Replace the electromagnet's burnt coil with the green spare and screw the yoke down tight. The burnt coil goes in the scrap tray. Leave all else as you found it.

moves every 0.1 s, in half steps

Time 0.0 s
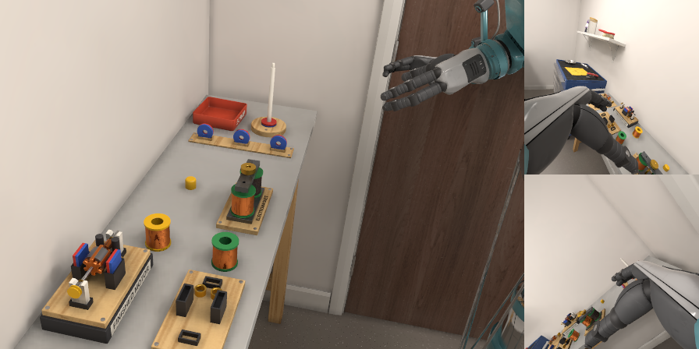C531 R596625573439506421421503561096t515488623i521606624m504606625e710596594 L560590469425552540547500588096t515512623i521394624m504394625e584523425

hold
B503500500
B511502500
B523504500
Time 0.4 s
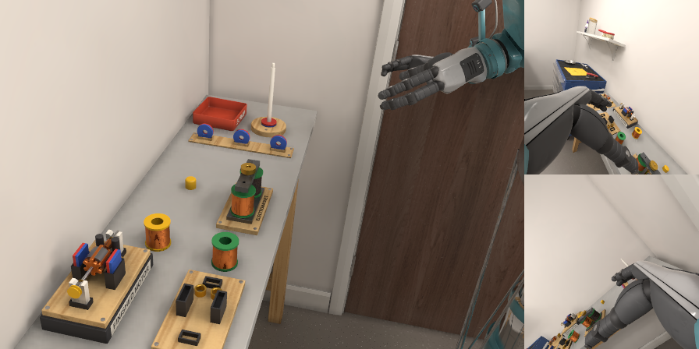C531 R594625574439505421421502561096t515488623i521606624m504606625e709596595 L558590469425552540547500588096t515512623i521394624m504394625e582523425

B535505500
B545506500
B552507500
B558508500
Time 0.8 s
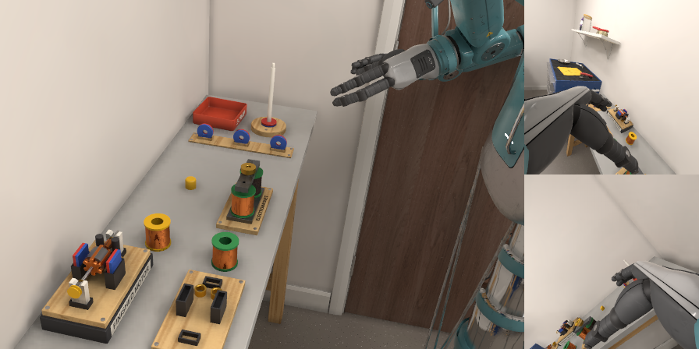C531 R573625575439506421421503561096t515488623i521606624m504606625e690596596 L537590471425552540547500588096t515512623i521394624m504394625e564523427

B562509500
B565510500
B564510500
B562509500
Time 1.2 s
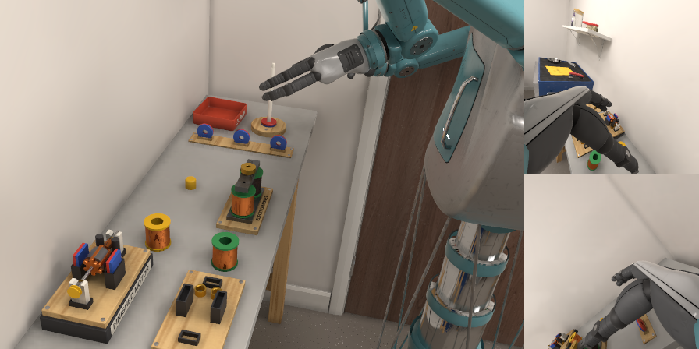C531 R544625577439506421421503561096t515488623i521606624m504606625e662596598 L508591473425552540547500588096t515512623i521394624m504394625e536523429

B557508500
B551507500
B543506500
B534505500
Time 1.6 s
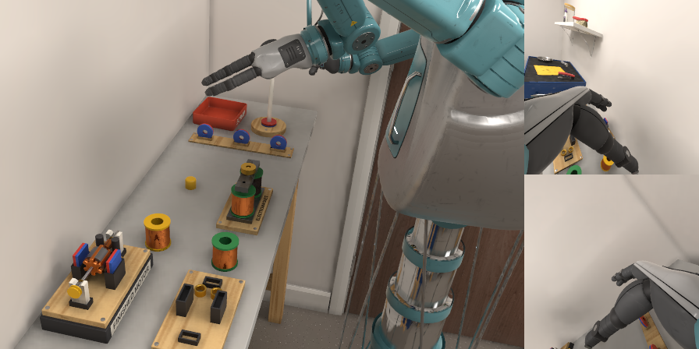C531 R523625579439506421421503561096t515488623i521606624m504606625e639596600 L486591475425552540547500588096t515512623i521394624m504394625e513523431

B523503500
B511502500
hold
hold
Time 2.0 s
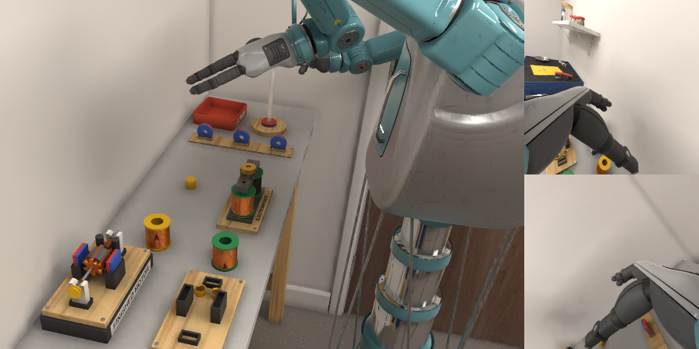C531 R518625579439506421421503561096t515488623i521606624m504606625e633596600 L482591475425552540547500588096t515512623i521394624m504394625e506523431

hold
hold
hold
hold
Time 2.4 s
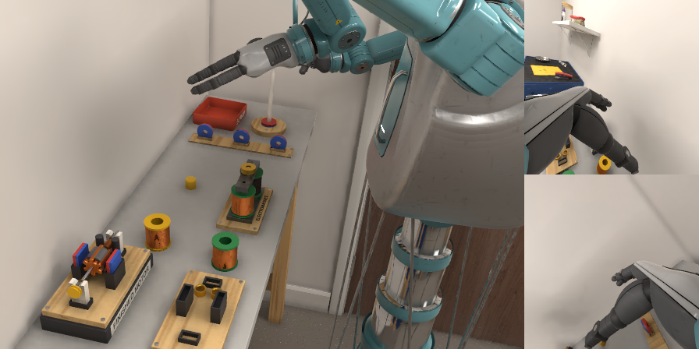C531 R519625579439506421421503561096t515488623i521606624m504606625e633596600 L482591475425552540547500588096t515512623i521394624m504394625e507523431

hold
R488508490503504491500t500502501i500498501m500497500 L500502500506498487500t500499500i500501500
R471516477505506481500t500509503i500494502 L498504502511494470500i500501500
R449522454512506463500t500501501i500498501m500498500 L496506503520488444500t500492502i500505501m500504500
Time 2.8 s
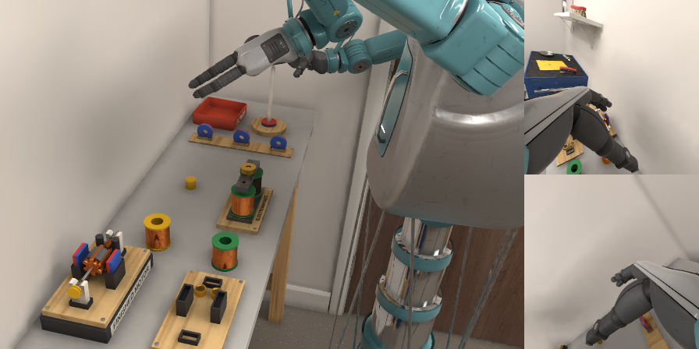C531 R515627576438513423423509564095t515493624i521602625m504604625e632597600 L483591475432561541544489589096t515511623i521396624m504394625e506522427

R436524436518504452500t500504500i500495500m500495500 L497508505529484424500t500499501i500501501m500503500
R439516430525496449500t500502500i500498500m500495500 L497508507533484413500
R447508432532488452500t500503500m500495500e396482543 L495510509535484412500t500501500i500500501m500501500
R462502446539484455500t500503500m500496500e397492526 L495514507537482410500
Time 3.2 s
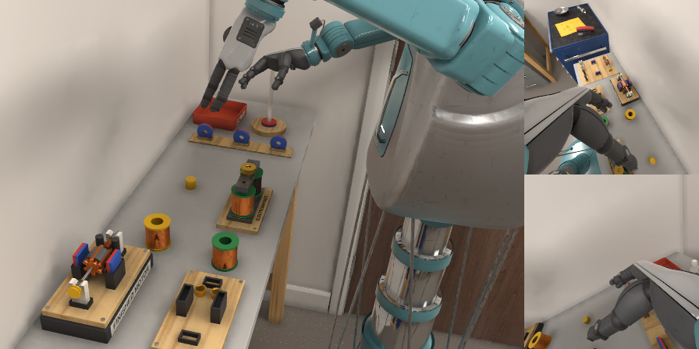C531 R503632562451547427426522564086t515495625i521596627m504598625e614595608 L483594477470580552512449585096t515509624i521397625m504397625e507527407

R472494454544482460500t500504500i500502498m500496500e400506512 L497518507538480406500t500498500m500501500
R481490473547486465500t500504500i500498498m500496500e409510500 L499520504540474405500t500496501m500501500
R486488492548494471500t500516501i500497500m500494500e419514492 L501522506542466407500t500499500i500497499
R493490516543508478500t500499500i500507498m500499500 L503526508541458411500t500498500i500499499
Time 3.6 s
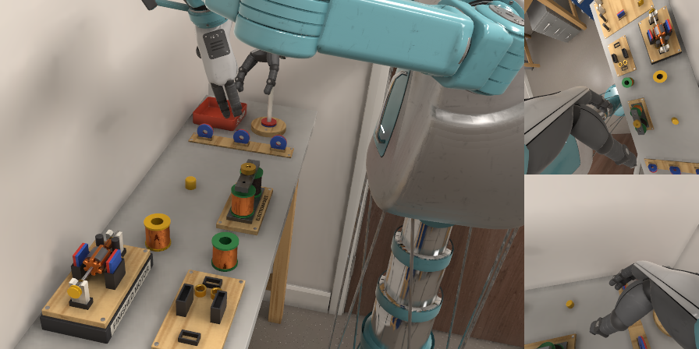C531 R501631558470578445427519565072t515506625i521593627m504592625e596597609 L484598479508568573455437564093t515506625i521399626m504398625e504541399

R496492533536520485500t500502499i500504498m500496500 L505528507541454413500t500489502i500504501m500504500
R499494549527530493500t500500499i500496499m500496500 L507528507541452413500t500499500i500500499
R500496559520538500500t500502499i500490499m500495500 L512528508542448415500t500501499i500498499
R502494567514544510500t500510500i500495501m500496500 L514528510539440424500t500503499i500497498m500502500
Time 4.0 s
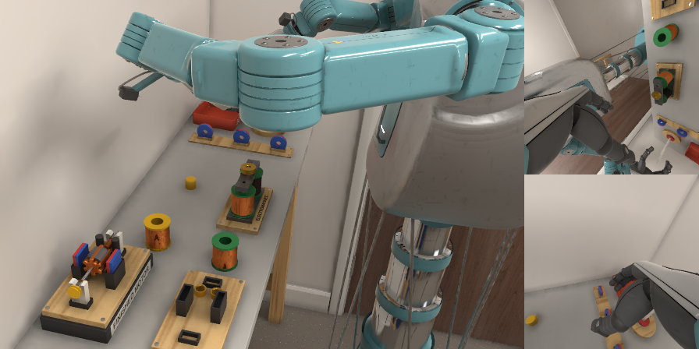C531 R500630569463587467444508583069t515505624i521590625m504588625e590599607 L486603482509536593408467522086t515503625i521404627m504402625e505560394

R504494570507546519500t501526498i500487501m500490499 L516526511534430431500t500500499i500497498m500502500
R507494560504538520500t500500501i500497500m500499500 L521526513529422436500t500498500m500503500e557556423
R505494542500528514500t500492500 L523526516526416441500t500498500i500497498m500503500
R502498524501516508500 L522524520518412450500t500491501m500503500
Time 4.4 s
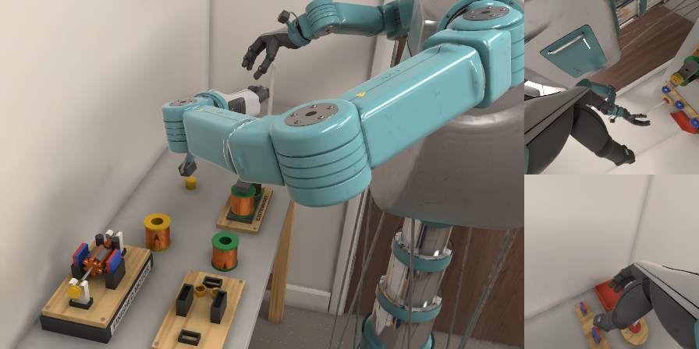C531 R500629581447582480466501594061t515510625i521586626m504586625e595600607 L488608485467522592407511464082t515502624i520406627m504405625e516573379

L522522522503412459500t500499500i501491498m500501500
L523520524488418470500t500498500i501496498m500503500
L523518524476428480500i501503498m500502500
R500500500 L518516523471434485500t500498500i500506499m500503500
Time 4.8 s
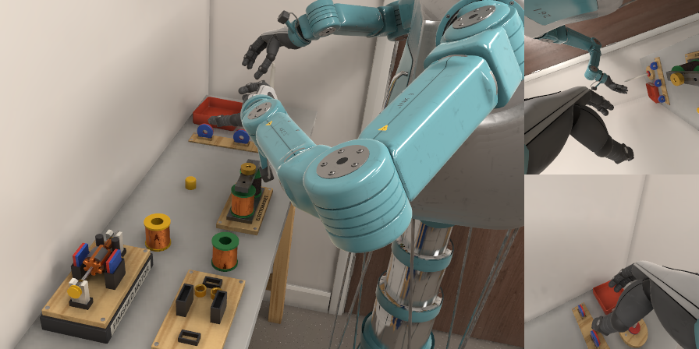C531 R500629581446582481467500594064t515507624i521587626m504586625e595601607 L490613488429540558445520419076t515498625i521407627m504408625e525581372

L514514524461442489500i500505498m500502500
L512516524451450488500t500490500i500499500m500505500e438528584
L510518525441458490500t500499500i500500499m500502500e416508619
L509524527425466487500t500499500i500503500e403486660
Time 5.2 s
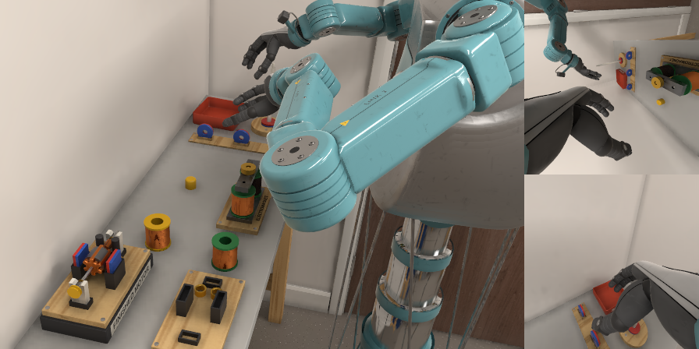C531 R500629581446582481467500594064t515507624i521587626m504586625e595601606 L492618492420559513477490403069t515494625i521409625m504411625e515588388

L507528529406474486500t500488500i500512500m500505500e404460692
L511528527399496481500t500500499i500502500m500502500
L510526525402514475500t500497500i500503500m500502500
L510528521407530466500t500504500i500499500m500501500
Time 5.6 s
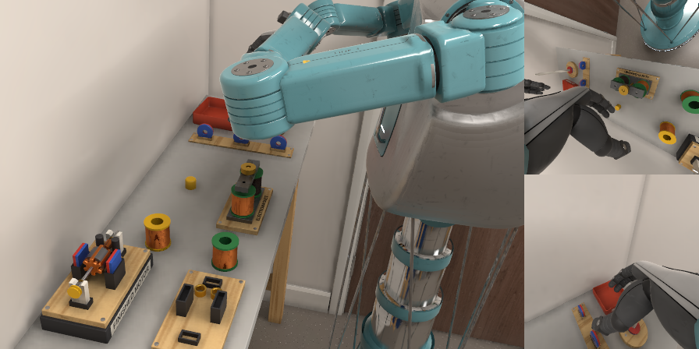C531 R500629581446582481467500594064t515507624i521587626m504586625e595600606 L494624495428563470470433432061t515490625i521414626m504414625e500578424

L510528521413542459500t499500500i500502500m500503500
L509526519428554450500t500497500m500501500
L507526517443564443500t501487499i500508500m500504500
L507526515454570437500t500500499i500501500m500501500e517490570
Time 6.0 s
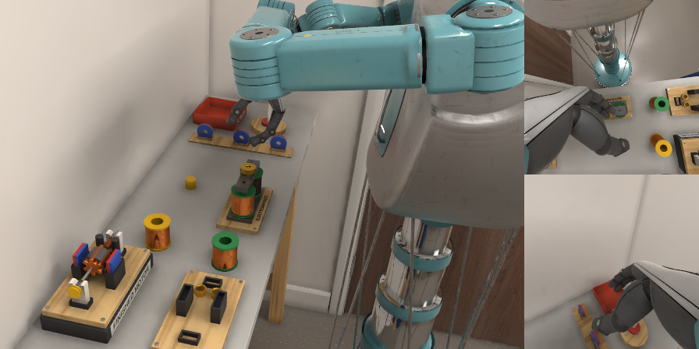C531 R500629581446582481467500594064t515507624i521587626m504586625e595600606 L496630499438570465428432489051t516484624i521419626m504417625e501574445

L506524513464574433500t500489498i500509499m500506499e520494566
L504520513478576433500t499504500i500500499m500502500e519504549
L502522512494578430500t500501501i500502500m500502500e518516535
L500524510506578430500m500501501e516518522
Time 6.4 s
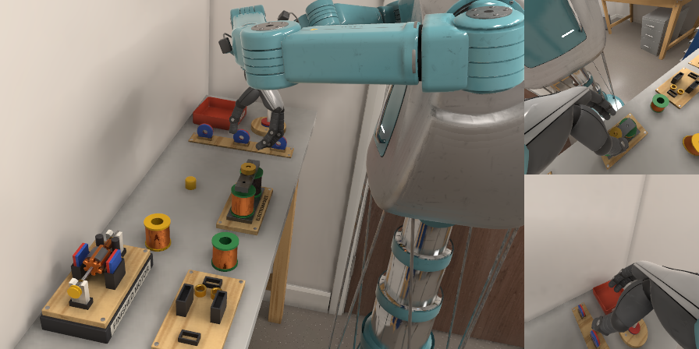C531 R500629581446582481467500594064t515507624i521587626m504586625e595600607 L498635502464592482413474542049t515485624i521421625m504420625e505575456

L499526508514574430500t500499500i500502500m500502500e516518522
L499532508516562440500t500496500i500502500m500501500
L499534508512546455500t501485498i500509499m500505499
L499532504508526476500t500497500i500502500m500501500
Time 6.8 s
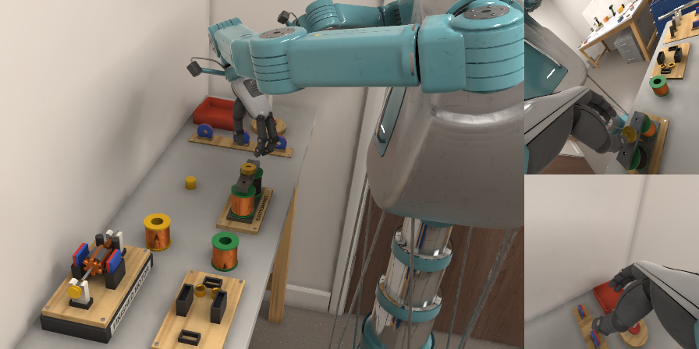C531 R500629581446582481467500594064t515507624i521587626m504586625e595600606 L500642504498600499431500572036t516476624i521427625m504423625e509579461

L498524502503512491500t500503500i500499500m500501500
L500514500
hold
hold
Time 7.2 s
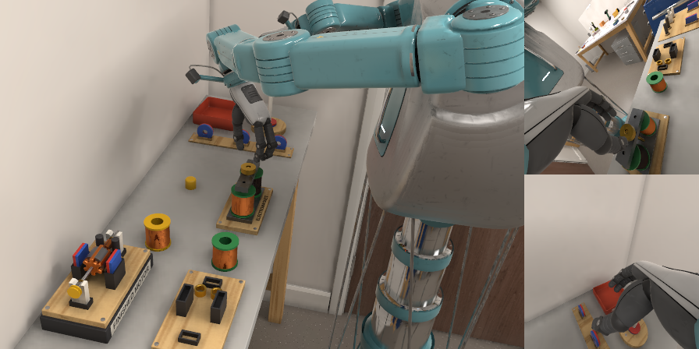C531 R500629581446582481467500594064t515507624i521587626m504586625e595600606 L500644504500600499433500574043t515482624i521424625m504423625e511580463

hold
L498506500t500498500i500501500
L498516500502500500500t500490499i500506500m500503500
L500528500t500497500i500503500m500504500
L500536500t501488498i500508499m500505499
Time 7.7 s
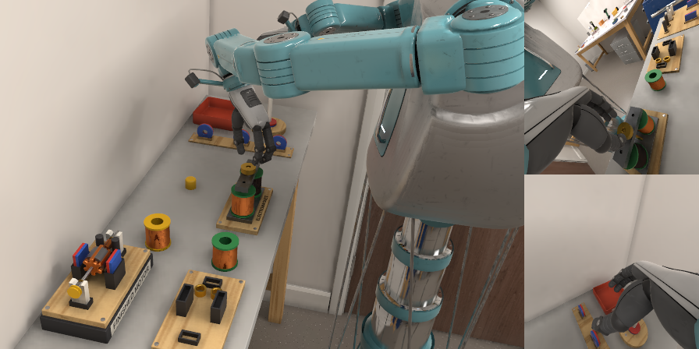C531 R500629581446582481467500594064t515507624i521587626m504586625e595600606 L499647504500600500433500574035t515476624i521428625m504426625e512582464

L500536500t500502500i500500501m500501500
L500530502t500495500i500503500m500502500
L500520500t499505501i500497500m500500501
L500512500t500504501i500498500
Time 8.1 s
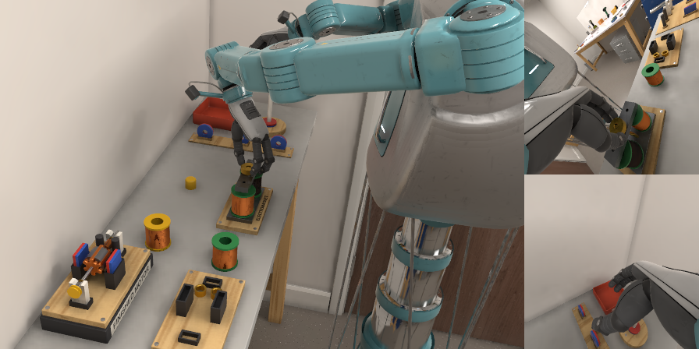C531 R500629581446582481467500594064t515507624i521587626m504586625e595600606 L499654505500600500433500574031t515475624i521431625m504428625e514585466

Lt500505500
Lt500502500
hold
Lt500495500i500505500m500505500
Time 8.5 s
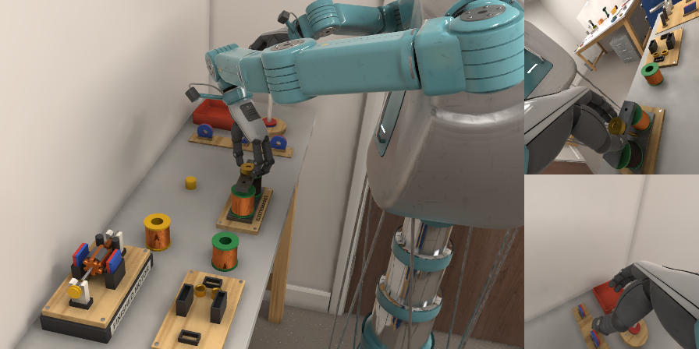C531 R500629581446582481467500594064t515507624i521587626m504586625e595600606 L499654505500600500433500574036t515479624i521428625m504428626e515585466

hold
Lt500495500i500505500m500506500
Lt500499500i500501500m500505500
Lt502480494i499514496m500506497
Lt505460482i499527489m500512494
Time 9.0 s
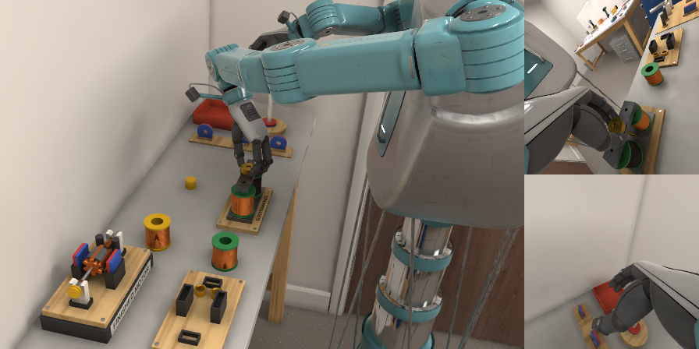C531 R500629581446582481467500594064t515507624i521587626m504586625e595600606 L500654505500600500433500574026t515474624i521433625m504434625e515585466

L500500500500480500500t506452474i499533484m500516492
L500500500500444500500t506456477i498531486m500514494
L500500498500412500500t507457478
L502500500502394500500t507462482i498528489m501512496e462518423
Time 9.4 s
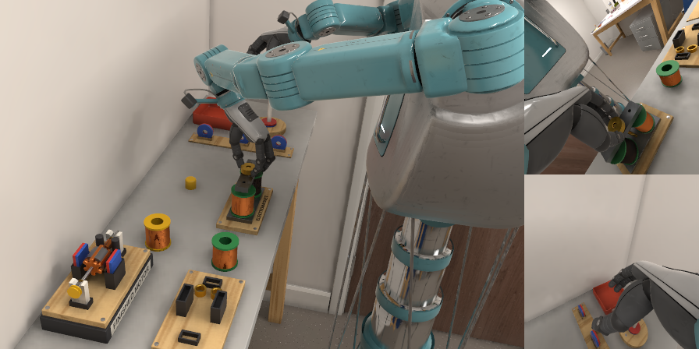C531 R500629581446582481467500594064t515507624i521587626m504586625e595600606 L499654505500600500412500547022t513472624i522434625m503436624e513587462

L502500500502386500500t506468487i499523492m502509497
L502500498500384498500t506475491i496518494m501506498
L500500498500384498500t509482495i492512496m501503499e482530375
L502500498502382500500t509486497i495511497m501502500
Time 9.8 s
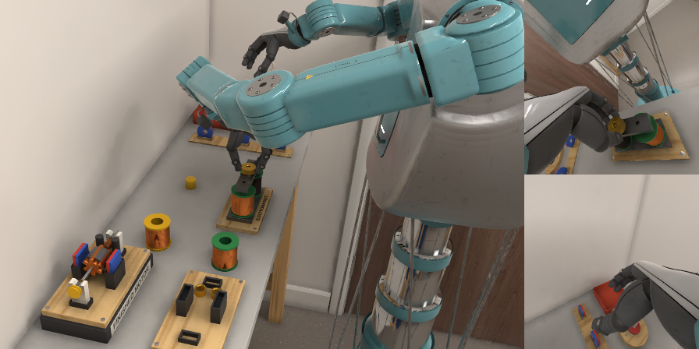C531 R500629581446582481467500594064t515507624i521587626m504586625e595600607 L499654505500600500405499468022t512472624i523434626m503437624e506592440

L502500498502382500500t507490498i497509498m501500500
L502502498502382500500t505490498i499508498e510518386
L504502499502386498500t504490498e524526404
L504502499502388500500t503486496i499512496m500502499e548556426
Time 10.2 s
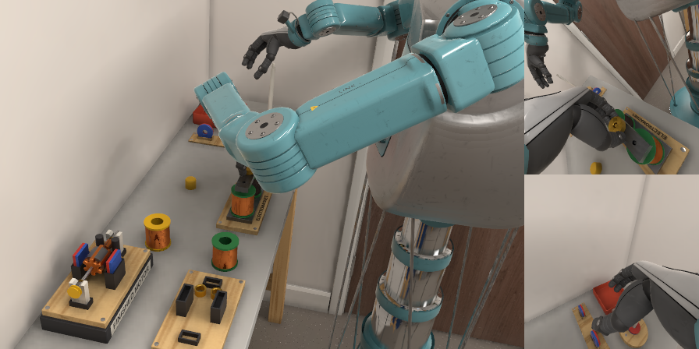C531 R500629581446582481467500594064t515507624i521587626m504586625e595600607 L499654505500600499460499408025t516474624i522433626m504435625e508597417

L504502499502388500500t503482495i499514496m500504499e571586453
L504502499502388500500e573586477
L502500500500388500500t504479493i499515495m501505498
L502500502500386502500t505480494m501505498
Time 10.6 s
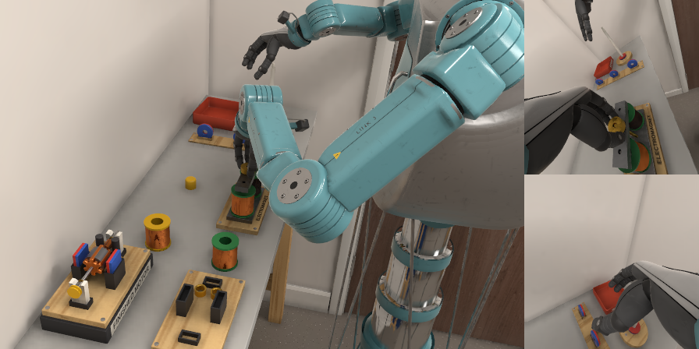C531 R500629581446582481467500594064t515507624i521587626m504586625e595601607 L499654504501600500537499407024t515473624i522433626m504435625e521612411

L502500502500382502500t505481494
L502500502500382502500t504480494
L503500504500386502500t502488497i499509497m500503499
L501500504500394502500t500498500i500502500m500501500
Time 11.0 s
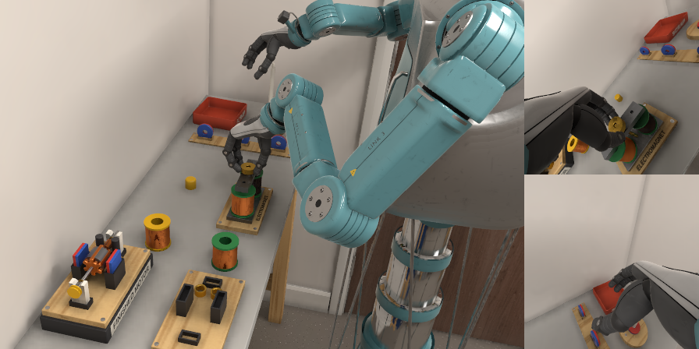C531 R500629581446582481467500594064t515507624i521587626m504586625e595601607 L499654504501600501593500464024t515473624i522434625m504436625e534624425

L500500502500428502500t500501500i500499500m500499500
L500500502498500500500t501501500i500498500m500498500
L500500502498566500500t501501500i500498500m500498500e469484441
L500500500500602502500t501501500i500497500m500498500
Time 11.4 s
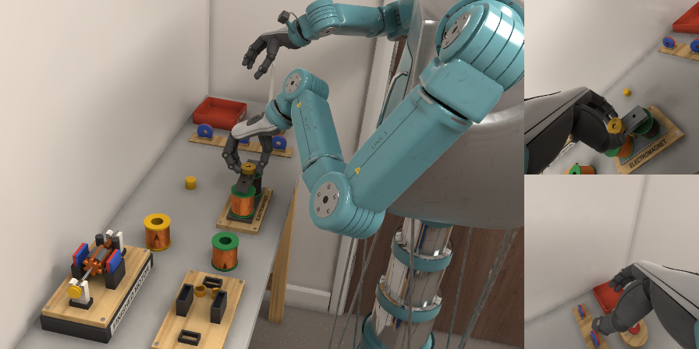C531 R500629581446582481467500594064t515507624i521587626m504586625e595601607 L499654505501600500596500472029t515476624i522432625m504433625e536625428

L502500500500614502500t500504500i500496500m500495500
L502500500500618500500t500504500m500495500
L500498500500618500500t500502500i499498500m500496500
L498498500502614500500
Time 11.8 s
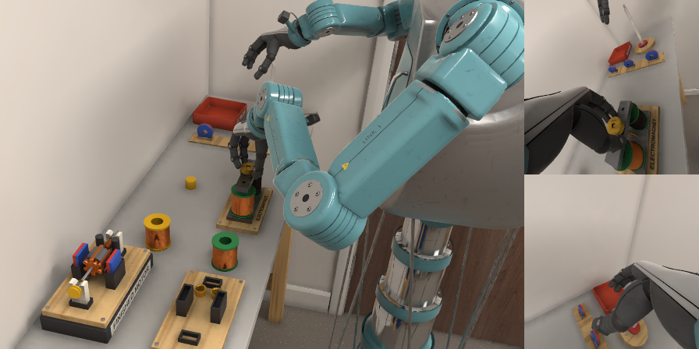C531 R500629581446582481467500594064t515507624i521587626m504586625e595600607 L500655504500600499545500411037t515479624i522428625m504428625e524615412

L498498500502612498500
L498498500500612498500
L498498502500612500500
L498498502502614500500
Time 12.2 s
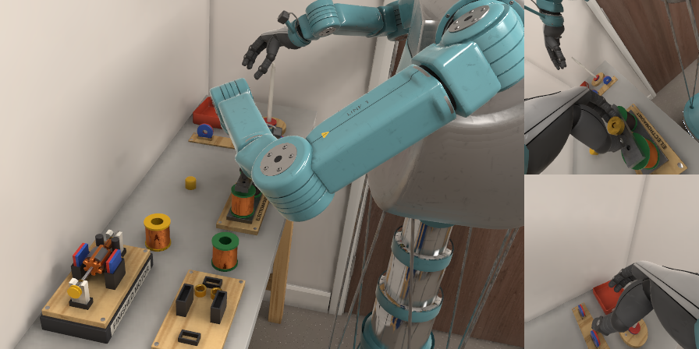C531 R500629581446582481467500594064t515507624i521587626m504586625e595600606 L499654504500600499468499405037t515479624i521428625m504427625e513603416

L500500502502616500500
L500498502500618500500
L502498502500618500500
L502498502500618500500
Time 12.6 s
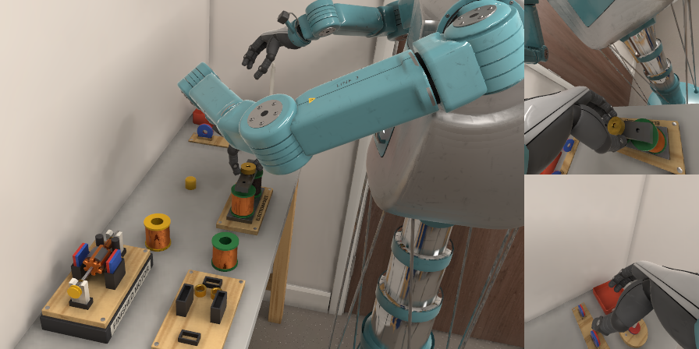C531 R500629581446582481467500594064t515507624i521587626m504586625e595600606 L499654505500600501409500459037t515479624i521428625m504427625e508596437

L502500502500618500500t500496500i500504500m500503500e508450625
L500500500498616502500t500494500i500505500m500504500e517444619
L498500498498614502500i500505500m500504500
L500500500498606502500t500495500i500505500m500504500
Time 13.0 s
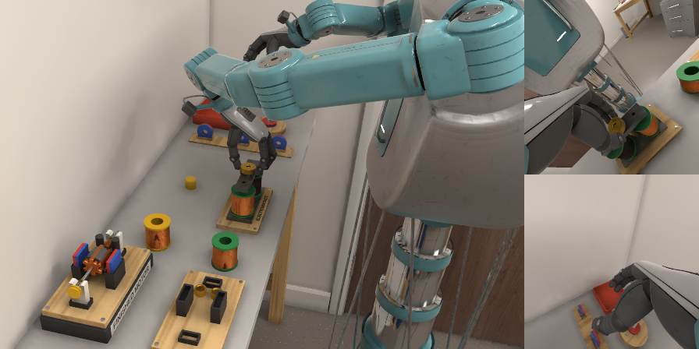C531 R500629581446582481467500594064t515507624i521587626m504586625e595600606 L499654505501600501408500539029t515475625i521431626m504431625e511587460

L500500500498582502500t500499500i500502500m500500501
L500500500500514502500t502477493i500514496m500506498
L498502500500446502500t504460482i499526489m500511495
L500502498500404500500t504466486i499523491m500509496e469514439
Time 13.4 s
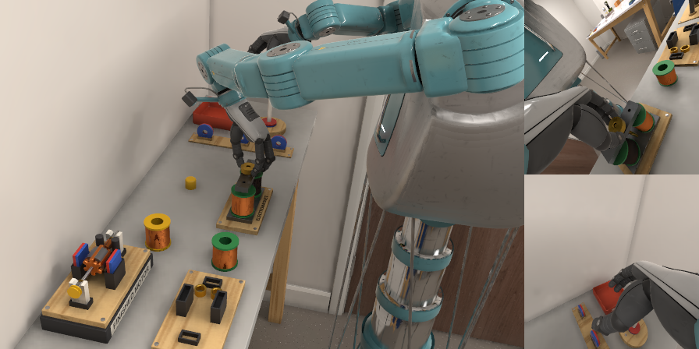C531 R500629582446582481467500594064t515507624i521587626m504586625e595600606 L499654505500600501415499553023t514472624i521433625m504435624e513586463

L500502498500388500500t505470488i499522492
L502500498500384500500t506469488i499523492
L502500498500382498500t507470489i498521493m501507498e476532374
L502502500502382498500t507475492i498518494m501505499
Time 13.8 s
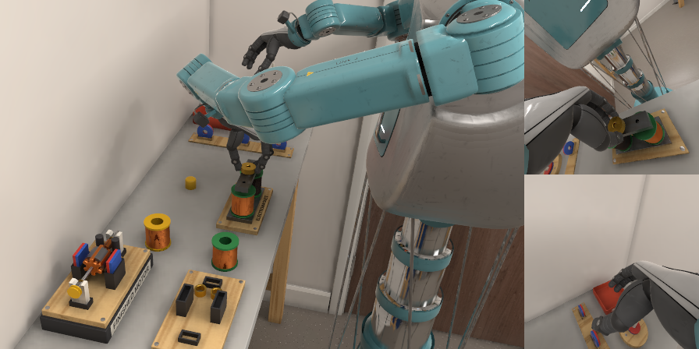C531 R500629581446582481467500594064t515507624i521587626m504586625e595600607 L499654505499600500403499476022t512472624i523434625m504435624e507591442

L502502500502382500500t507480494i498515496m501504500
L502502500500382500500t506483496i498513497m500502500
L502502500502384500500t505486496i498510497m500501499e522530396
L504502499502390500500t505489498i498509498m500500499e536540416
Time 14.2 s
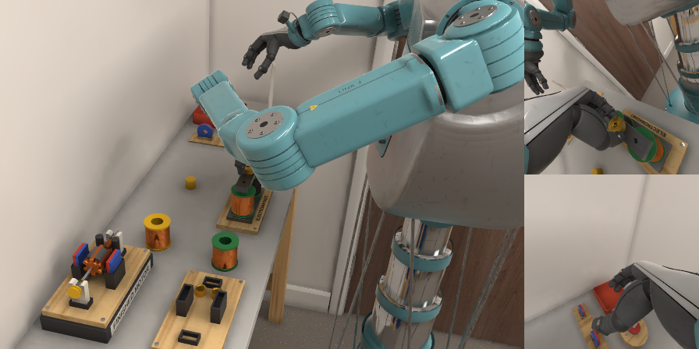C531 R500629581446582481467500594064t515507624i521587626m504586625e595600607 L499654505499600499452499412024t514473624i522433626m504435624e508597419

R500500500 L504502499502394500500t504492498i499507498m500499500
L504502499502396500500t504490498i499509498e542546460
L504502501502394500500t504486496i499512497m501502500
L502502502502390500500t504482495i499514496m501504499
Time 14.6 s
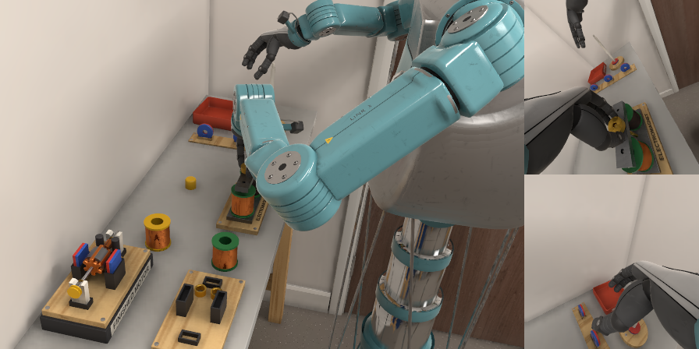C531 R500629581446582481467500594064t515507624i521587626m504586625e595600606 L499654504500600499525499403025t515473624i521433626m504434625e516606410

L502502502502386502500t504481495
L502500502500384502500t504481494i500515495
L500500502500382502500t504482495i500514496
L500500502500386502500t502491498i500507498m500502499
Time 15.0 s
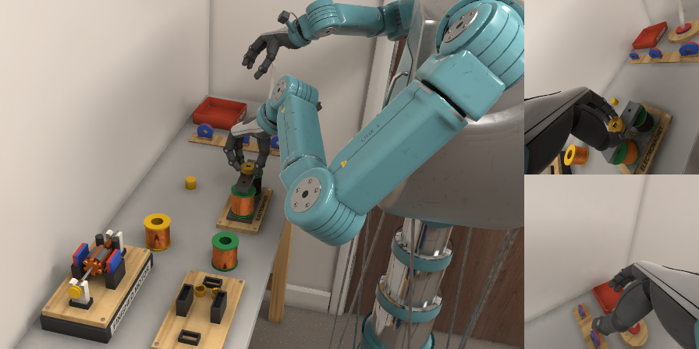C531 R500629581446582481467500594064t515507624i521587626m504586625e595600607 L499654504501600500587499451024t514473624i522433625m504435624e528619420

L500500502500396502500t501500500i499499500m500499500e545530594
L500500502500426502500t500501500i499498500
L500500502500464502500t501501500i499498500m500498500
Lt501501500i500498500m500498500
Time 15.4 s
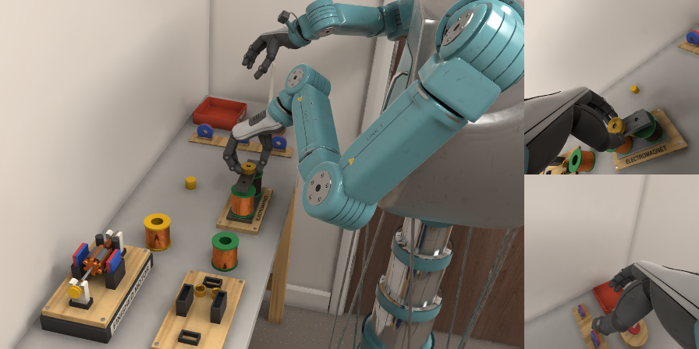C531 R500629581446582481467500594064t515507624i521587626m504586625e595600606 L499654505500600501600500502029t514476625i521431626m504433625e535623434

Lt501502500i500497500m500496500
Lt501504500i500496500m500495501
hold
Lt500502500
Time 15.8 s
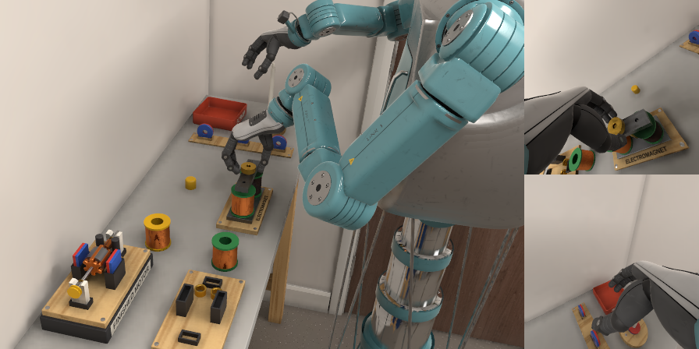C531 R500629581446582481467500594064t515507624i521587626m504586625e595600606 L499654505500600501600500502036t515479625i521427626m504428625e535623434

L500500500500508500500
L500500500500540500500
L500500500498576500500
L500500500498600500500e454468411
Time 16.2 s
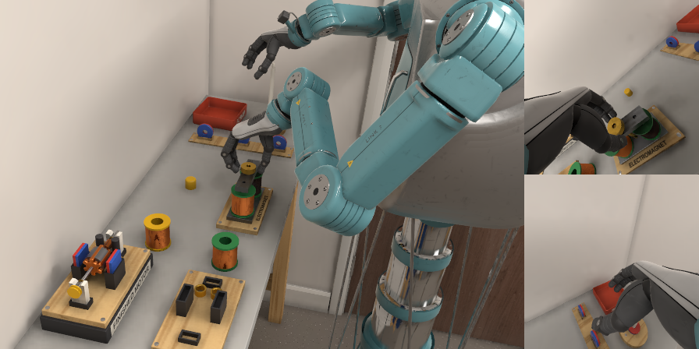C531 R500629581446582481467500594064t515507624i521587626m504586625e595600606 L500654505500600500597500475037t515479625i521427626m504428625e532622427

L500500500500612500500
L500500500502616498500
L500500500502616498500
L500498498502612498500
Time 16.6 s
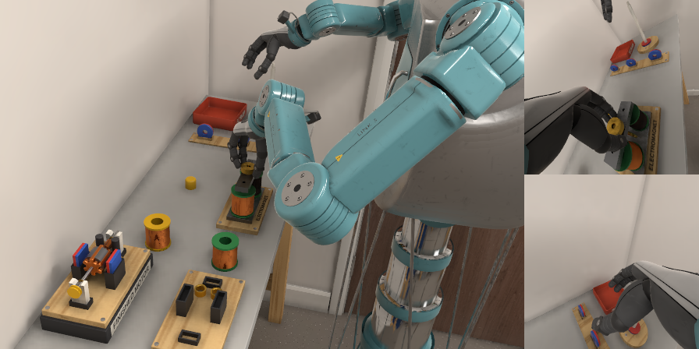C531 R500629581446582481467500594064t515507624i521587626m504586625e595600606 L500655505500600499549499413037t515479625i521427626m504428625e521611412

L498498498502608500500
L496498501502604500500
L496498501500602500500e454448539
L498498502500606498500
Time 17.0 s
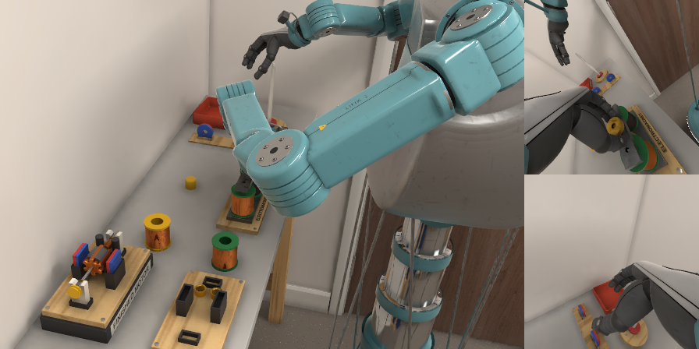C531 R500629581446582481467500594064t515507624i521587626m504586625e595600606 L500654504499600500476499403037t515479625i521427626m504428625e510599413

L498498500500612498500
L502498502502616498500
L500498502502616500500e488468614
L500498502500616500500
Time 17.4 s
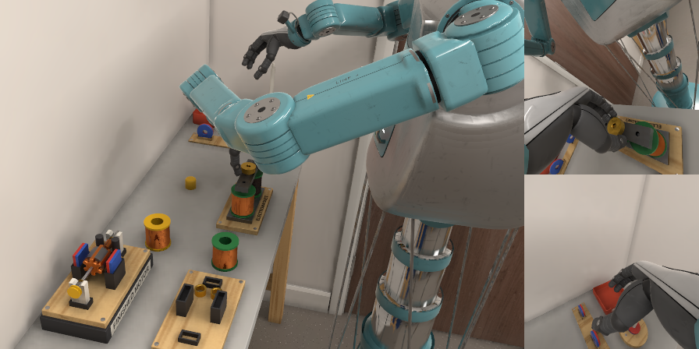C531 R500629581446582481467500594064t515507624i521587626m504586625e595600606 L500654505500600500414500450037t515479625i521427626m504428625e506594433

L500498502500618502500t500498500i500501500m500501500
L502500502500618502500t500494500i500506500m500505500
L500500500498618502500t500494500
L500500498498612502500t500495500i500506500m500505500
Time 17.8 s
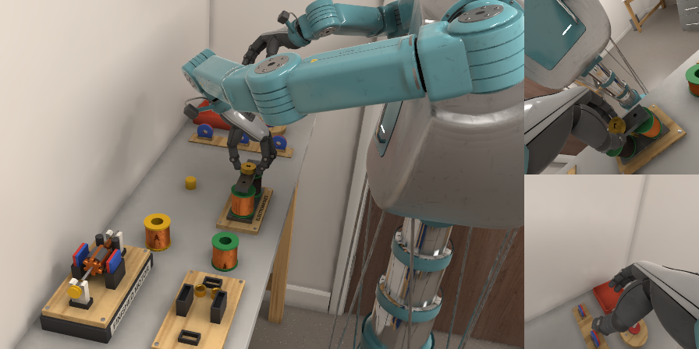C531 R500629581446582481467500594064t515507624i521587626m504586625e595600606 L500654505500600501405500530029t515475625i521431626m504431625e510588457

L500500500498602502500t500494499i500504499m500502499e528478564
L500500500498550502500t502477492i500514495m500506497
L500500498498476502500t504464485i499523491m500510496
L500502498498420500500t502473490i499518494m500507498
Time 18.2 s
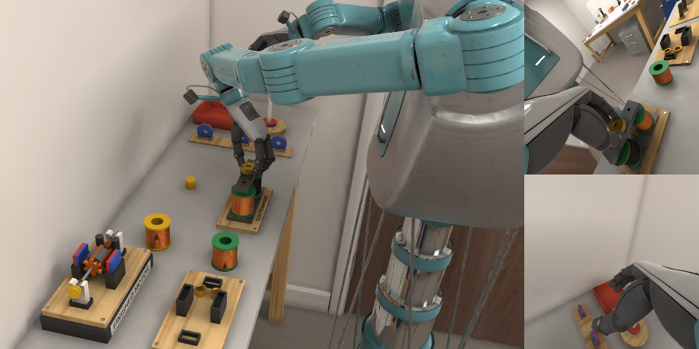C531 R500629582446582481467500594064t515507624i521587626m504586625e595600606 L500654505500600501420499560023t515472624i521433625m504436624e513585464

L499500496500394500500i499519494m500505498
L502500498500384500500t504472489i500520493e463526395
L502500498500380500500t505472489
L502500498500380498500t506475492i500516495m501504499
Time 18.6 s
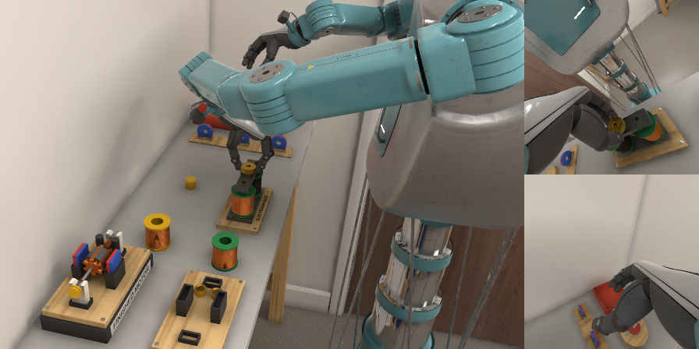C531 R500629581446582481467500594064t515507624i521587626m504586625e595600607 L499654505499600500400499497022t513472624i521433625m504436624e507590445

L502500498502380498500t506478493i499514496m501503499e493530369
L502500498502380500500t506481494i499513496
L504500497502382500500t506483495i499511497m500502499
L504500499502384498500t506485496i499511497e526530404
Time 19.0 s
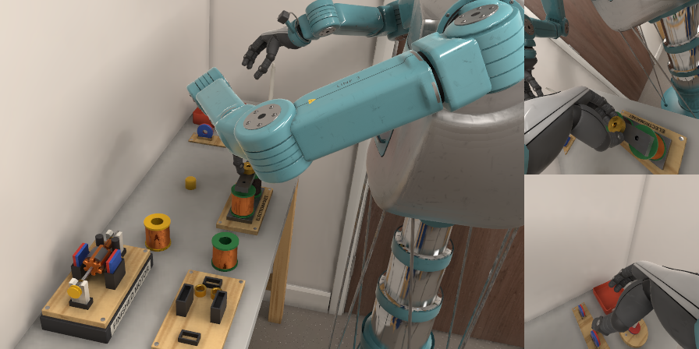C531 R500629581446582481467500594064t515507624i521587626m504586625e595600607 L499654505499600499443499418023t513472624i522433625m504435624e507595421

L506500501502388498500e546556429
L506500501502392500500t506481494i498514496m500503499e556568451
L506500501502392500500t507478493i499515495m500504499
L504500501502390500500t507475491i499517494
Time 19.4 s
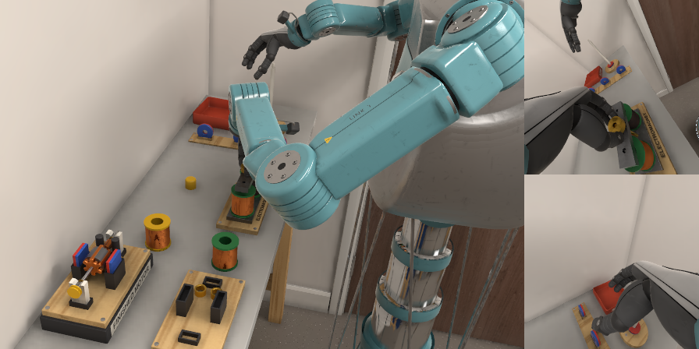C531 R500629581446582481467500594064t515507624i521587626m504586625e595600606 L499654504500600499517499401023t513472624i521433625m504435624e516606411

L505500503504386499500t507472490i499520493m501507498
L505500503504384501500
L503500504502382502500t507473490i499520494
L503498504502384502500t505482495i499513497m500504499
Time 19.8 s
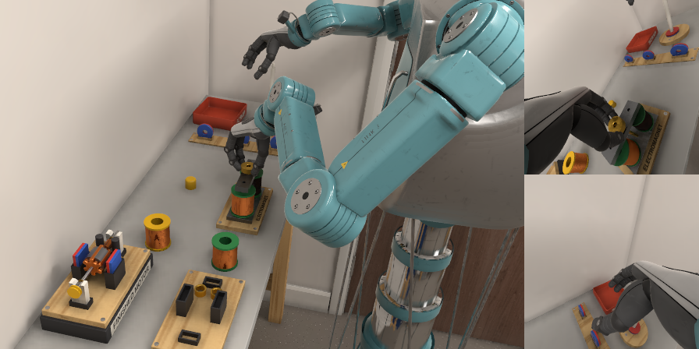C531 R500629581446582481467500594064t515507624i521587626m504586625e595600606 L499654504501600500583499444023t514472624i521433625m504436624e528619419

L503498504502390502500t501496499i500503499m500501500
L503500504500420502500t500501500i500499500m500499500
L501500504500492502500t500501500i500498500m500498500e499500508
L500500502500560500500t501501500i500498500m500498500e470484444
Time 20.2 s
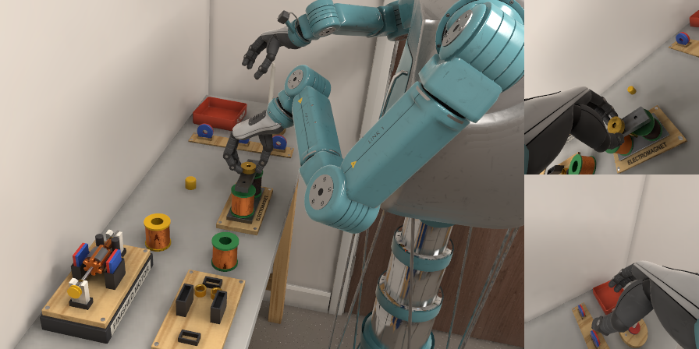C531 R500629582446582481467500594064t515507624i521587626m504586625e595600606 L500654505500600500599500488027t512474624i521431625m504433624e535624431

L500498500502598500500t501502500i500498500m500499500
L500498500502612500500t501505500i500496500m500496500
L500498500502616500500t501505500m500495500e441440421
L500498500502616500500t501503500i500499500m500495500
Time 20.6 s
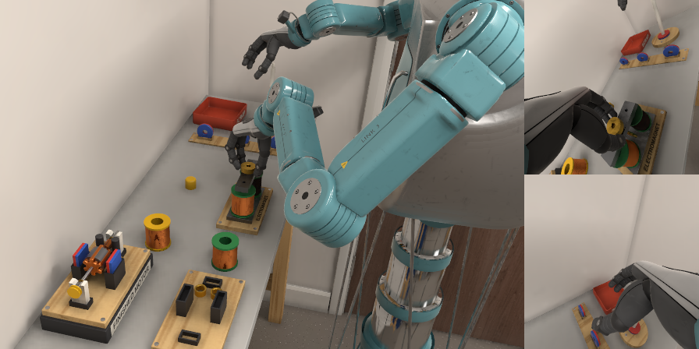C531 R500629581446582481467500594064t515507624i521587626m504586625e595600607 L500654505500600499564499423035t514478624i521427625m504430624e524615414

L498498498502612500500t501501500m500498501
L498498500502608500500
L498498500502604500500
L498496502502602498500i500499500
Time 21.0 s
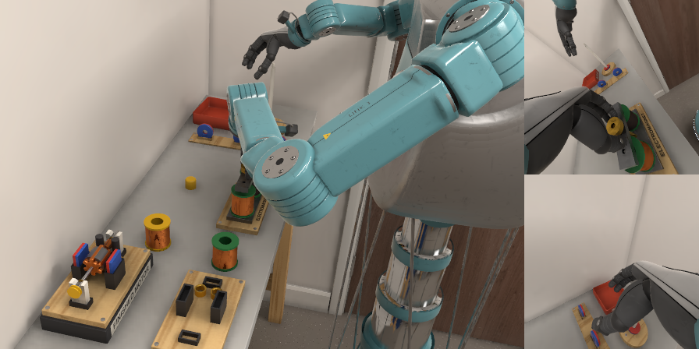C531 R500629581446582481467500594064t515507624i521587626m504586625e595600606 L500654504499600499492499400037t515479624i521428625m504427625e513602412

L498496502502604498500
L498498502502612498500
L500500502502616500500e477470602
L502498502500618500500
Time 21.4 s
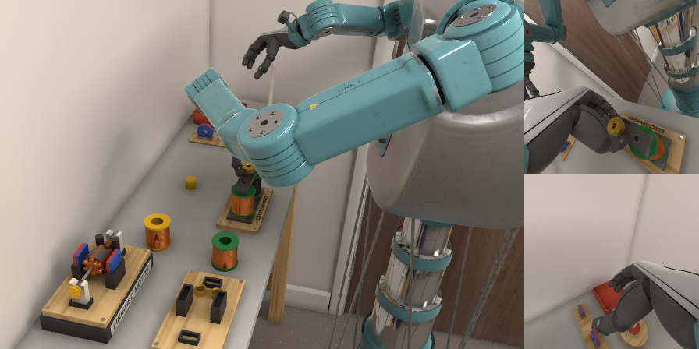C531 R500629581446582481467500594064t515507624i521587626m504586625e595600606 L500654505500600500424500435037t515479624i522427625m504428625e507596428

L500498500500616500500
L500498500500616500500i500501500m500501500
L500500500500616502500t500496500i500505500m500505500e520462622
L500500500498618502500m500505500
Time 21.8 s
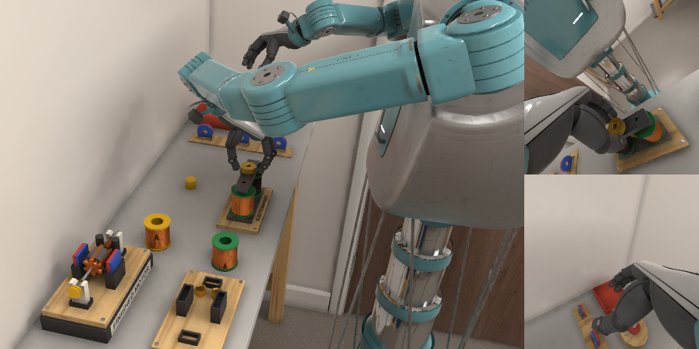C531 R500629581446582481467500594064t515507624i521587626m504586625e595601606 L500654505501600501401501512035t515479624i521428625m504429625e509589452

L500500500498610502500t500496500i500505500m500505500
L500500500498600502500t500496500i500505500m500504500
L500502500500544502500t501497500i499502500m500501500
L500502500500470502500t503475492i499516494m501508496
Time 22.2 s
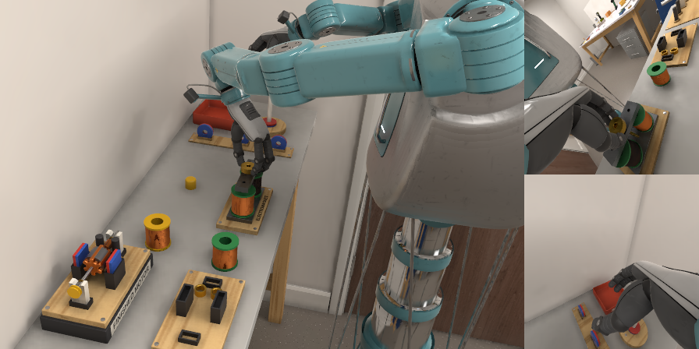C531 R500629581446582481467500594064t515507624i521587626m504586625e595600606 L500654505500600501426500567027t515475624i521432626m504434626e514586465

L498502498500414500500t505458481i499528488m501514494e475510452
L498502498500392500500t506458479i499529487m501513494
L500500498500384500500t508460481i496528488m500512495
L499500496500382500500t510466485i494524490m500511496
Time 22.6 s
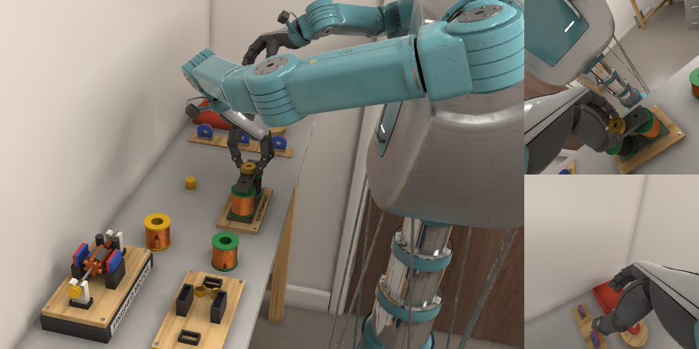C531 R500629581446582481467500594064t515507624i521587626m504586625e595600607 L499654505499600500400499505021t511472623i521434625m504438624e508589451

L500500498500382498500t509471489i499521493m501508498e485532373
L502500498500382498500t507477493i501517495m501504499
L502502498502382498500t505484496i500513497m501502500
L504502497502382500500t504489498i499510498m501500500e512520386
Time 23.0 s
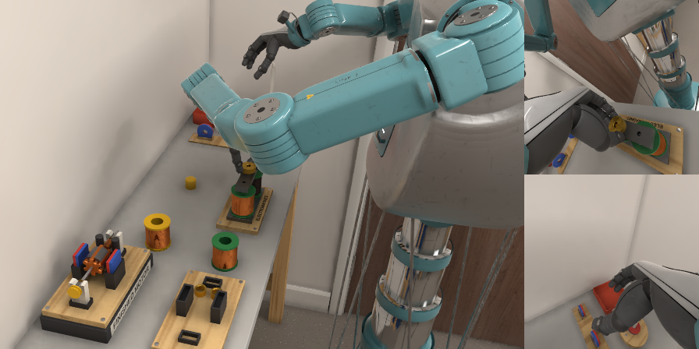C531 R500629582446582481467500594064t515507624i521587626m504586625e595600607 L499654505499600499422499437022t514473624i522433625m504438624e507595426

L506502497502386500500t504492498i499508498m500499500e521522403
L506502499502392500500t504494499i499506498m500499500e538542428
L506502499502396498500t504496499i499505499
L506502499502394500500t504492498i499508498m500501500e548556473
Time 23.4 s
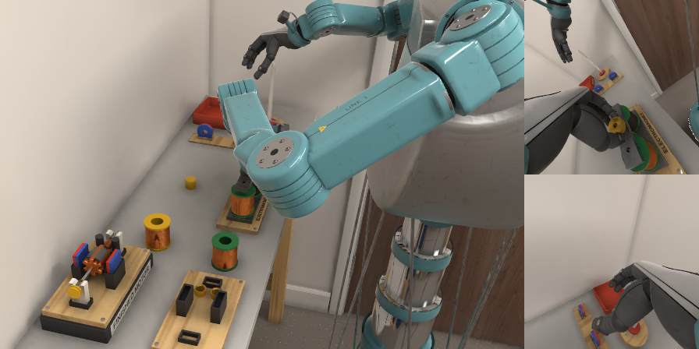C531 R500629581446582481467500594064t515507624i521587626m504586625e595600607 L499654505500600499499499400025t514474624i521433625m504436625e513602411

L504502499502392500500t505486496i499511497m501504499
L504500501502388500500t505479494i499516495m501506498
L504500501502384502500t505476492i499518494m501507497
L505500503502382502500
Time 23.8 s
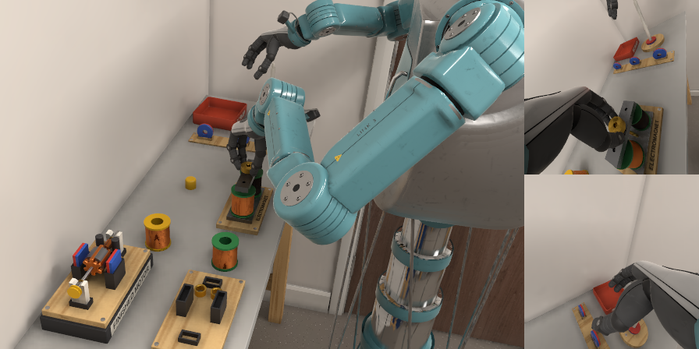C531 R500629581446582481467500594064t515507624i521587626m504586625e595601607 L499654504501600500570499428023t514473624i521433625m504437625e524615414

L503500504502384502500t503484496i500512497m500504499
L503500504500392500500t501496499i500503499m500501500e547536595
L503500504500412500500t500501500i500499500m500499500
L503500504500448502500t501501500i500498500m500498500
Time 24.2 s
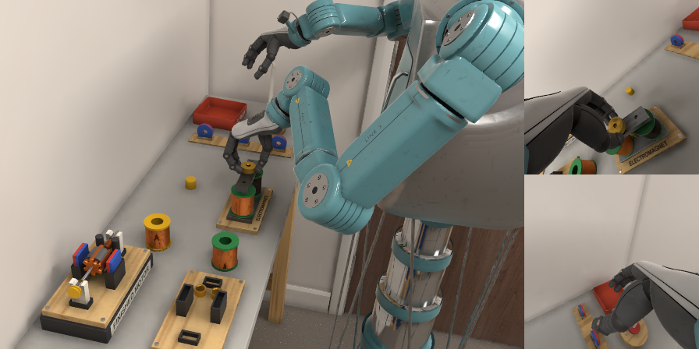C531 R500629581446582481467500594064t515507624i521587626m504586625e595601606 L499654504501600500600499494026t513474624i521433625m504436625e533623432

Lt501502500i500498500m500498500
Lt501502500i500497500m500498500
Lt501504500i500496500m500493500
Lt501503500m500492500
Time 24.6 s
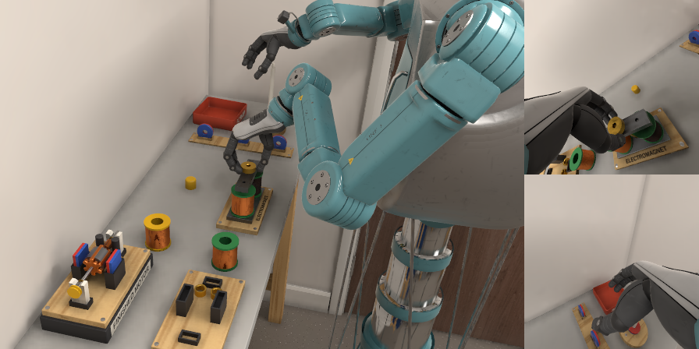C531 R500629581446582481467500594064t515507624i521587626m504586625e595601607 L500654505500600501600500502032t514477624i521429625m504432625e534623434

Lm500495500
L500500500500526500500
L500500500500562500500m500501500
L498500498500592500500e456472414
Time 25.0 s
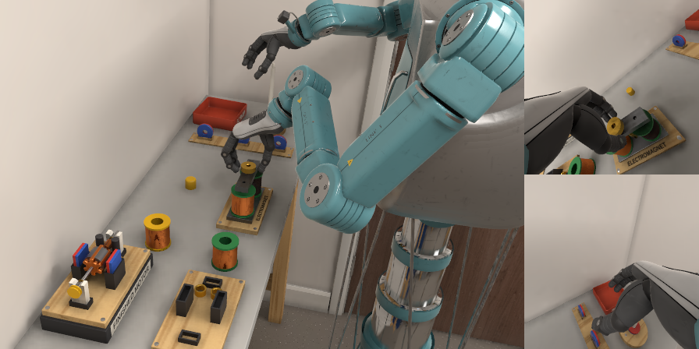C531 R500629581446582481467500594064t515507624i521587626m504586625e595600607 L500654505500600500598500482037t515479624i521427625m504427625e533623429

L498498498500608500500
L500500500500616500500
L500500500500618500500
L500500500500614498500
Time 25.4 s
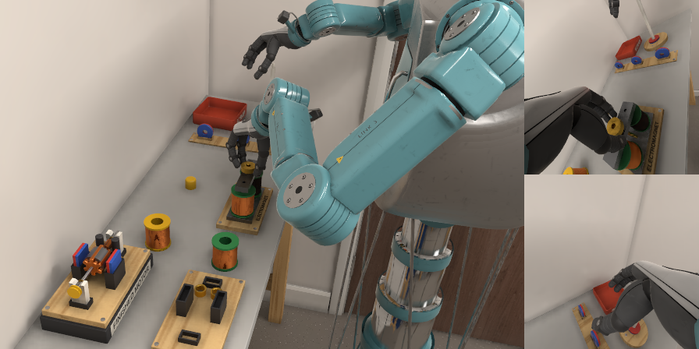C531 R500629581446582481467500594064t515507624i521587626m504586625e595600607 L500654505499600499556500417037t515479624i521427625m504427625e522613413

L500498498502610498500
L498498498502608498500
L496498499502606500500e452442529
L496496503502608500500
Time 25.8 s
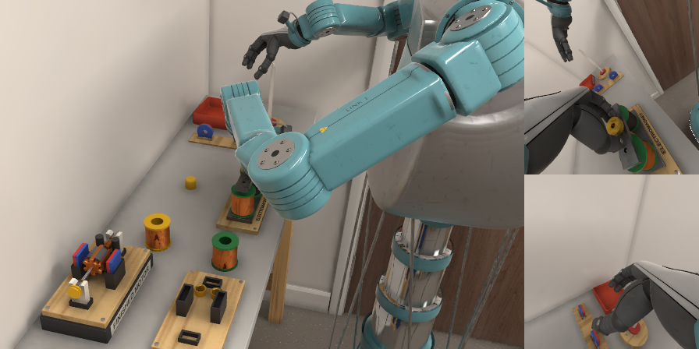C531 R500629581446582481467500594064t515507624i521587626m504586625e595600606 L500654504499600499482499402037t515479624i521427625m504427625e511600412

L498498502502610498500
L500498502500614498500
L500498502500618500500e484468613
L500498502500618500500
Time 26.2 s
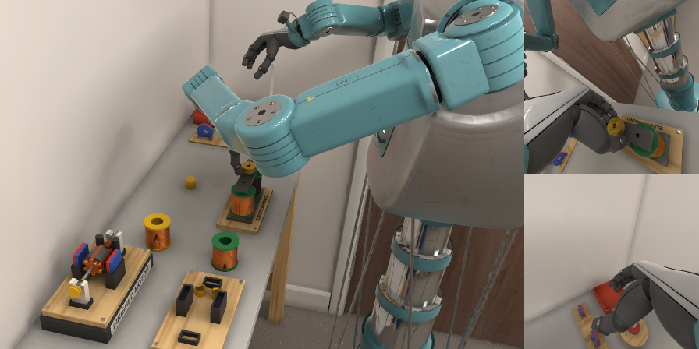C531 R500629581446582481467500594064t515507624i521587626m504586625e595600606 L500654505500600500417500445037t515479624i521427625m504427625e506594431

L500498502500618500500
L502500500500618502500t501497500i500505500m500504500
L500500500500616502500t501496500m500505500
L500500500498612502500i500505500m500505500
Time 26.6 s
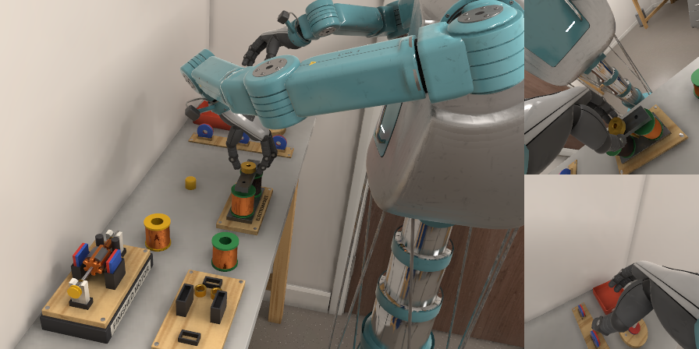C531 R500629581446582481467500594064t515507624i521587626m504586625e595601606 L500654505501600502403500524032t515477624i521431626m504430625e510588456

L500498500498606502500t500497500i500505500m500505500e529474574
L498500500498572502500t500497500i500504499m500501500
L498500498498498502500t502474492i499517494m501507497
L498502498498434502500t505456479i499530486m501513493
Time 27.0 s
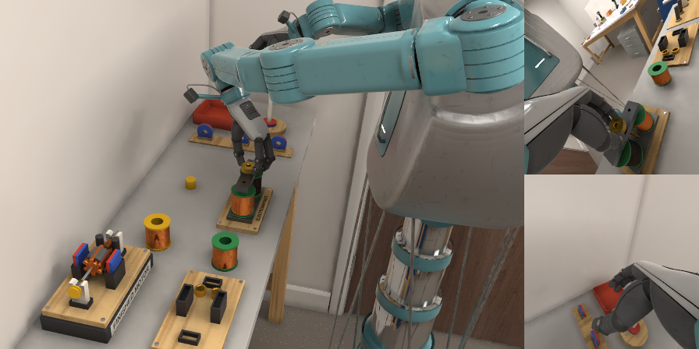C531 R500629581446582481467500594064t515507624i521587626m504586625e595600606 L500654505500600501422500563025t515474624i521433625m504435624e513585465

L498502498500398500500t506454476i499532485m501514494
L500500498500386500500t508457478m500513495e462524403
L500500498500382500500t508460481i500530488m500512496
L502500498500382500500t508465485i500526490m500510497
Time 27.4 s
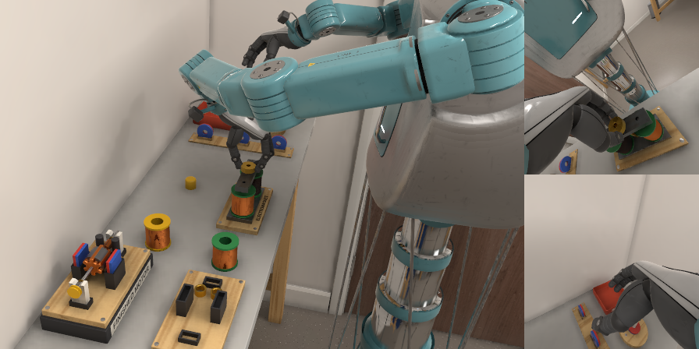C531 R500629581446582481467500594064t515507624i521587626m504586625e595600607 L499654505499600500400499493021t512472623i521434625m503437624e507589447

L502500498502382500500t507471489i499522493m501507498e489530370
L502502498502382498500t507478493i498517495m501503499
L502502498502382498500t507485496i497512497m501501500
L504502497502384498500t506490498i499509498m500499500
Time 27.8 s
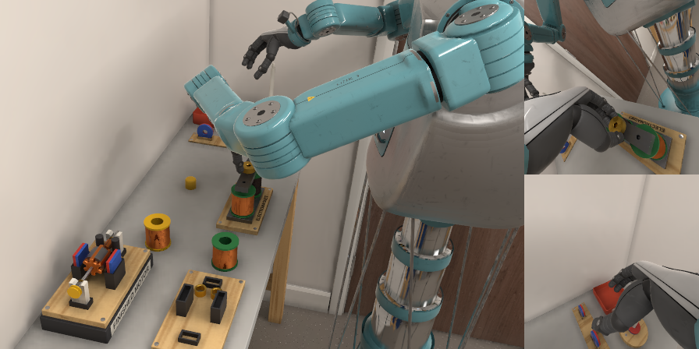C531 R500629581446582481467500594064t515507624i521587626m504586625e595600606 L499653505499600499438499421023t513473624i522433626m504437624e507595423

L506502499502388500500t506493499i499507498e538548418
L506502499502390500500t505495499i499506498m500499500e555570443
L504502499502392500500t505494499i499507498
L504502499502392500500t505488497i499509497m500502499
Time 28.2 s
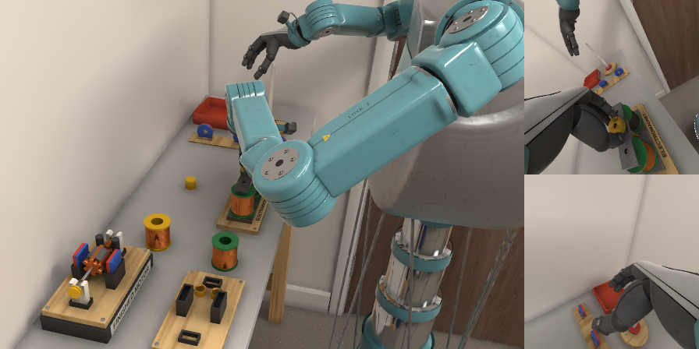C531 R500629581446582481467500594064t515507624i521587626m504586625e595601607 L499654505500600499502499400025t514474624i521433625m504435625e515605411

L504502501502388500500t505480495i499515496m501505499
L504500501502384500500t506472490i499520493m501507497
L504500501502382502500t506470489i500522493m501507498
L505500503500382502500t505477492i500517494m500505498
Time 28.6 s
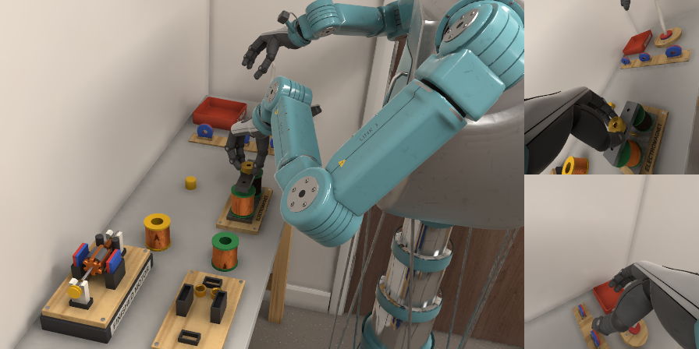C531 R500629581446582481467500594064t515507624i521587626m504586625e595601607 L499654504501600500579500439023t515473624i521434625m504437624e526618417

L503500504500390502500t502491498i499507498m500502499
L503500504500406500500t500501500i499500500m500499500
L503500504500470500500t500501500i499498500m500498500
L503500504500542502500t501502500i500498500m500498500
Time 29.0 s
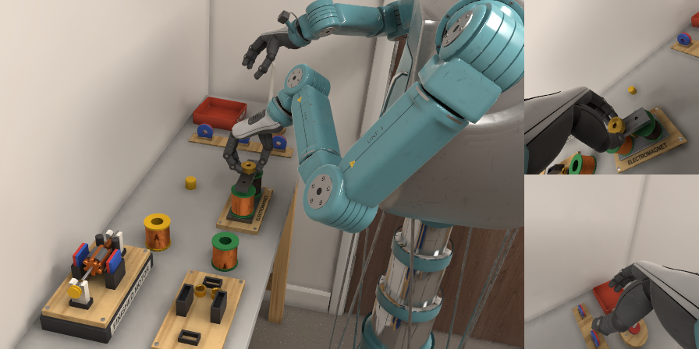C531 R500629582446582481467500594064t515507624i521587626m504586625e595601607 L500654505501600500600499491027t514475624i521432626m504434625e535624432

L500500502500592502500t501502500i500498500m500498500e459472416
L500500500500610500500t501505500i500496500m500495500
L500498500500616500500t500503500m500494500
L500498500502616500500
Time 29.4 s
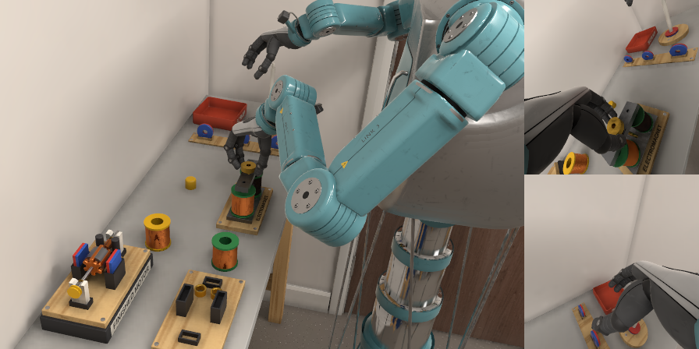C531 R500629581446582481467500594064t515507624i521587626m504586625e595600606 L500654505500600499569500428035t515479624i521428625m504429625e525616415

L500500500502614498500
L498498498502608498500
L498498500502604498500e443434508
L498498500502602500500
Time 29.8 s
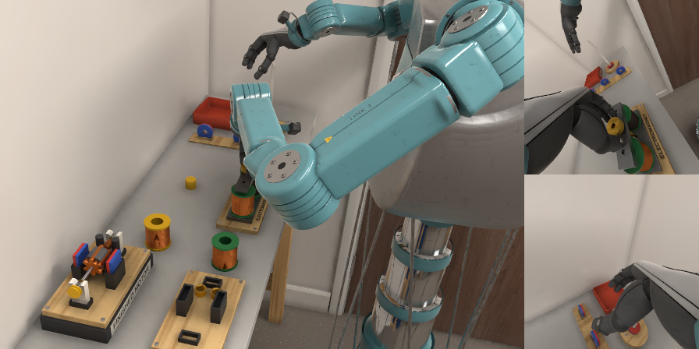C531 R500629581446582481467500594064t515507624i521587626m504586625e595600606 L500654504500600499498499400037t515479624i521427625m504427625e513603411

L498498502502604500500m500500501
L498498502500610500500
L500498502500616500500
L502498502500618498500e484464613
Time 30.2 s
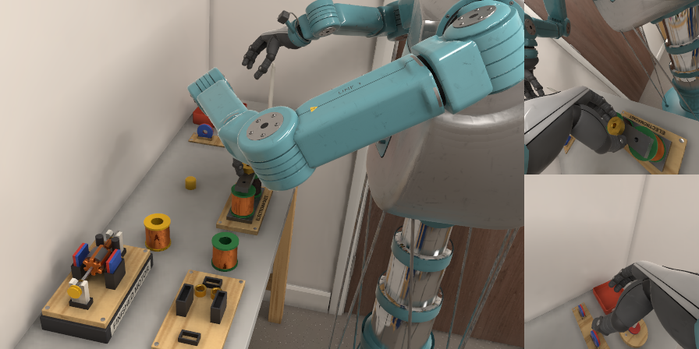C531 R500629581446582481467500594064t515507624i521587626m504586625e595601606 L499654505499600500436499423037t515479624i521427625m504427626e507597426

L502498502500618500500
L500498500500616500500
L500500500500616500500t500496501i501505500m500506500
L500500500498618502500
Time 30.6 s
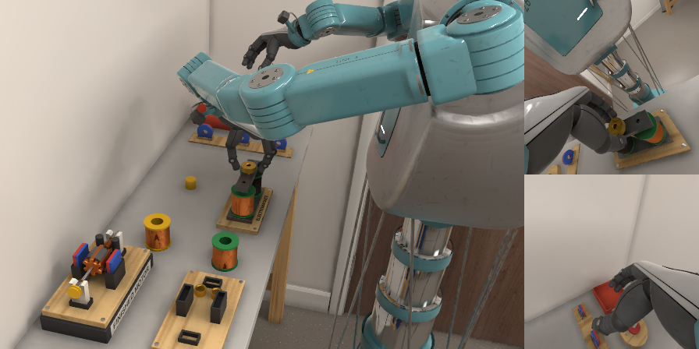C531 R500629581446582481467500594064t515507624i521587626m504586625e595601606 L500654505501600501400501505035t515478624i521428626m504428626e508590450

L500500500498614502500t500495500i500505500m500506500
L500500500498604502500t500498500i500501500m500501500e529476570
L500500500498564502500t501484496i499510498m501505498
L498500498498492502500t503469489i499519494m501509496
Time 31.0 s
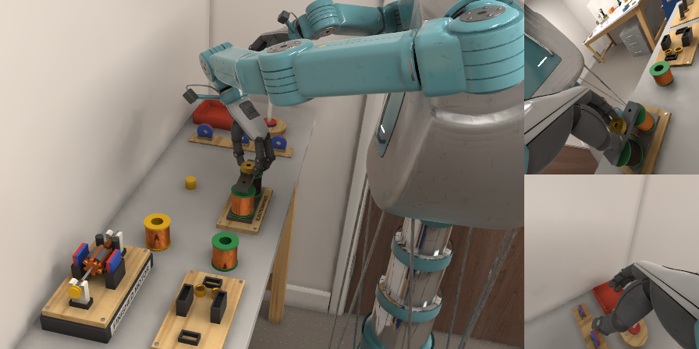C531 R500629581446582481467500594064t515507624i521587626m504586625e595601606 L500653505501600501424500565028t515475625i521432626m504433626e514585465

L498502498500430502500t504464485i499524491m501511495
L500502498500396500500t504469488i499522492m500508497
L500502498500386500500t506471489m500509497e466526400
L500502498500382500500t506474491i499518494m500507498
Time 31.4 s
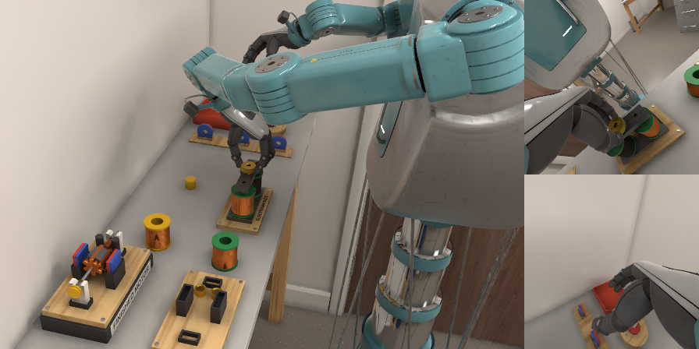C531 R500629581446582481467500594064t515507624i521587626m504586625e595601607 L499653505500600500401500512022t512472624i521434625m504436624e509589453

L502500498500382500500t506479494i499515496m500505499
L502502498502380498500t506484496i499512497m500503500e491532372
L502502498502380498500t506487497i499509498m500502500
L502502498502382500500t505490498i499507498m500501500
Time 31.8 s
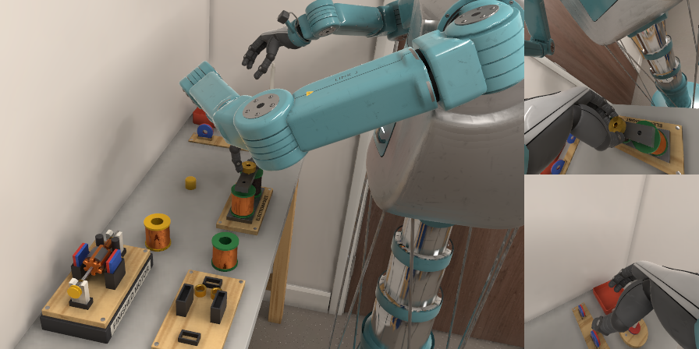C531 R500629581446582481467500594064t515507624i521587626m504586625e595600607 L499653505499600500425499434023t514473624i522433626m504436625e506594428

L504502497502386500500t504493499i499506499m500500499
L506502499502390498500t504494499i499505499e535540423
L506502499502394498500m501500500e545554445
L504502499502394500500t504493498i500506498
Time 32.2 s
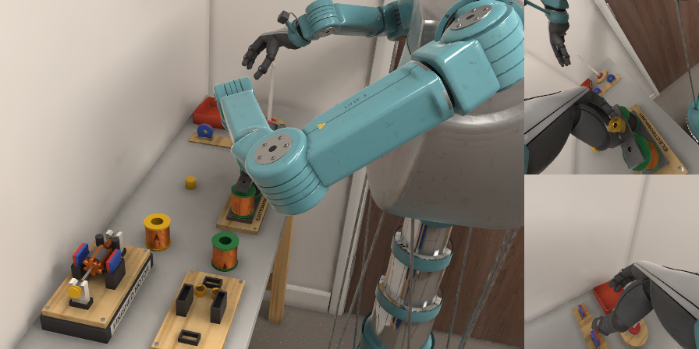C531 R500629581446582481467500594064t515507624i521587626m504586625e595600607 L499653505500600499493499400025t514474625i521433626m504435625e512602412

L504502501502394500500t504489498i500508498m500502500
L504502501502390500500t504487497i499509497m500503499
L504500501502384500500t505483496i499512497m500505499
L505500503502380502500t505482495i499513497
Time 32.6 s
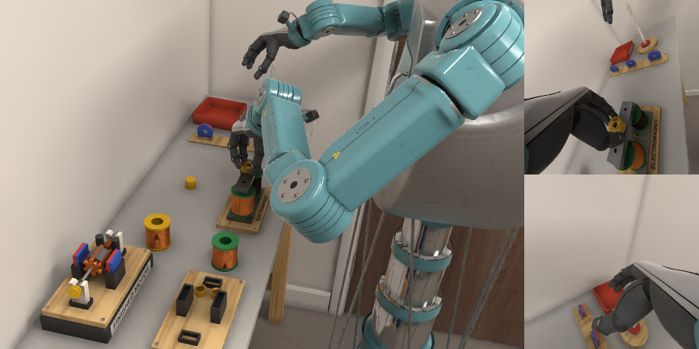C531 R500629581446582481467500594064t515507624i521587626m504586625e595601607 L499653504501600500565499424024t514473624i521433625m504436625e522613413

L503500504502382502500t504486496i500510497m500503499
L503500504500390502500t501494499i500504499m500501499
L503500504500402500500t500501500i500499500m500499500
L503500504500436502500i500498500m500498500
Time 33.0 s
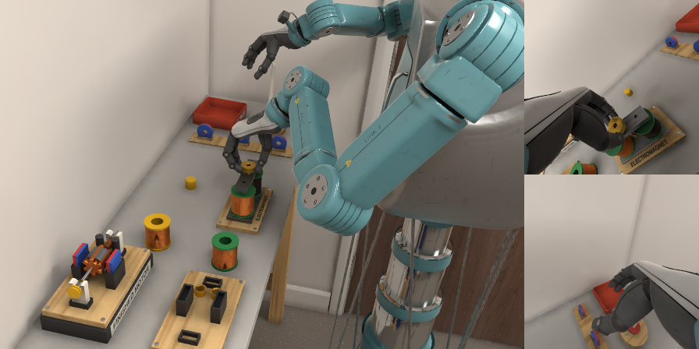C531 R500629581446582481467500594064t515507624i521587626m504586625e595601607 L499653504501600500598499483025t513474624i521433625m504436625e533623431

Lt501502500i500498500m500498500
L502500500500494502500t501502500i500498500m500498500
Lt501505500i500495500m500494500
Lt501504500
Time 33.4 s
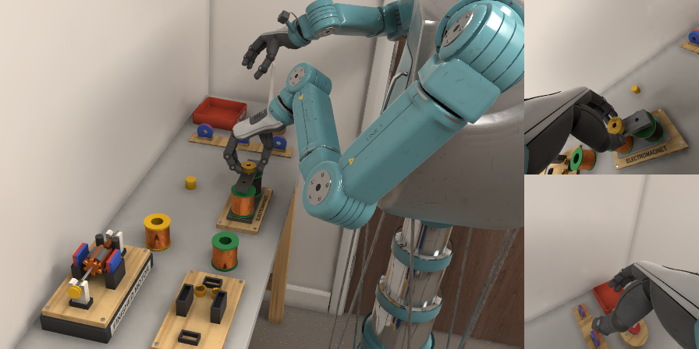C531 R500629581446582481467500594064t515507624i521587626m504586625e595601607 L500653505500600500600500502032t514477624i521429625m504431625e535624434

Lt501502500i500498500
L498500500500516500500e487494482
L498500500500552500500
L498500498500584500500
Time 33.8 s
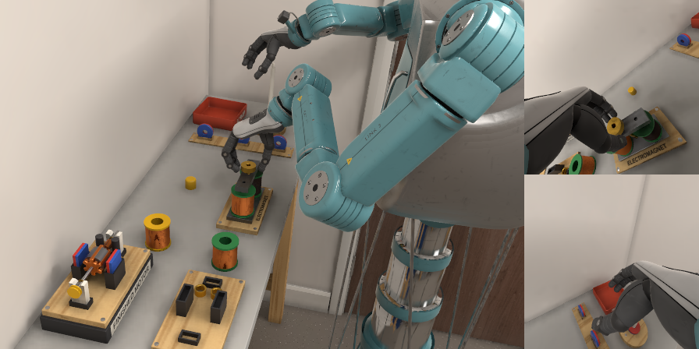C531 R500629581446582481467500594064t515507624i521587626m504586625e595601607 L500653505500600500599500487037t515479624i521427625m504427625e532622430

L500500498500604500500
L500500500500614500500e446448412
L500498500500618498500
L500498500502616498500
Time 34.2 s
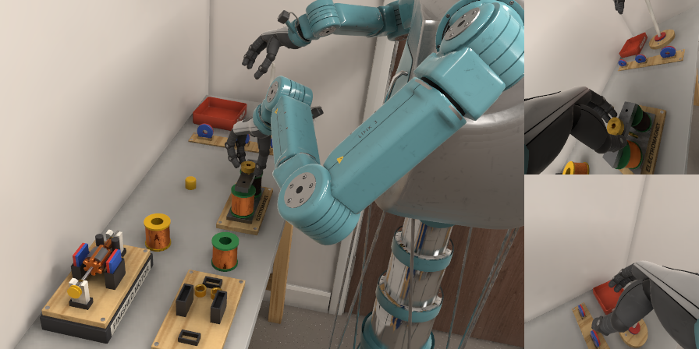C531 R500629581446582481467500594064t515507624i521587626m504586625e595600607 L500654505500600499561499421037t515479624i521427625m504427625e522613413

L500500498502610498500
L498498498502606500500
L496498501502606500500
L496498503502608498500
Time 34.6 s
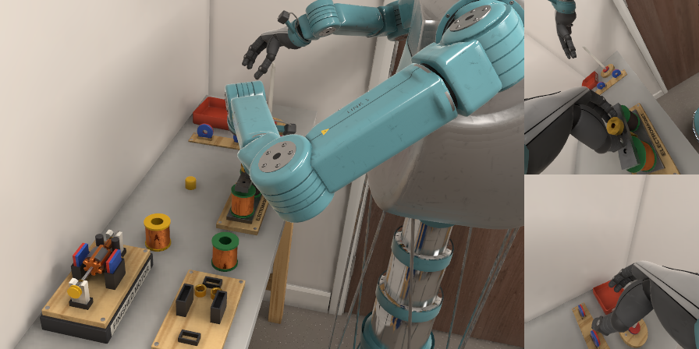C531 R500629581446582481467500594064t515507624i521587626m504586625e595600606 L500654504499600499488499401037t515479624i521427625m504427625e512600412

L498498502500610498500
L500496502502614500500
L502498502502618500500e480466605
L500498502500618500500
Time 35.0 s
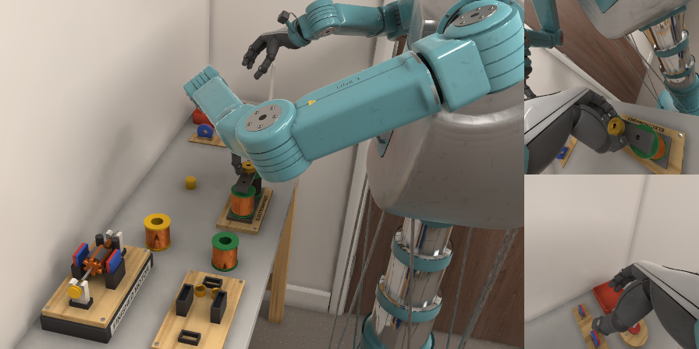C531 R500629581446582481467500594064t515507624i521587626m504586625e595601606 L500654505500600501420500440037t515479624i521427625m504427625e506595429

L498498500500616500500
L500500500500616500500t501496500i500503500m501503500
L502500500498618502500t501494500i500505500m501505500
L502500500498616502500t500494500i500505500m500505500
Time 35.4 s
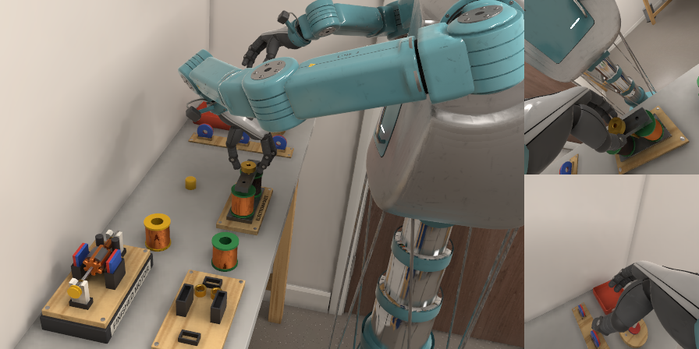C531 R500629581446582481467500594064t515507624i521587626m504586625e595601606 L500653505501600501402500518032t515476625i521430625m504430625e509588454

L500500500498608502500t500499500i500505500m500505500e531472582
L500500500498588502500t500494499i499503499m500501500
L500500500498522502500t502477493i499513496m500505498
L498502500500450502500t504463484i499523491m500510495
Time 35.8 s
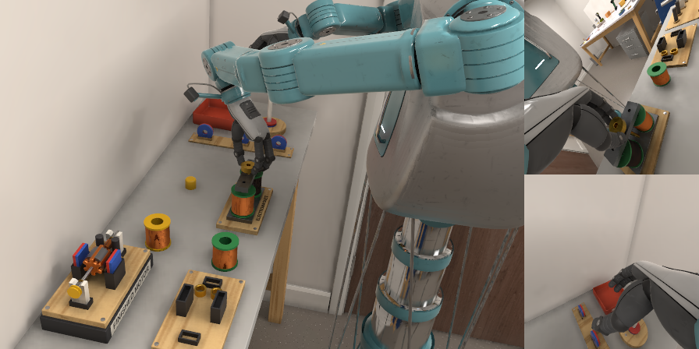C531 R500629581446582481467500594064t515507624i521587626m504586625e595600606 L500653505500600500425500566025t515474624i521433625m504434625e513585465

L500502498500404500500t504461482i499525490m500510495
L500500498500388500500t505463484i499526490m501510497
L502500498500384500500t506465485m501508497e466526388
L502500498500382500500t507469488i498521493m501507498
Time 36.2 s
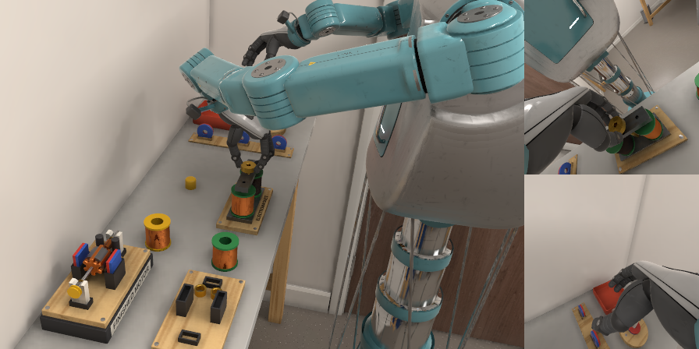C531 R500629581446582481467500594064t515507624i521587626m504586625e595600607 L499653505500600500400500509021t511471624i524434625m504436624e508589449

L502500498500380498500t509475491i495516494m500505498
L502500498502380498500t510482495i496512497m500503500e497530370
L502502498502380500500t510487497i497509498m500501500
L504502499502382500500t507489498i498508498m500499500
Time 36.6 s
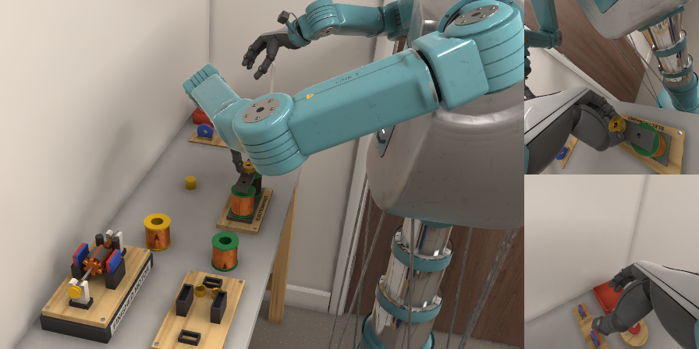C531 R500629581446582481467500594064t515507624i521587626m504586625e595600607 L499653505499600500434499425023t514472624i522433626m504436624e506594424

L504502499502390500500t505492498i499507498m500499500e521520415
L506502499502396498500t504492498i499506498
L506502499502400498500t504488497i500509497m500501499
L506500501502402500500t504482495i499514496m500504499
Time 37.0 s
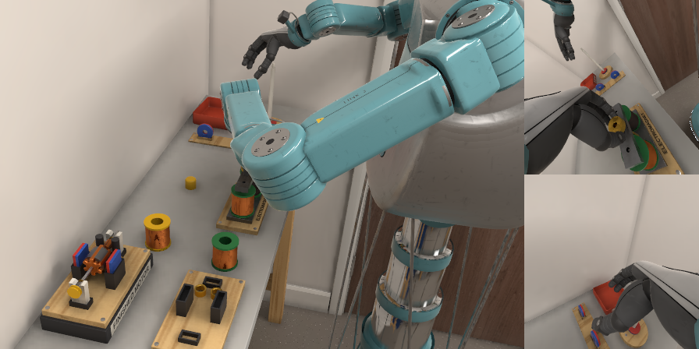C531 R500629581446582481467500594064t515507624i521587626m504586625e595600606 L499653504500600499502499400025t515473624i521433625m504435624e510598411

L504500501502400500500t505473491i499520494m500507498
L504498501502392500500t506467487i499523492m501509497
L505498503502384502500t506469488m501507497
L503498504502382502500t506471489i500522493
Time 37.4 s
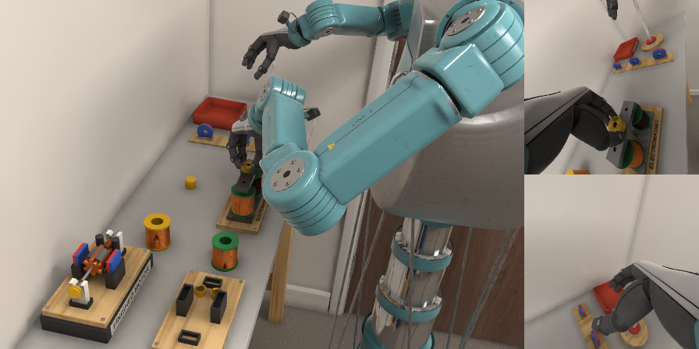C531 R500629581446582481467500594064t515507624i521587626m504586625e595600606 L499653504501600499570499428023t515472624i521433625m504436624e519610414

L503496504502384502500t505473491i499519494m500506498
L503494504502392502500t505476492i499517495m500505499
L503494504502410502500t504480494i499514496m500503499
L501496504500448502500t503484495i500512496m501502499
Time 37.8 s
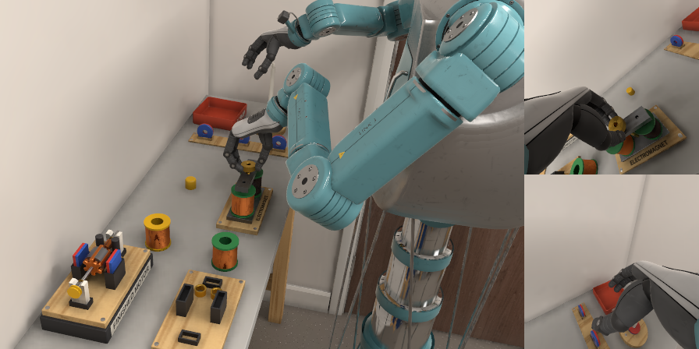C531 R500629581446582481467500594064t515507624i521587626m504586625e595600606 L500653504501600500599499487023t516472624i521432626m504436624e529620431

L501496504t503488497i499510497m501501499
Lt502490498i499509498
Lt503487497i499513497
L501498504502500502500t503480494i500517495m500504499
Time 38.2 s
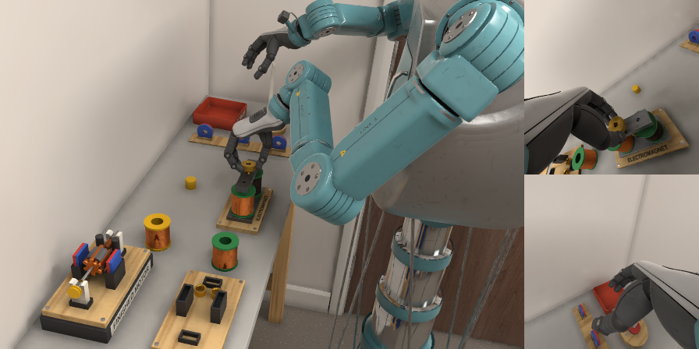C531 R500629581446582481467500594064t515507624i521587626m504586625e595600606 L500653504501600499600499502024t516473624i521432626m504435624e530620433

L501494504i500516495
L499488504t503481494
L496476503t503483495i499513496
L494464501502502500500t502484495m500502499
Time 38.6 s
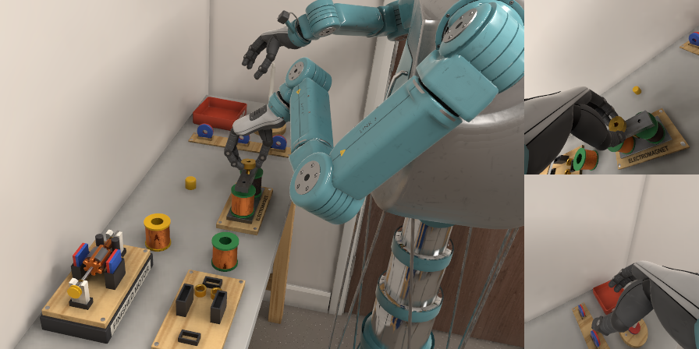C531 R500629581446582481467500594064t515507624i521587626m504586625e595600606 L500650505500600500600500502023t516472624i522433626m504436624e529620434

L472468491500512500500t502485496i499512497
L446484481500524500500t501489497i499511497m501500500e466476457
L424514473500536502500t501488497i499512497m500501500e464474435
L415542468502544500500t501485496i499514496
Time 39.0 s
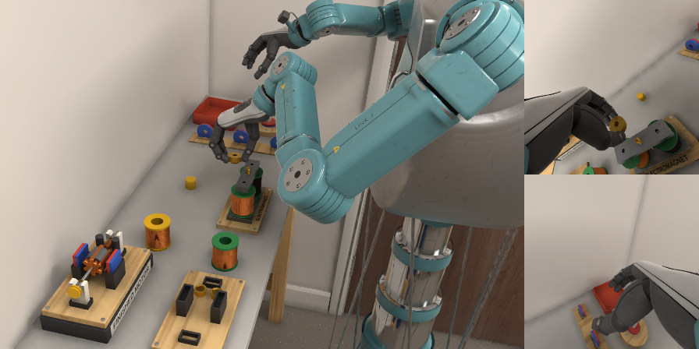C531 R500629581446582481467500594064t515507624i521587626m504586625e595600606 L492647502500600500600500490024t516473624i521432626m504436624e523616427

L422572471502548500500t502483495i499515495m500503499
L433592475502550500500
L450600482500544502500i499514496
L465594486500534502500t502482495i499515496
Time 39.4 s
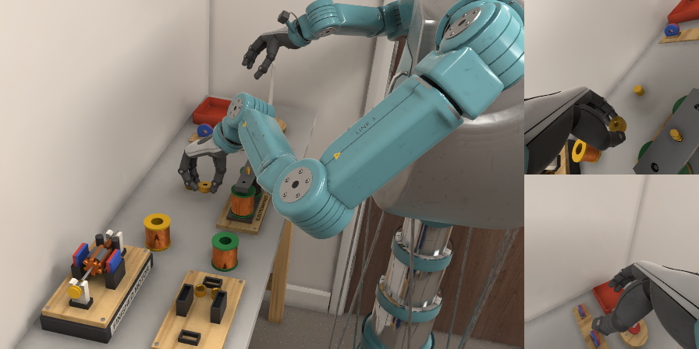C531 R500629581446582481467500594064t515507624i521587626m504586625e595600606 L476665496500600500589500455023t516472624i521433625m504436624e522613416

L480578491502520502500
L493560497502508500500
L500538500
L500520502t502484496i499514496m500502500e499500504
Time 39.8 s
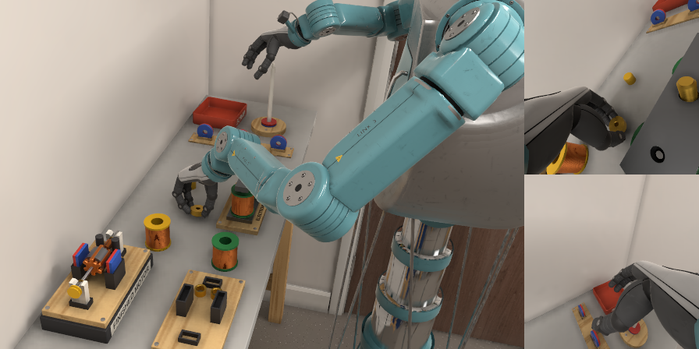C531 R500629581446582481467500594064t515507624i521587626m504586625e595600606 L473678495500600500585500447023t516472624i521432626m504436624e523615416

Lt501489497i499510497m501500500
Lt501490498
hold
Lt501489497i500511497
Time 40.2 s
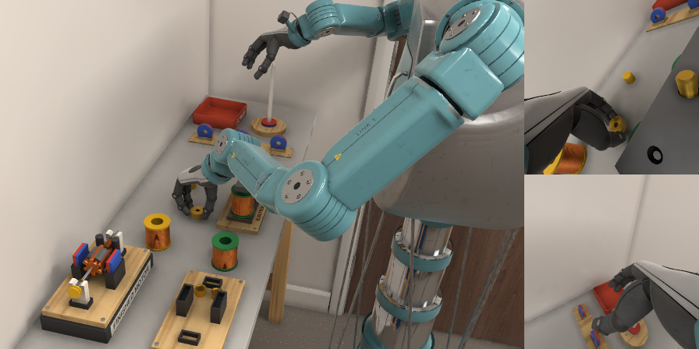C531 R500629581446582481467500594064t515507624i521587626m504586625e595601607 L473678496500600501585500447024t516473625i521433625m505435625e523614416

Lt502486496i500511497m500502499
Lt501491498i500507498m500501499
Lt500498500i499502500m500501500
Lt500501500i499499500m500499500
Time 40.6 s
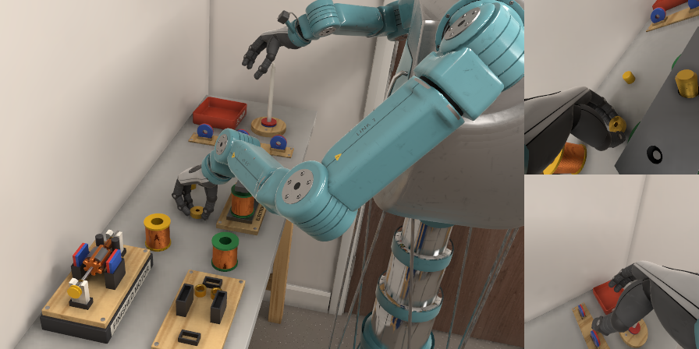C531 R500629581446582481467500594064t515507624i521587626m504586625e595600607 L473678495500600501585500447025t515473624i521432625m505435624e523615416

L500502500t500502500i499499500m500498500
Lt500502500i500498500m500497500
Lt500502500i500498500m500497500
L500500500t500504500i500496500m500496500
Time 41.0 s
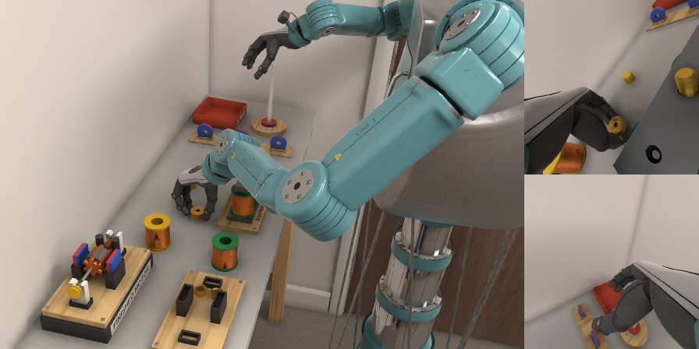C531 R500629581446582481467500594064t515507624i521587626m504586625e595601607 L473679495500600501585500447030t515476625i521430626m504432625e523615417

Li500498500m500496501
Lt500502500
hold
L500496500t500503500i501497500m500496500
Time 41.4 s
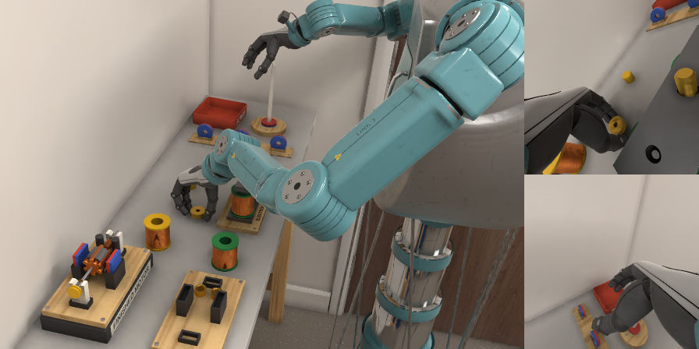C531 R500629581446582481467500594064t515507624i521587626m504586625e595600607 L473678495500600501585500447036t515479625i521428626m504428626e523615417

L500486500
L502470500
L506444501500498500500i500499500
L513424506500492500500
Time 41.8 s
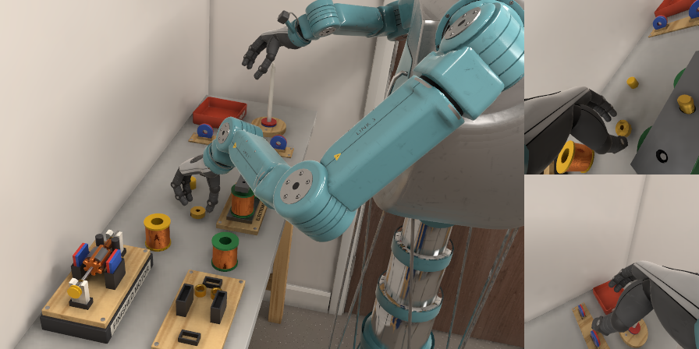C531 R500629581446582481467500594064t515507624i521587626m504586625e595601607 L474670496500600501585500448042t515482625i521425626m504425625e522613415

L528408511500484500500
L541404515500478500500
L554412519500474500500e494498523
L565432523498472500500
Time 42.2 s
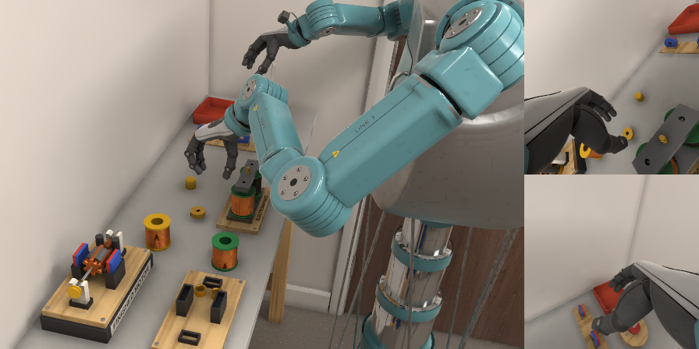C531 R500629581446582481467500594064t515507624i521587626m504586625e595600607 L483652499500600501593501462042t515482625i521425626m504425625e521613416

L581464530498474498500
L585494532500476498500t500499500i500501500m500501500
L569520524500482500500
L543536515500488500500
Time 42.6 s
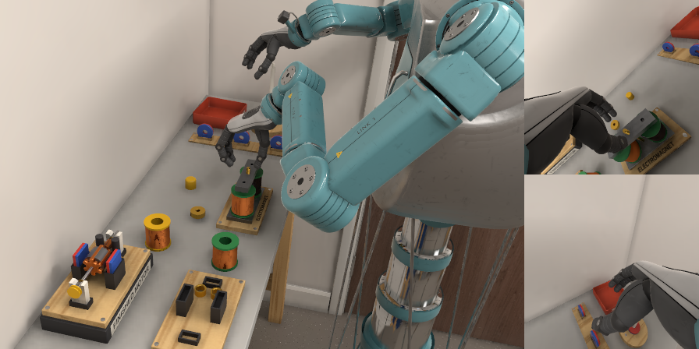C531 R500629581446582481467500594064t515507624i521587626m504586625e595600606 L498651504500600501597501477041t515481625i521425626m504425625e525618425

L519544507t501490498i500506499m500503499
L505540503t500499500i500501500m500501500
L502526502t500491498i500506499m500503499
L500514500t499503500i500499500m500501500
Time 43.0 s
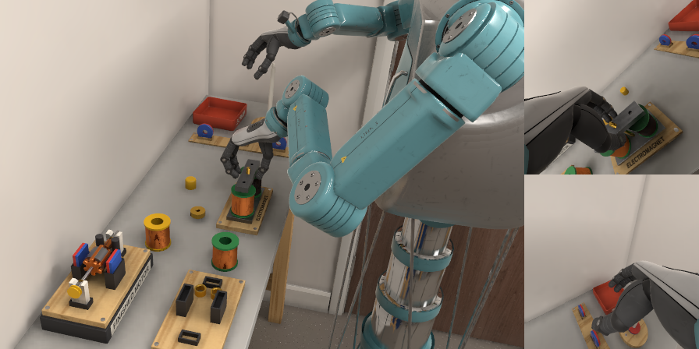C531 R500629581446582481467500594064t515507624i521587626m504586625e595600606 L500658505500600501598500478031t515474623i521430625m504428625e529620426

hold
Lt500505501
L500500500t500501501i500500501
Lt500496500i500504500m500504500
Lt500495500i500505500
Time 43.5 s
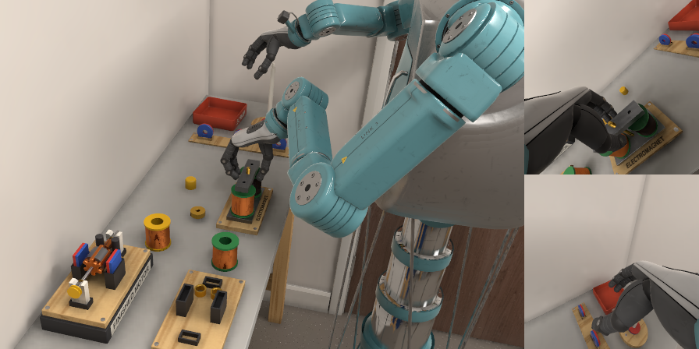C531 R500629581446582481467500594064t515507624i521587626m504586625e595600606 L500659505500600501598500478035t515478624i521428626m504428625e529620426

Lt500495500i500506500m500504500
Lt500496500i500505500m500504500
Lt500497500i499500500m500504500
Li500503499m499500500
Lt502476492i499518494m500507497
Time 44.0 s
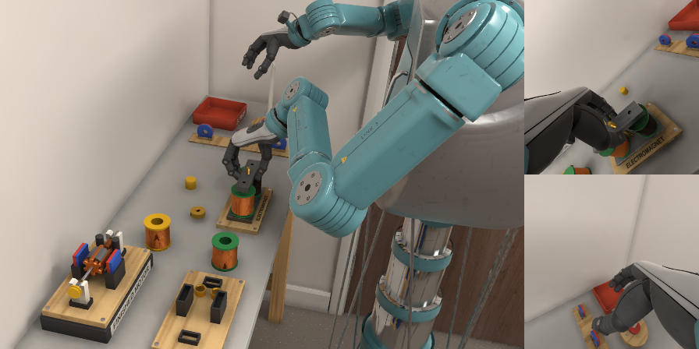C531 R500629581446582481467500594064t515507624i521587626m504586625e595600606 L500659505500600501598500478025t515473624i521434625m504433625e529620426

Lt505458480i499530487m500514494
Lt506454475i499533485m501516493
Lt506456476i499532485
Lt506459479i499531487m501515494
Lt505463482i500528489m500514495
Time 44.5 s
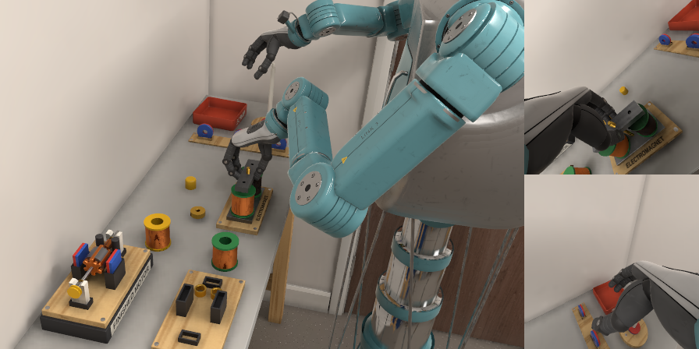C531 R500629581446582481467500594064t515507624i521587626m504586625e595600606 L500659505500600501598500478021t515471624i521435625m505434625e529620426

Lt504467486i499524491m500511496
L500498500t503474490i501520493m500509497
L500494500t502480494i504516495m500507498
L500486500t501484495i501514496m500506498
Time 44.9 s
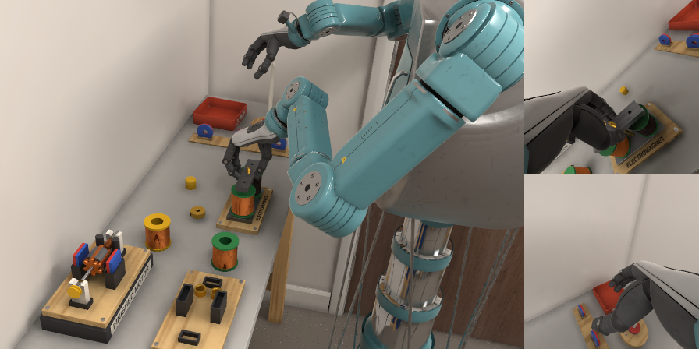C531 R500629581446582481467500594064t515507624i521587626m504586625e595600606 L500658505500600501598500478023t515472624i520434626m504434625e529620426

L500470502t500486496i501512497m500505498e487490504
L500456500
L497444494t500482495i500514496m500506498
L493440481501498504500t501479493i499514495m500507497
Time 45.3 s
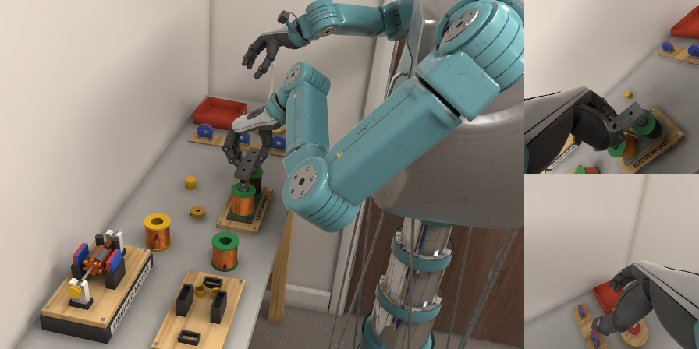C531 R500629581446582481467500594064t515507624i521587626m504586625e595600606 L499649504500600501598500478023t514473624i521435626m504434625e526618426

L480444455501498508500i499514495
R501500494500498500500 L467458427502496512500t502478493
R504502477500494500500e498500500 L456470402503496516500t503476492i500516495m500508498e495480401
R509508450500486500500e495508495 L452476391504494520500t503474491i500517494m500508497e502472386
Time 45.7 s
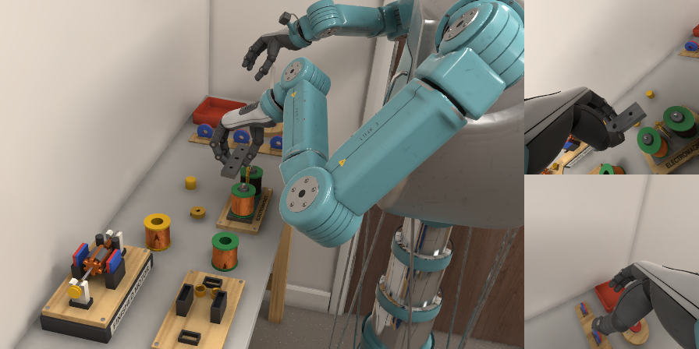C531 R501629578447582480464500593064t515507624i521587626m504587625e595601606 L492641488490599503598510481023t514472624i521436626m504434625e524615414

R515514412502476500500e491522483 L449478385504494522500e511466380
R519518381502466498500 L449478385504494520500t503476492i499516495e522460382
R522520364502460498500 L449478385502496520500i498515495e528452385
R524520360500458498500 L451480387502494520500e533444390
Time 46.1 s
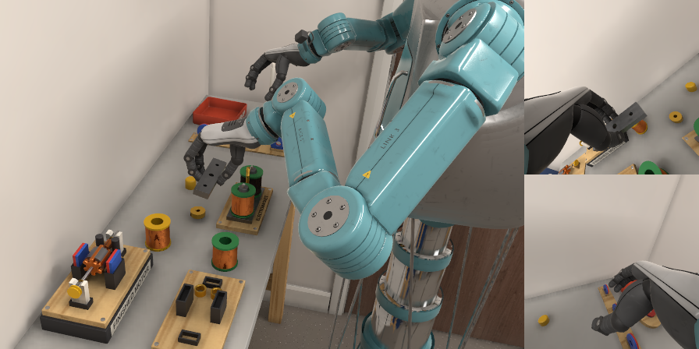C531 R505633553454583468442499582064t515507624i521587626m504587625e592607601 L480636464475597504596525485023t514472624i521436626m504434625e528607389

R523522358500458498500 L449480387504494520500t503477492i499514495m500507497
R521524366502462498500 L449478387504494522500
R514534386502470498500 L449478387502494522500
R505544414500478498500e482532458 L449478387502494520500
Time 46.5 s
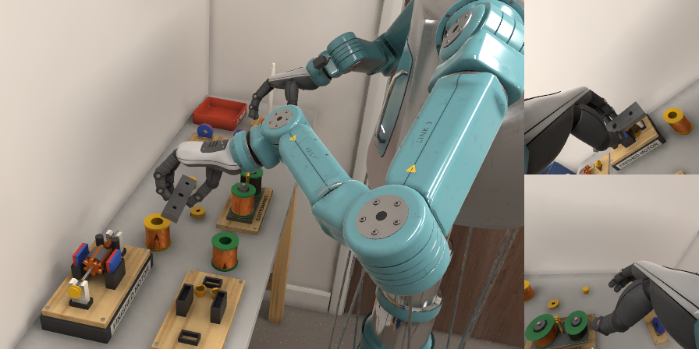C531 R509638529463584460426499567064t515507624i521587626m504587625e587617590 L471633443463593505592538489023t515472624i521436625m504434625e537593369

R494556444e493522471 L452480391502494520500t503476492i499516495
R487558470498496500500 L456482404501496518500
R489548484500498500500 L469486428500498512500
R495530493 L480490455499498508500
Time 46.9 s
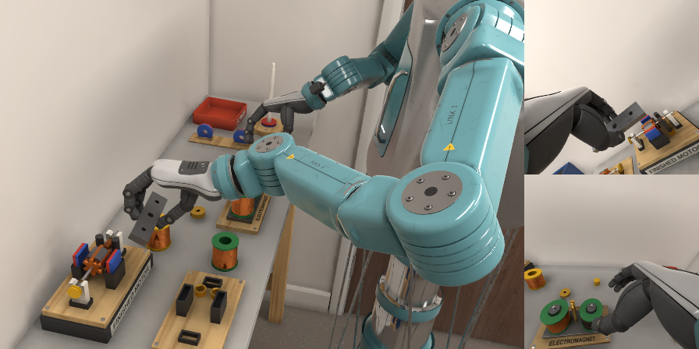C531 R507649521466584458422500563064t515507624i521587626m504587625e586621584 L462629424452587505587548492023t515472624i520436626m504434625e545580359

R497512496 L492494479
R500504500 L497496496500498502500
hold
Lt502477493i500515495
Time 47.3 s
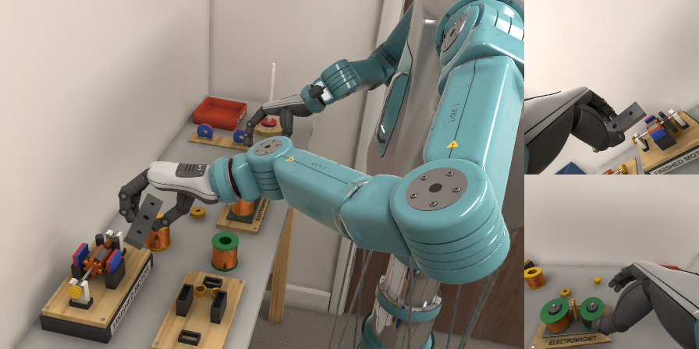C531 R507651520466584458422500562064t515507624i521587626m504587625e586621584 L460629421450587504586550493023t515472624i520436626m504434625e545579359

hold
R498506498
R495514495i500499500
R490530490 Lt502478493i499514495m500506498
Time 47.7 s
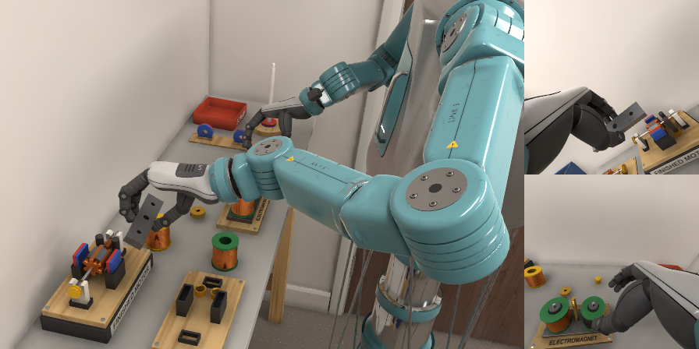C531 R506652520466584458422500562064t515507624i521586626m504587625e586622583 L460629421450587504586550493023t515473624i521436626m504434625e545579359

R487544484t500502500m500499500
R485550482t500503500
R485546482t500513500i500493500m500496500e493510481 Lt502477492
R487538484t500503500i500498500m500497500
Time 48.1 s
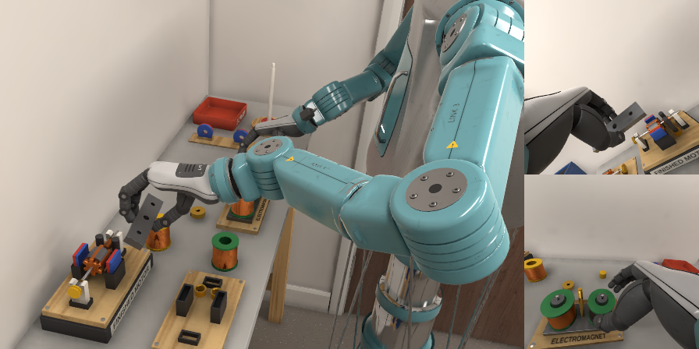C531 R503662516466584458422500562054t515514624i521582626m504584625e585624579 L460629421450587504586550493023t515473624i520436625m504434625e545579359

R490530488t500510499i500494499m500496499
R492522491t500496500i500501500m500499500 Lt502475492i500516495m501507498
R495514495t500498500i500499500m500499500 Lt502475491
R497508496i500495500m500494500
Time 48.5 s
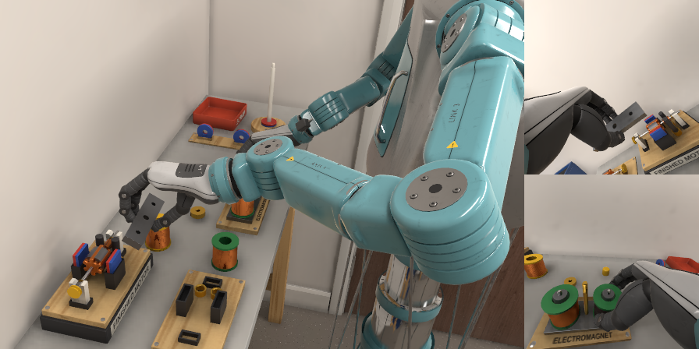C531 R502667514466584458422500562053t515513624i521581625m504582625e584625576 L460629421450587504586550493023t514472624i521436626m505434625e545579359

Ri500495500m500490500 Lt502477492i499515495
Ri500495500m500495500 Lt502478493
Rt500502500i500499500m500501500 Li499514495
Rt501522497i500488498m500495499 Lt502479493m500507497
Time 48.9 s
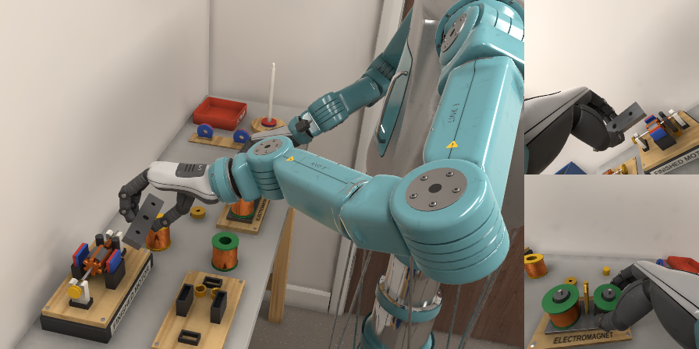C531 R502667514466584458422500562048t515513624i521576625m504577625e584626575 L460629421450587504586550493023t514472624i521436626m505434625e545579359

Rt504544486i500474492m500487496
Rt507556473i499462485m500480493
Rt507554474 Lt503476492i500514495
R500494500t507554474i498461484m501478493 Lt503475492i500515495
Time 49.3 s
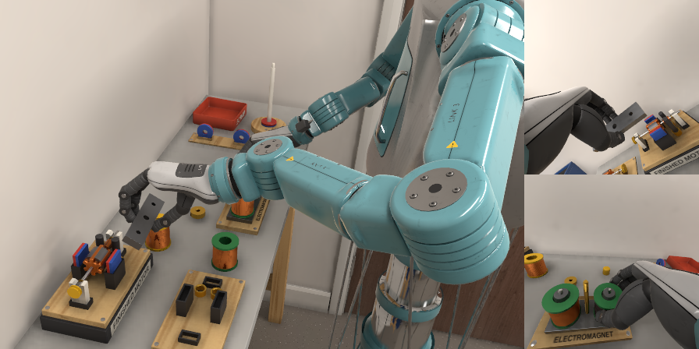C531 R502667514466584458422500562042t515519624i523575625m504575625e584626575 L460629421450587504586550493023t514473624i521436625m504434625e545579359

R500488500t506550478i497465487m501480494 Lt503474491m500507497
R498472500t505544482i498469490m501484495
R500452500t503538487i501474493m501486496 Lt503475491
R500434502t502531491i502478495m502489497e482490513 L502498500
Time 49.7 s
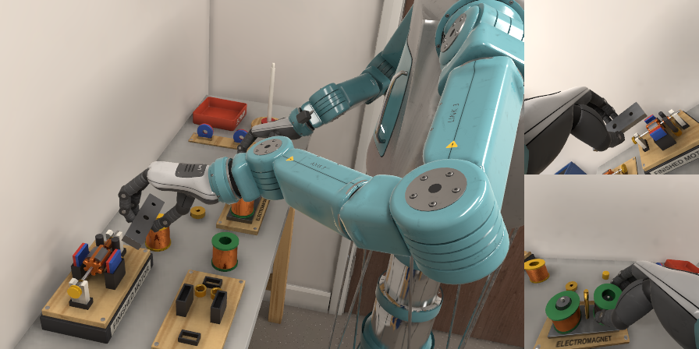C531 R502660514466584458422500563042t516518625i521575625m503575625e584625576 L460629421450587504586550493023t514473624i521436625m504434625e545579359

R500422502t501524494i500483496m501492498
R499420506498502500500t500516497i499489498m501494499
R497424517498506500500t500510498i499493499m501496499
R492444544500518500500t501513498i500490498m501495499e488490510
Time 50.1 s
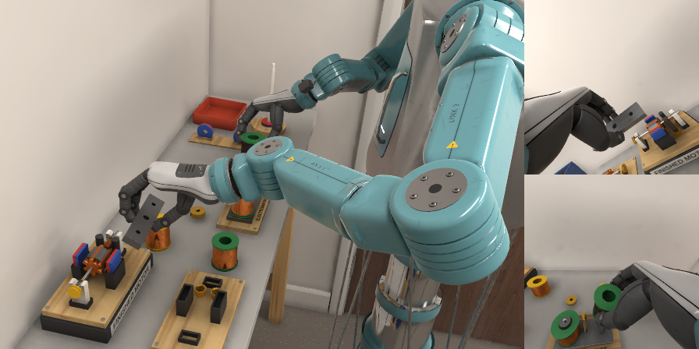C531 R501644517464583458424500565044t514516624i521575625m504575625e580623578 L460629421450587504586550493023t514472624i521436625m504434625e545579359

R487468577500534500500t502521496i500486497m501493498e499490514 Lt504474491i499516494m500508497
R482486603500546500500t503533491i499478495m500489497e507492519
R480496617500552500500t505547482i499470490m500484495e511492516
R479500622500554500500e509494515
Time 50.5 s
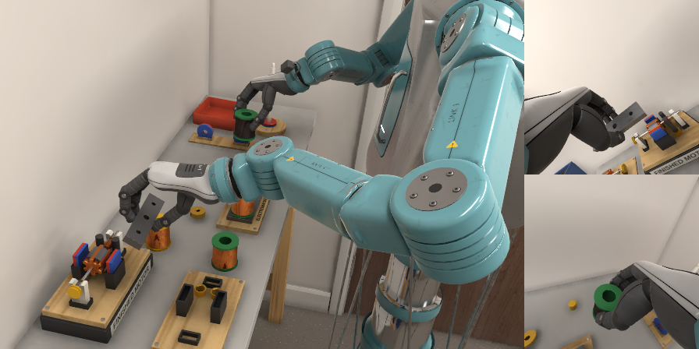C531 R497642539453584472449501586042t514517624i522574625m504574625e581621581 L460629421450587504586550493023t515472624i521436625m504434625e545579359

R479500622502554500500t506545483m501484495e502494512
R477500622502554500500t506542485i497472491m501485495e495494507
R475500622500554500500t506537488i497476493m501487496e489492504
R477500622500554500500t505530492i498480495m501489497e482492503
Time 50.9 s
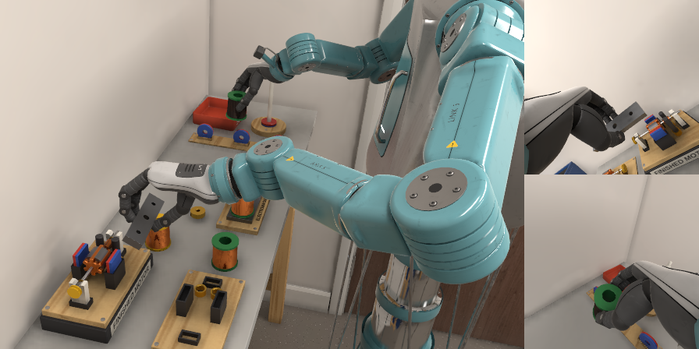C531 R491643565446584491485501599042t514517624i521574625m504574625e580620583 L460629421450587504586550493023t515472624i521436625m504434625e545579359

R477500622502554500500t504524495i499484497m501491498e476492500
R475500622502554500500t503520496i499487497m501493498e467490498
R475500620500554500500t503517497i499488498m500494499e460488495
R476508616500554500500e454486492
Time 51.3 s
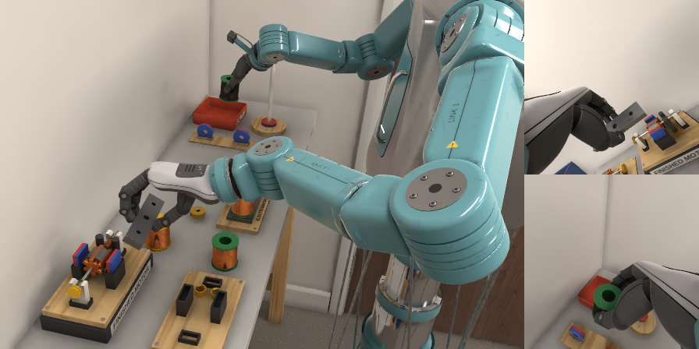C531 R486643591447584512524501597044t516516624i521575626m504575625e574618583 L460629421450587504586550493023t515472624i521436625m504434625e545579359

R477520610502554500500t502524495i500484496m501492498e449484485
R478542595502552500500t503534491i500477494m501489497e443486476
R480564581500550500500t503539488i499474492m501487496e437484467
R486566557500540500500
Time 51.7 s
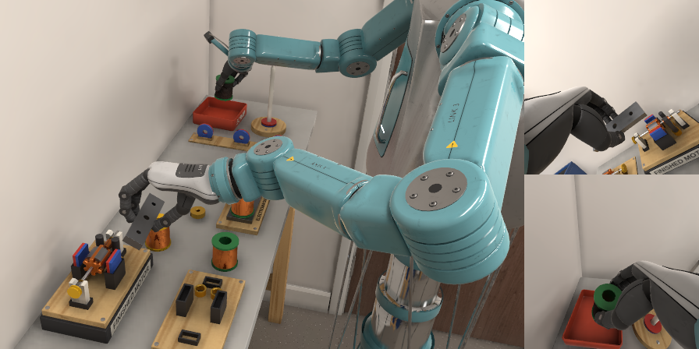C531 R482652609455584529554501584043t515517624i521574625m504574625e563615579 L460629421450587504586550493023t515472624i521436625m504434625e545579359

R492548536502528500500t504537489i499475493
R497526517502514502500t504536489i499476493
Rt503533490i499478494m501489496
R500500498500500500500t503530492i499481495m501490497
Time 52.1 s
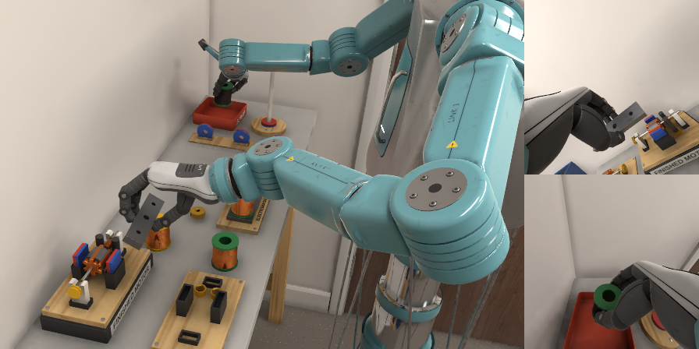C531 R482659615458584535565500576043t515517624i521574625m504574625e557613575 L460629421450587504586550493023t515472624i521436625m504434625e545579359

R500498498t503527494i500482496m501491498
R500498498500500500500t503526494i499483496
R500500500t502524495i499484497m500492498
R500508500500500498500
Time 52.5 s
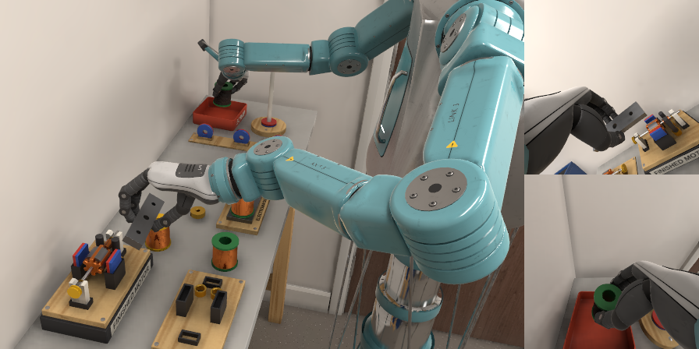C531 R481659615459584535565500576043t515516624i521575626m504574626e557613575 L460629421450587504586550493023t515472624i521436625m504434625e545579359

R500520500497500496500
R498536500495500495500t502525494i499483496m501491497
R498546500495500495500t503527494i499482496
R498544500495500497500t503530493i499480495m501490497
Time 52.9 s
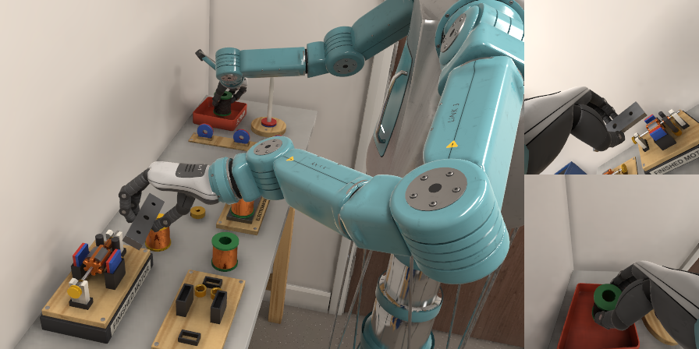C531 R481667615462587533565500576043t515516624i520575626m504574625e554612572 L460629421450587504586550493023t515472624i521436625m504434625e545579359

R498532502498500498500t503532491i500478494m501489496
R500520500
R500512500t502521496i500486497m501493498
Rt500505500i499497500m500498500
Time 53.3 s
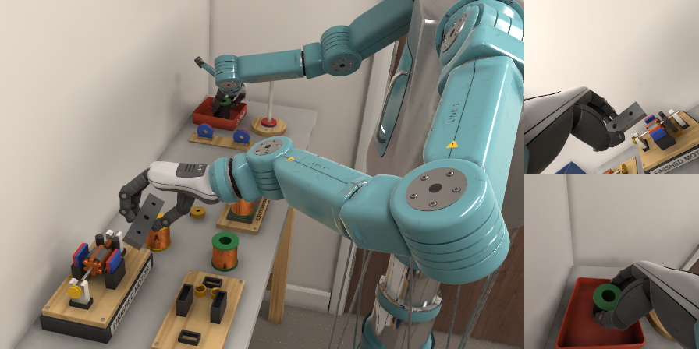C531 R481671615462587532565500576043t516516624i522574626m504574625e551611570 L460629421450587504586550493023t515472624i521436625m504434625e545579359

Rt500499500i499501500m500501500
Rt500499500i499502500m500502500
Rt500499500i499502500m500502500
Rt500499500i500503500m500503500
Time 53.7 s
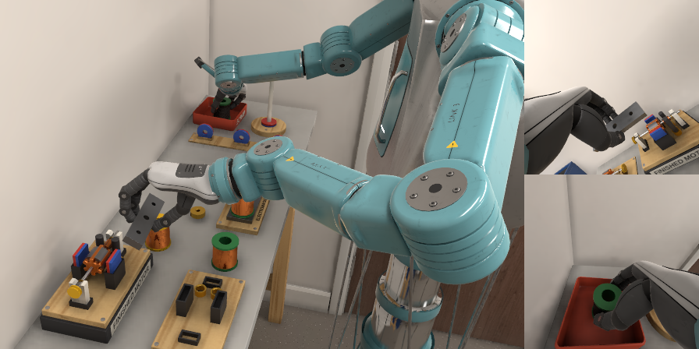C531 R481671615462587532565500576048t516513625i520577626m504576625e551611570 L460629421450587504586550493023t515472624i521436625m504434625e545579359

Rt500496500i500506500m500506500
Rt500497500i500505500m500505500
Rt500499500i500502500
Rt500501500
R500496500t500499500i501502500m500502500
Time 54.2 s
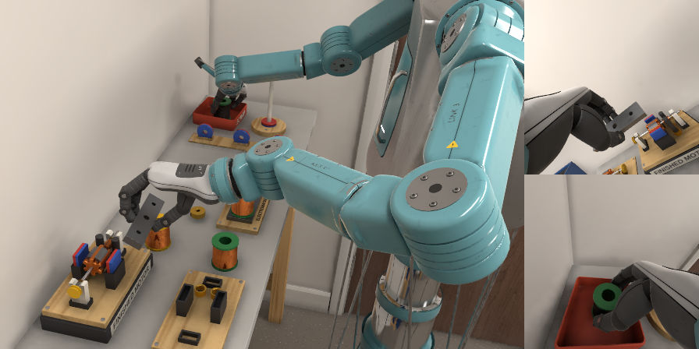C531 R481671615462587532565500576055t515511625i520582626m504582625e551611570 L460629421450587504586550493023t515472624i521436625m504434625e545579359

R502488498
R506476497t500497500i500503500m500503500
R511456492
R514440487500498500500t500497500i500503500m500503500
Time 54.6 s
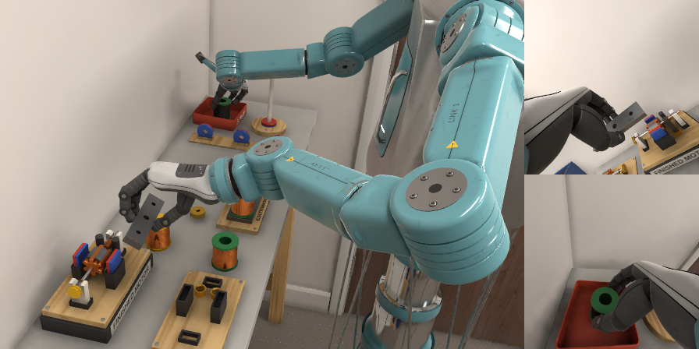C531 R482666614462587532565500576060t515509625i521584626m504584625e554612572 L460629421450587504586550493023t515472624i521436625m504434625e545579359

R514430475500492500500e534512529
R513430459500482500500
R510436433500468500500
R509446411500456500500
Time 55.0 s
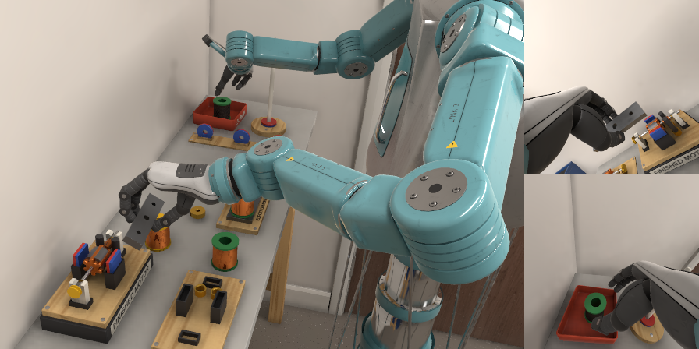C531 R484652605458587527555500584064t515507625i521586626m504586625e562616577 L460629421450587504586550493023t515472624i521436625m504434625e545579359

R507466393502448500500
R508484383502446502500e539518503
R506496377500446502500e533514500
R505500377498446502500e526514497
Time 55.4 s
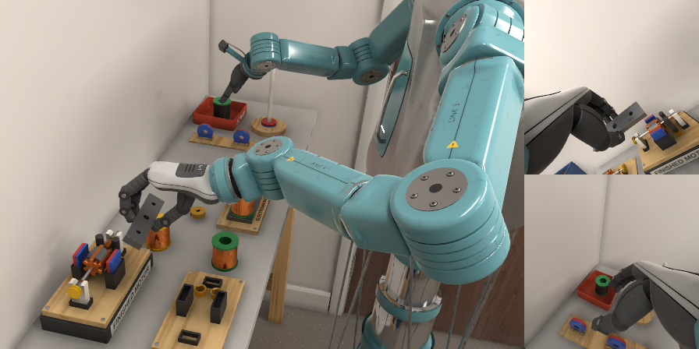C531 R486647581451586511520499598064t515507625i521586626m504586625e571620578 L460628421450587504586550493023t515472624i521436625m504434625e545579359

R505502377498446500500e519514493
R505502377500446500500e513510492
R505500377498446502500e508508490
R505500377498446502500e504506489
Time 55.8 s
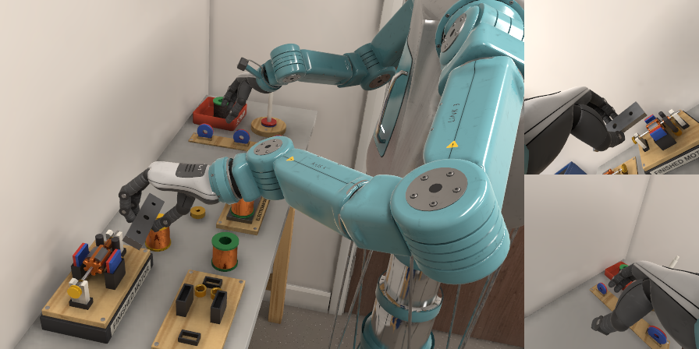C531 R487648555450586491482500598064t515507625i521586626m504586625e573622576 L460629421450587504586550493023t515472624i521436625m504434625e545579359

R505500377498446502500e498506488
R503498378498446502500e491504485
R503500378498446500500e487504482
R503500380498446500500e482500481
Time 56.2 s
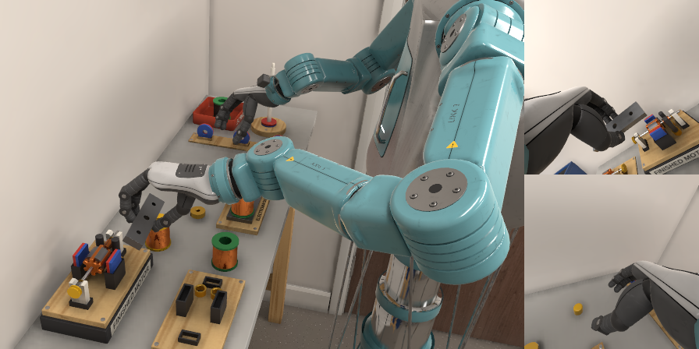C531 R488648528456585472446500584064t515507625i521586626m504586625e572623573 L460629421450587504586550493023t515472624i521436625m504434625e545579359

R503500380498446500500e478498480
R503500378498446500500e473496476
R500500376498446500500e466496471
R501500378498446502500e462492470
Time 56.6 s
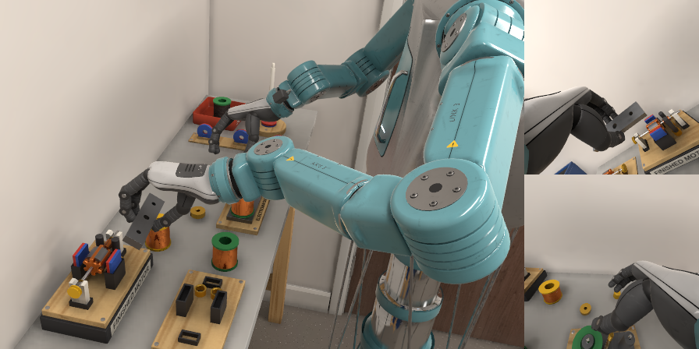C531 R489648502470585457418500557064t515507625i521586626m504586625e566622567 L460629421450587504586550493023t515472624i521436625m504434625e545579359

R501502378498446500500
R501510382496446501500
R501528390496448501500
R500538407498454500500e466486468
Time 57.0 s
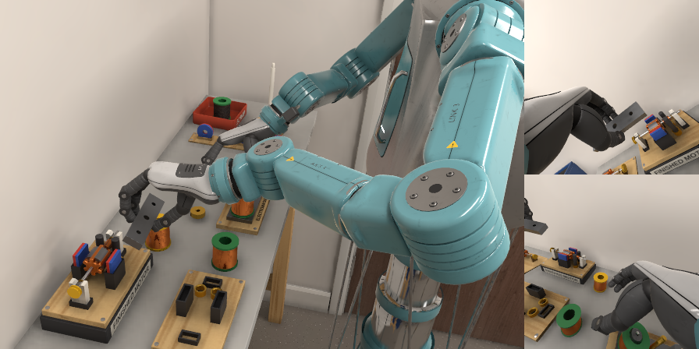C531 R490650477488584448403500522064t515507625i521586626m504586625e558620559 L460629421450587504586550493023t515472624i521436625m504434625e545579359

R498536433498466500500e471486477
R497526462498478500500
R500514486
hold
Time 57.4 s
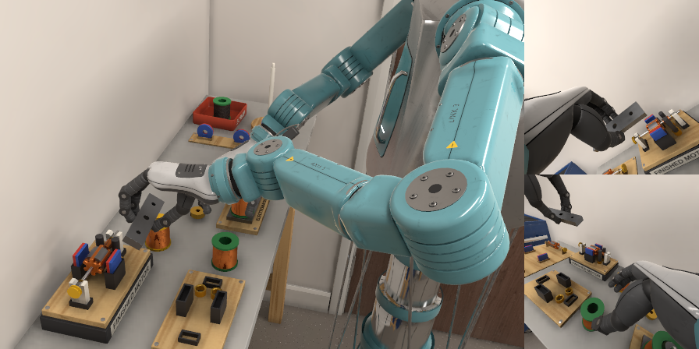C531 R490656467497584446400500505064t515507625i521586626m504586625e554618555 L460629421450587504586550493023t515472624i521436625m504434625e545579359

hold
hold
R499510496
R499520492
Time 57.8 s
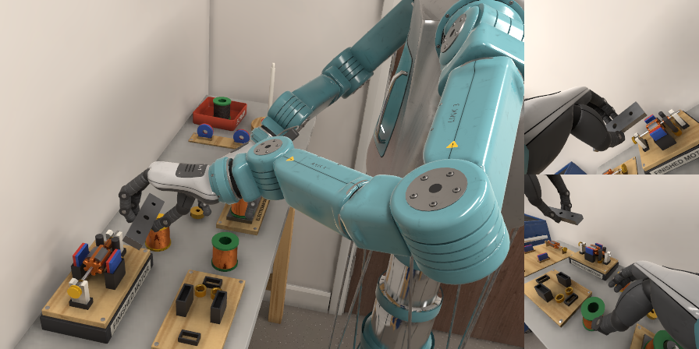C531 R490657467497584446400500505064t515507625i521586626m504586625e555619555 L460629421450587504586550493023t515472624i521436625m504434625e545579359

R497536484t500504500i500499500m500498500
R496548480t500501500
R498550476t500506500i500497500m500498500
R498544478500500500500t501520498i500487499m500493499
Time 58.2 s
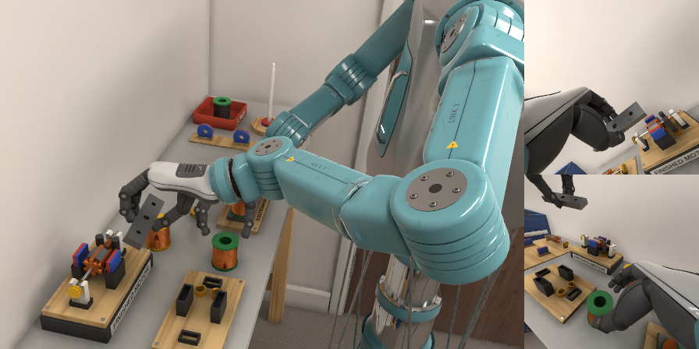C531 R490667462497584446400500505058t516512625i521584626m504584625e556620549 L460629421450587504586550493023t515472624i521436625m504434625e545579359

R499536482t500502500i500497500m500498500
R500528486
R500522490t499492500
R501512492t499502500i500496500m500497500
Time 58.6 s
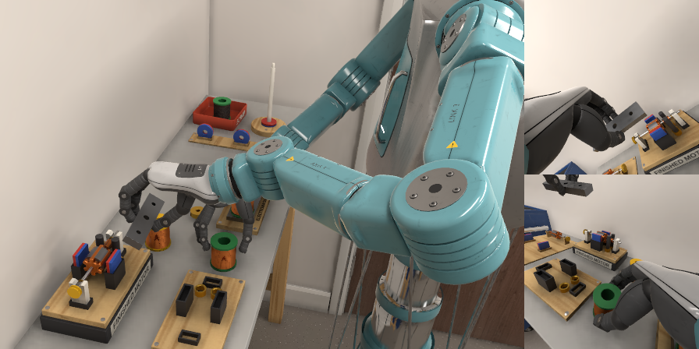C531 R489672460497584445400500505055t515512625i521582626m504582625e557621545 L460629421450587504586550493023t515472624i521436625m504434625e545579359

R500506498t500505500m500491500
Ri500495500m500493500
Rt500505500i500500499m501500500
Rt501510499i500493499m500497499 Lt505474491i499515495
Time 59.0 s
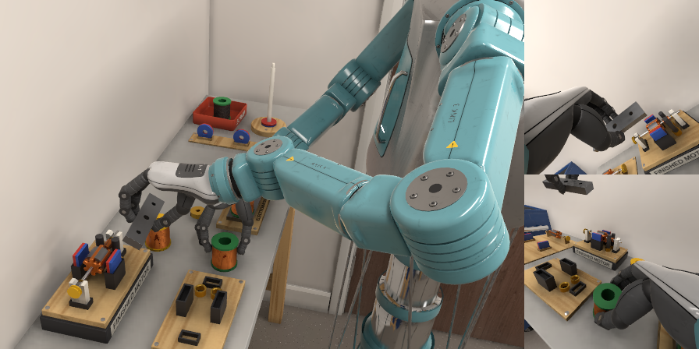C531 R489672460497584445400500505047t515516625i521578625m504578625e557621544 L460629421450587504586550493023t515472624i521436625m504434625e545579359

Rt503533491i499478495m500489497
Rt505551478i499465489m500480494
Rt507555472i499462485m501479493
R500498500i498461485m501478493
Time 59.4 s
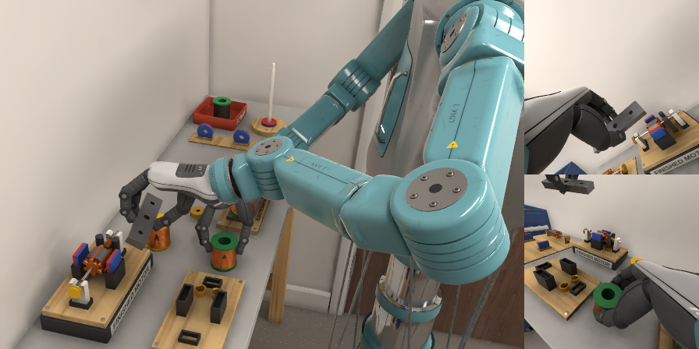C531 R489673460497584446400500505041t515519624i521576625m504576625e557622544 L460629421450587504586550493023t517473624i521436625m504435625e545579359

R500492500t506550477i499464488m501480494
R500482500t505544482i498468490m501482495 Lt502474491
R500462500t504538486i495473492m500485496e486490513
R500442502t505531491i496478495m500488497
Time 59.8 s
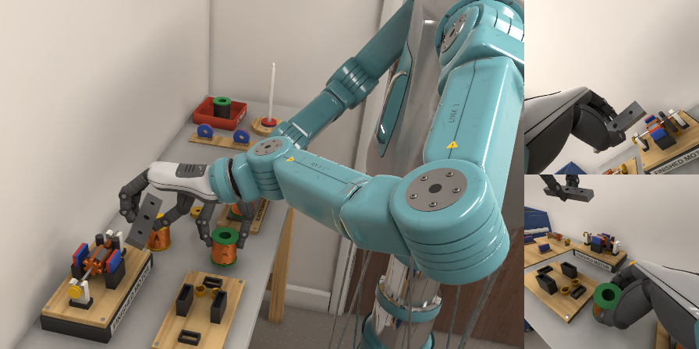C531 R489668460497584446400500505042t513519624i522576625m503575625e556621545 L460629421450587504586550493023t516473624i521436625m504435625e545579359

R502418510500504500500t505524494i499483496m501491498
R506406521500510500500t504516497i499488498m501493499
R511400541500520500500t503510498i498491499m501495499 Lt501475491
R516406558500526500500i498492499e504500536
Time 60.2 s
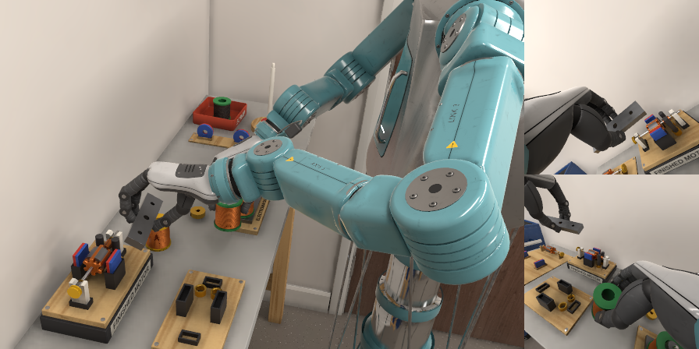C531 R491649466492584446401500515043t516517624i521576626m503575626e555620550 L460629421450587504586550493023t516473624i521436625m504435625e545579359

R520426580500532500500t502516497i499489498m501494498e514502546
R523450595500534500500t502525494i499483496m501491497e528508554
R528476611500534500500t503537488i499475493m501487496e543512561
R529492619500534500500t504542485i499472492m501486496e553512568
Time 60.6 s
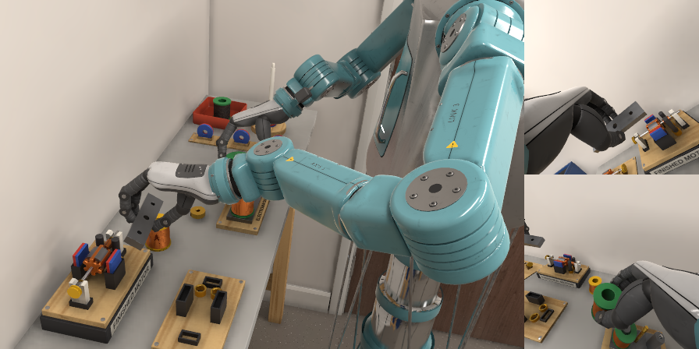C531 R495640486480584449407500537042t516518624i521575625m504574625e560621561 L460629421450587504586550493023t515473624i521436625m504435625e545579359

R530500623500534500500t504542485e559508571
R530502621500534500500e559504567
R527506607500530500500t503538487i499474492m501487496e555500559
R521510586502524498500t503533490i499477494m501488497e547496546
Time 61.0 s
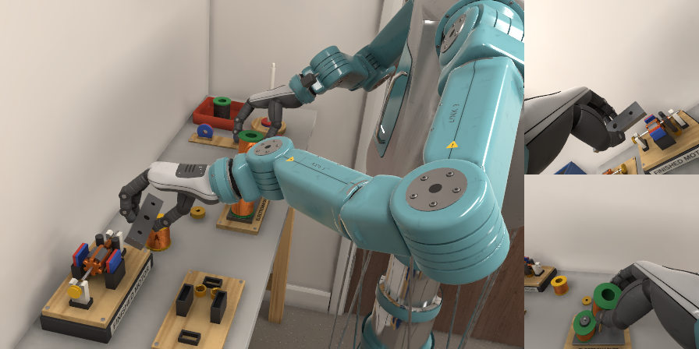C531 R500640507470584454416500555042t515518624i522575625m504575625e572622575 L460629421450587504586550493023t515473624i521436625m504435625e545579359

R514512554502516500500t503528492i498480495m501490497e531496527
R507512525t503525494i498483496m500491498
R503508508500502500500t503522495i498485497m500492498
Rt503521496
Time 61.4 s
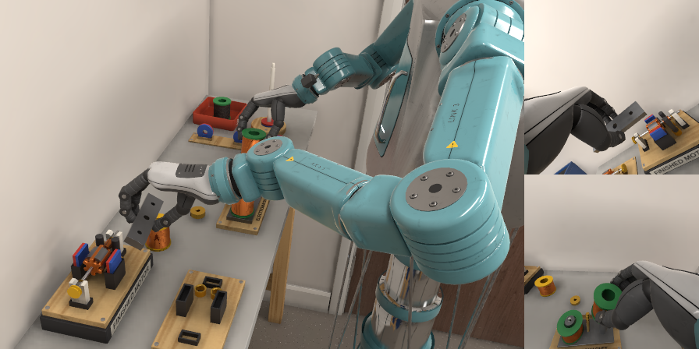C531 R502643514467584457421500561042t515518624i521576625m503575625e577622579 L460629421450587504586550493023t515473624i521436625m504435625e545579359

Ri499486497m501493498
Rt502525495i500484497m501492498
Rt503530492i500481495m501490497
R500500500502500500500t503534490i499478494m501489497
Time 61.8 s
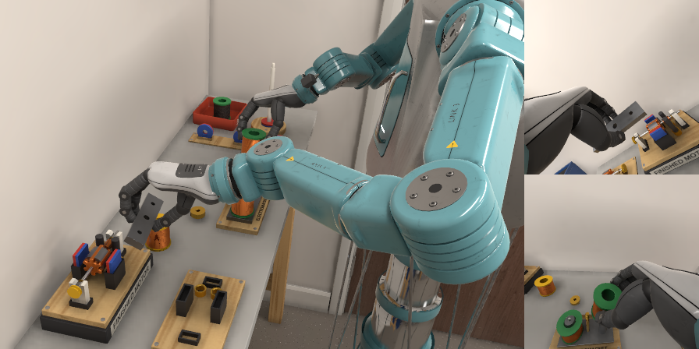C531 R502643514467584457421500561042t515518625i522575625m504574625e577622579 L460629421450587504586550493023t515473624i521436625m504435625e545579359

R500506500504500497500t503533490
R500516500508500497500
R500528502509500496500i499478495
R500534502508500497500
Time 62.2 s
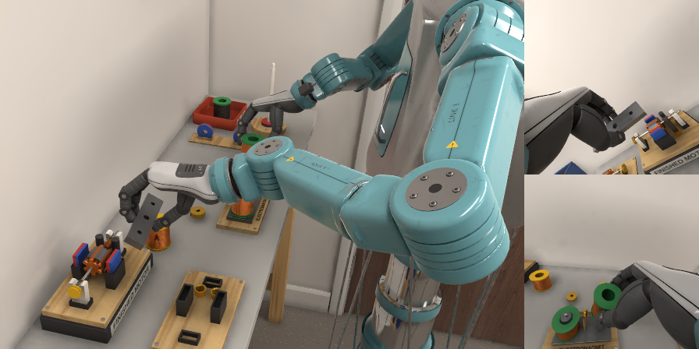C531 R502648515469587462421499561042t515518624i521576626m504575625e576622578 L460629421450587504586550493023t515473624i521436625m504435625e545579359

R500536500t503531491i499479495
R500528500t503529492i499480495m501490497
R502518500t502527493i499481495
Rt502526494i500482496m501491498
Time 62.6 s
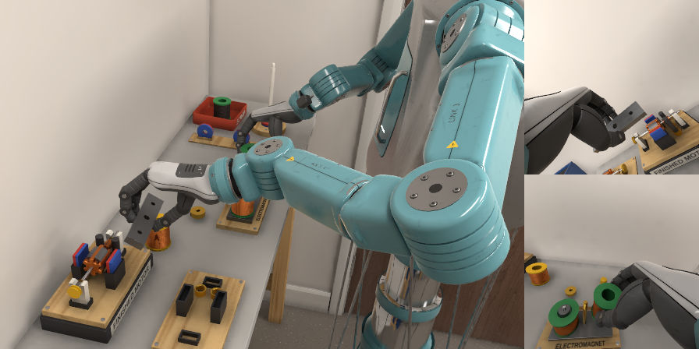C531 R502653515470587462421499561042t515518624i521576625m504574625e578623577 L460629421450587504586550493023t515473624i521436625m504435625e545579359

Rt502525494
R500498500i499483496
Rt502525494
hold
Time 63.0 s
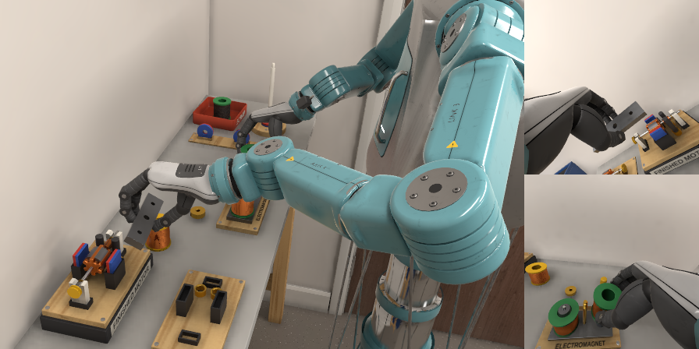C531 R502653515470587462421499561042t515518624i521576625m504575625e578623577 L460629421450587504586550493023t515473624i521436625m504435625e545579359

Rt502527493i499482496
R500504500 Lt501475491
R500512500
R500526502e504500501
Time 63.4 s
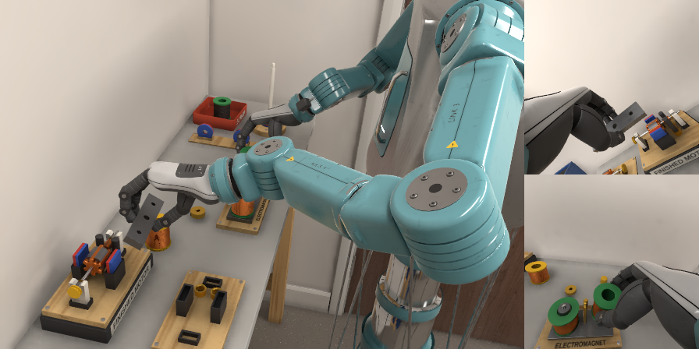C531 R502655514470587462421499561042t515518624i521575625m504575625e579623577 L460629421450587504586550493023t515472624i521436625m504434625e545579359

R500536502e506502501
R500542502e508504499
R500542500e509506496
R500534500e507504495
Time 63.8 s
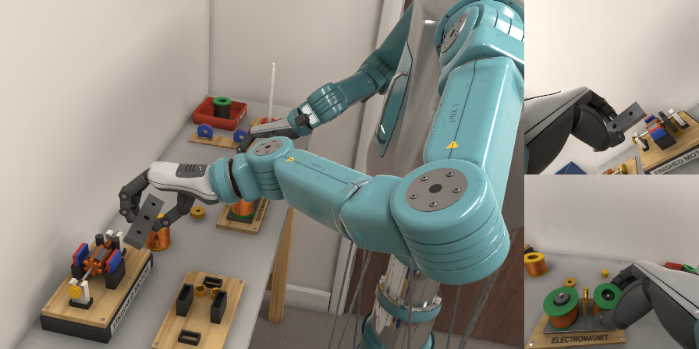C531 R502664514470587462421499561042t515518624i521575625m504574625e580624576 L460629421450587504586550493023t515472624i521436625m504434625e545579359

R500526500e505502495
R500516500e504502497
R500512502t502521495i500486497m501493498e502502500
Rt500507499i500495499m500497499
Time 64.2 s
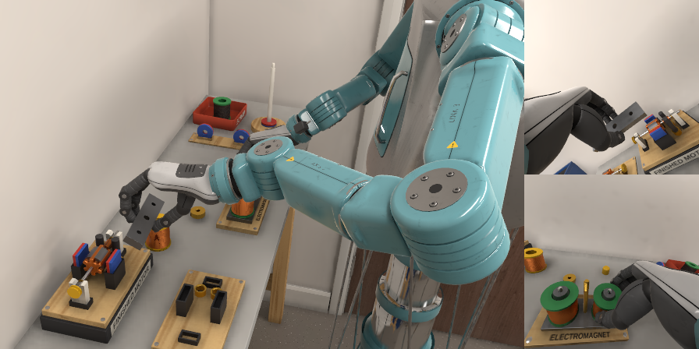C531 R502667515469587462421499561043t515517624i522575625m504574625e581625576 L460629421450587504586550493023t515472624i521436625m504434625e545579359

Rt500499500i500501500m500501500
Ri499502500m500502500
Rt500499500i499502500m500502500
Rt500499500i500502500m500503500
Rt500495500i500505500m500505500
Ri500504500
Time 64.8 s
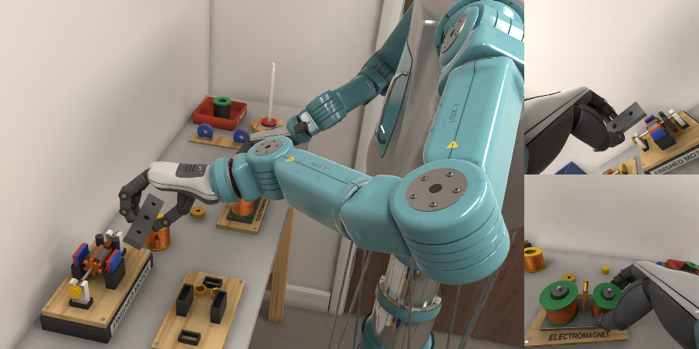C531 R502667515470587462421499561051t515513625i521579625m504579625e581625576 L460629421450587504586550493023t515472624i521436625m504434625e545579359

Rt500498500i500502500
hold
Rt500499500i500502500m500503500 L502500502
R502490502 L507502515499502496500
R505478503t500498500i500503500m500503500 L517506536501502492500
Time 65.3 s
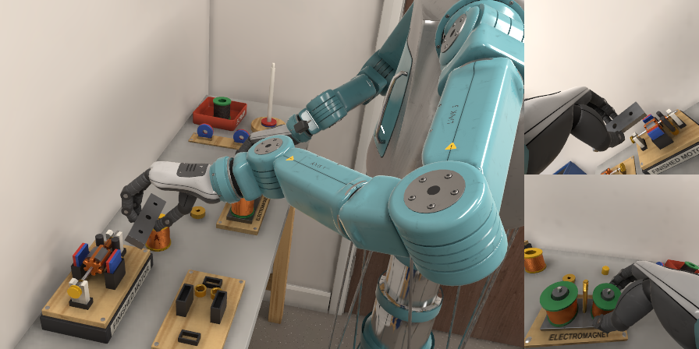C531 R502666515470587462421499561058t515510625i521583625m504583625e581625576 L461629423452587504587549492023t514472624i521436625m504434625e545579359

R508460509t500497500i500504500m500504500 L530510568500502488500e476538525
R510444512t500497500 L544514596499504484500
R511426516 L551518613498506480500
R514418520e488484524 L554520618498506476500
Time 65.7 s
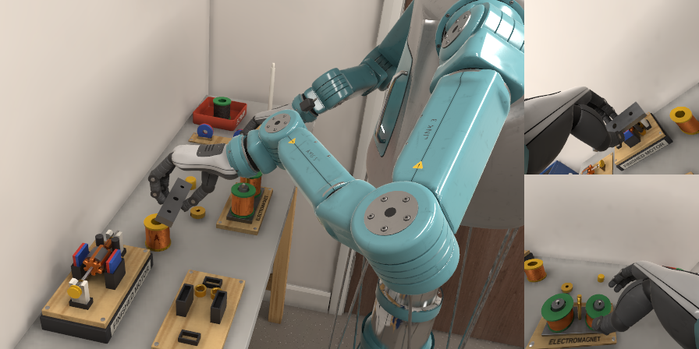C531 R504653517469587462421499561064t515507625i521587625m504587625e581623579 L471633443463593505592537490023t514472624i521436625m504434625e539591367

R513410526500502500500e485480527 L554520620498506476500
R511410539500506500500e487476529 L552520621498506478500
R503426562498514502500e500474536 L554520618498504478500
R495450588496522503500e516470546 L554520618498504476500
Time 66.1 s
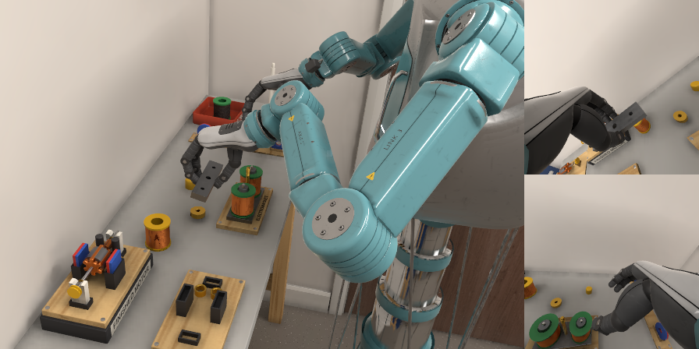C531 R505637528466587464425498566064t515507625i521587625m504587625e579618586 L482638468479598505597521486023t514472624i521436625m504434625e529606387

R489468608494530503500e528468552 L554522620498506476500t503474491
R486478616494532503500e534464553 L552522621498506478500
R485482621495534505500e535462551 L551522615500506480500
R485482621497534505500 L550522607500504480500
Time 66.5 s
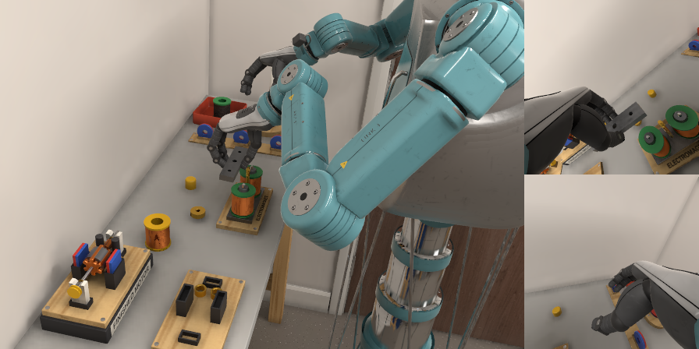C531 R502632552456584469442500582065t515507625i521587625m504587625e586611597 L493643492495600504598506482023t514472624i521436625m504434625e525615412

R484482617497532505500 L540526586500504486500e501514585
R484484606497530505500 L530528564501502492500e505508560
R488488581497524505500 L517524538
R493492552499516504500 L510516521
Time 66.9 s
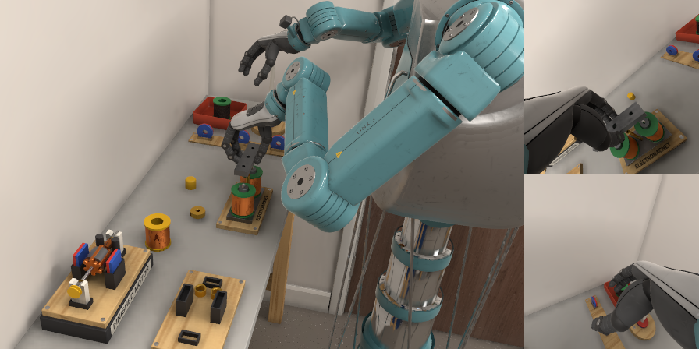C531 R499629571449582476458500591065t515507625i521587625m504587625e591604604 L499648504501600504598500481023t514472624i521436625m504434625e526618425

R496496525 L503508508
R499498508
hold
hold
hold
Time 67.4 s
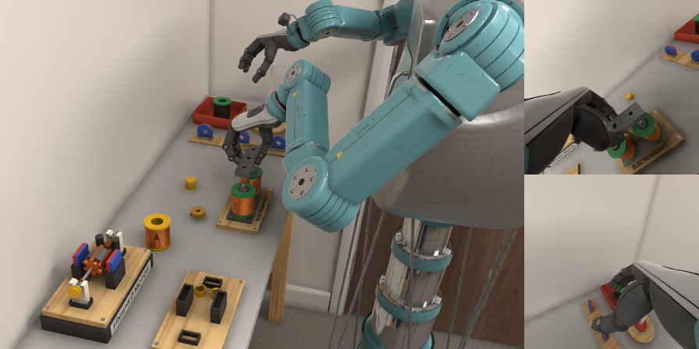C531 R499628574447582477461500592065t515507625i521587625m504587625e592603604 L499649505501600504598500481023t514472624i521436625m504434625e526618426

L500502500498500500500
L500508500498498500500
L500514500498498502500
L502518500
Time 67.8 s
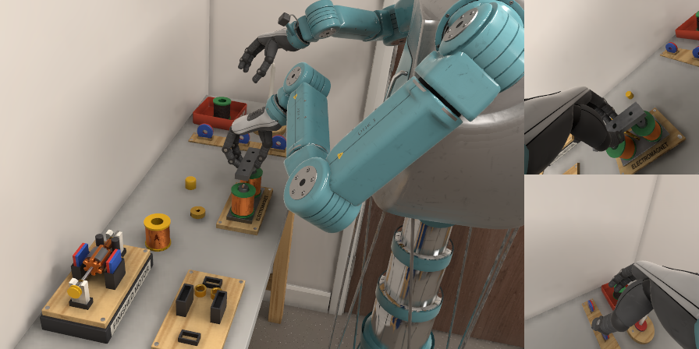C531 R499628574447582477461500592065t515507625i521587625m504587625e592603604 L499651504500600503598501482023t514472624i521436625m504434625e527619426

L502514500500498502500
L500510500
hold
hold
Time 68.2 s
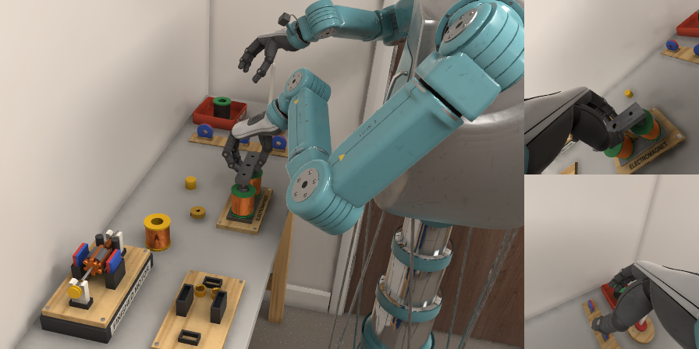C531 R499628574447582477461500592065t515507625i521587625m504587625e592603604 L499653505499600503598502483023t514472624i521436625m504434625e528619426

hold
L500502500
L500506500
L500512500
L500516500
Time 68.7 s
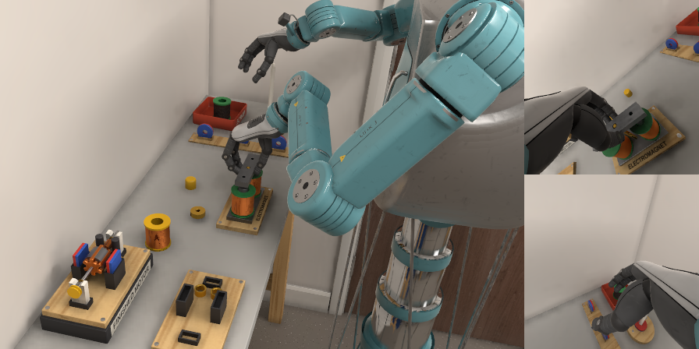C531 R499628574447582477461500592065t515507625i521587625m504587625e592603604 L499656505499600503598501483023t514472624i521436625m504434625e528620426

L502516500t504475491
L500514500
L500510500
L500506500t502480494i499512497m500506498
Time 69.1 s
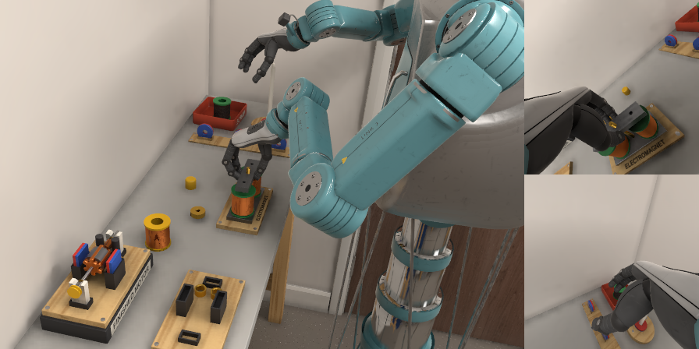C531 R499628574447582477461500592065t515507625i521587625m504587625e592603604 L499658505499600503598501483023t515472624i521435625m504434625e529620426

L500502500t500493498i500504499m500502499
Lt500501500i500500499m500499500
Lt500501500i500499500m500499500
Lt500501500i500498500m500498500
Lt500502500i500498500m500497500
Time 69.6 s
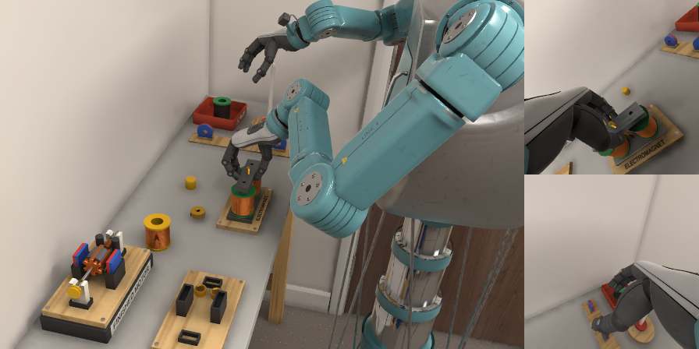C531 R499628574447582477461500592065t515507625i521587625m504587625e592603604 L499659505499600503598502483027t515475624i521434626m504433625e529620426

Lt500505500i500494500m500495500
hold
Lt500503500m500498500
Li500499500
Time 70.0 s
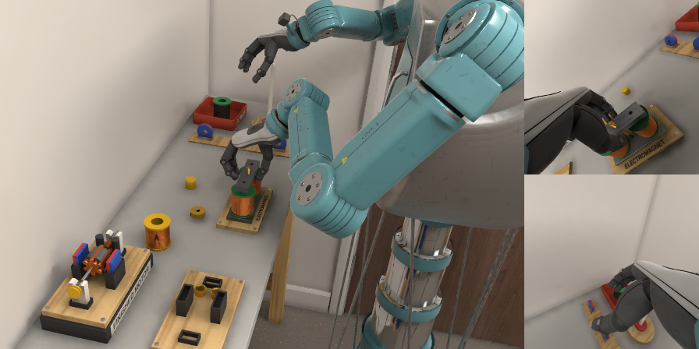C531 R499628574447582477461500592065t515507625i521587625m504587625e592603604 L499659505499600503598501483037t515479624i521428626m504428625e529620426

L500498500t500502500i500498500m500498500
L500490500t500503500i500497499m500497500
L498478500
L491462497t500502500i500498500m500498500
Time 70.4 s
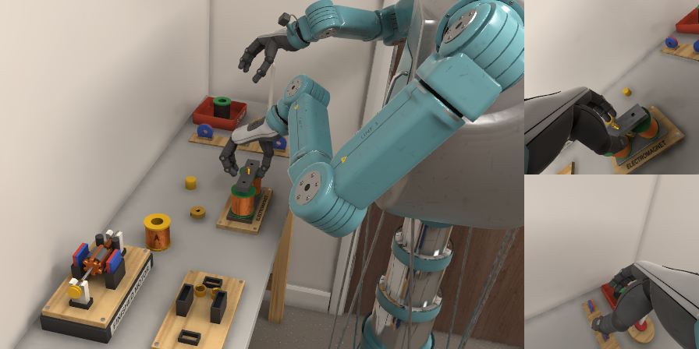C531 R499628574447582477461500592065t515507625i521587625m504587625e592603604 L499656504499600503598501483042t515482624i521425625m504425625e529620426

L481452493e476482500
L455462486498502498500
L429482476
L418516472498504498500
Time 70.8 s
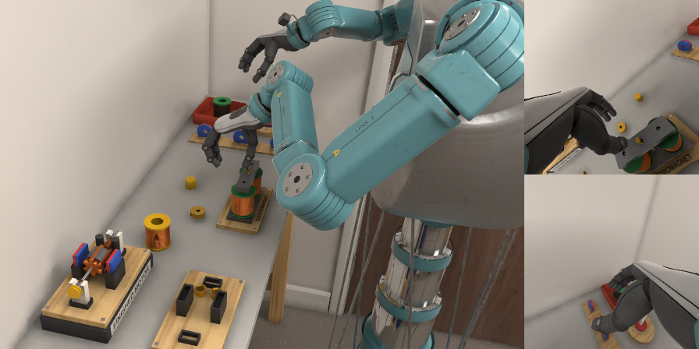C531 R499628574447582477461500592065t515507625i521587625m504587625e592603604 L488650501500600502598501482043t515482624i521424625m504424625e524616424

L422546475498504500500
L435572477496504501500
L448582483498504500500
L465570488e504502497
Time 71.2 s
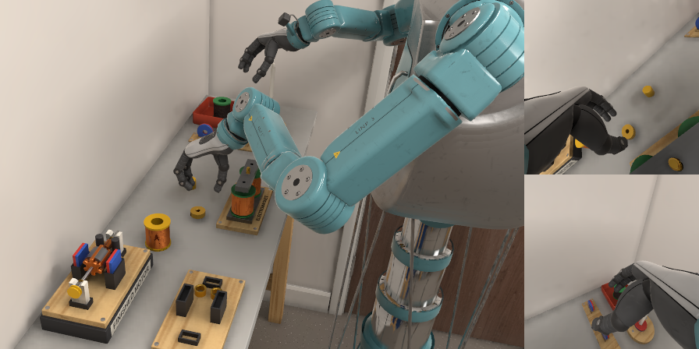C531 R499628574447582477461500592065t515507625i521587625m504587625e592603604 L477662497500600500598500479043t515482624i521424625m504424625e523615421

L478548492500502500500
L489522496
L498508498
hold
hold
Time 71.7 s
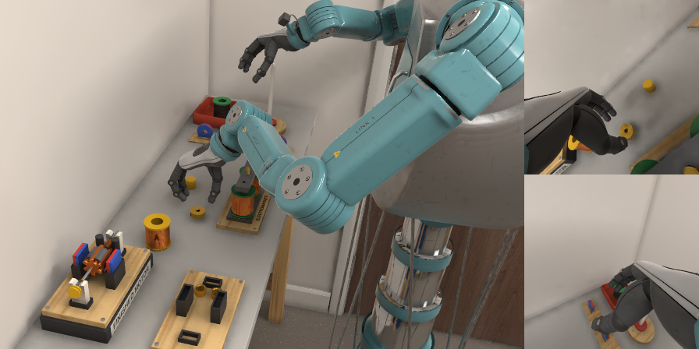C531 R499628574447582477461500592065t515507625i521587625m504587625e592603604 L474668496500600500598500478043t515482624i521424625m504424625e523615421

L500508500t500499500i500501500m500501500
L500516500t500498500i500503500m500502500
L502528502498500502500t501492499i500505499
L502536502t500498500i500502500
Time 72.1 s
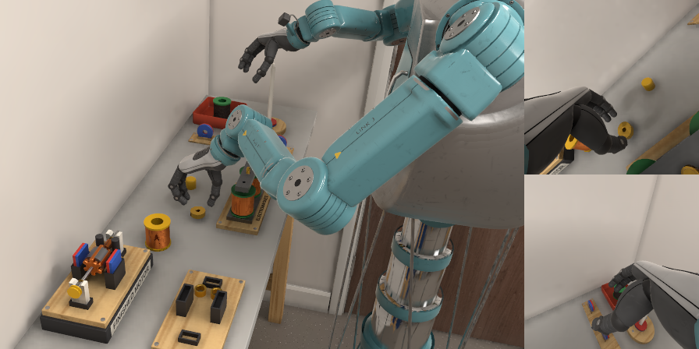C531 R499628574447582477461500592065t515507625i521587625m504587625e592603604 L474671496500600500598500478038t515479624i521427625m504426625e524616422

L500536502t501494500i500504500m500502500
L500530500t501486497i499510498m500506499
L500522500t500498500i500502500m500501500
L500512500t499506501i500496501
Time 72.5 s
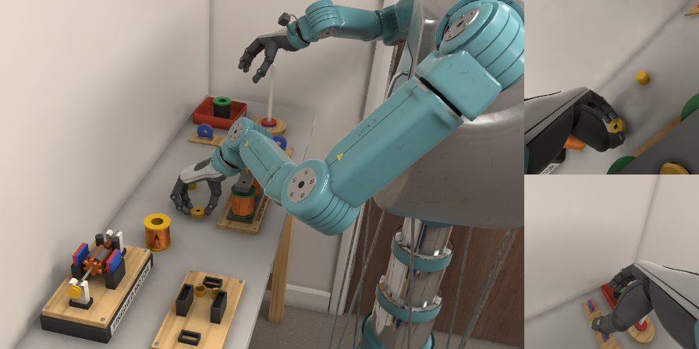C531 R499628574447582477461500592065t515507625i521587625m504587625e592603604 L474677496499600500598501478027t515473623i521431625m504430624e526618423

L500508498t500507501i500495501m500498501
hold
Lt500501500i500499500
Lt500496500i500504500m500503500
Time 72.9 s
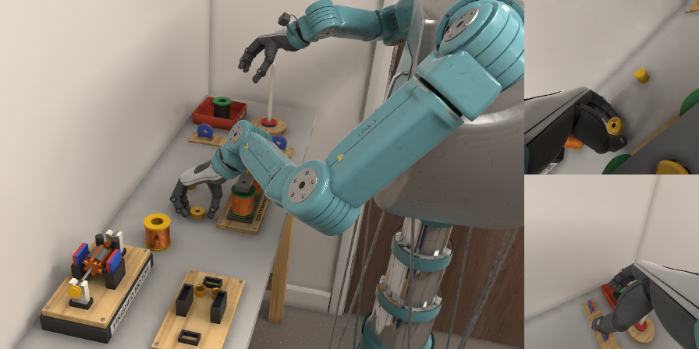C531 R499628574447582477461500592065t515507625i521587625m504587625e592603604 L474678496499600499598501478037t515479624i521427626m504428625e526618424

Lt500495500i500506500m500505500
Lt500495500i500506500m500505500
Lt500496500i500505500m500505500
Lt500493498i500506498m500503499
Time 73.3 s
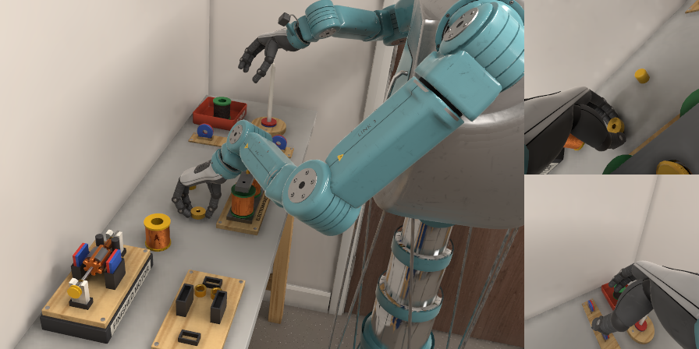C531 R499628574447582477461500592065t515507625i521587625m504587625e592603604 L474678496499600499598501478027t515475625i521433626m504433626e526618423

Lt502476492i499516495m500507497
Lt504463484i499524490m500511495
L500494500t504466485i499523491
L500484500t504466486i499524491m501512495
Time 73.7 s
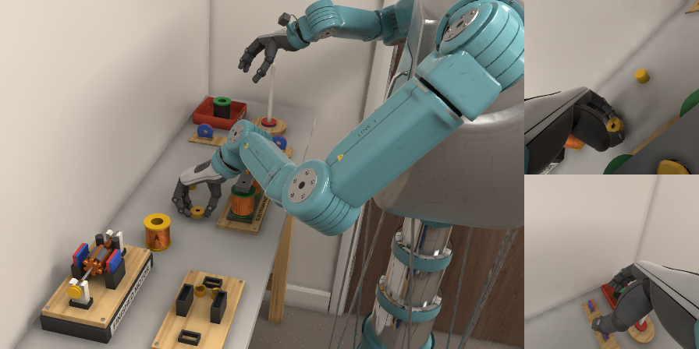C531 R499628574447582477461500592065t515507625i521587625m504587625e592603604 L474678496499600499598501478022t515471623i521434625m503434625e526618423

L500462500t503468487i499523491
L502442502500498500500t503471489i499521493m501511496e484486489
L513420504500494500500t503475491i499518494m501508497e482484491
L524408510500490500500t502480494i498514496m501507498e484486501
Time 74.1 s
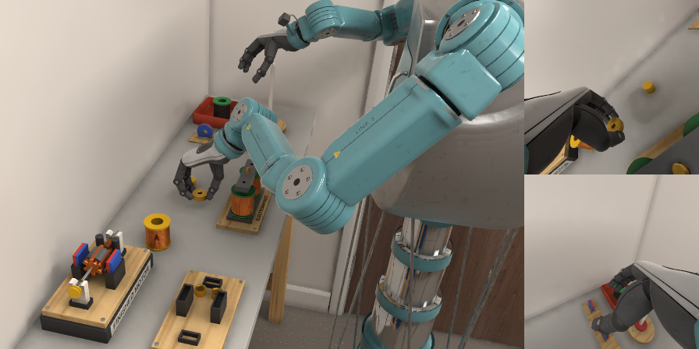C531 R499628574447582477461500592065t515507625i521587625m504587625e592603604 L476664497499600500598501481023t515472624i522434625m504434625e523615422

L537402514500486500500t502484495i498512496m500505498
L550406518500484500500t502487496i499510497
L565424521500482500500t501488498i499509498m500504499
L576450525500480498500t501486496i499510497
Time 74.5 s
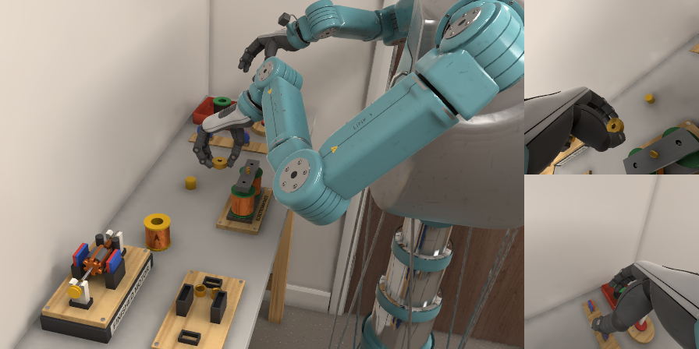C531 R499628574447582477461500592065t515507625i521587625m504587625e592603604 L485648500499600500600501491024t515473624i521434625m504434625e522615426

L580482528500482498500t502478493i499515495m501507498
L574504525498484500500e524516542
L552512517498490500500i500514495
L526510508t502479494
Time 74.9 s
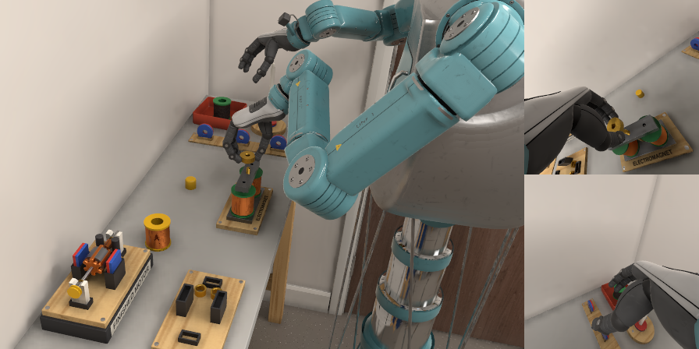C531 R499628574447582477461500592065t515507625i521587625m504587625e592603604 L499647505499600500600501502023t515472624i522434625m504434625e527618434

L509508503
hold
hold
Lt502480494i498513497m500506498
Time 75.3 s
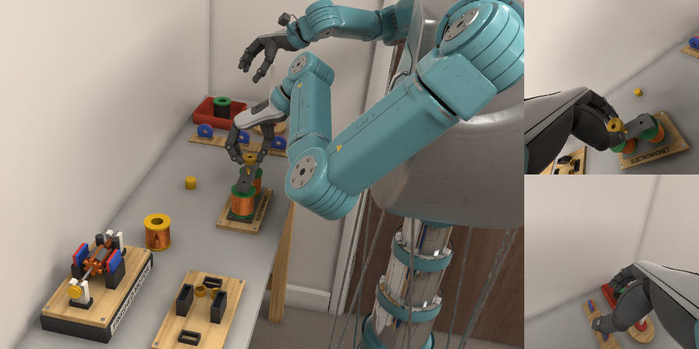C531 R499628574447582477461500592065t515507625i521587625m504587625e592603604 L500648505499600499600501502024t515473624i522435625m504434625e527618434

Lt502481494i499512497
L500502500t502482495
L498506502502500498500t502483495i499512496m501505498
L498510502t501485496i499511497
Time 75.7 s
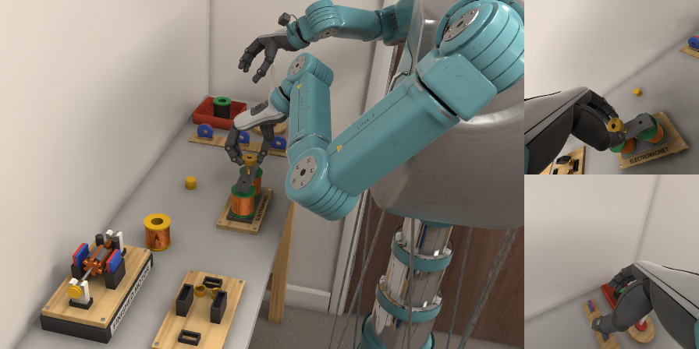C531 R499628574447582477461500592065t515507625i521587625m504587625e592603604 L500649505500600500600500502024t515473624i521434625m504434625e528619434

L498514502i499510497
L500518500
L500518500t501485496
L500514500
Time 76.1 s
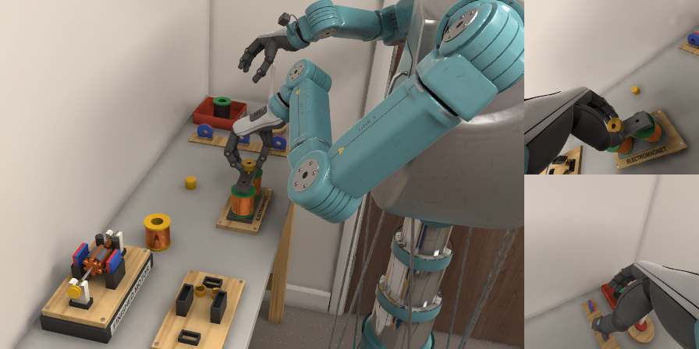C531 R499628574447582477461500592065t515507625i521587625m504587625e592603604 L500652505500600500600500502024t515473624i521434625m504434625e529619434

L500510500
L500506500500518500500
L502502502500554500500
L502500502500588500500t502484495i499511497e463472419
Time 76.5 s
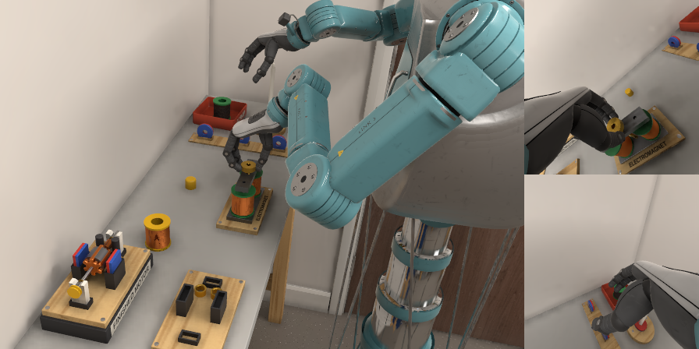C531 R499628574447582477460500592065t515507625i521587625m504587625e592603604 L500653505500600500597500478024t515473624i521434625m504434625e527619429

L502502500500606500500
L502502500502614498500t502482495i499512497m500506498
L504502499502616498500t502479494i499514496m500507498
L504502499500612498500t502477492i499516495m500508497
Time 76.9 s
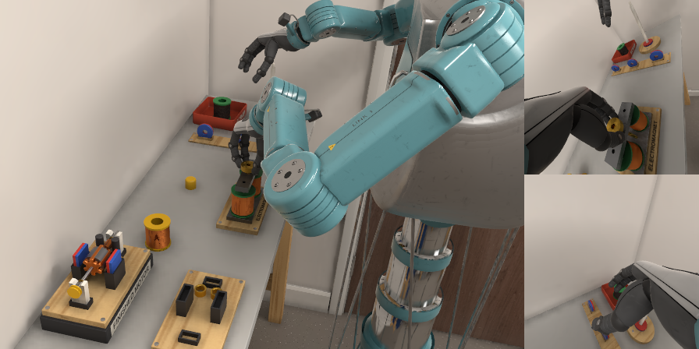C531 R499628574447582477461500592065t515507625i521587625m504587625e592603604 L500653505500600500551500414024t515472624i521434625m504434625e518609412

L502502500500606498500i499515495
L502502498502600498500t503478493
L502502498502594498500t503479493i500514495m501507498e456440518
L500502498500592500500
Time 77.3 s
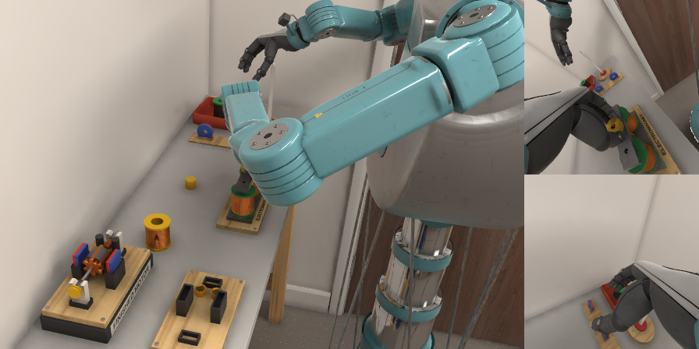C531 R499628574447582477461500592065t515507625i521587625m504587625e592603604 L500654504500600500484500401023t516473624i521435625m504434625e509595411

L500500498500598500500
L502500500500606498500
L502500500500612498500
L500500500500616500500
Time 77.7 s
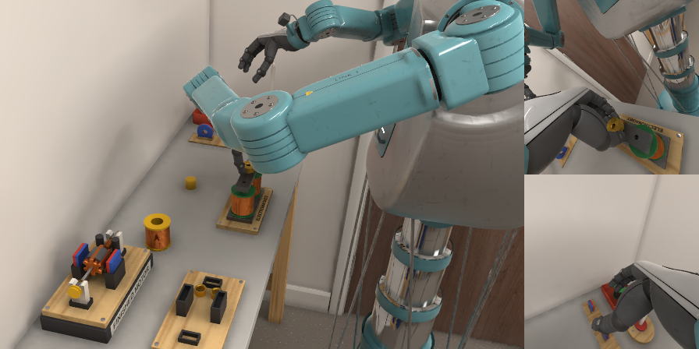C531 R498628574447582477461500592065t515507625i521587625m504587625e592603604 L500654504500600500421500439023t516472624i522434625m504434625e505592426

L500500500500618500500t501478493i498515496
L500500500500618500500
L500500500500618502500
L500500502500618502500e533468616
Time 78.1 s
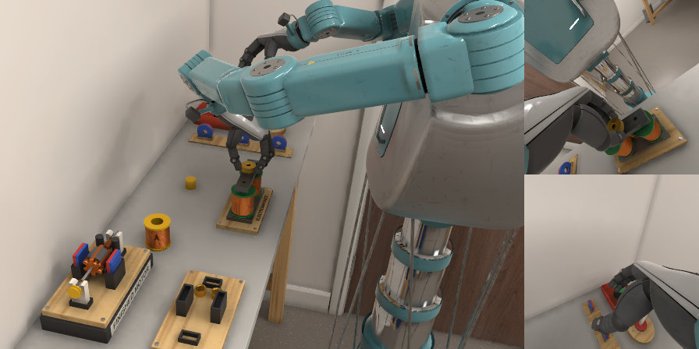C531 R498628574447582477461500592065t515507625i521587625m504587625e592603604 L499654504501600501402501518023t516473624i521434626m504434625e508588451

L500500502498612502500t500481494i500513496m501506498
L500500502498602502500t500482495i500512496m501505498
L500500502498576502500t499484495i500511496m500504498
L500500502500540502500t499484496i499510497
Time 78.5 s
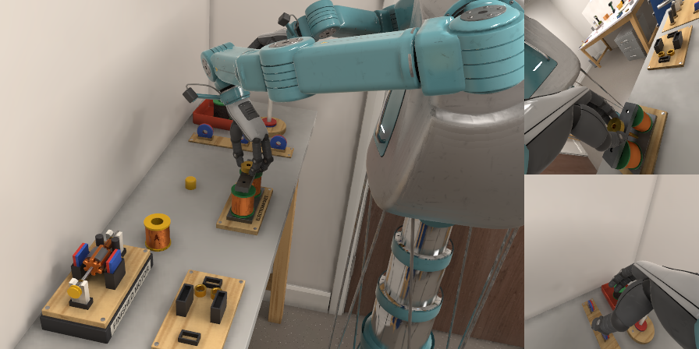C531 R499628574447582477461500592065t515507625i521587625m504587625e592603604 L499653504501600500428500570024t516473624i521435625m504434625e514584466

Lt499483495
Lt500479493i499514496m501506498
Lt500478493
Lt500483496i499511497m501505499
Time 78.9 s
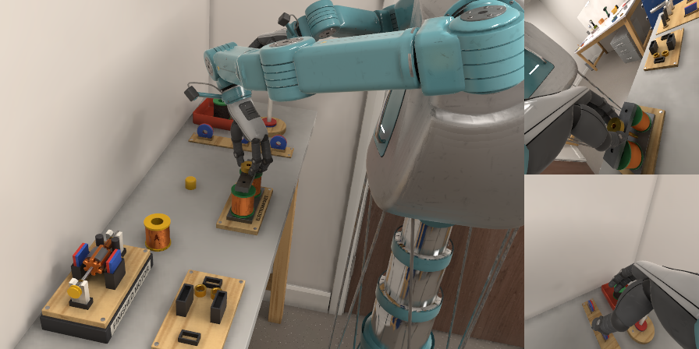C531 R499628574447582477461500592065t515507625i521587625m504587625e592603604 L499653504500600500432500574024t516473624i521434625m504434625e514584466

L502500502500496500500t500494499i500504499m500502499
L503498504500484500500t500501500i500499500m499500500
L503500504500444500500t500501500i500499500m499499500
L502500502500402500500t500502500i499498500m500498500e472510444
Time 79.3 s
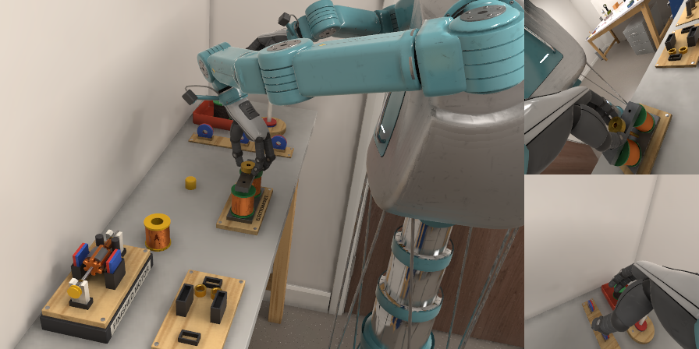C531 R499628574447582477461500592065t515507625i521587625m504587625e592603604 L500653505500600500415500553028t516475624i521432626m504433625e513585465

L500500498500380500500t500502500i499499500m500497500
L498500498500376500500t500504500i500495500m500495500
L500500498500374500500e469528369
L500500498500374500500t499502500m500497500
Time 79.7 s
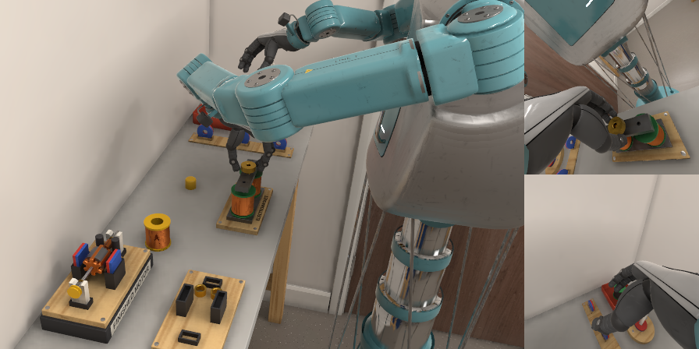C531 R499628574447582477460500592065t515507625i521587625m504587625e592603604 L499653505499600500402499479035t516479624i521428626m504429625e506589443

L500500498502374500500i500499500
L500500498502376500500e502516376
L500500500502386500500
L502500500502396500500e514510418
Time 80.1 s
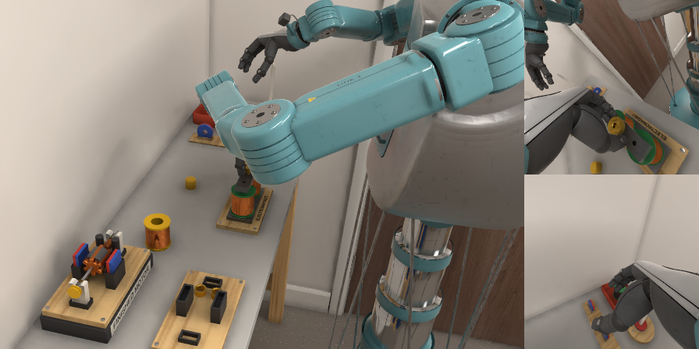C531 R499628574447582477460500592065t515507625i521587625m504587625e592603604 L499654505500600499460499408037t515479624i521427626m504428625e506592419

L504500501504400499500e536544439
L504498501504398499500e557578457
L500500500502394500500
L498500498500386500500
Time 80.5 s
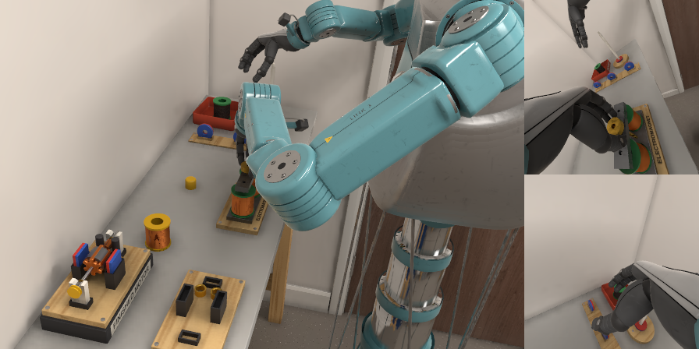C531 R499628574447582477460500592065t515507625i521587625m504587625e592603604 L500654504500600500532500405037t515479624i521427626m504428625e515604410

L498500500500378500500t500496500i500505500m500503500
L498500502500374500500t500494500i500506500m500505500
L500500502498376500500i500506500
L500500500498380500500t500495500i500505500m500505500
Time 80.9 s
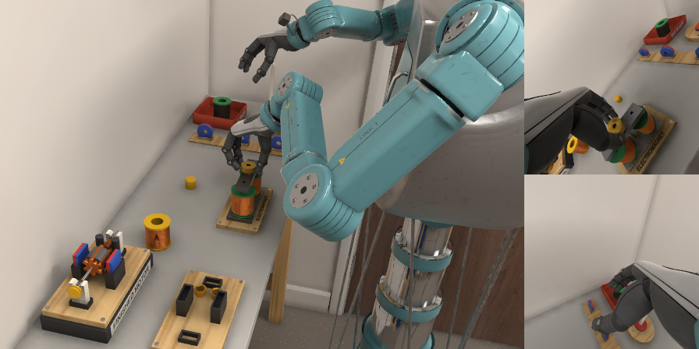C531 R499628574447582477461500592065t515507625i521587625m504587625e592603604 L500653505501600501593499464028t515475625i521432626m504432625e526618421

L502500500498402502500t501489497i500508498m501502499
L502500500498476502500t503472490i499518493m501507497
L500500500498552500500t505462483i499526489m501511495
L500500498498596500500t505467486i499523491m500510496e455466417
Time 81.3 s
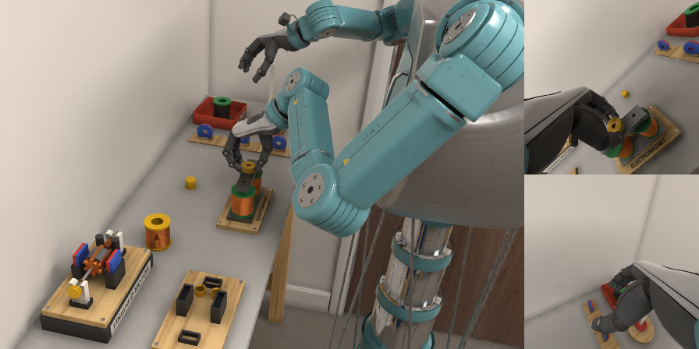C531 R499628574447582477461500592065t515507625i521587625m504587625e592603604 L500653505501600501594500467022t515472624i524435625m504434624e530621426

L498500500498612500500t504468487m500511497
L498500500500618500500t504470489i496521493m500510497
L500500500500618500500t504474491i496518494m501508498
L500500500500614498500t503479493i497514495m501505498
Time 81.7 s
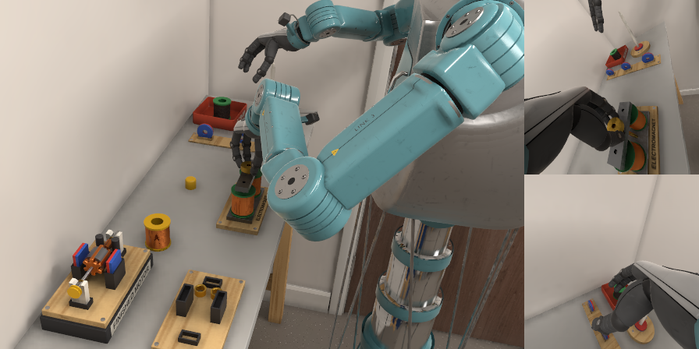C531 R499628574447582477461500592065t515507625i521587625m504587625e592603604 L500653505500600499541500409023t515472624i522435625m504434625e519610411

L498502500500610498500t502486496i498510497m501503499
L498502500502606498500t501491498i499507498m501501499e450434515
L498500500502604498500t500492498
L498500500502606500500t500490497
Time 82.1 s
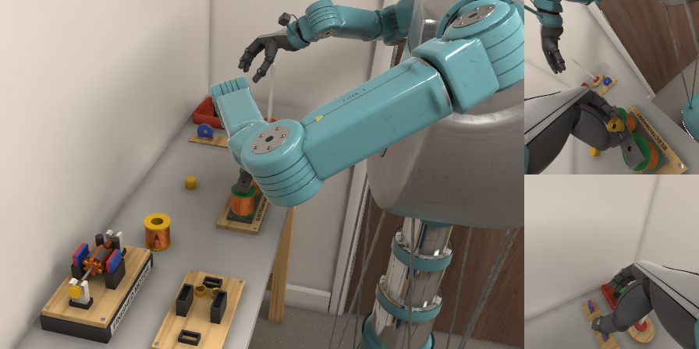C531 R499628574447582477461500592065t515507625i521587625m504587625e592603604 L500654504500600499468499405025t516473624i521434625m504434625e509598413

L498500500502612500500t500484496i499511497m500504499
L498500502500618500500t501476493i499517495m500507498
L500500502500618498500t501470489i499521493m500509497e487468620
L501500504500618498500
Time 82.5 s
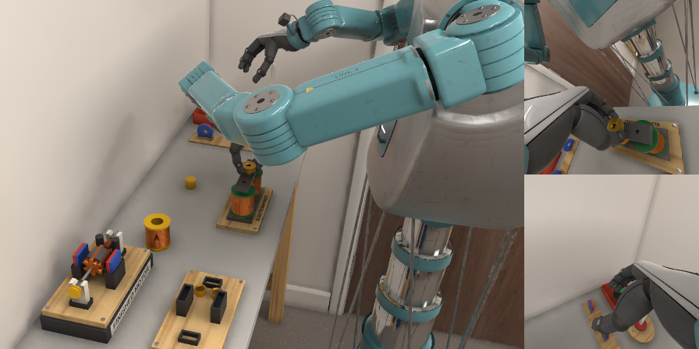C531 R499628574447582477461500592065t515507625i521587625m504587625e592603604 L500654504500600500414500449023t517472624i521434625m504434624e506593433

L501500504500618500500t501473490i499519493
L501500504500620500500t500476492i499517494m501507498
L503500504500620500500t500479493i499515495m501505498
L503498504500614500500t500490497i500507498m500503499
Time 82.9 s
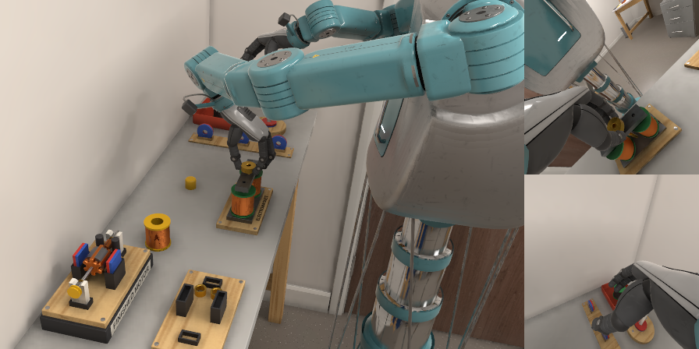C531 R499628574447582477461500592065t515507625i521587625m504587625e592603604 L499654504500600500405500530023t516473624i521434625m504434625e510587457

L503498504500604498500t500499500i500500501m499500500e530478568
L503498504500550498500t500501500i500499500m500499500
L502500502500478500500i500499500m500498500
L500500500500420500500t499501500i500498500m500497500
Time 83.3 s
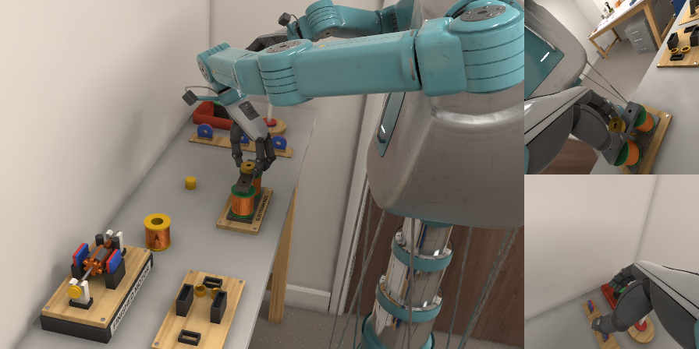C531 R499628574447582477461500592065t515507625i521587625m504587625e592603604 L500654505500600500415500553028t517475624i522432626m504433625e513585464

L500500500500394500500t499502500i500497500m500496500
L500500500500386500500t499505499i499495499m500496500e464522399
L500500500500384500500i499496499m500496500
L500500498502384498500t499502500
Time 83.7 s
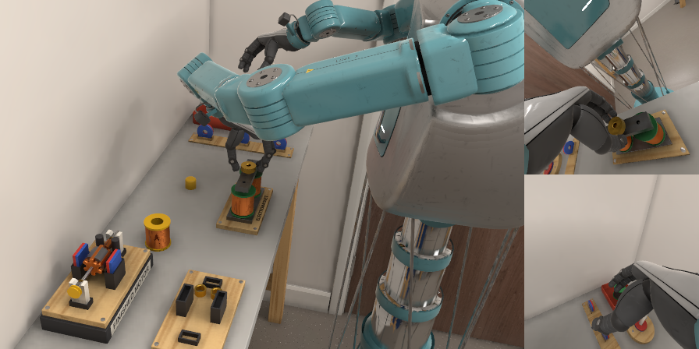C531 R499628574447582477460500592065t515507625i521587625m504587625e592603604 L499654505499600499403499475037t516480624i521427625m503428625e507590445

L500500498502384498500e493528371
L500500498502384500500
L502498500502384500500
L502500500502386500500
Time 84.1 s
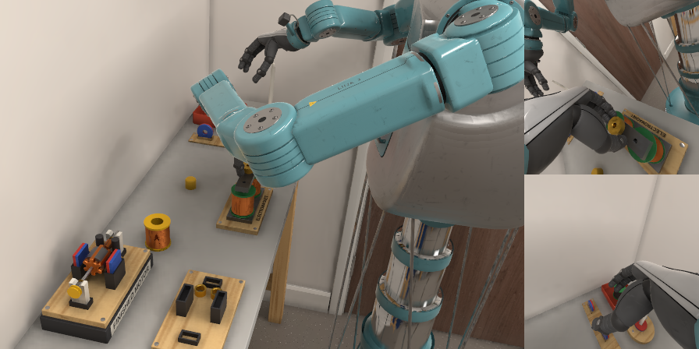C531 R499628574447582477460500592065t515507625i521587625m504587625e592603604 L499654504499600499453499412038t515479624i521427625m503427625e507594421

L504500501502394500500e526528430
L505500503502398498500i500501500e551564454
L502500502502394498500e567584478
L498500498500388500500
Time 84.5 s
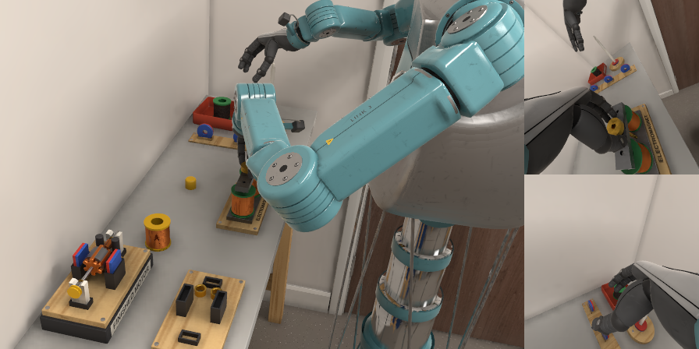C531 R499628574447582477460500592065t515507625i521587625m504587625e592603604 L500654505501600500526500403037t515480624i521427625m503427625e516605410

L498500500500384502500
L498500502500382502500t500496500i500503500m501503500
L500500502500382500500t500495500i500504500m501504500
L500500500498384500500t500495500i500504500
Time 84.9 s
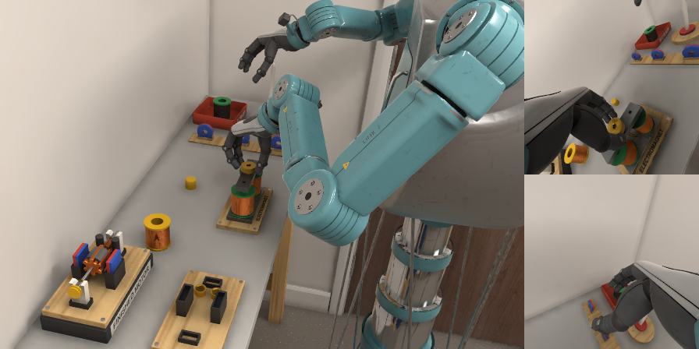C531 R499628574447582477461500592065t515507625i521587625m504587625e592603604 L500653505501600501589500453031t515476624i521431625m504430625e528619419

L500500500498394500500t500496500i500504500m500504500
L502500500498424500500t500501500i500504500m500504500e527516574
L502502500496494501500t500498499i500501500m500502500
L500504500496560501500t502475492i500515495m500506497
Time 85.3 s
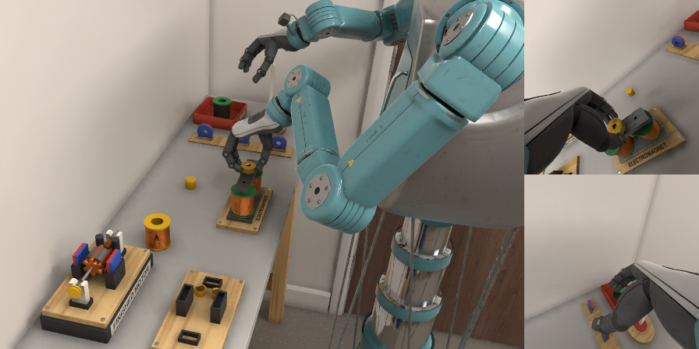C531 R499628575447582477461500592065t515507625i521587625m504587625e592603604 L499653505500600501599500489028t515475624i521433625m504433625e534623431

L502502498498600500500t505457481i499527489m500512495
L500500500500614500500t505454476i499529487m500514494e445454410
L498500500500618500500i499530486m501514494
L498500498500616498500t504458479i499528488m501513495
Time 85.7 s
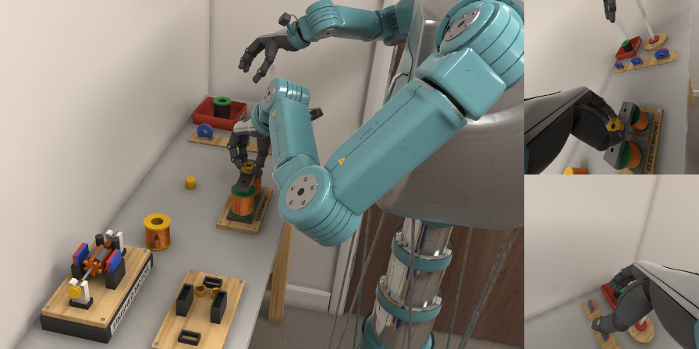C531 R499628574447582477461500592065t515507625i521587625m504587625e592603604 L500654505500600499556500417022t516471624i520434625m503434624e524615414

L498502498500612498500t503463483i501525491m501511496
L498502500502608498500t502470487i498520493m501509497
L498500502502606498500t505477491i493513495m501506498e448438517
L496500503502604500500t505484495i494509497m501504499
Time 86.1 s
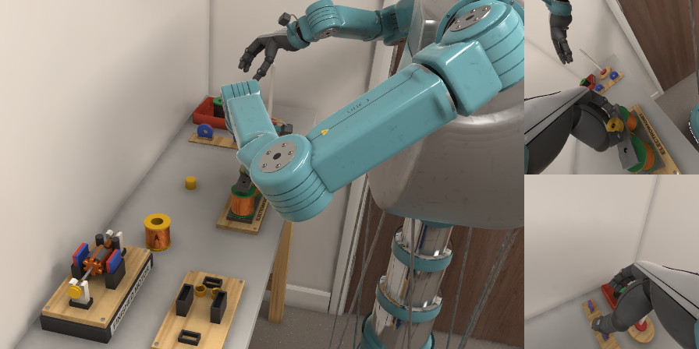C531 R499628574447582477461500592065t515507625i521587625m504587625e592603604 L500654504500600499484499401022t514472624i524435625m503434624e513602411

L496500503502606500500t505490497i496506498m501501499
L499500504502612500500t502489497m501502499
L501500504500618500500t500487497i499510497m501504499
L501500504500620500500t499478493i499516495m501507498e485462621
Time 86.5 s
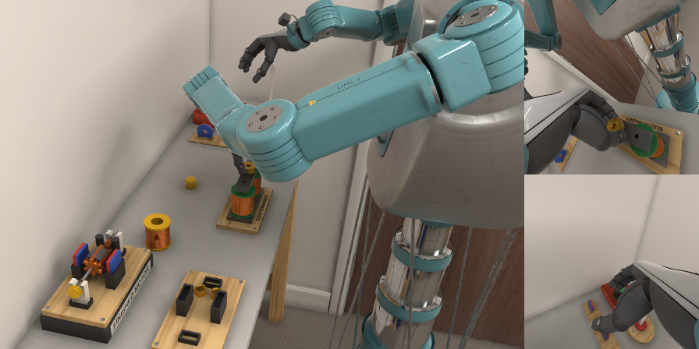C531 R499628574447582477461500592065t515507625i521587625m504587625e592603604 L500654504500600500418500442024t518473624i521434625m504434624e507596427

L499500504500620498500t501465485i499523491m501511496
L501500504500618498500t501463483i499524490
L501500504500618500500t501463483i500526490m500512495
L503498506500618500500t500467486i500523492m500511496
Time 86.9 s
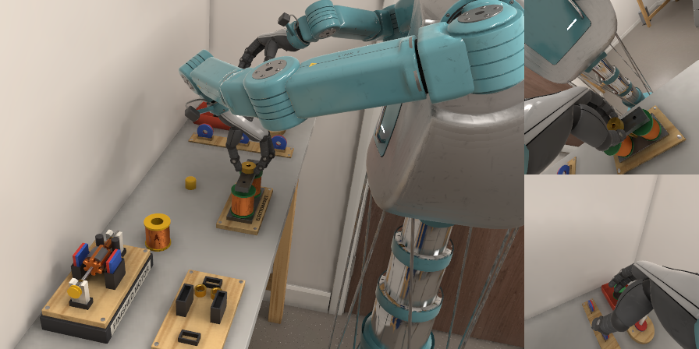C531 R498628574447582477461500592065t515507625i521587625m504587625e592603604 L499654504500600501402500522022t518471624i523434625m504434624e509589452

L503498506500612500500t500484495i499511497m500505498
L503498504500602500500t501500500i498499500m501500500
L505498503500572500500t500501500i499499500m500499500
L503500504498534500500t499501500i499498500m500498500
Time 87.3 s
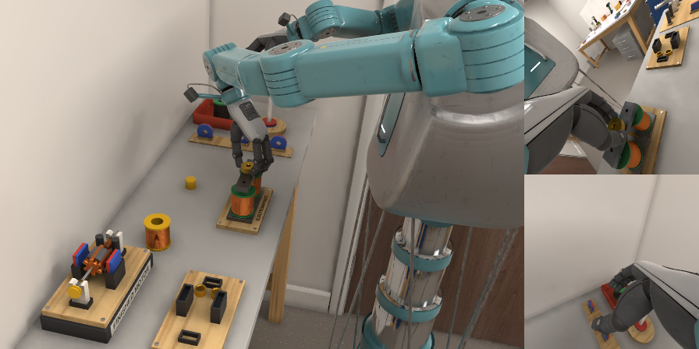C531 R499628574447582477461500592065t515507625i521587625m504587625e592603604 L499654504500600501432500573027t520474624i520432625m505433624e514586465

L502500502t498501500i499498500m500497500
Lt498502499i499497499m500496500
Lt498502499m500498500
Li500499500
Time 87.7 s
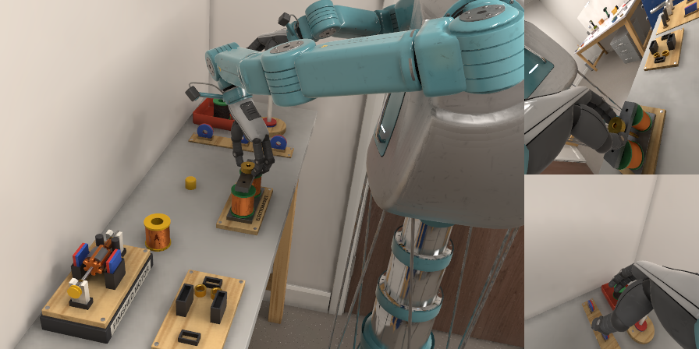C531 R499628574447582477461500592065t515507625i521587625m504587625e592603604 L500654505500600500433500574032t518477623i519429624m504430624e515586466

Li500501500
L500500500500474500500e493496493
L500500500500438500500t501500500
L498500500500406500500
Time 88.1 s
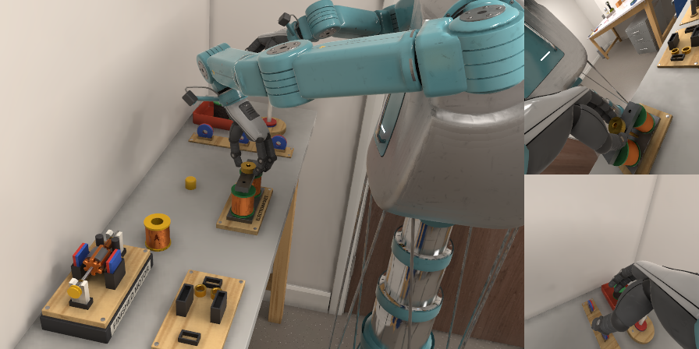C531 R499628574447582477461500592065t515507625i521587625m504587625e592603604 L500654505500600500415500552032t518477623i519430624m504430624e513585464

L500500500502392500500t500501500i501499500m500499500
L500500498500386500500t498502501i501498501e463526393
L500500498500384498500i501498501m500498501
L500500500502384498500t498501501
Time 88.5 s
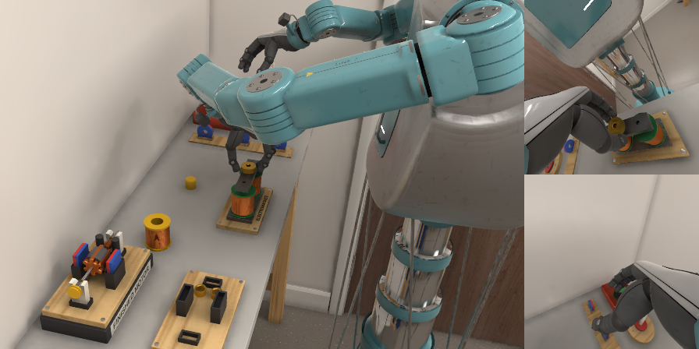C531 R499628574447582477460500592065t515507625i521587625m504587625e592603604 L499654505500600499404500473036t517479624i520428625m504428625e507591445

L500500500502384500500i501499500
L502500498500382500500t499500500e505524377
L502500500500382500500
L502500500502386500500e524524408
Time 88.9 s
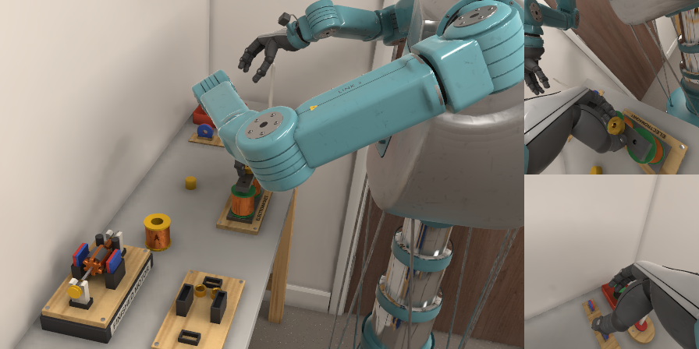C531 R499628574447582477460500592065t515507625i521587625m504587625e592603604 L499654504500600499455499411037t516479624i521427625m504428625e507596420

L504500501502390500500e549556432
L502500502502390500500e568582459
L500500500502388500500
L498500500500386502500
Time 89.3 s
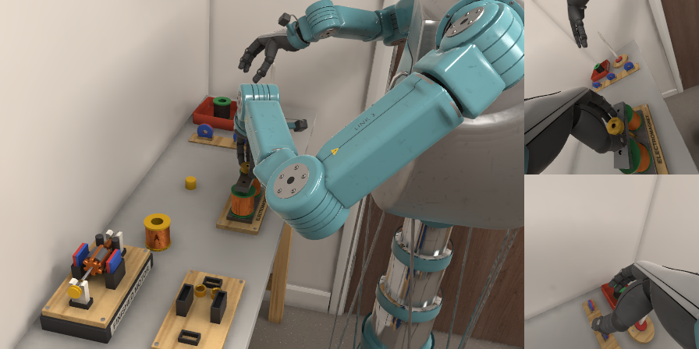C531 R499628574447582477460500592065t515507625i521587625m504587625e592603604 L500654504501600500522500402037t516479624i521427625m504428625e519609411

L498500502500384502500
L500500502500382500500t499495500i500504500m500505500
L500500500500382500500
L500500500498388500500i500504500m500505500
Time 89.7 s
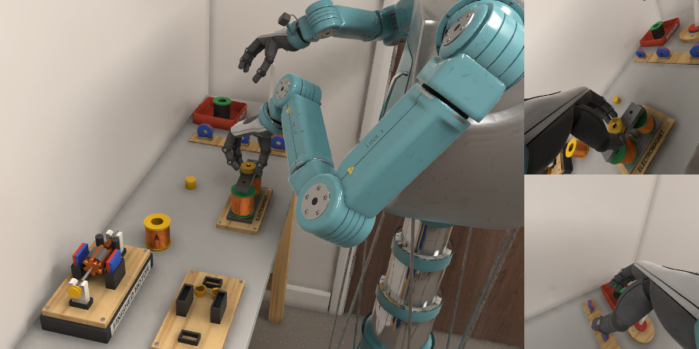C531 R499628574447582477461500592065t515507625i521587625m504587625e592603604 L499654505501600501587500450030t515476624i521430625m504431625e531621421

L502500502498396500500t500501500i500504500m500504500
L502500502498442500500t501499500i499500500m499500500
L502500502496516501500t502485496i499508498m500504498
L502502500496576501500t504468489i499518494m500510496
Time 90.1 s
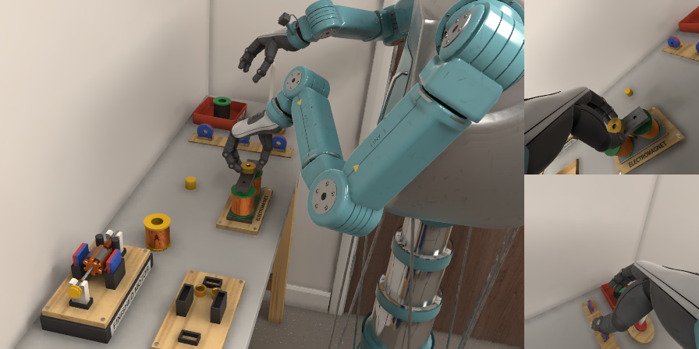C531 R499628574447582477461500592065t515507625i521587625m504587625e592603604 L500654505501600500597499478025t516473624i521433625m504433625e537625431

L500502498500606500500t503467488i500520493m501511496e449466410
L500500500500616500500t503466486i500522492m501512496
L500500500500618500500t502464484i499523491m501513495
L500502500500616500500
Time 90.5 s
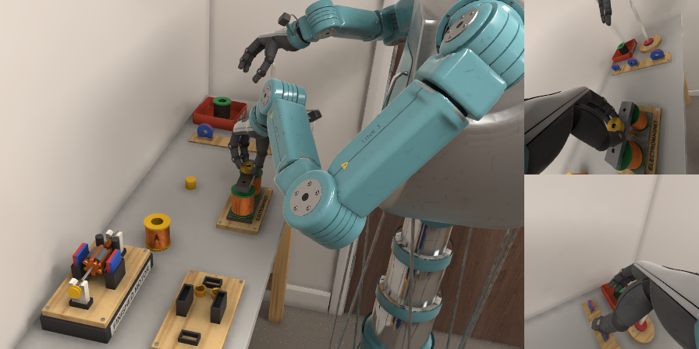C531 R499628574447582477461500592065t515507625i521587625m504587625e592603604 L500654505500600500551500414023t516472624i522434625m504434625e526616414

L500500500502614498500t502468487i498519493m500511495
L498500500502614498500t501475491i499515495m500509497
L498502500500612498500t500480493i500512496m500507497
L498500502500612500500t500483495i500510497m501506498
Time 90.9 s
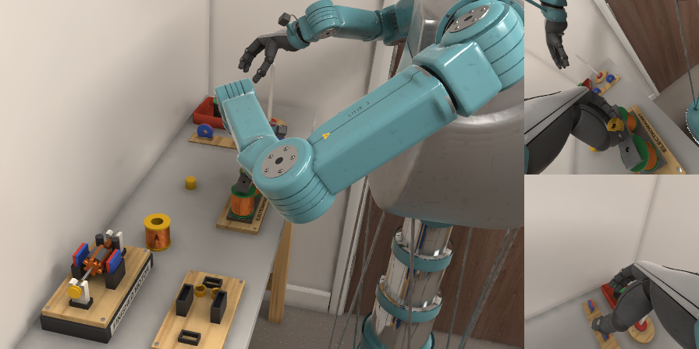C531 R499628574447582477461500592065t515507625i521587625m504587625e592603604 L500654504500600499475499403024t516472624i521434625m504434625e514604413

L498500502500616500500t499485496i500509498m501505498
L498500502502618498500t499484495i499510497
L500500502502620498500t499481494i499511497m500506498
L501500504500620500500t500477492i499514495m500508497
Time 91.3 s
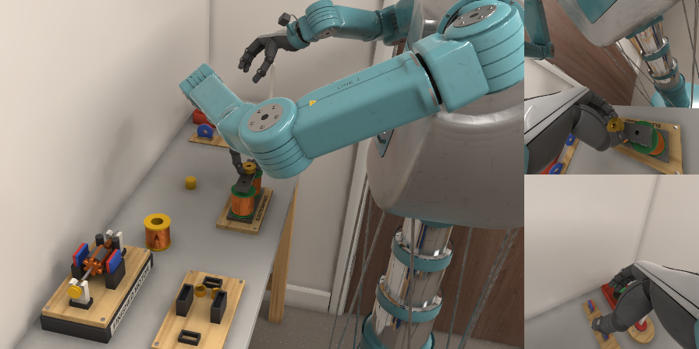C531 R499628574447582477461500592065t515507625i521587625m504587625e592603604 L499654504500600500412500453024t516472624i521433625m504433625e508597431

L501500504500618500500t501471489i499519493m500511496
L503500504500618500500t501469488i499520493e511450628
L503500504500620500500t502467487i499521493m501513496
L503500504500616500500t501479493i499513496m501507497
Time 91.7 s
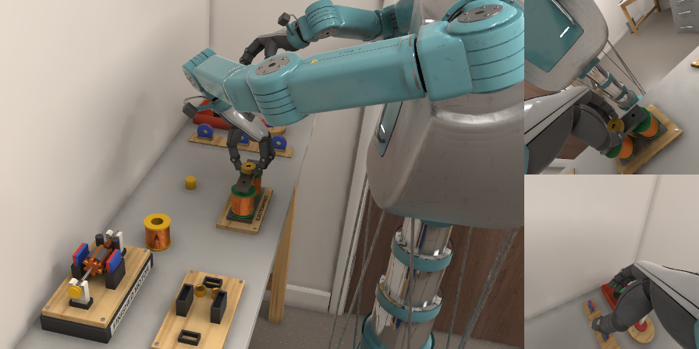C531 R498628574447582477461500592065t515507625i521587625m504587625e592603604 L499654504500600501406500533023t516472624i522434625m504434625e510589455

L503498504498606500500t500496499i500502499m500501499
L503498504498572500500t500501500i500499500m500499500
L503500504498500498500i500498500m500498500
L502500502500436498500t499501500i500498500m500498500e482504469
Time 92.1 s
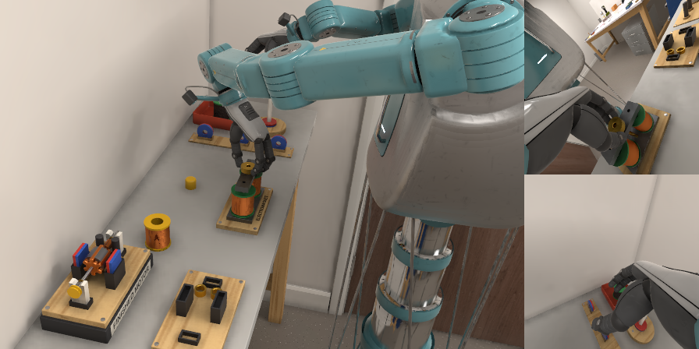C531 R499628574447582477461500592065t515507625i521587625m504587625e592603604 L500654505500600500418500557028t517475624i522431625m504432625e514586465

L502500500500400500500t499502500i499498500m500497500
L500500498500388500500t499503500i499497500m500497500e460518401
L500500498500384498500t500503499i500499500
L502498500500384498500t500502500m500498500
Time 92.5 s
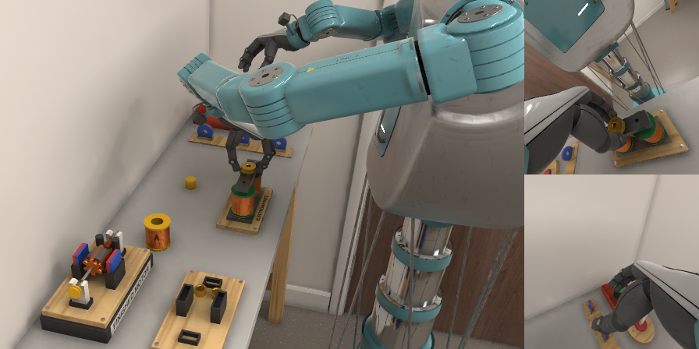C531 R499628574447582477460500592065t515507625i521587625m504587625e592603604 L499654505500600500402500482034t516478624i521429625m504429625e507590447

L502500500502384500500i500499500m500498500e489532372
L500500500502382500500
L500500498502382500500
L502498500502384500500t500501500
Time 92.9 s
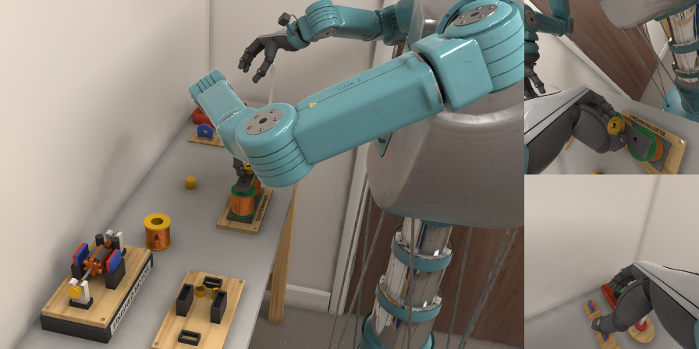C531 R499628574447582477460500592065t515507625i521587625m504587625e592603604 L499654504500600499448499415036t516479624i521428625m504427625e507595422

L504498501502388500500i500499500e539548424
L505500503502390498500e567584452
L500500500502386500500e577590476
L498500498500382500500
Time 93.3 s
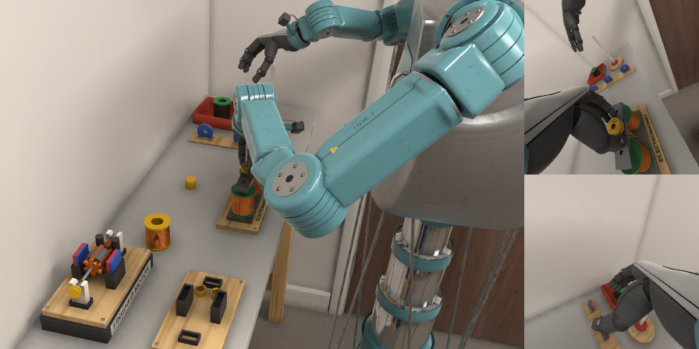C531 R499628574447582477460500592065t515507625i521587625m504587625e592603604 L500654505501600500525500403037t516479624i521427625m504427625e518609411

L498500500500382500500
L498500502500382500500t500497500i500503500m500503500
L500500502498382502500t500495500m500504500
L502500502498384502500i500504500m500504500
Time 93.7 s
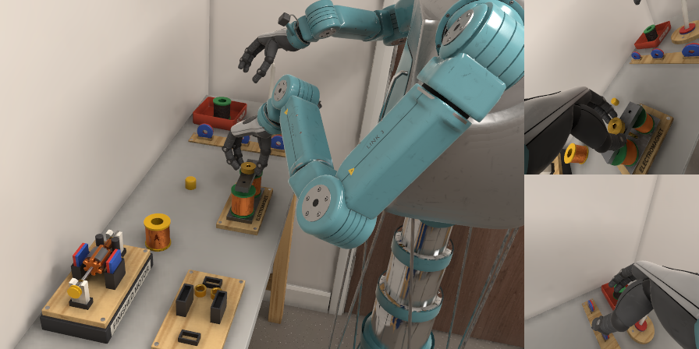C531 R499628574447582477461500592065t515507625i521587625m504587625e592603604 L500654505501600501588500453031t516476624i521430625m504431625e531621420

L502500500498394500500t499496500i500503500m500504500
L502500500498424500500t500501500i500504500m500504500
L500502500498494500500e497498509
L500502500498560500500t501486497i500507499m500504499e468486445
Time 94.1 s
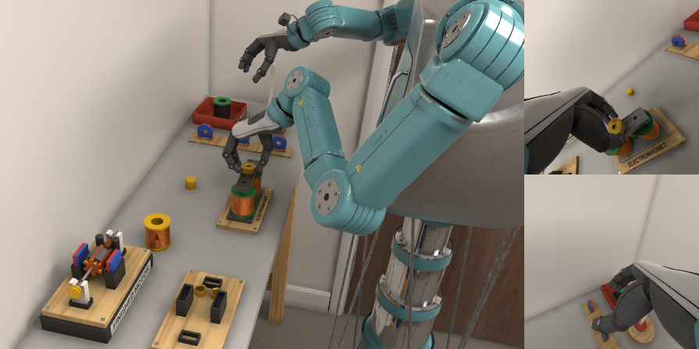C531 R499628574447582477461500592065t515507625i521587625m504587625e592603604 L499654505500600501598500482028t516476624i521433625m504434625e538625432

L502502500498600500500t503465487i499520493m501510496
L502502500498612500500t506450473i499531485m501516492
L500500500500618500500t505454476i499530486
L500500498500618498500t504457478i499529487m500516493
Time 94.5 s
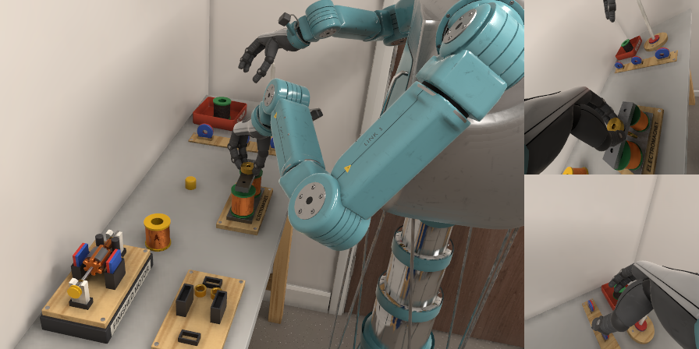C531 R499628574447582477461500592065t515507625i521587625m504587625e592603604 L500654505500600500556500417023t517472624i519434625m504435624e528618415

L498500498500614498500t503462482i501525490m500514495
L498500498502612498500t501468487i501521493m501511497
L498500500502612498500t500475491i498516495m501508497
L498500502502612500500t500482495i497511497m501506498
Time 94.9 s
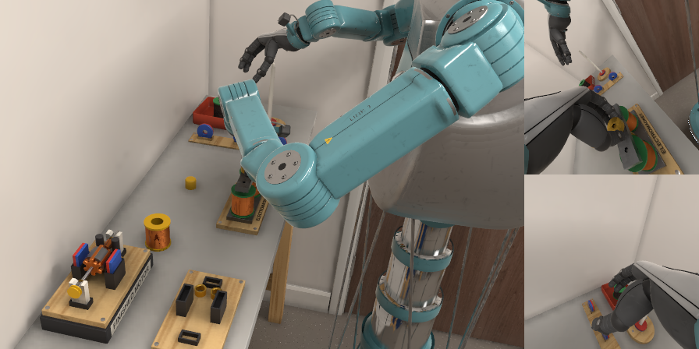C531 R499628574447582477461500592065t515507625i521587625m504587625e592603604 L500654504500600500481500402023t516472624i522434625m504434625e515605412

L498502502500616500500t499489497i498507498m501504498
L498502502500618500500t499491498i499505499m501503499
L498500502500618498500t499491498
L500500502500618498500t500486497i499509498m500506499
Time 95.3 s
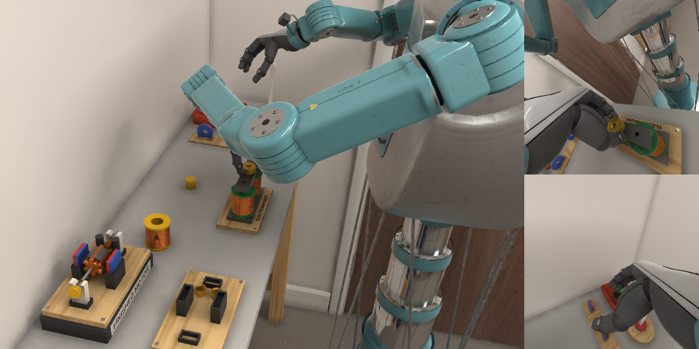C531 R499628574447582477461500592065t515507625i521587625m504587625e592603604 L499654504500600500415500447025t516473624i521433625m504434625e509599430

L501500504500620500500t500479493i499514495m500508497
L503500504500620500500t501476492i499516495m500509497e509450628
L503500504500618500500t500477492i499515495e514440623
L503500504500616500500t500482495i499511497m501506498
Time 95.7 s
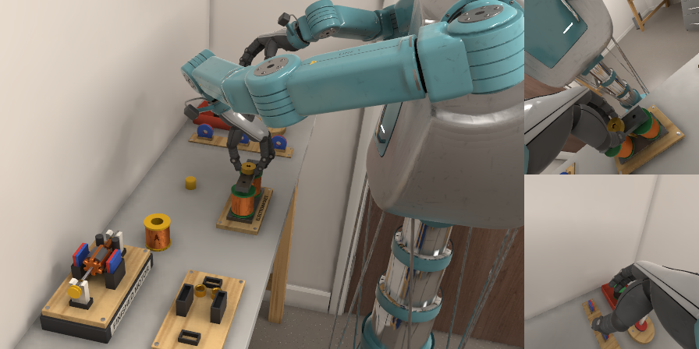C531 R498628574447582477461500592065t515507625i521587625m504587625e592603604 L499654504500600501402500517023t516473624i521434625m503435625e509589454

L503500504500610500500t500494498i500503499m500502499
L503498504500596500500t500501500i500499500m500499500
L503500504498560500500t500501500i500499500m500498500
L502500502t499501500i500499500m500498500
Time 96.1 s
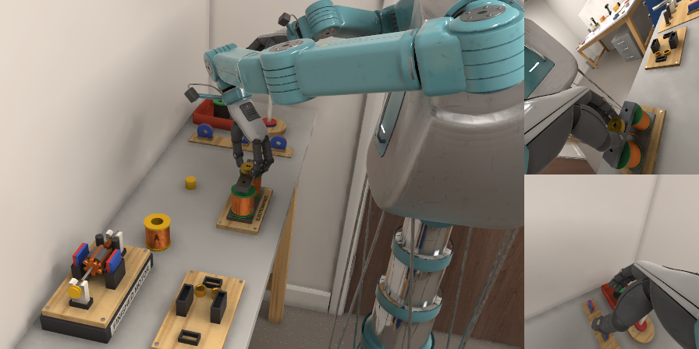C531 R499628574447582477461500592065t515507625i521587625m504587625e592603604 L499654505500600500432500573028t517475624i521432625m503433625e514585466

Lt499502500i500498500m500497500
L500500500500502498500t499504500i500496500m500495500
Lt499504500i500495500
L502500500500500500500i500497500
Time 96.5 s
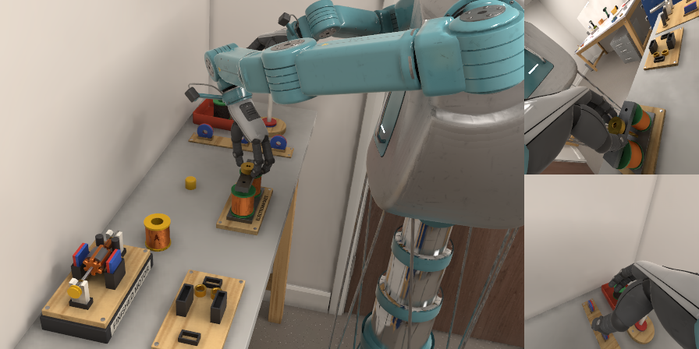C531 R499628574447582477461500592065t515507625i521587625m504587625e592603604 L500654505501600500433500574036t516479624i521427625m503428625e515585467

Lt499501500m501499500
L500500500
L498500500500480500500
L500500500500446500500e487500482
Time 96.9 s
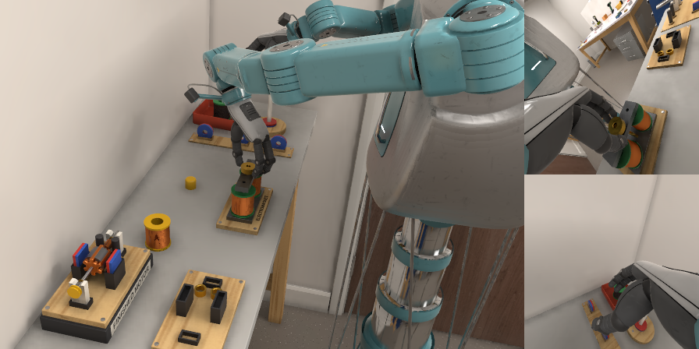C531 R499628574447582477461500592065t515507625i521587625m504587625e592603604 L500654505500600500426500567037t515480624i521427625m504428625e514585466

L500500500500414500500
L500500500500394500500
L500500500500386500500
L500500498500384500500e466526380
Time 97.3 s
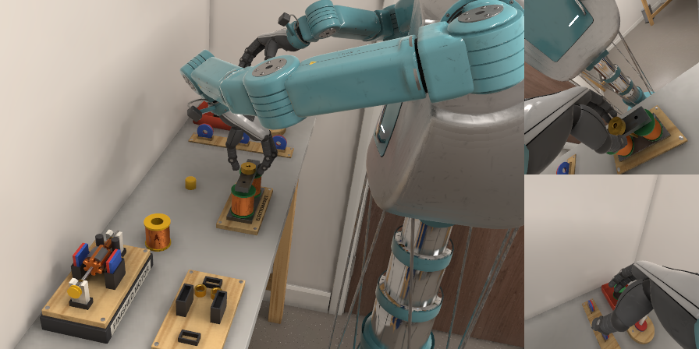C531 R499628574447582477460500592065t515507625i521587625m504587625e592603604 L500654505499600500400499498037t515480624i521427625m504428625e509588452

L500500498502384500500
L500500500502384498500
L500498500502382500500
L500500500502382500500e508514387
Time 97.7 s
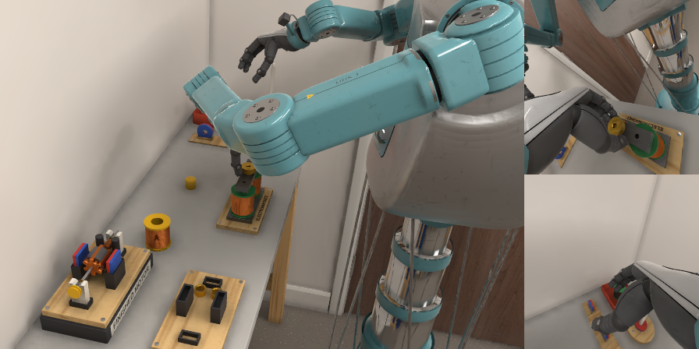C531 R499628574447582477460500592065t515507625i521587625m504587625e592603604 L499654505500600499435499424037t515480624i521427625m504428625e506594427

L502500500502386500500
L502500500502394500500e525526426
L504500501502398500500e550566450
L502500502502394500500e566586474
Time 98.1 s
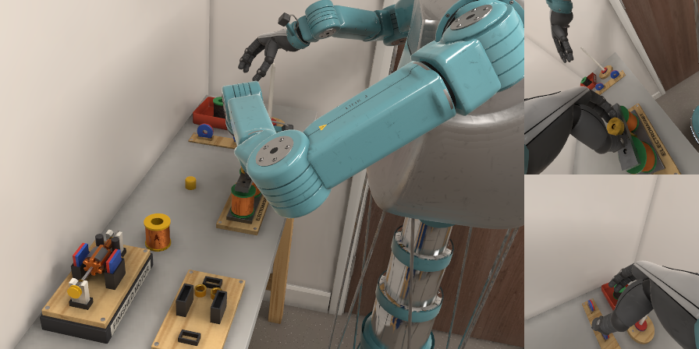C531 R499628574447582477460500592065t515507625i521587625m504587625e592603604 L500654505501600499505499400037t515480624i521427625m504428625e512600411

L500498500500390500500
L498498500500386502500
L498498502500382502500t500496500i500503500m500503500
L498500502500382502500t500495500i500504500m500504500
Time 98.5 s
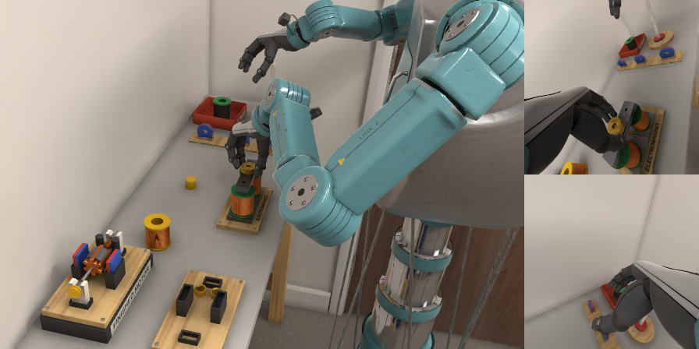C531 R499628574447582477461500592065t515507625i521587625m504587625e592603604 L500654505501600501576500435034t515478624i521429625m504429625e524615414

L500500502500384500500t500495500i500504500m500504500
L502500500498392500500t500495500i500504500m500504500
L502500500498418500500t500501500i500504500m500504500
L500500502498486500500t501494498i499503499m500501499
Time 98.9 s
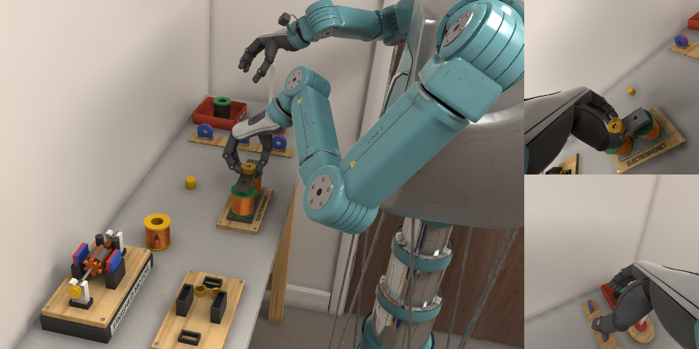C531 R499628574447582477461500592065t515507625i521587625m504587625e592603604 L500654505500600501600500493028t515475625i522433625m504433625e535624431

L500502500498556500500t502475492i499514495m500507497e473486452
L502502500498598500500t504461484i499523491m500512495
L500500498498612500500t504459481i499525490m500513495
L500500498500616500500t505456477i499528488m501515494e441440419
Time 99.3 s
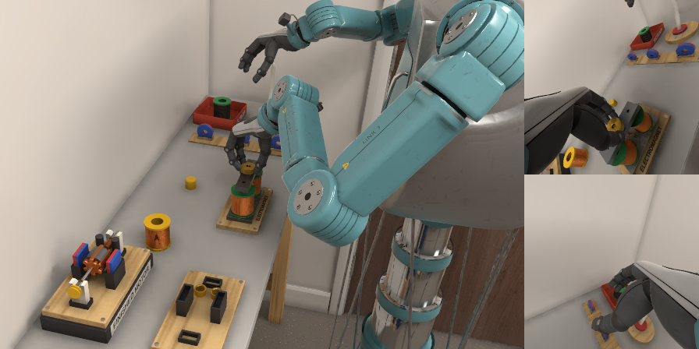C531 R499628574447582477461500592065t515507625i521587625m504587625e592603604 L500654505500600499574499432023t516471624i521434624m503434624e528619418

L498500498500618500500t504459479i499526489m501514494
L498502498500614500500t502464483i501524491m501512495
L498502498502610498500t499469487i501520493m501510496
L496500501502606498500t498476491i496512496m501508498
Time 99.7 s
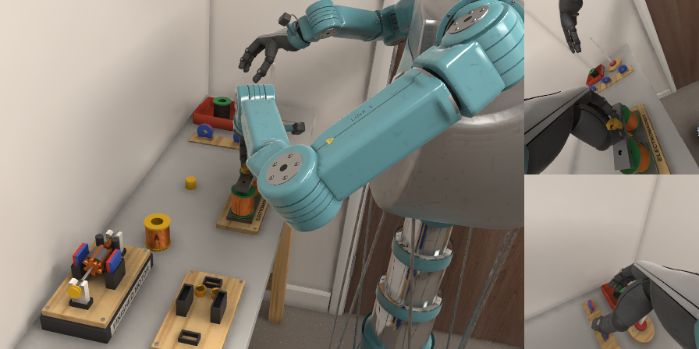C531 R499628574447582477461500592065t515507625i521587625m504587625e592603604 L501654504500600499512499401021t518470623i522436624m503433624e515605410

L492500501500606500500t497481493i498510497m501506498
L492500503502610500500t496484495i498508498m501507498
L494500503502614500500t496486496i498507498m501506498
L495500505502618500500i499507498e477468608
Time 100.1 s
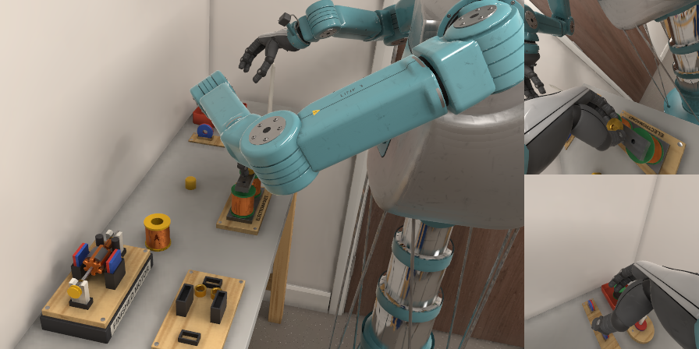C531 R499628574447582477461500592065t515507625i521587625m504587625e592603604 L500654504500600500432500427023t518472624i521435625m504433625e509598421

L495500507500618500500t495485495
L497500507500618500500t496480494i499510497m501507498
L499500508500618500500t497475491i499514495m501509497
L499500508500620500500t497471489i499517494m501511496
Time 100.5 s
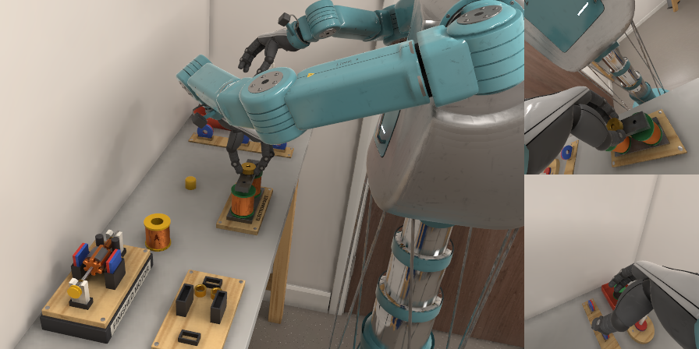C531 R499628574447582478461500592065t515507625i521587625m504587625e592603604 L499654504500600500400500501022t518471624i522436624m504433625e508591446

L502498510500620500500t497475490i499515495m501510496
L504498509500612500500t498489496i499506498m500505498e535470595
L506498509500600498500t500501500i499499500m499500500e530476568
L507498507500544498500t500501500i499498500m500499500
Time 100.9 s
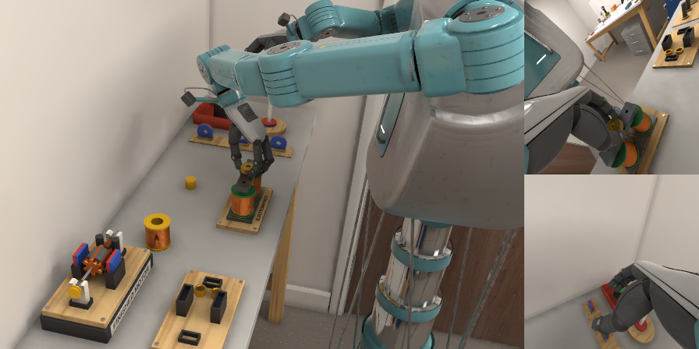C531 R498628574447582477461500592065t515507625i521587625m504587625e592603604 L499654504500600500422500563024t518472624i522435624m504433625e514585465

L507498507500472500500t499501500i499498500m500498500
L505500503502418500500t498501500i500498500m500497500
L502500502500394500500t498502500i500498500m500496500
L500500500500386498500t499502500i500498500e468526398
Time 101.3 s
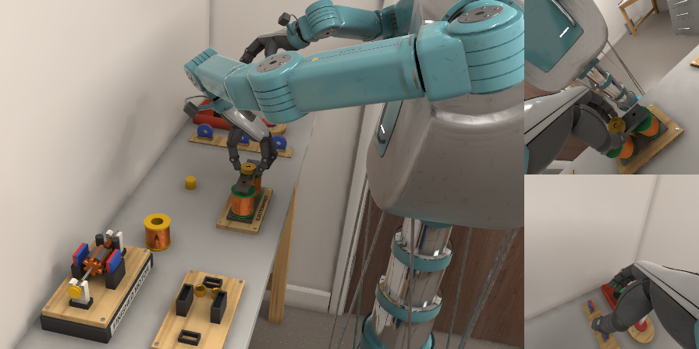C531 R499628574447582477461500592065t515507625i521587625m504587625e592603604 L500654505499600500401499515031t517476624i522431625m504429625e510588457

L500500500500384498500
L500500498500382500500
L500500498500382500500t500501500e493530371
L500498498502384500500t499501500i500499500
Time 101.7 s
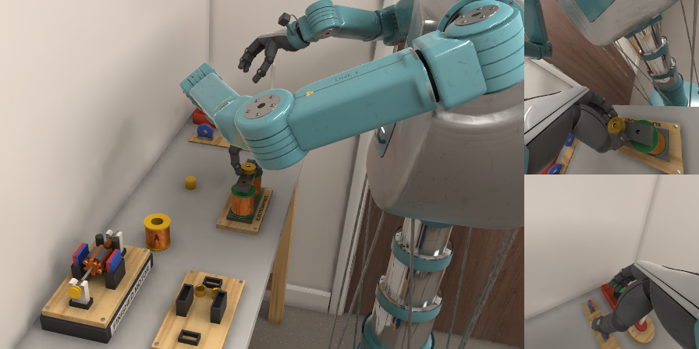C531 R499628574447582477460500592065t515507625i521587625m504587625e592603604 L499654505499600499423499437033t517477624i522430625m504428625e506594432

L502500500502384500500
L504500501502384500500t498501500i499498500m500499500e530536407
L504500501502384498500t499501500e557566433
L500500500502384500500t499501500e570578459
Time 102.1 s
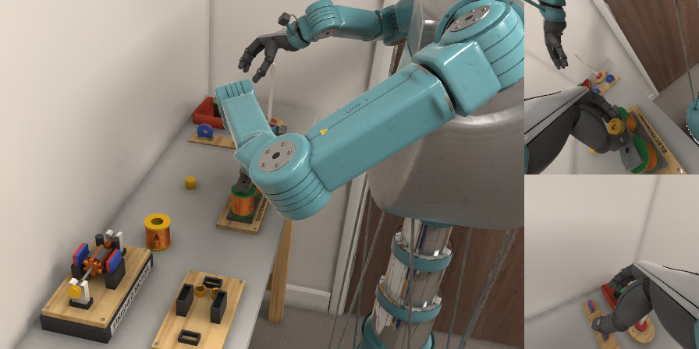C531 R499628574447582477460500592065t515507625i521587625m504587625e592603604 L500654505500600499494499400036t516478624i521428625m504427625e513602413

L498500498500386500500
L500500500500386500500
L500500502500384500500i500499500
L500502502500384502500t500496500i500503500m500504500
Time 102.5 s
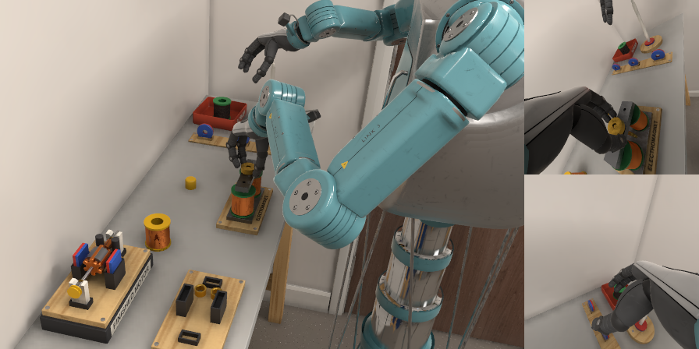C531 R499628574447582477461500592065t515507625i521587625m504587625e592603604 L500654505501600500561500420036t516479624i521427625m504427625e525616414

L500502502498382502500
L500502500498388500500m500504500
L502500500498398500500t500502500i500503500m500504500
L502500500498450500500m500504500
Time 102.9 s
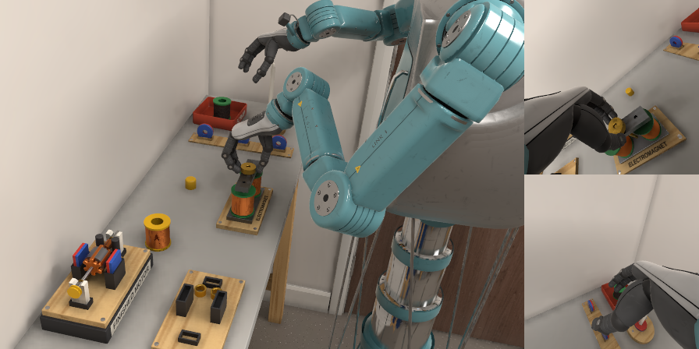C531 R499628574447582477461500592065t515507625i521587625m504587625e592603604 L499654505500600502600500492030t515477624i521431625m504433625e537625431

L502502502498524500500i500503500
L500504500498580500500i500503500m500499500e459480430
L502502500498606500500t500494500m500501500
L502500500498616498500t502475493i500514496m501508497
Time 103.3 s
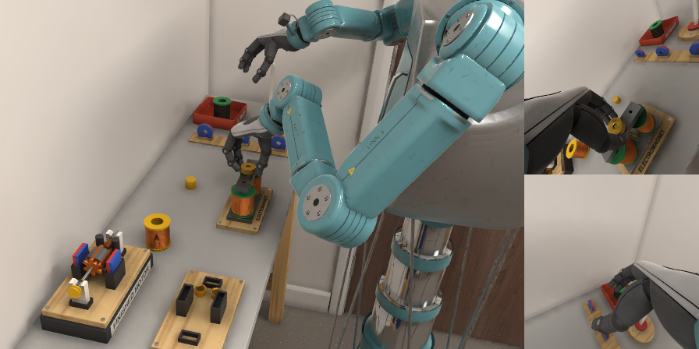C531 R499628574447582477460500592065t515507625i521587625m504587625e592603604 L499654505500600500580500441027t516475624i521433625m504434625e532622421

L502500502500618498500t505457481i499526489m501515494
L502500502502616498500t506452473i499533484m501517492
L502500502502614498500t505456477i499531486m500515493
L502500502500612498500t504459480i500530487m500516494
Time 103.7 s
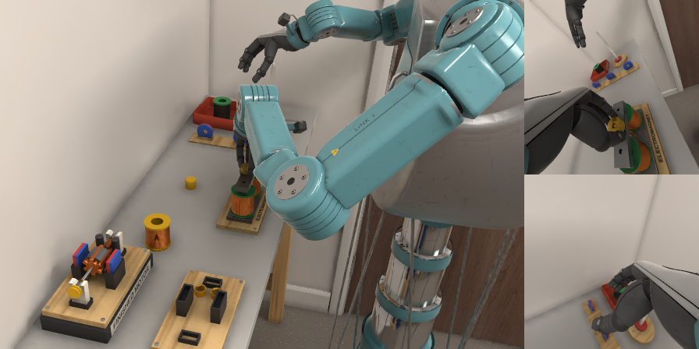C531 R498628574447582477461500592065t515507625i521587625m504587625e592603604 L499654504500600500511500401022t516472624i522434625m503436624e519609411

L502500502500610498500t503463483i499526490m501514495
L498500502502612500500t502470488i497520493m502511497
L498500502502614500500t501476492i497515495m502509497
L500500502500616500500t500484495i498511497m501506498
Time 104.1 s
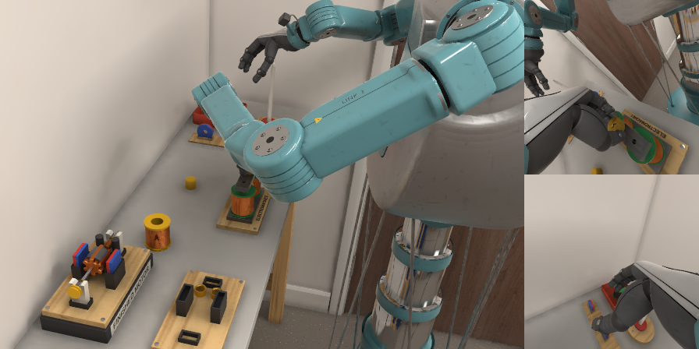C531 R499628574447582477461500592065t515507625i521587625m504587625e592603604 L499654504500600501437500422023t518473624i522434625m504436625e510601421

L500500502498618498500t498491498i499507498m501504499
L500500502498620498500t497494499i499505499m501503499
L502500502500618500500t496495499i499504499m501502499
L504500501500618500500t497491498i499507498m500503499e510442624
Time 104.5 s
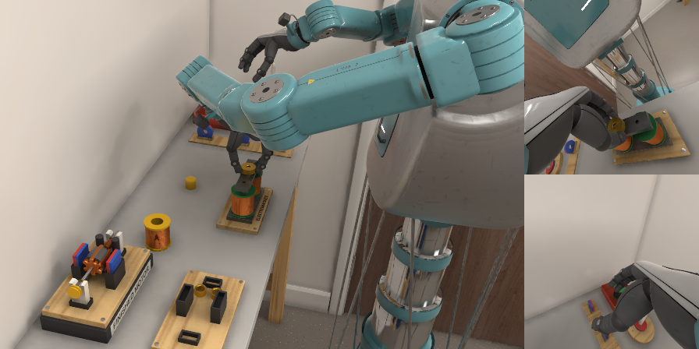C531 R499628574447582477461500592065t515507625i521587625m504587625e592603604 L500654505500600501400500495025t517474624i521434625m504436625e508593445

L502500502498618500500t498485496i499511497m500505498
L500498502498614502500t499491498i500506499m500503499
L502498502498606502500t500499500i500501500m501500500e529478570
L502498502498582500500t500502500i500499500m500499500
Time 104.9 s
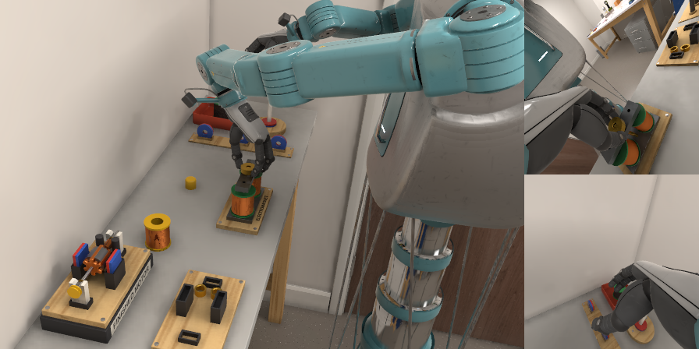C531 R499628574447582477461500592065t515507625i521587625m504587625e592603604 L500654505500600501424499566026t518474624i522433626m504435625e513585464

L500500502498544500500t499502500i500498500m500498500
L500500500t499503500i500498500m500498500
Lt500503500i500498500m500497500
L500500498498500500500t499503500i500496500m500493500
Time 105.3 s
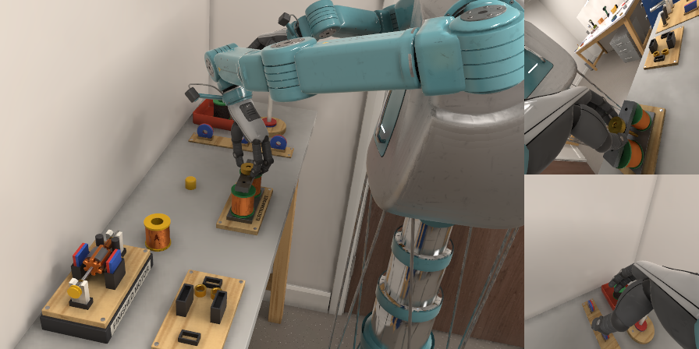C531 R499628574447582477461500592065t515507625i521587625m504587625e592603604 L499654505500600501433500574032t517478624i522430626m504432625e514584467

Li499497500m500494500
Lt499501500
Lt499501500m500499500
hold
L500500500500484500500
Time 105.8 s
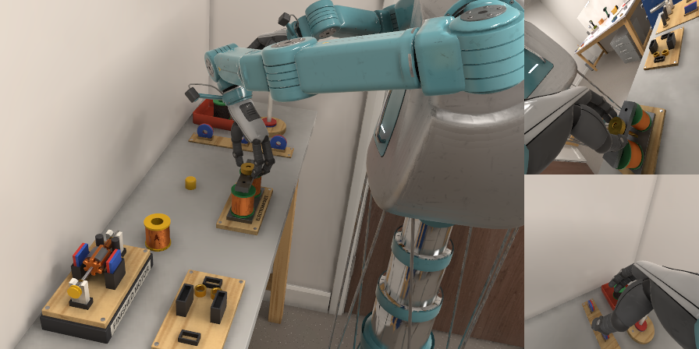C531 R499628574447582477461500592065t515507625i521587625m504587625e592603604 L500654505500600500433500574037t516479624i521427626m504427625e515584467

L502500500500452500500
L500500500500422500500
L500500500500404500500
L500502500500396500500e464518411
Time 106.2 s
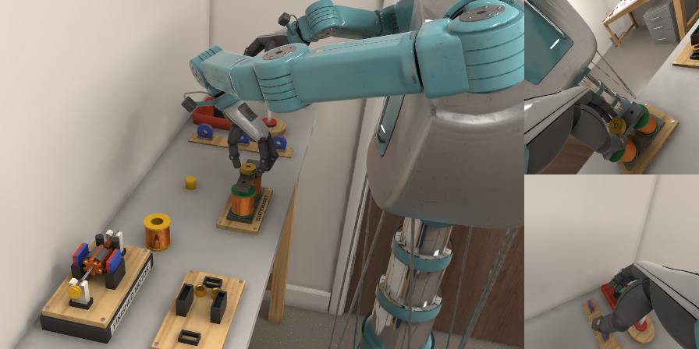C531 R499628574447582477461500592065t515507625i521587625m504587625e592603604 L500654505500600500406500534038t516479624i521427626m504427625e511587459

L500500498500392500500
L500500498500392498500
L500500498502392498500
L500500500502392500500t499495500i500506500m500505500e493522381
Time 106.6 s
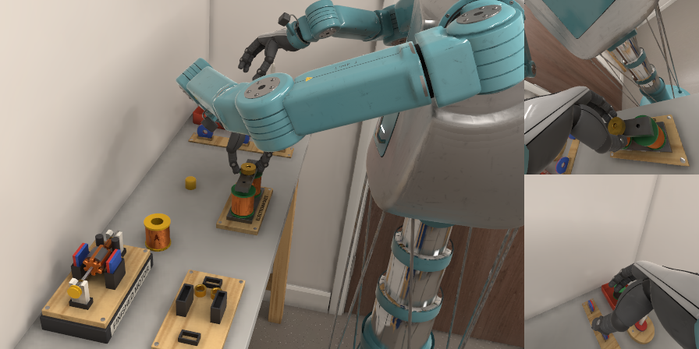C531 R499628574447582477460500592065t515507625i521587625m504587625e592603604 L499654505500600500409500459038t516479624i521427626m504427625e506592437

L500500500500392500500
L502500500500396500500t500495500i500507500m500505500
L502500500502404500500t500496500i500502500m500505500
L502498500504442499500t502483495i500513496m500506498
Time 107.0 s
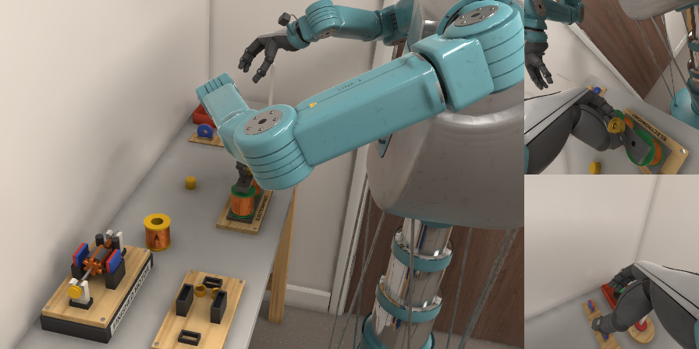C531 R499628574447582477460500592065t515507625i521587625m504587625e592603604 L499654505500600499460499408028t515475625i521432626m504433625e507594417

L502500500502508498500t504464485i499525490m501511495
L502500502500566500500t506458480i499530487m501513494
L502500502500596500500t505466486i499525490m501510496
L502500502500606500500t504473490i500520493m500507497
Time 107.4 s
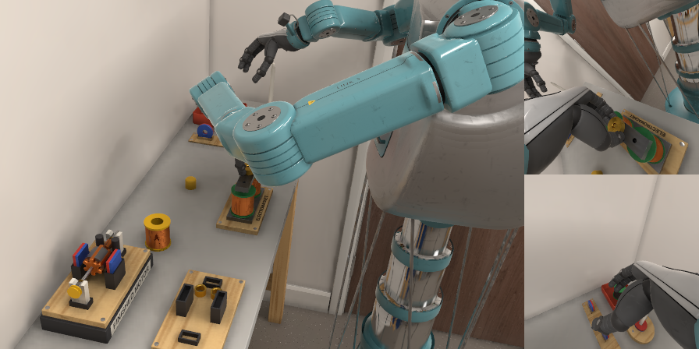C531 R498628574447582477461500592065t515507625i521587625m504587625e592603604 L499655504500600500442500419023t514472624i519433625m504435624e506594423

L502498502500610500500t504475491i501519494m500506498
L502500502500610500500t503479493i499516495m500504499e505470621
L502500500498610500500t500484495i500513496m500502499
L504500497498610500500t496488496i500510497m500499500
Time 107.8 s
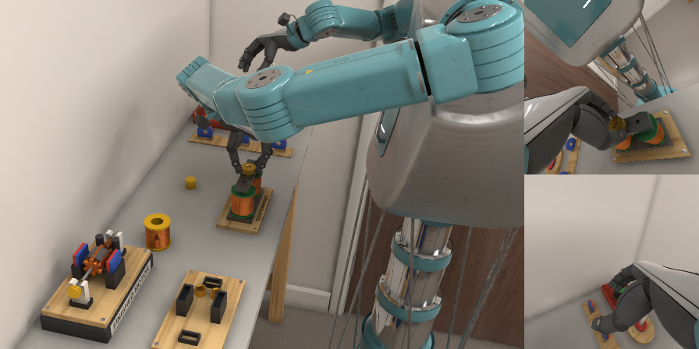C531 R498628574447582477461500592065t515507625i521587625m504587625e592603604 L499654505500600501402500482023t520473624i521433626m504437624e507589447

L502498500498610500500t494491497i500509497
L501498504500606500500t493488496i499510497m501502499
L503498508500598500500t493480494i499514496m501507498
L506498509500578500500t494470488i499521492m501511496
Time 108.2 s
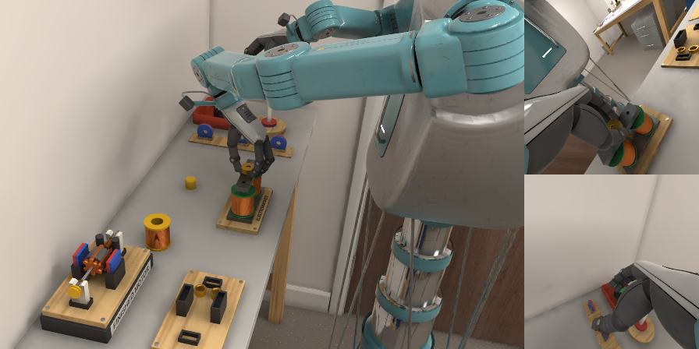C531 R498628574447582477461500592065t515507625i521587625m504587625e592603604 L499655503501600500420500560019t523469623i521437624m504434625e513585464

L508496511500542500500t492470487i499520492m501512495
Lt489473489i499520493m501513495
Lt494479492i499517494m501510497
Lt493486495i500513496m500508498
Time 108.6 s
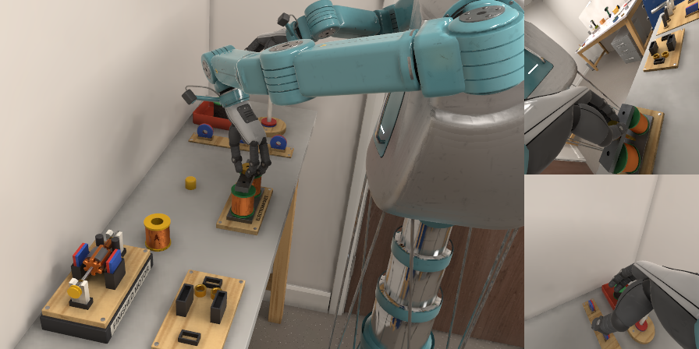C531 R498628574447582477460500592065t515507625i521587625m504587625e592603604 L498655503501600499432501573010t526463622i521440624m504435625e514585466

L511498514t493491497i500509497m500506498
L511498514502502500500t492496499i500505498m500504499
Lt491506501i499497499m500498499
L508498513t490514502i499490501m500494500
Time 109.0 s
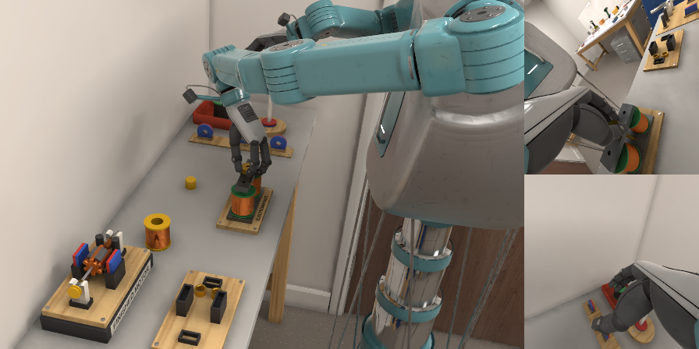C531 R498628574447582477461500592065t515507625i521587625m504587625e592603604 L499654503500600500432501573014t527464622i522438624m504434625e514585466

Lt489516502i500489501m500494500
Lt487513501i500491501m500495500
Lt493506500i500496500m500498500
Lt498501500i500499500
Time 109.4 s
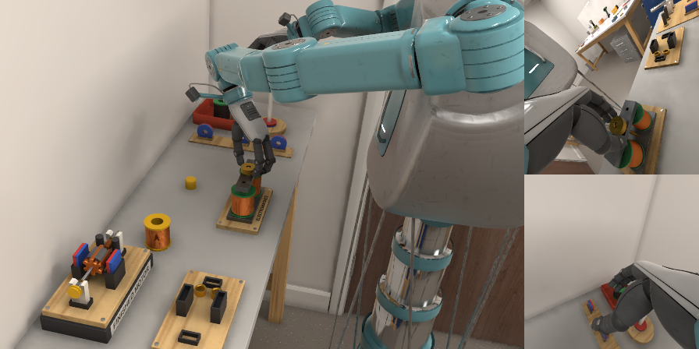C531 R499628574447582477461500592065t515507625i521587625m504587625e592603604 L500654505501600500433500574039t514481624i521426626m504427625e515585467

Lt501500500i500499500m500498500
L500492500t502503500i500497500m500496500
L500480500500498502500t501502500i500498500m500497500e484484491
L497468496500480500500t500504500i500496500m500496500
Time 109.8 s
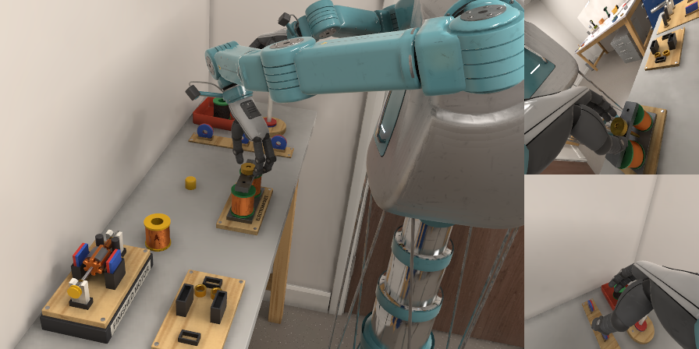C531 R499628574447582477461500592065t515507625i521587625m504587625e592603604 L500652505500600500432500574044t515483624i521424626m504424625e514584466

L495460493500456500500t500502500i500498500m500498500
L492462489500428500500t500503500i500497500m500497500
L487468486500406500500
L487474482500392498500t500503500i500497500m500497500e461508397
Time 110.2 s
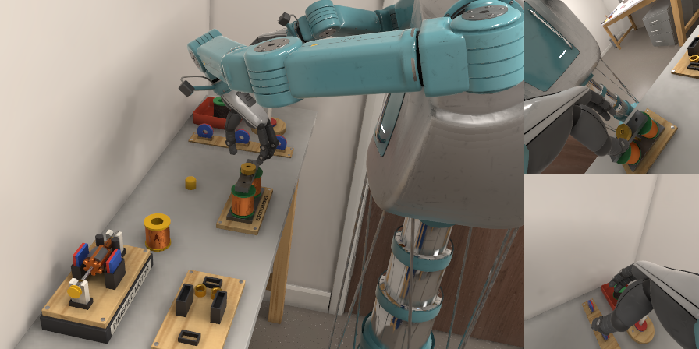C531 R499628574447582477460500592065t515507625i521587625m504587625e592603604 L498645503499600500406499535050t515485624i521421626m504421625e507582454

L487474482500386498500i500498500e467508382
L487472484500386498500t500503500i500497500m500497500e477510372
L487472484500386500500e489510370
L489476484500386500500t500503500i500497500m500498500e499508370
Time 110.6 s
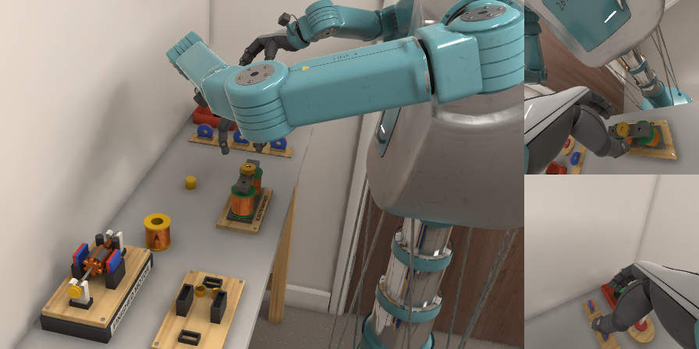C531 R499628574447582477460500592065t515507625i521587625m504587625e592603604 L495639499500600499410499456056t515488624i521418626m504418625e502584429

L487474484502386500500e508500377
L486476480504388497500t500503500i500498500m500498500e514494386
L484476477505390495500
L475480464512394490500t501502500i500498500m500497500
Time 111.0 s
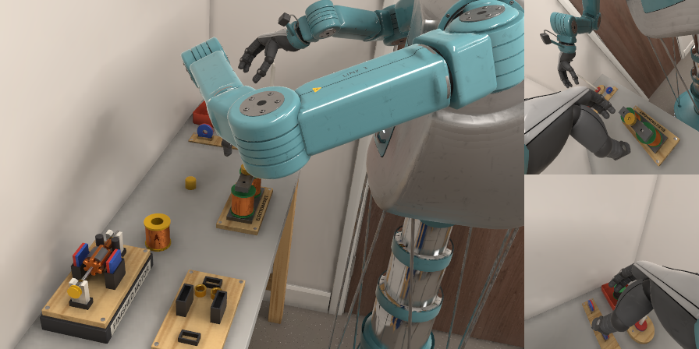C531 R499628574447582477460500592065t515507625i521587625m504587625e592603604 L492634495500600501469501405061t515491624i521416626m504416625e504583405

L465484451522400486500
L457488439530406488500t500502500i500497500m500497500
L454490433537408491500t500502500i500498500
L455492433538412497500t500503500i500498500m500498500
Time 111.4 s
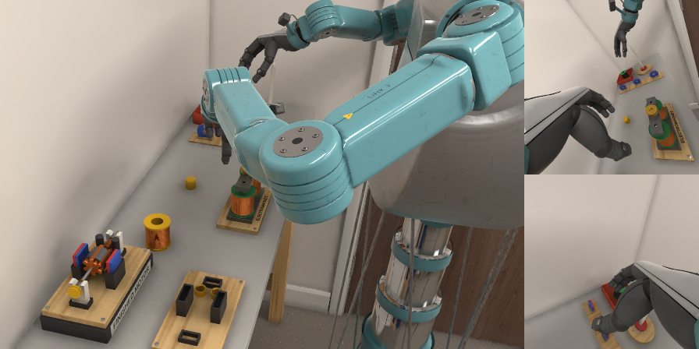C531 R499628574447582477460500592065t515507625i521587625m504587625e592603604 L484631484500598522538520410065t515493624i521413626m504413625e516584384

L458494436537414502500t500501500
L461494440536416506500t500502500i500498500m500498500
L461494442533416512500
L465494451527428514500
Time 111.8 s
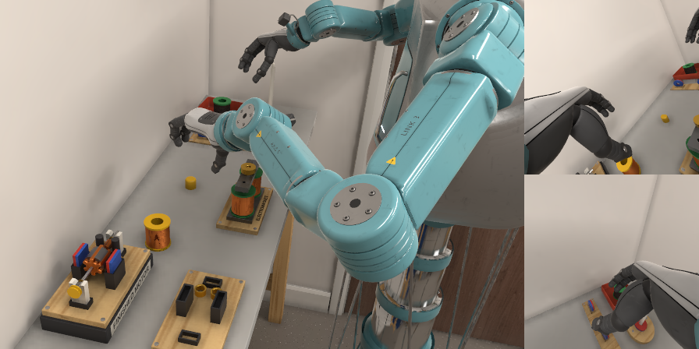C531 R499628574447582477460500592065t515507625i521587625m504587625e592603604 L475629472478589540579540453069t515495624i521411626m504411625e533596374

L473496464518446511500
L484498480509468506500
hold
L498502498500496502500
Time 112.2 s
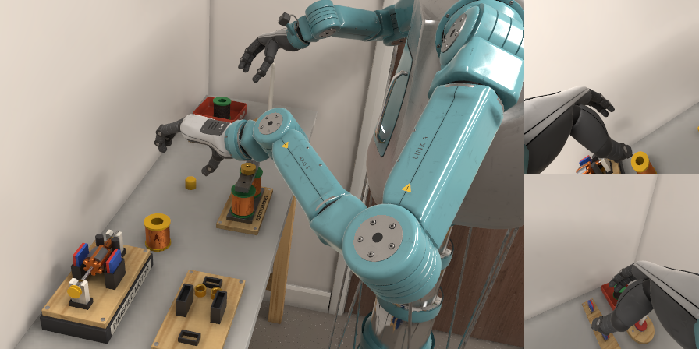C531 R499628574447582477461500592065t515507625i521587625m504587625e592603604 L471628467463584540585548478070t515495624i521411626m504411625e539604375

L498502500500498500500
hold
hold
hold
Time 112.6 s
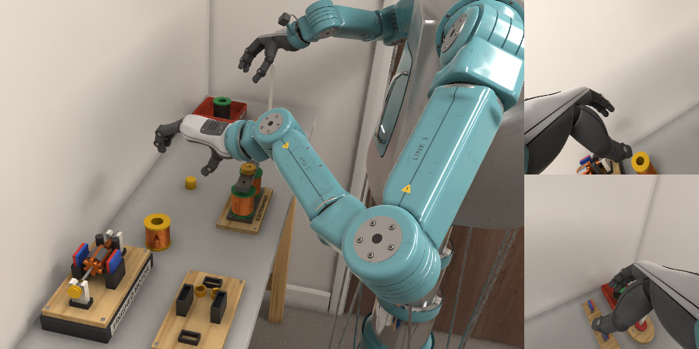C531 R499628574447582477461500592065t515507625i521587625m504587625e592603604 L471628467463584540585548479070t515495624i521411626m504411625e540604376

hold
hold
hold
hold
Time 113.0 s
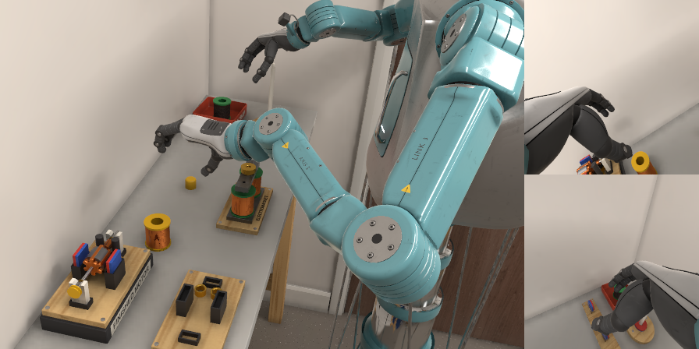C531 R499628574447582477461500592065t515507625i521587625m504587625e592603604 L471628467463584540585548479070t515495624i521411626m504411625e540604376

hold
hold
hold
hold
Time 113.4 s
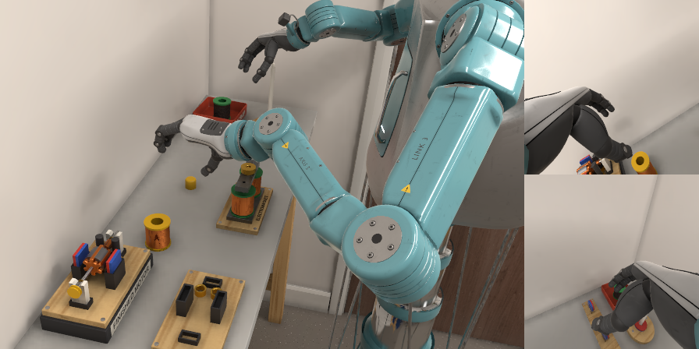C531 R499628574447582477461500592065t515507625i521587625m504587625e592603604 L471628467463584540585548479070t515495624i521411626m504411625e539604376

done
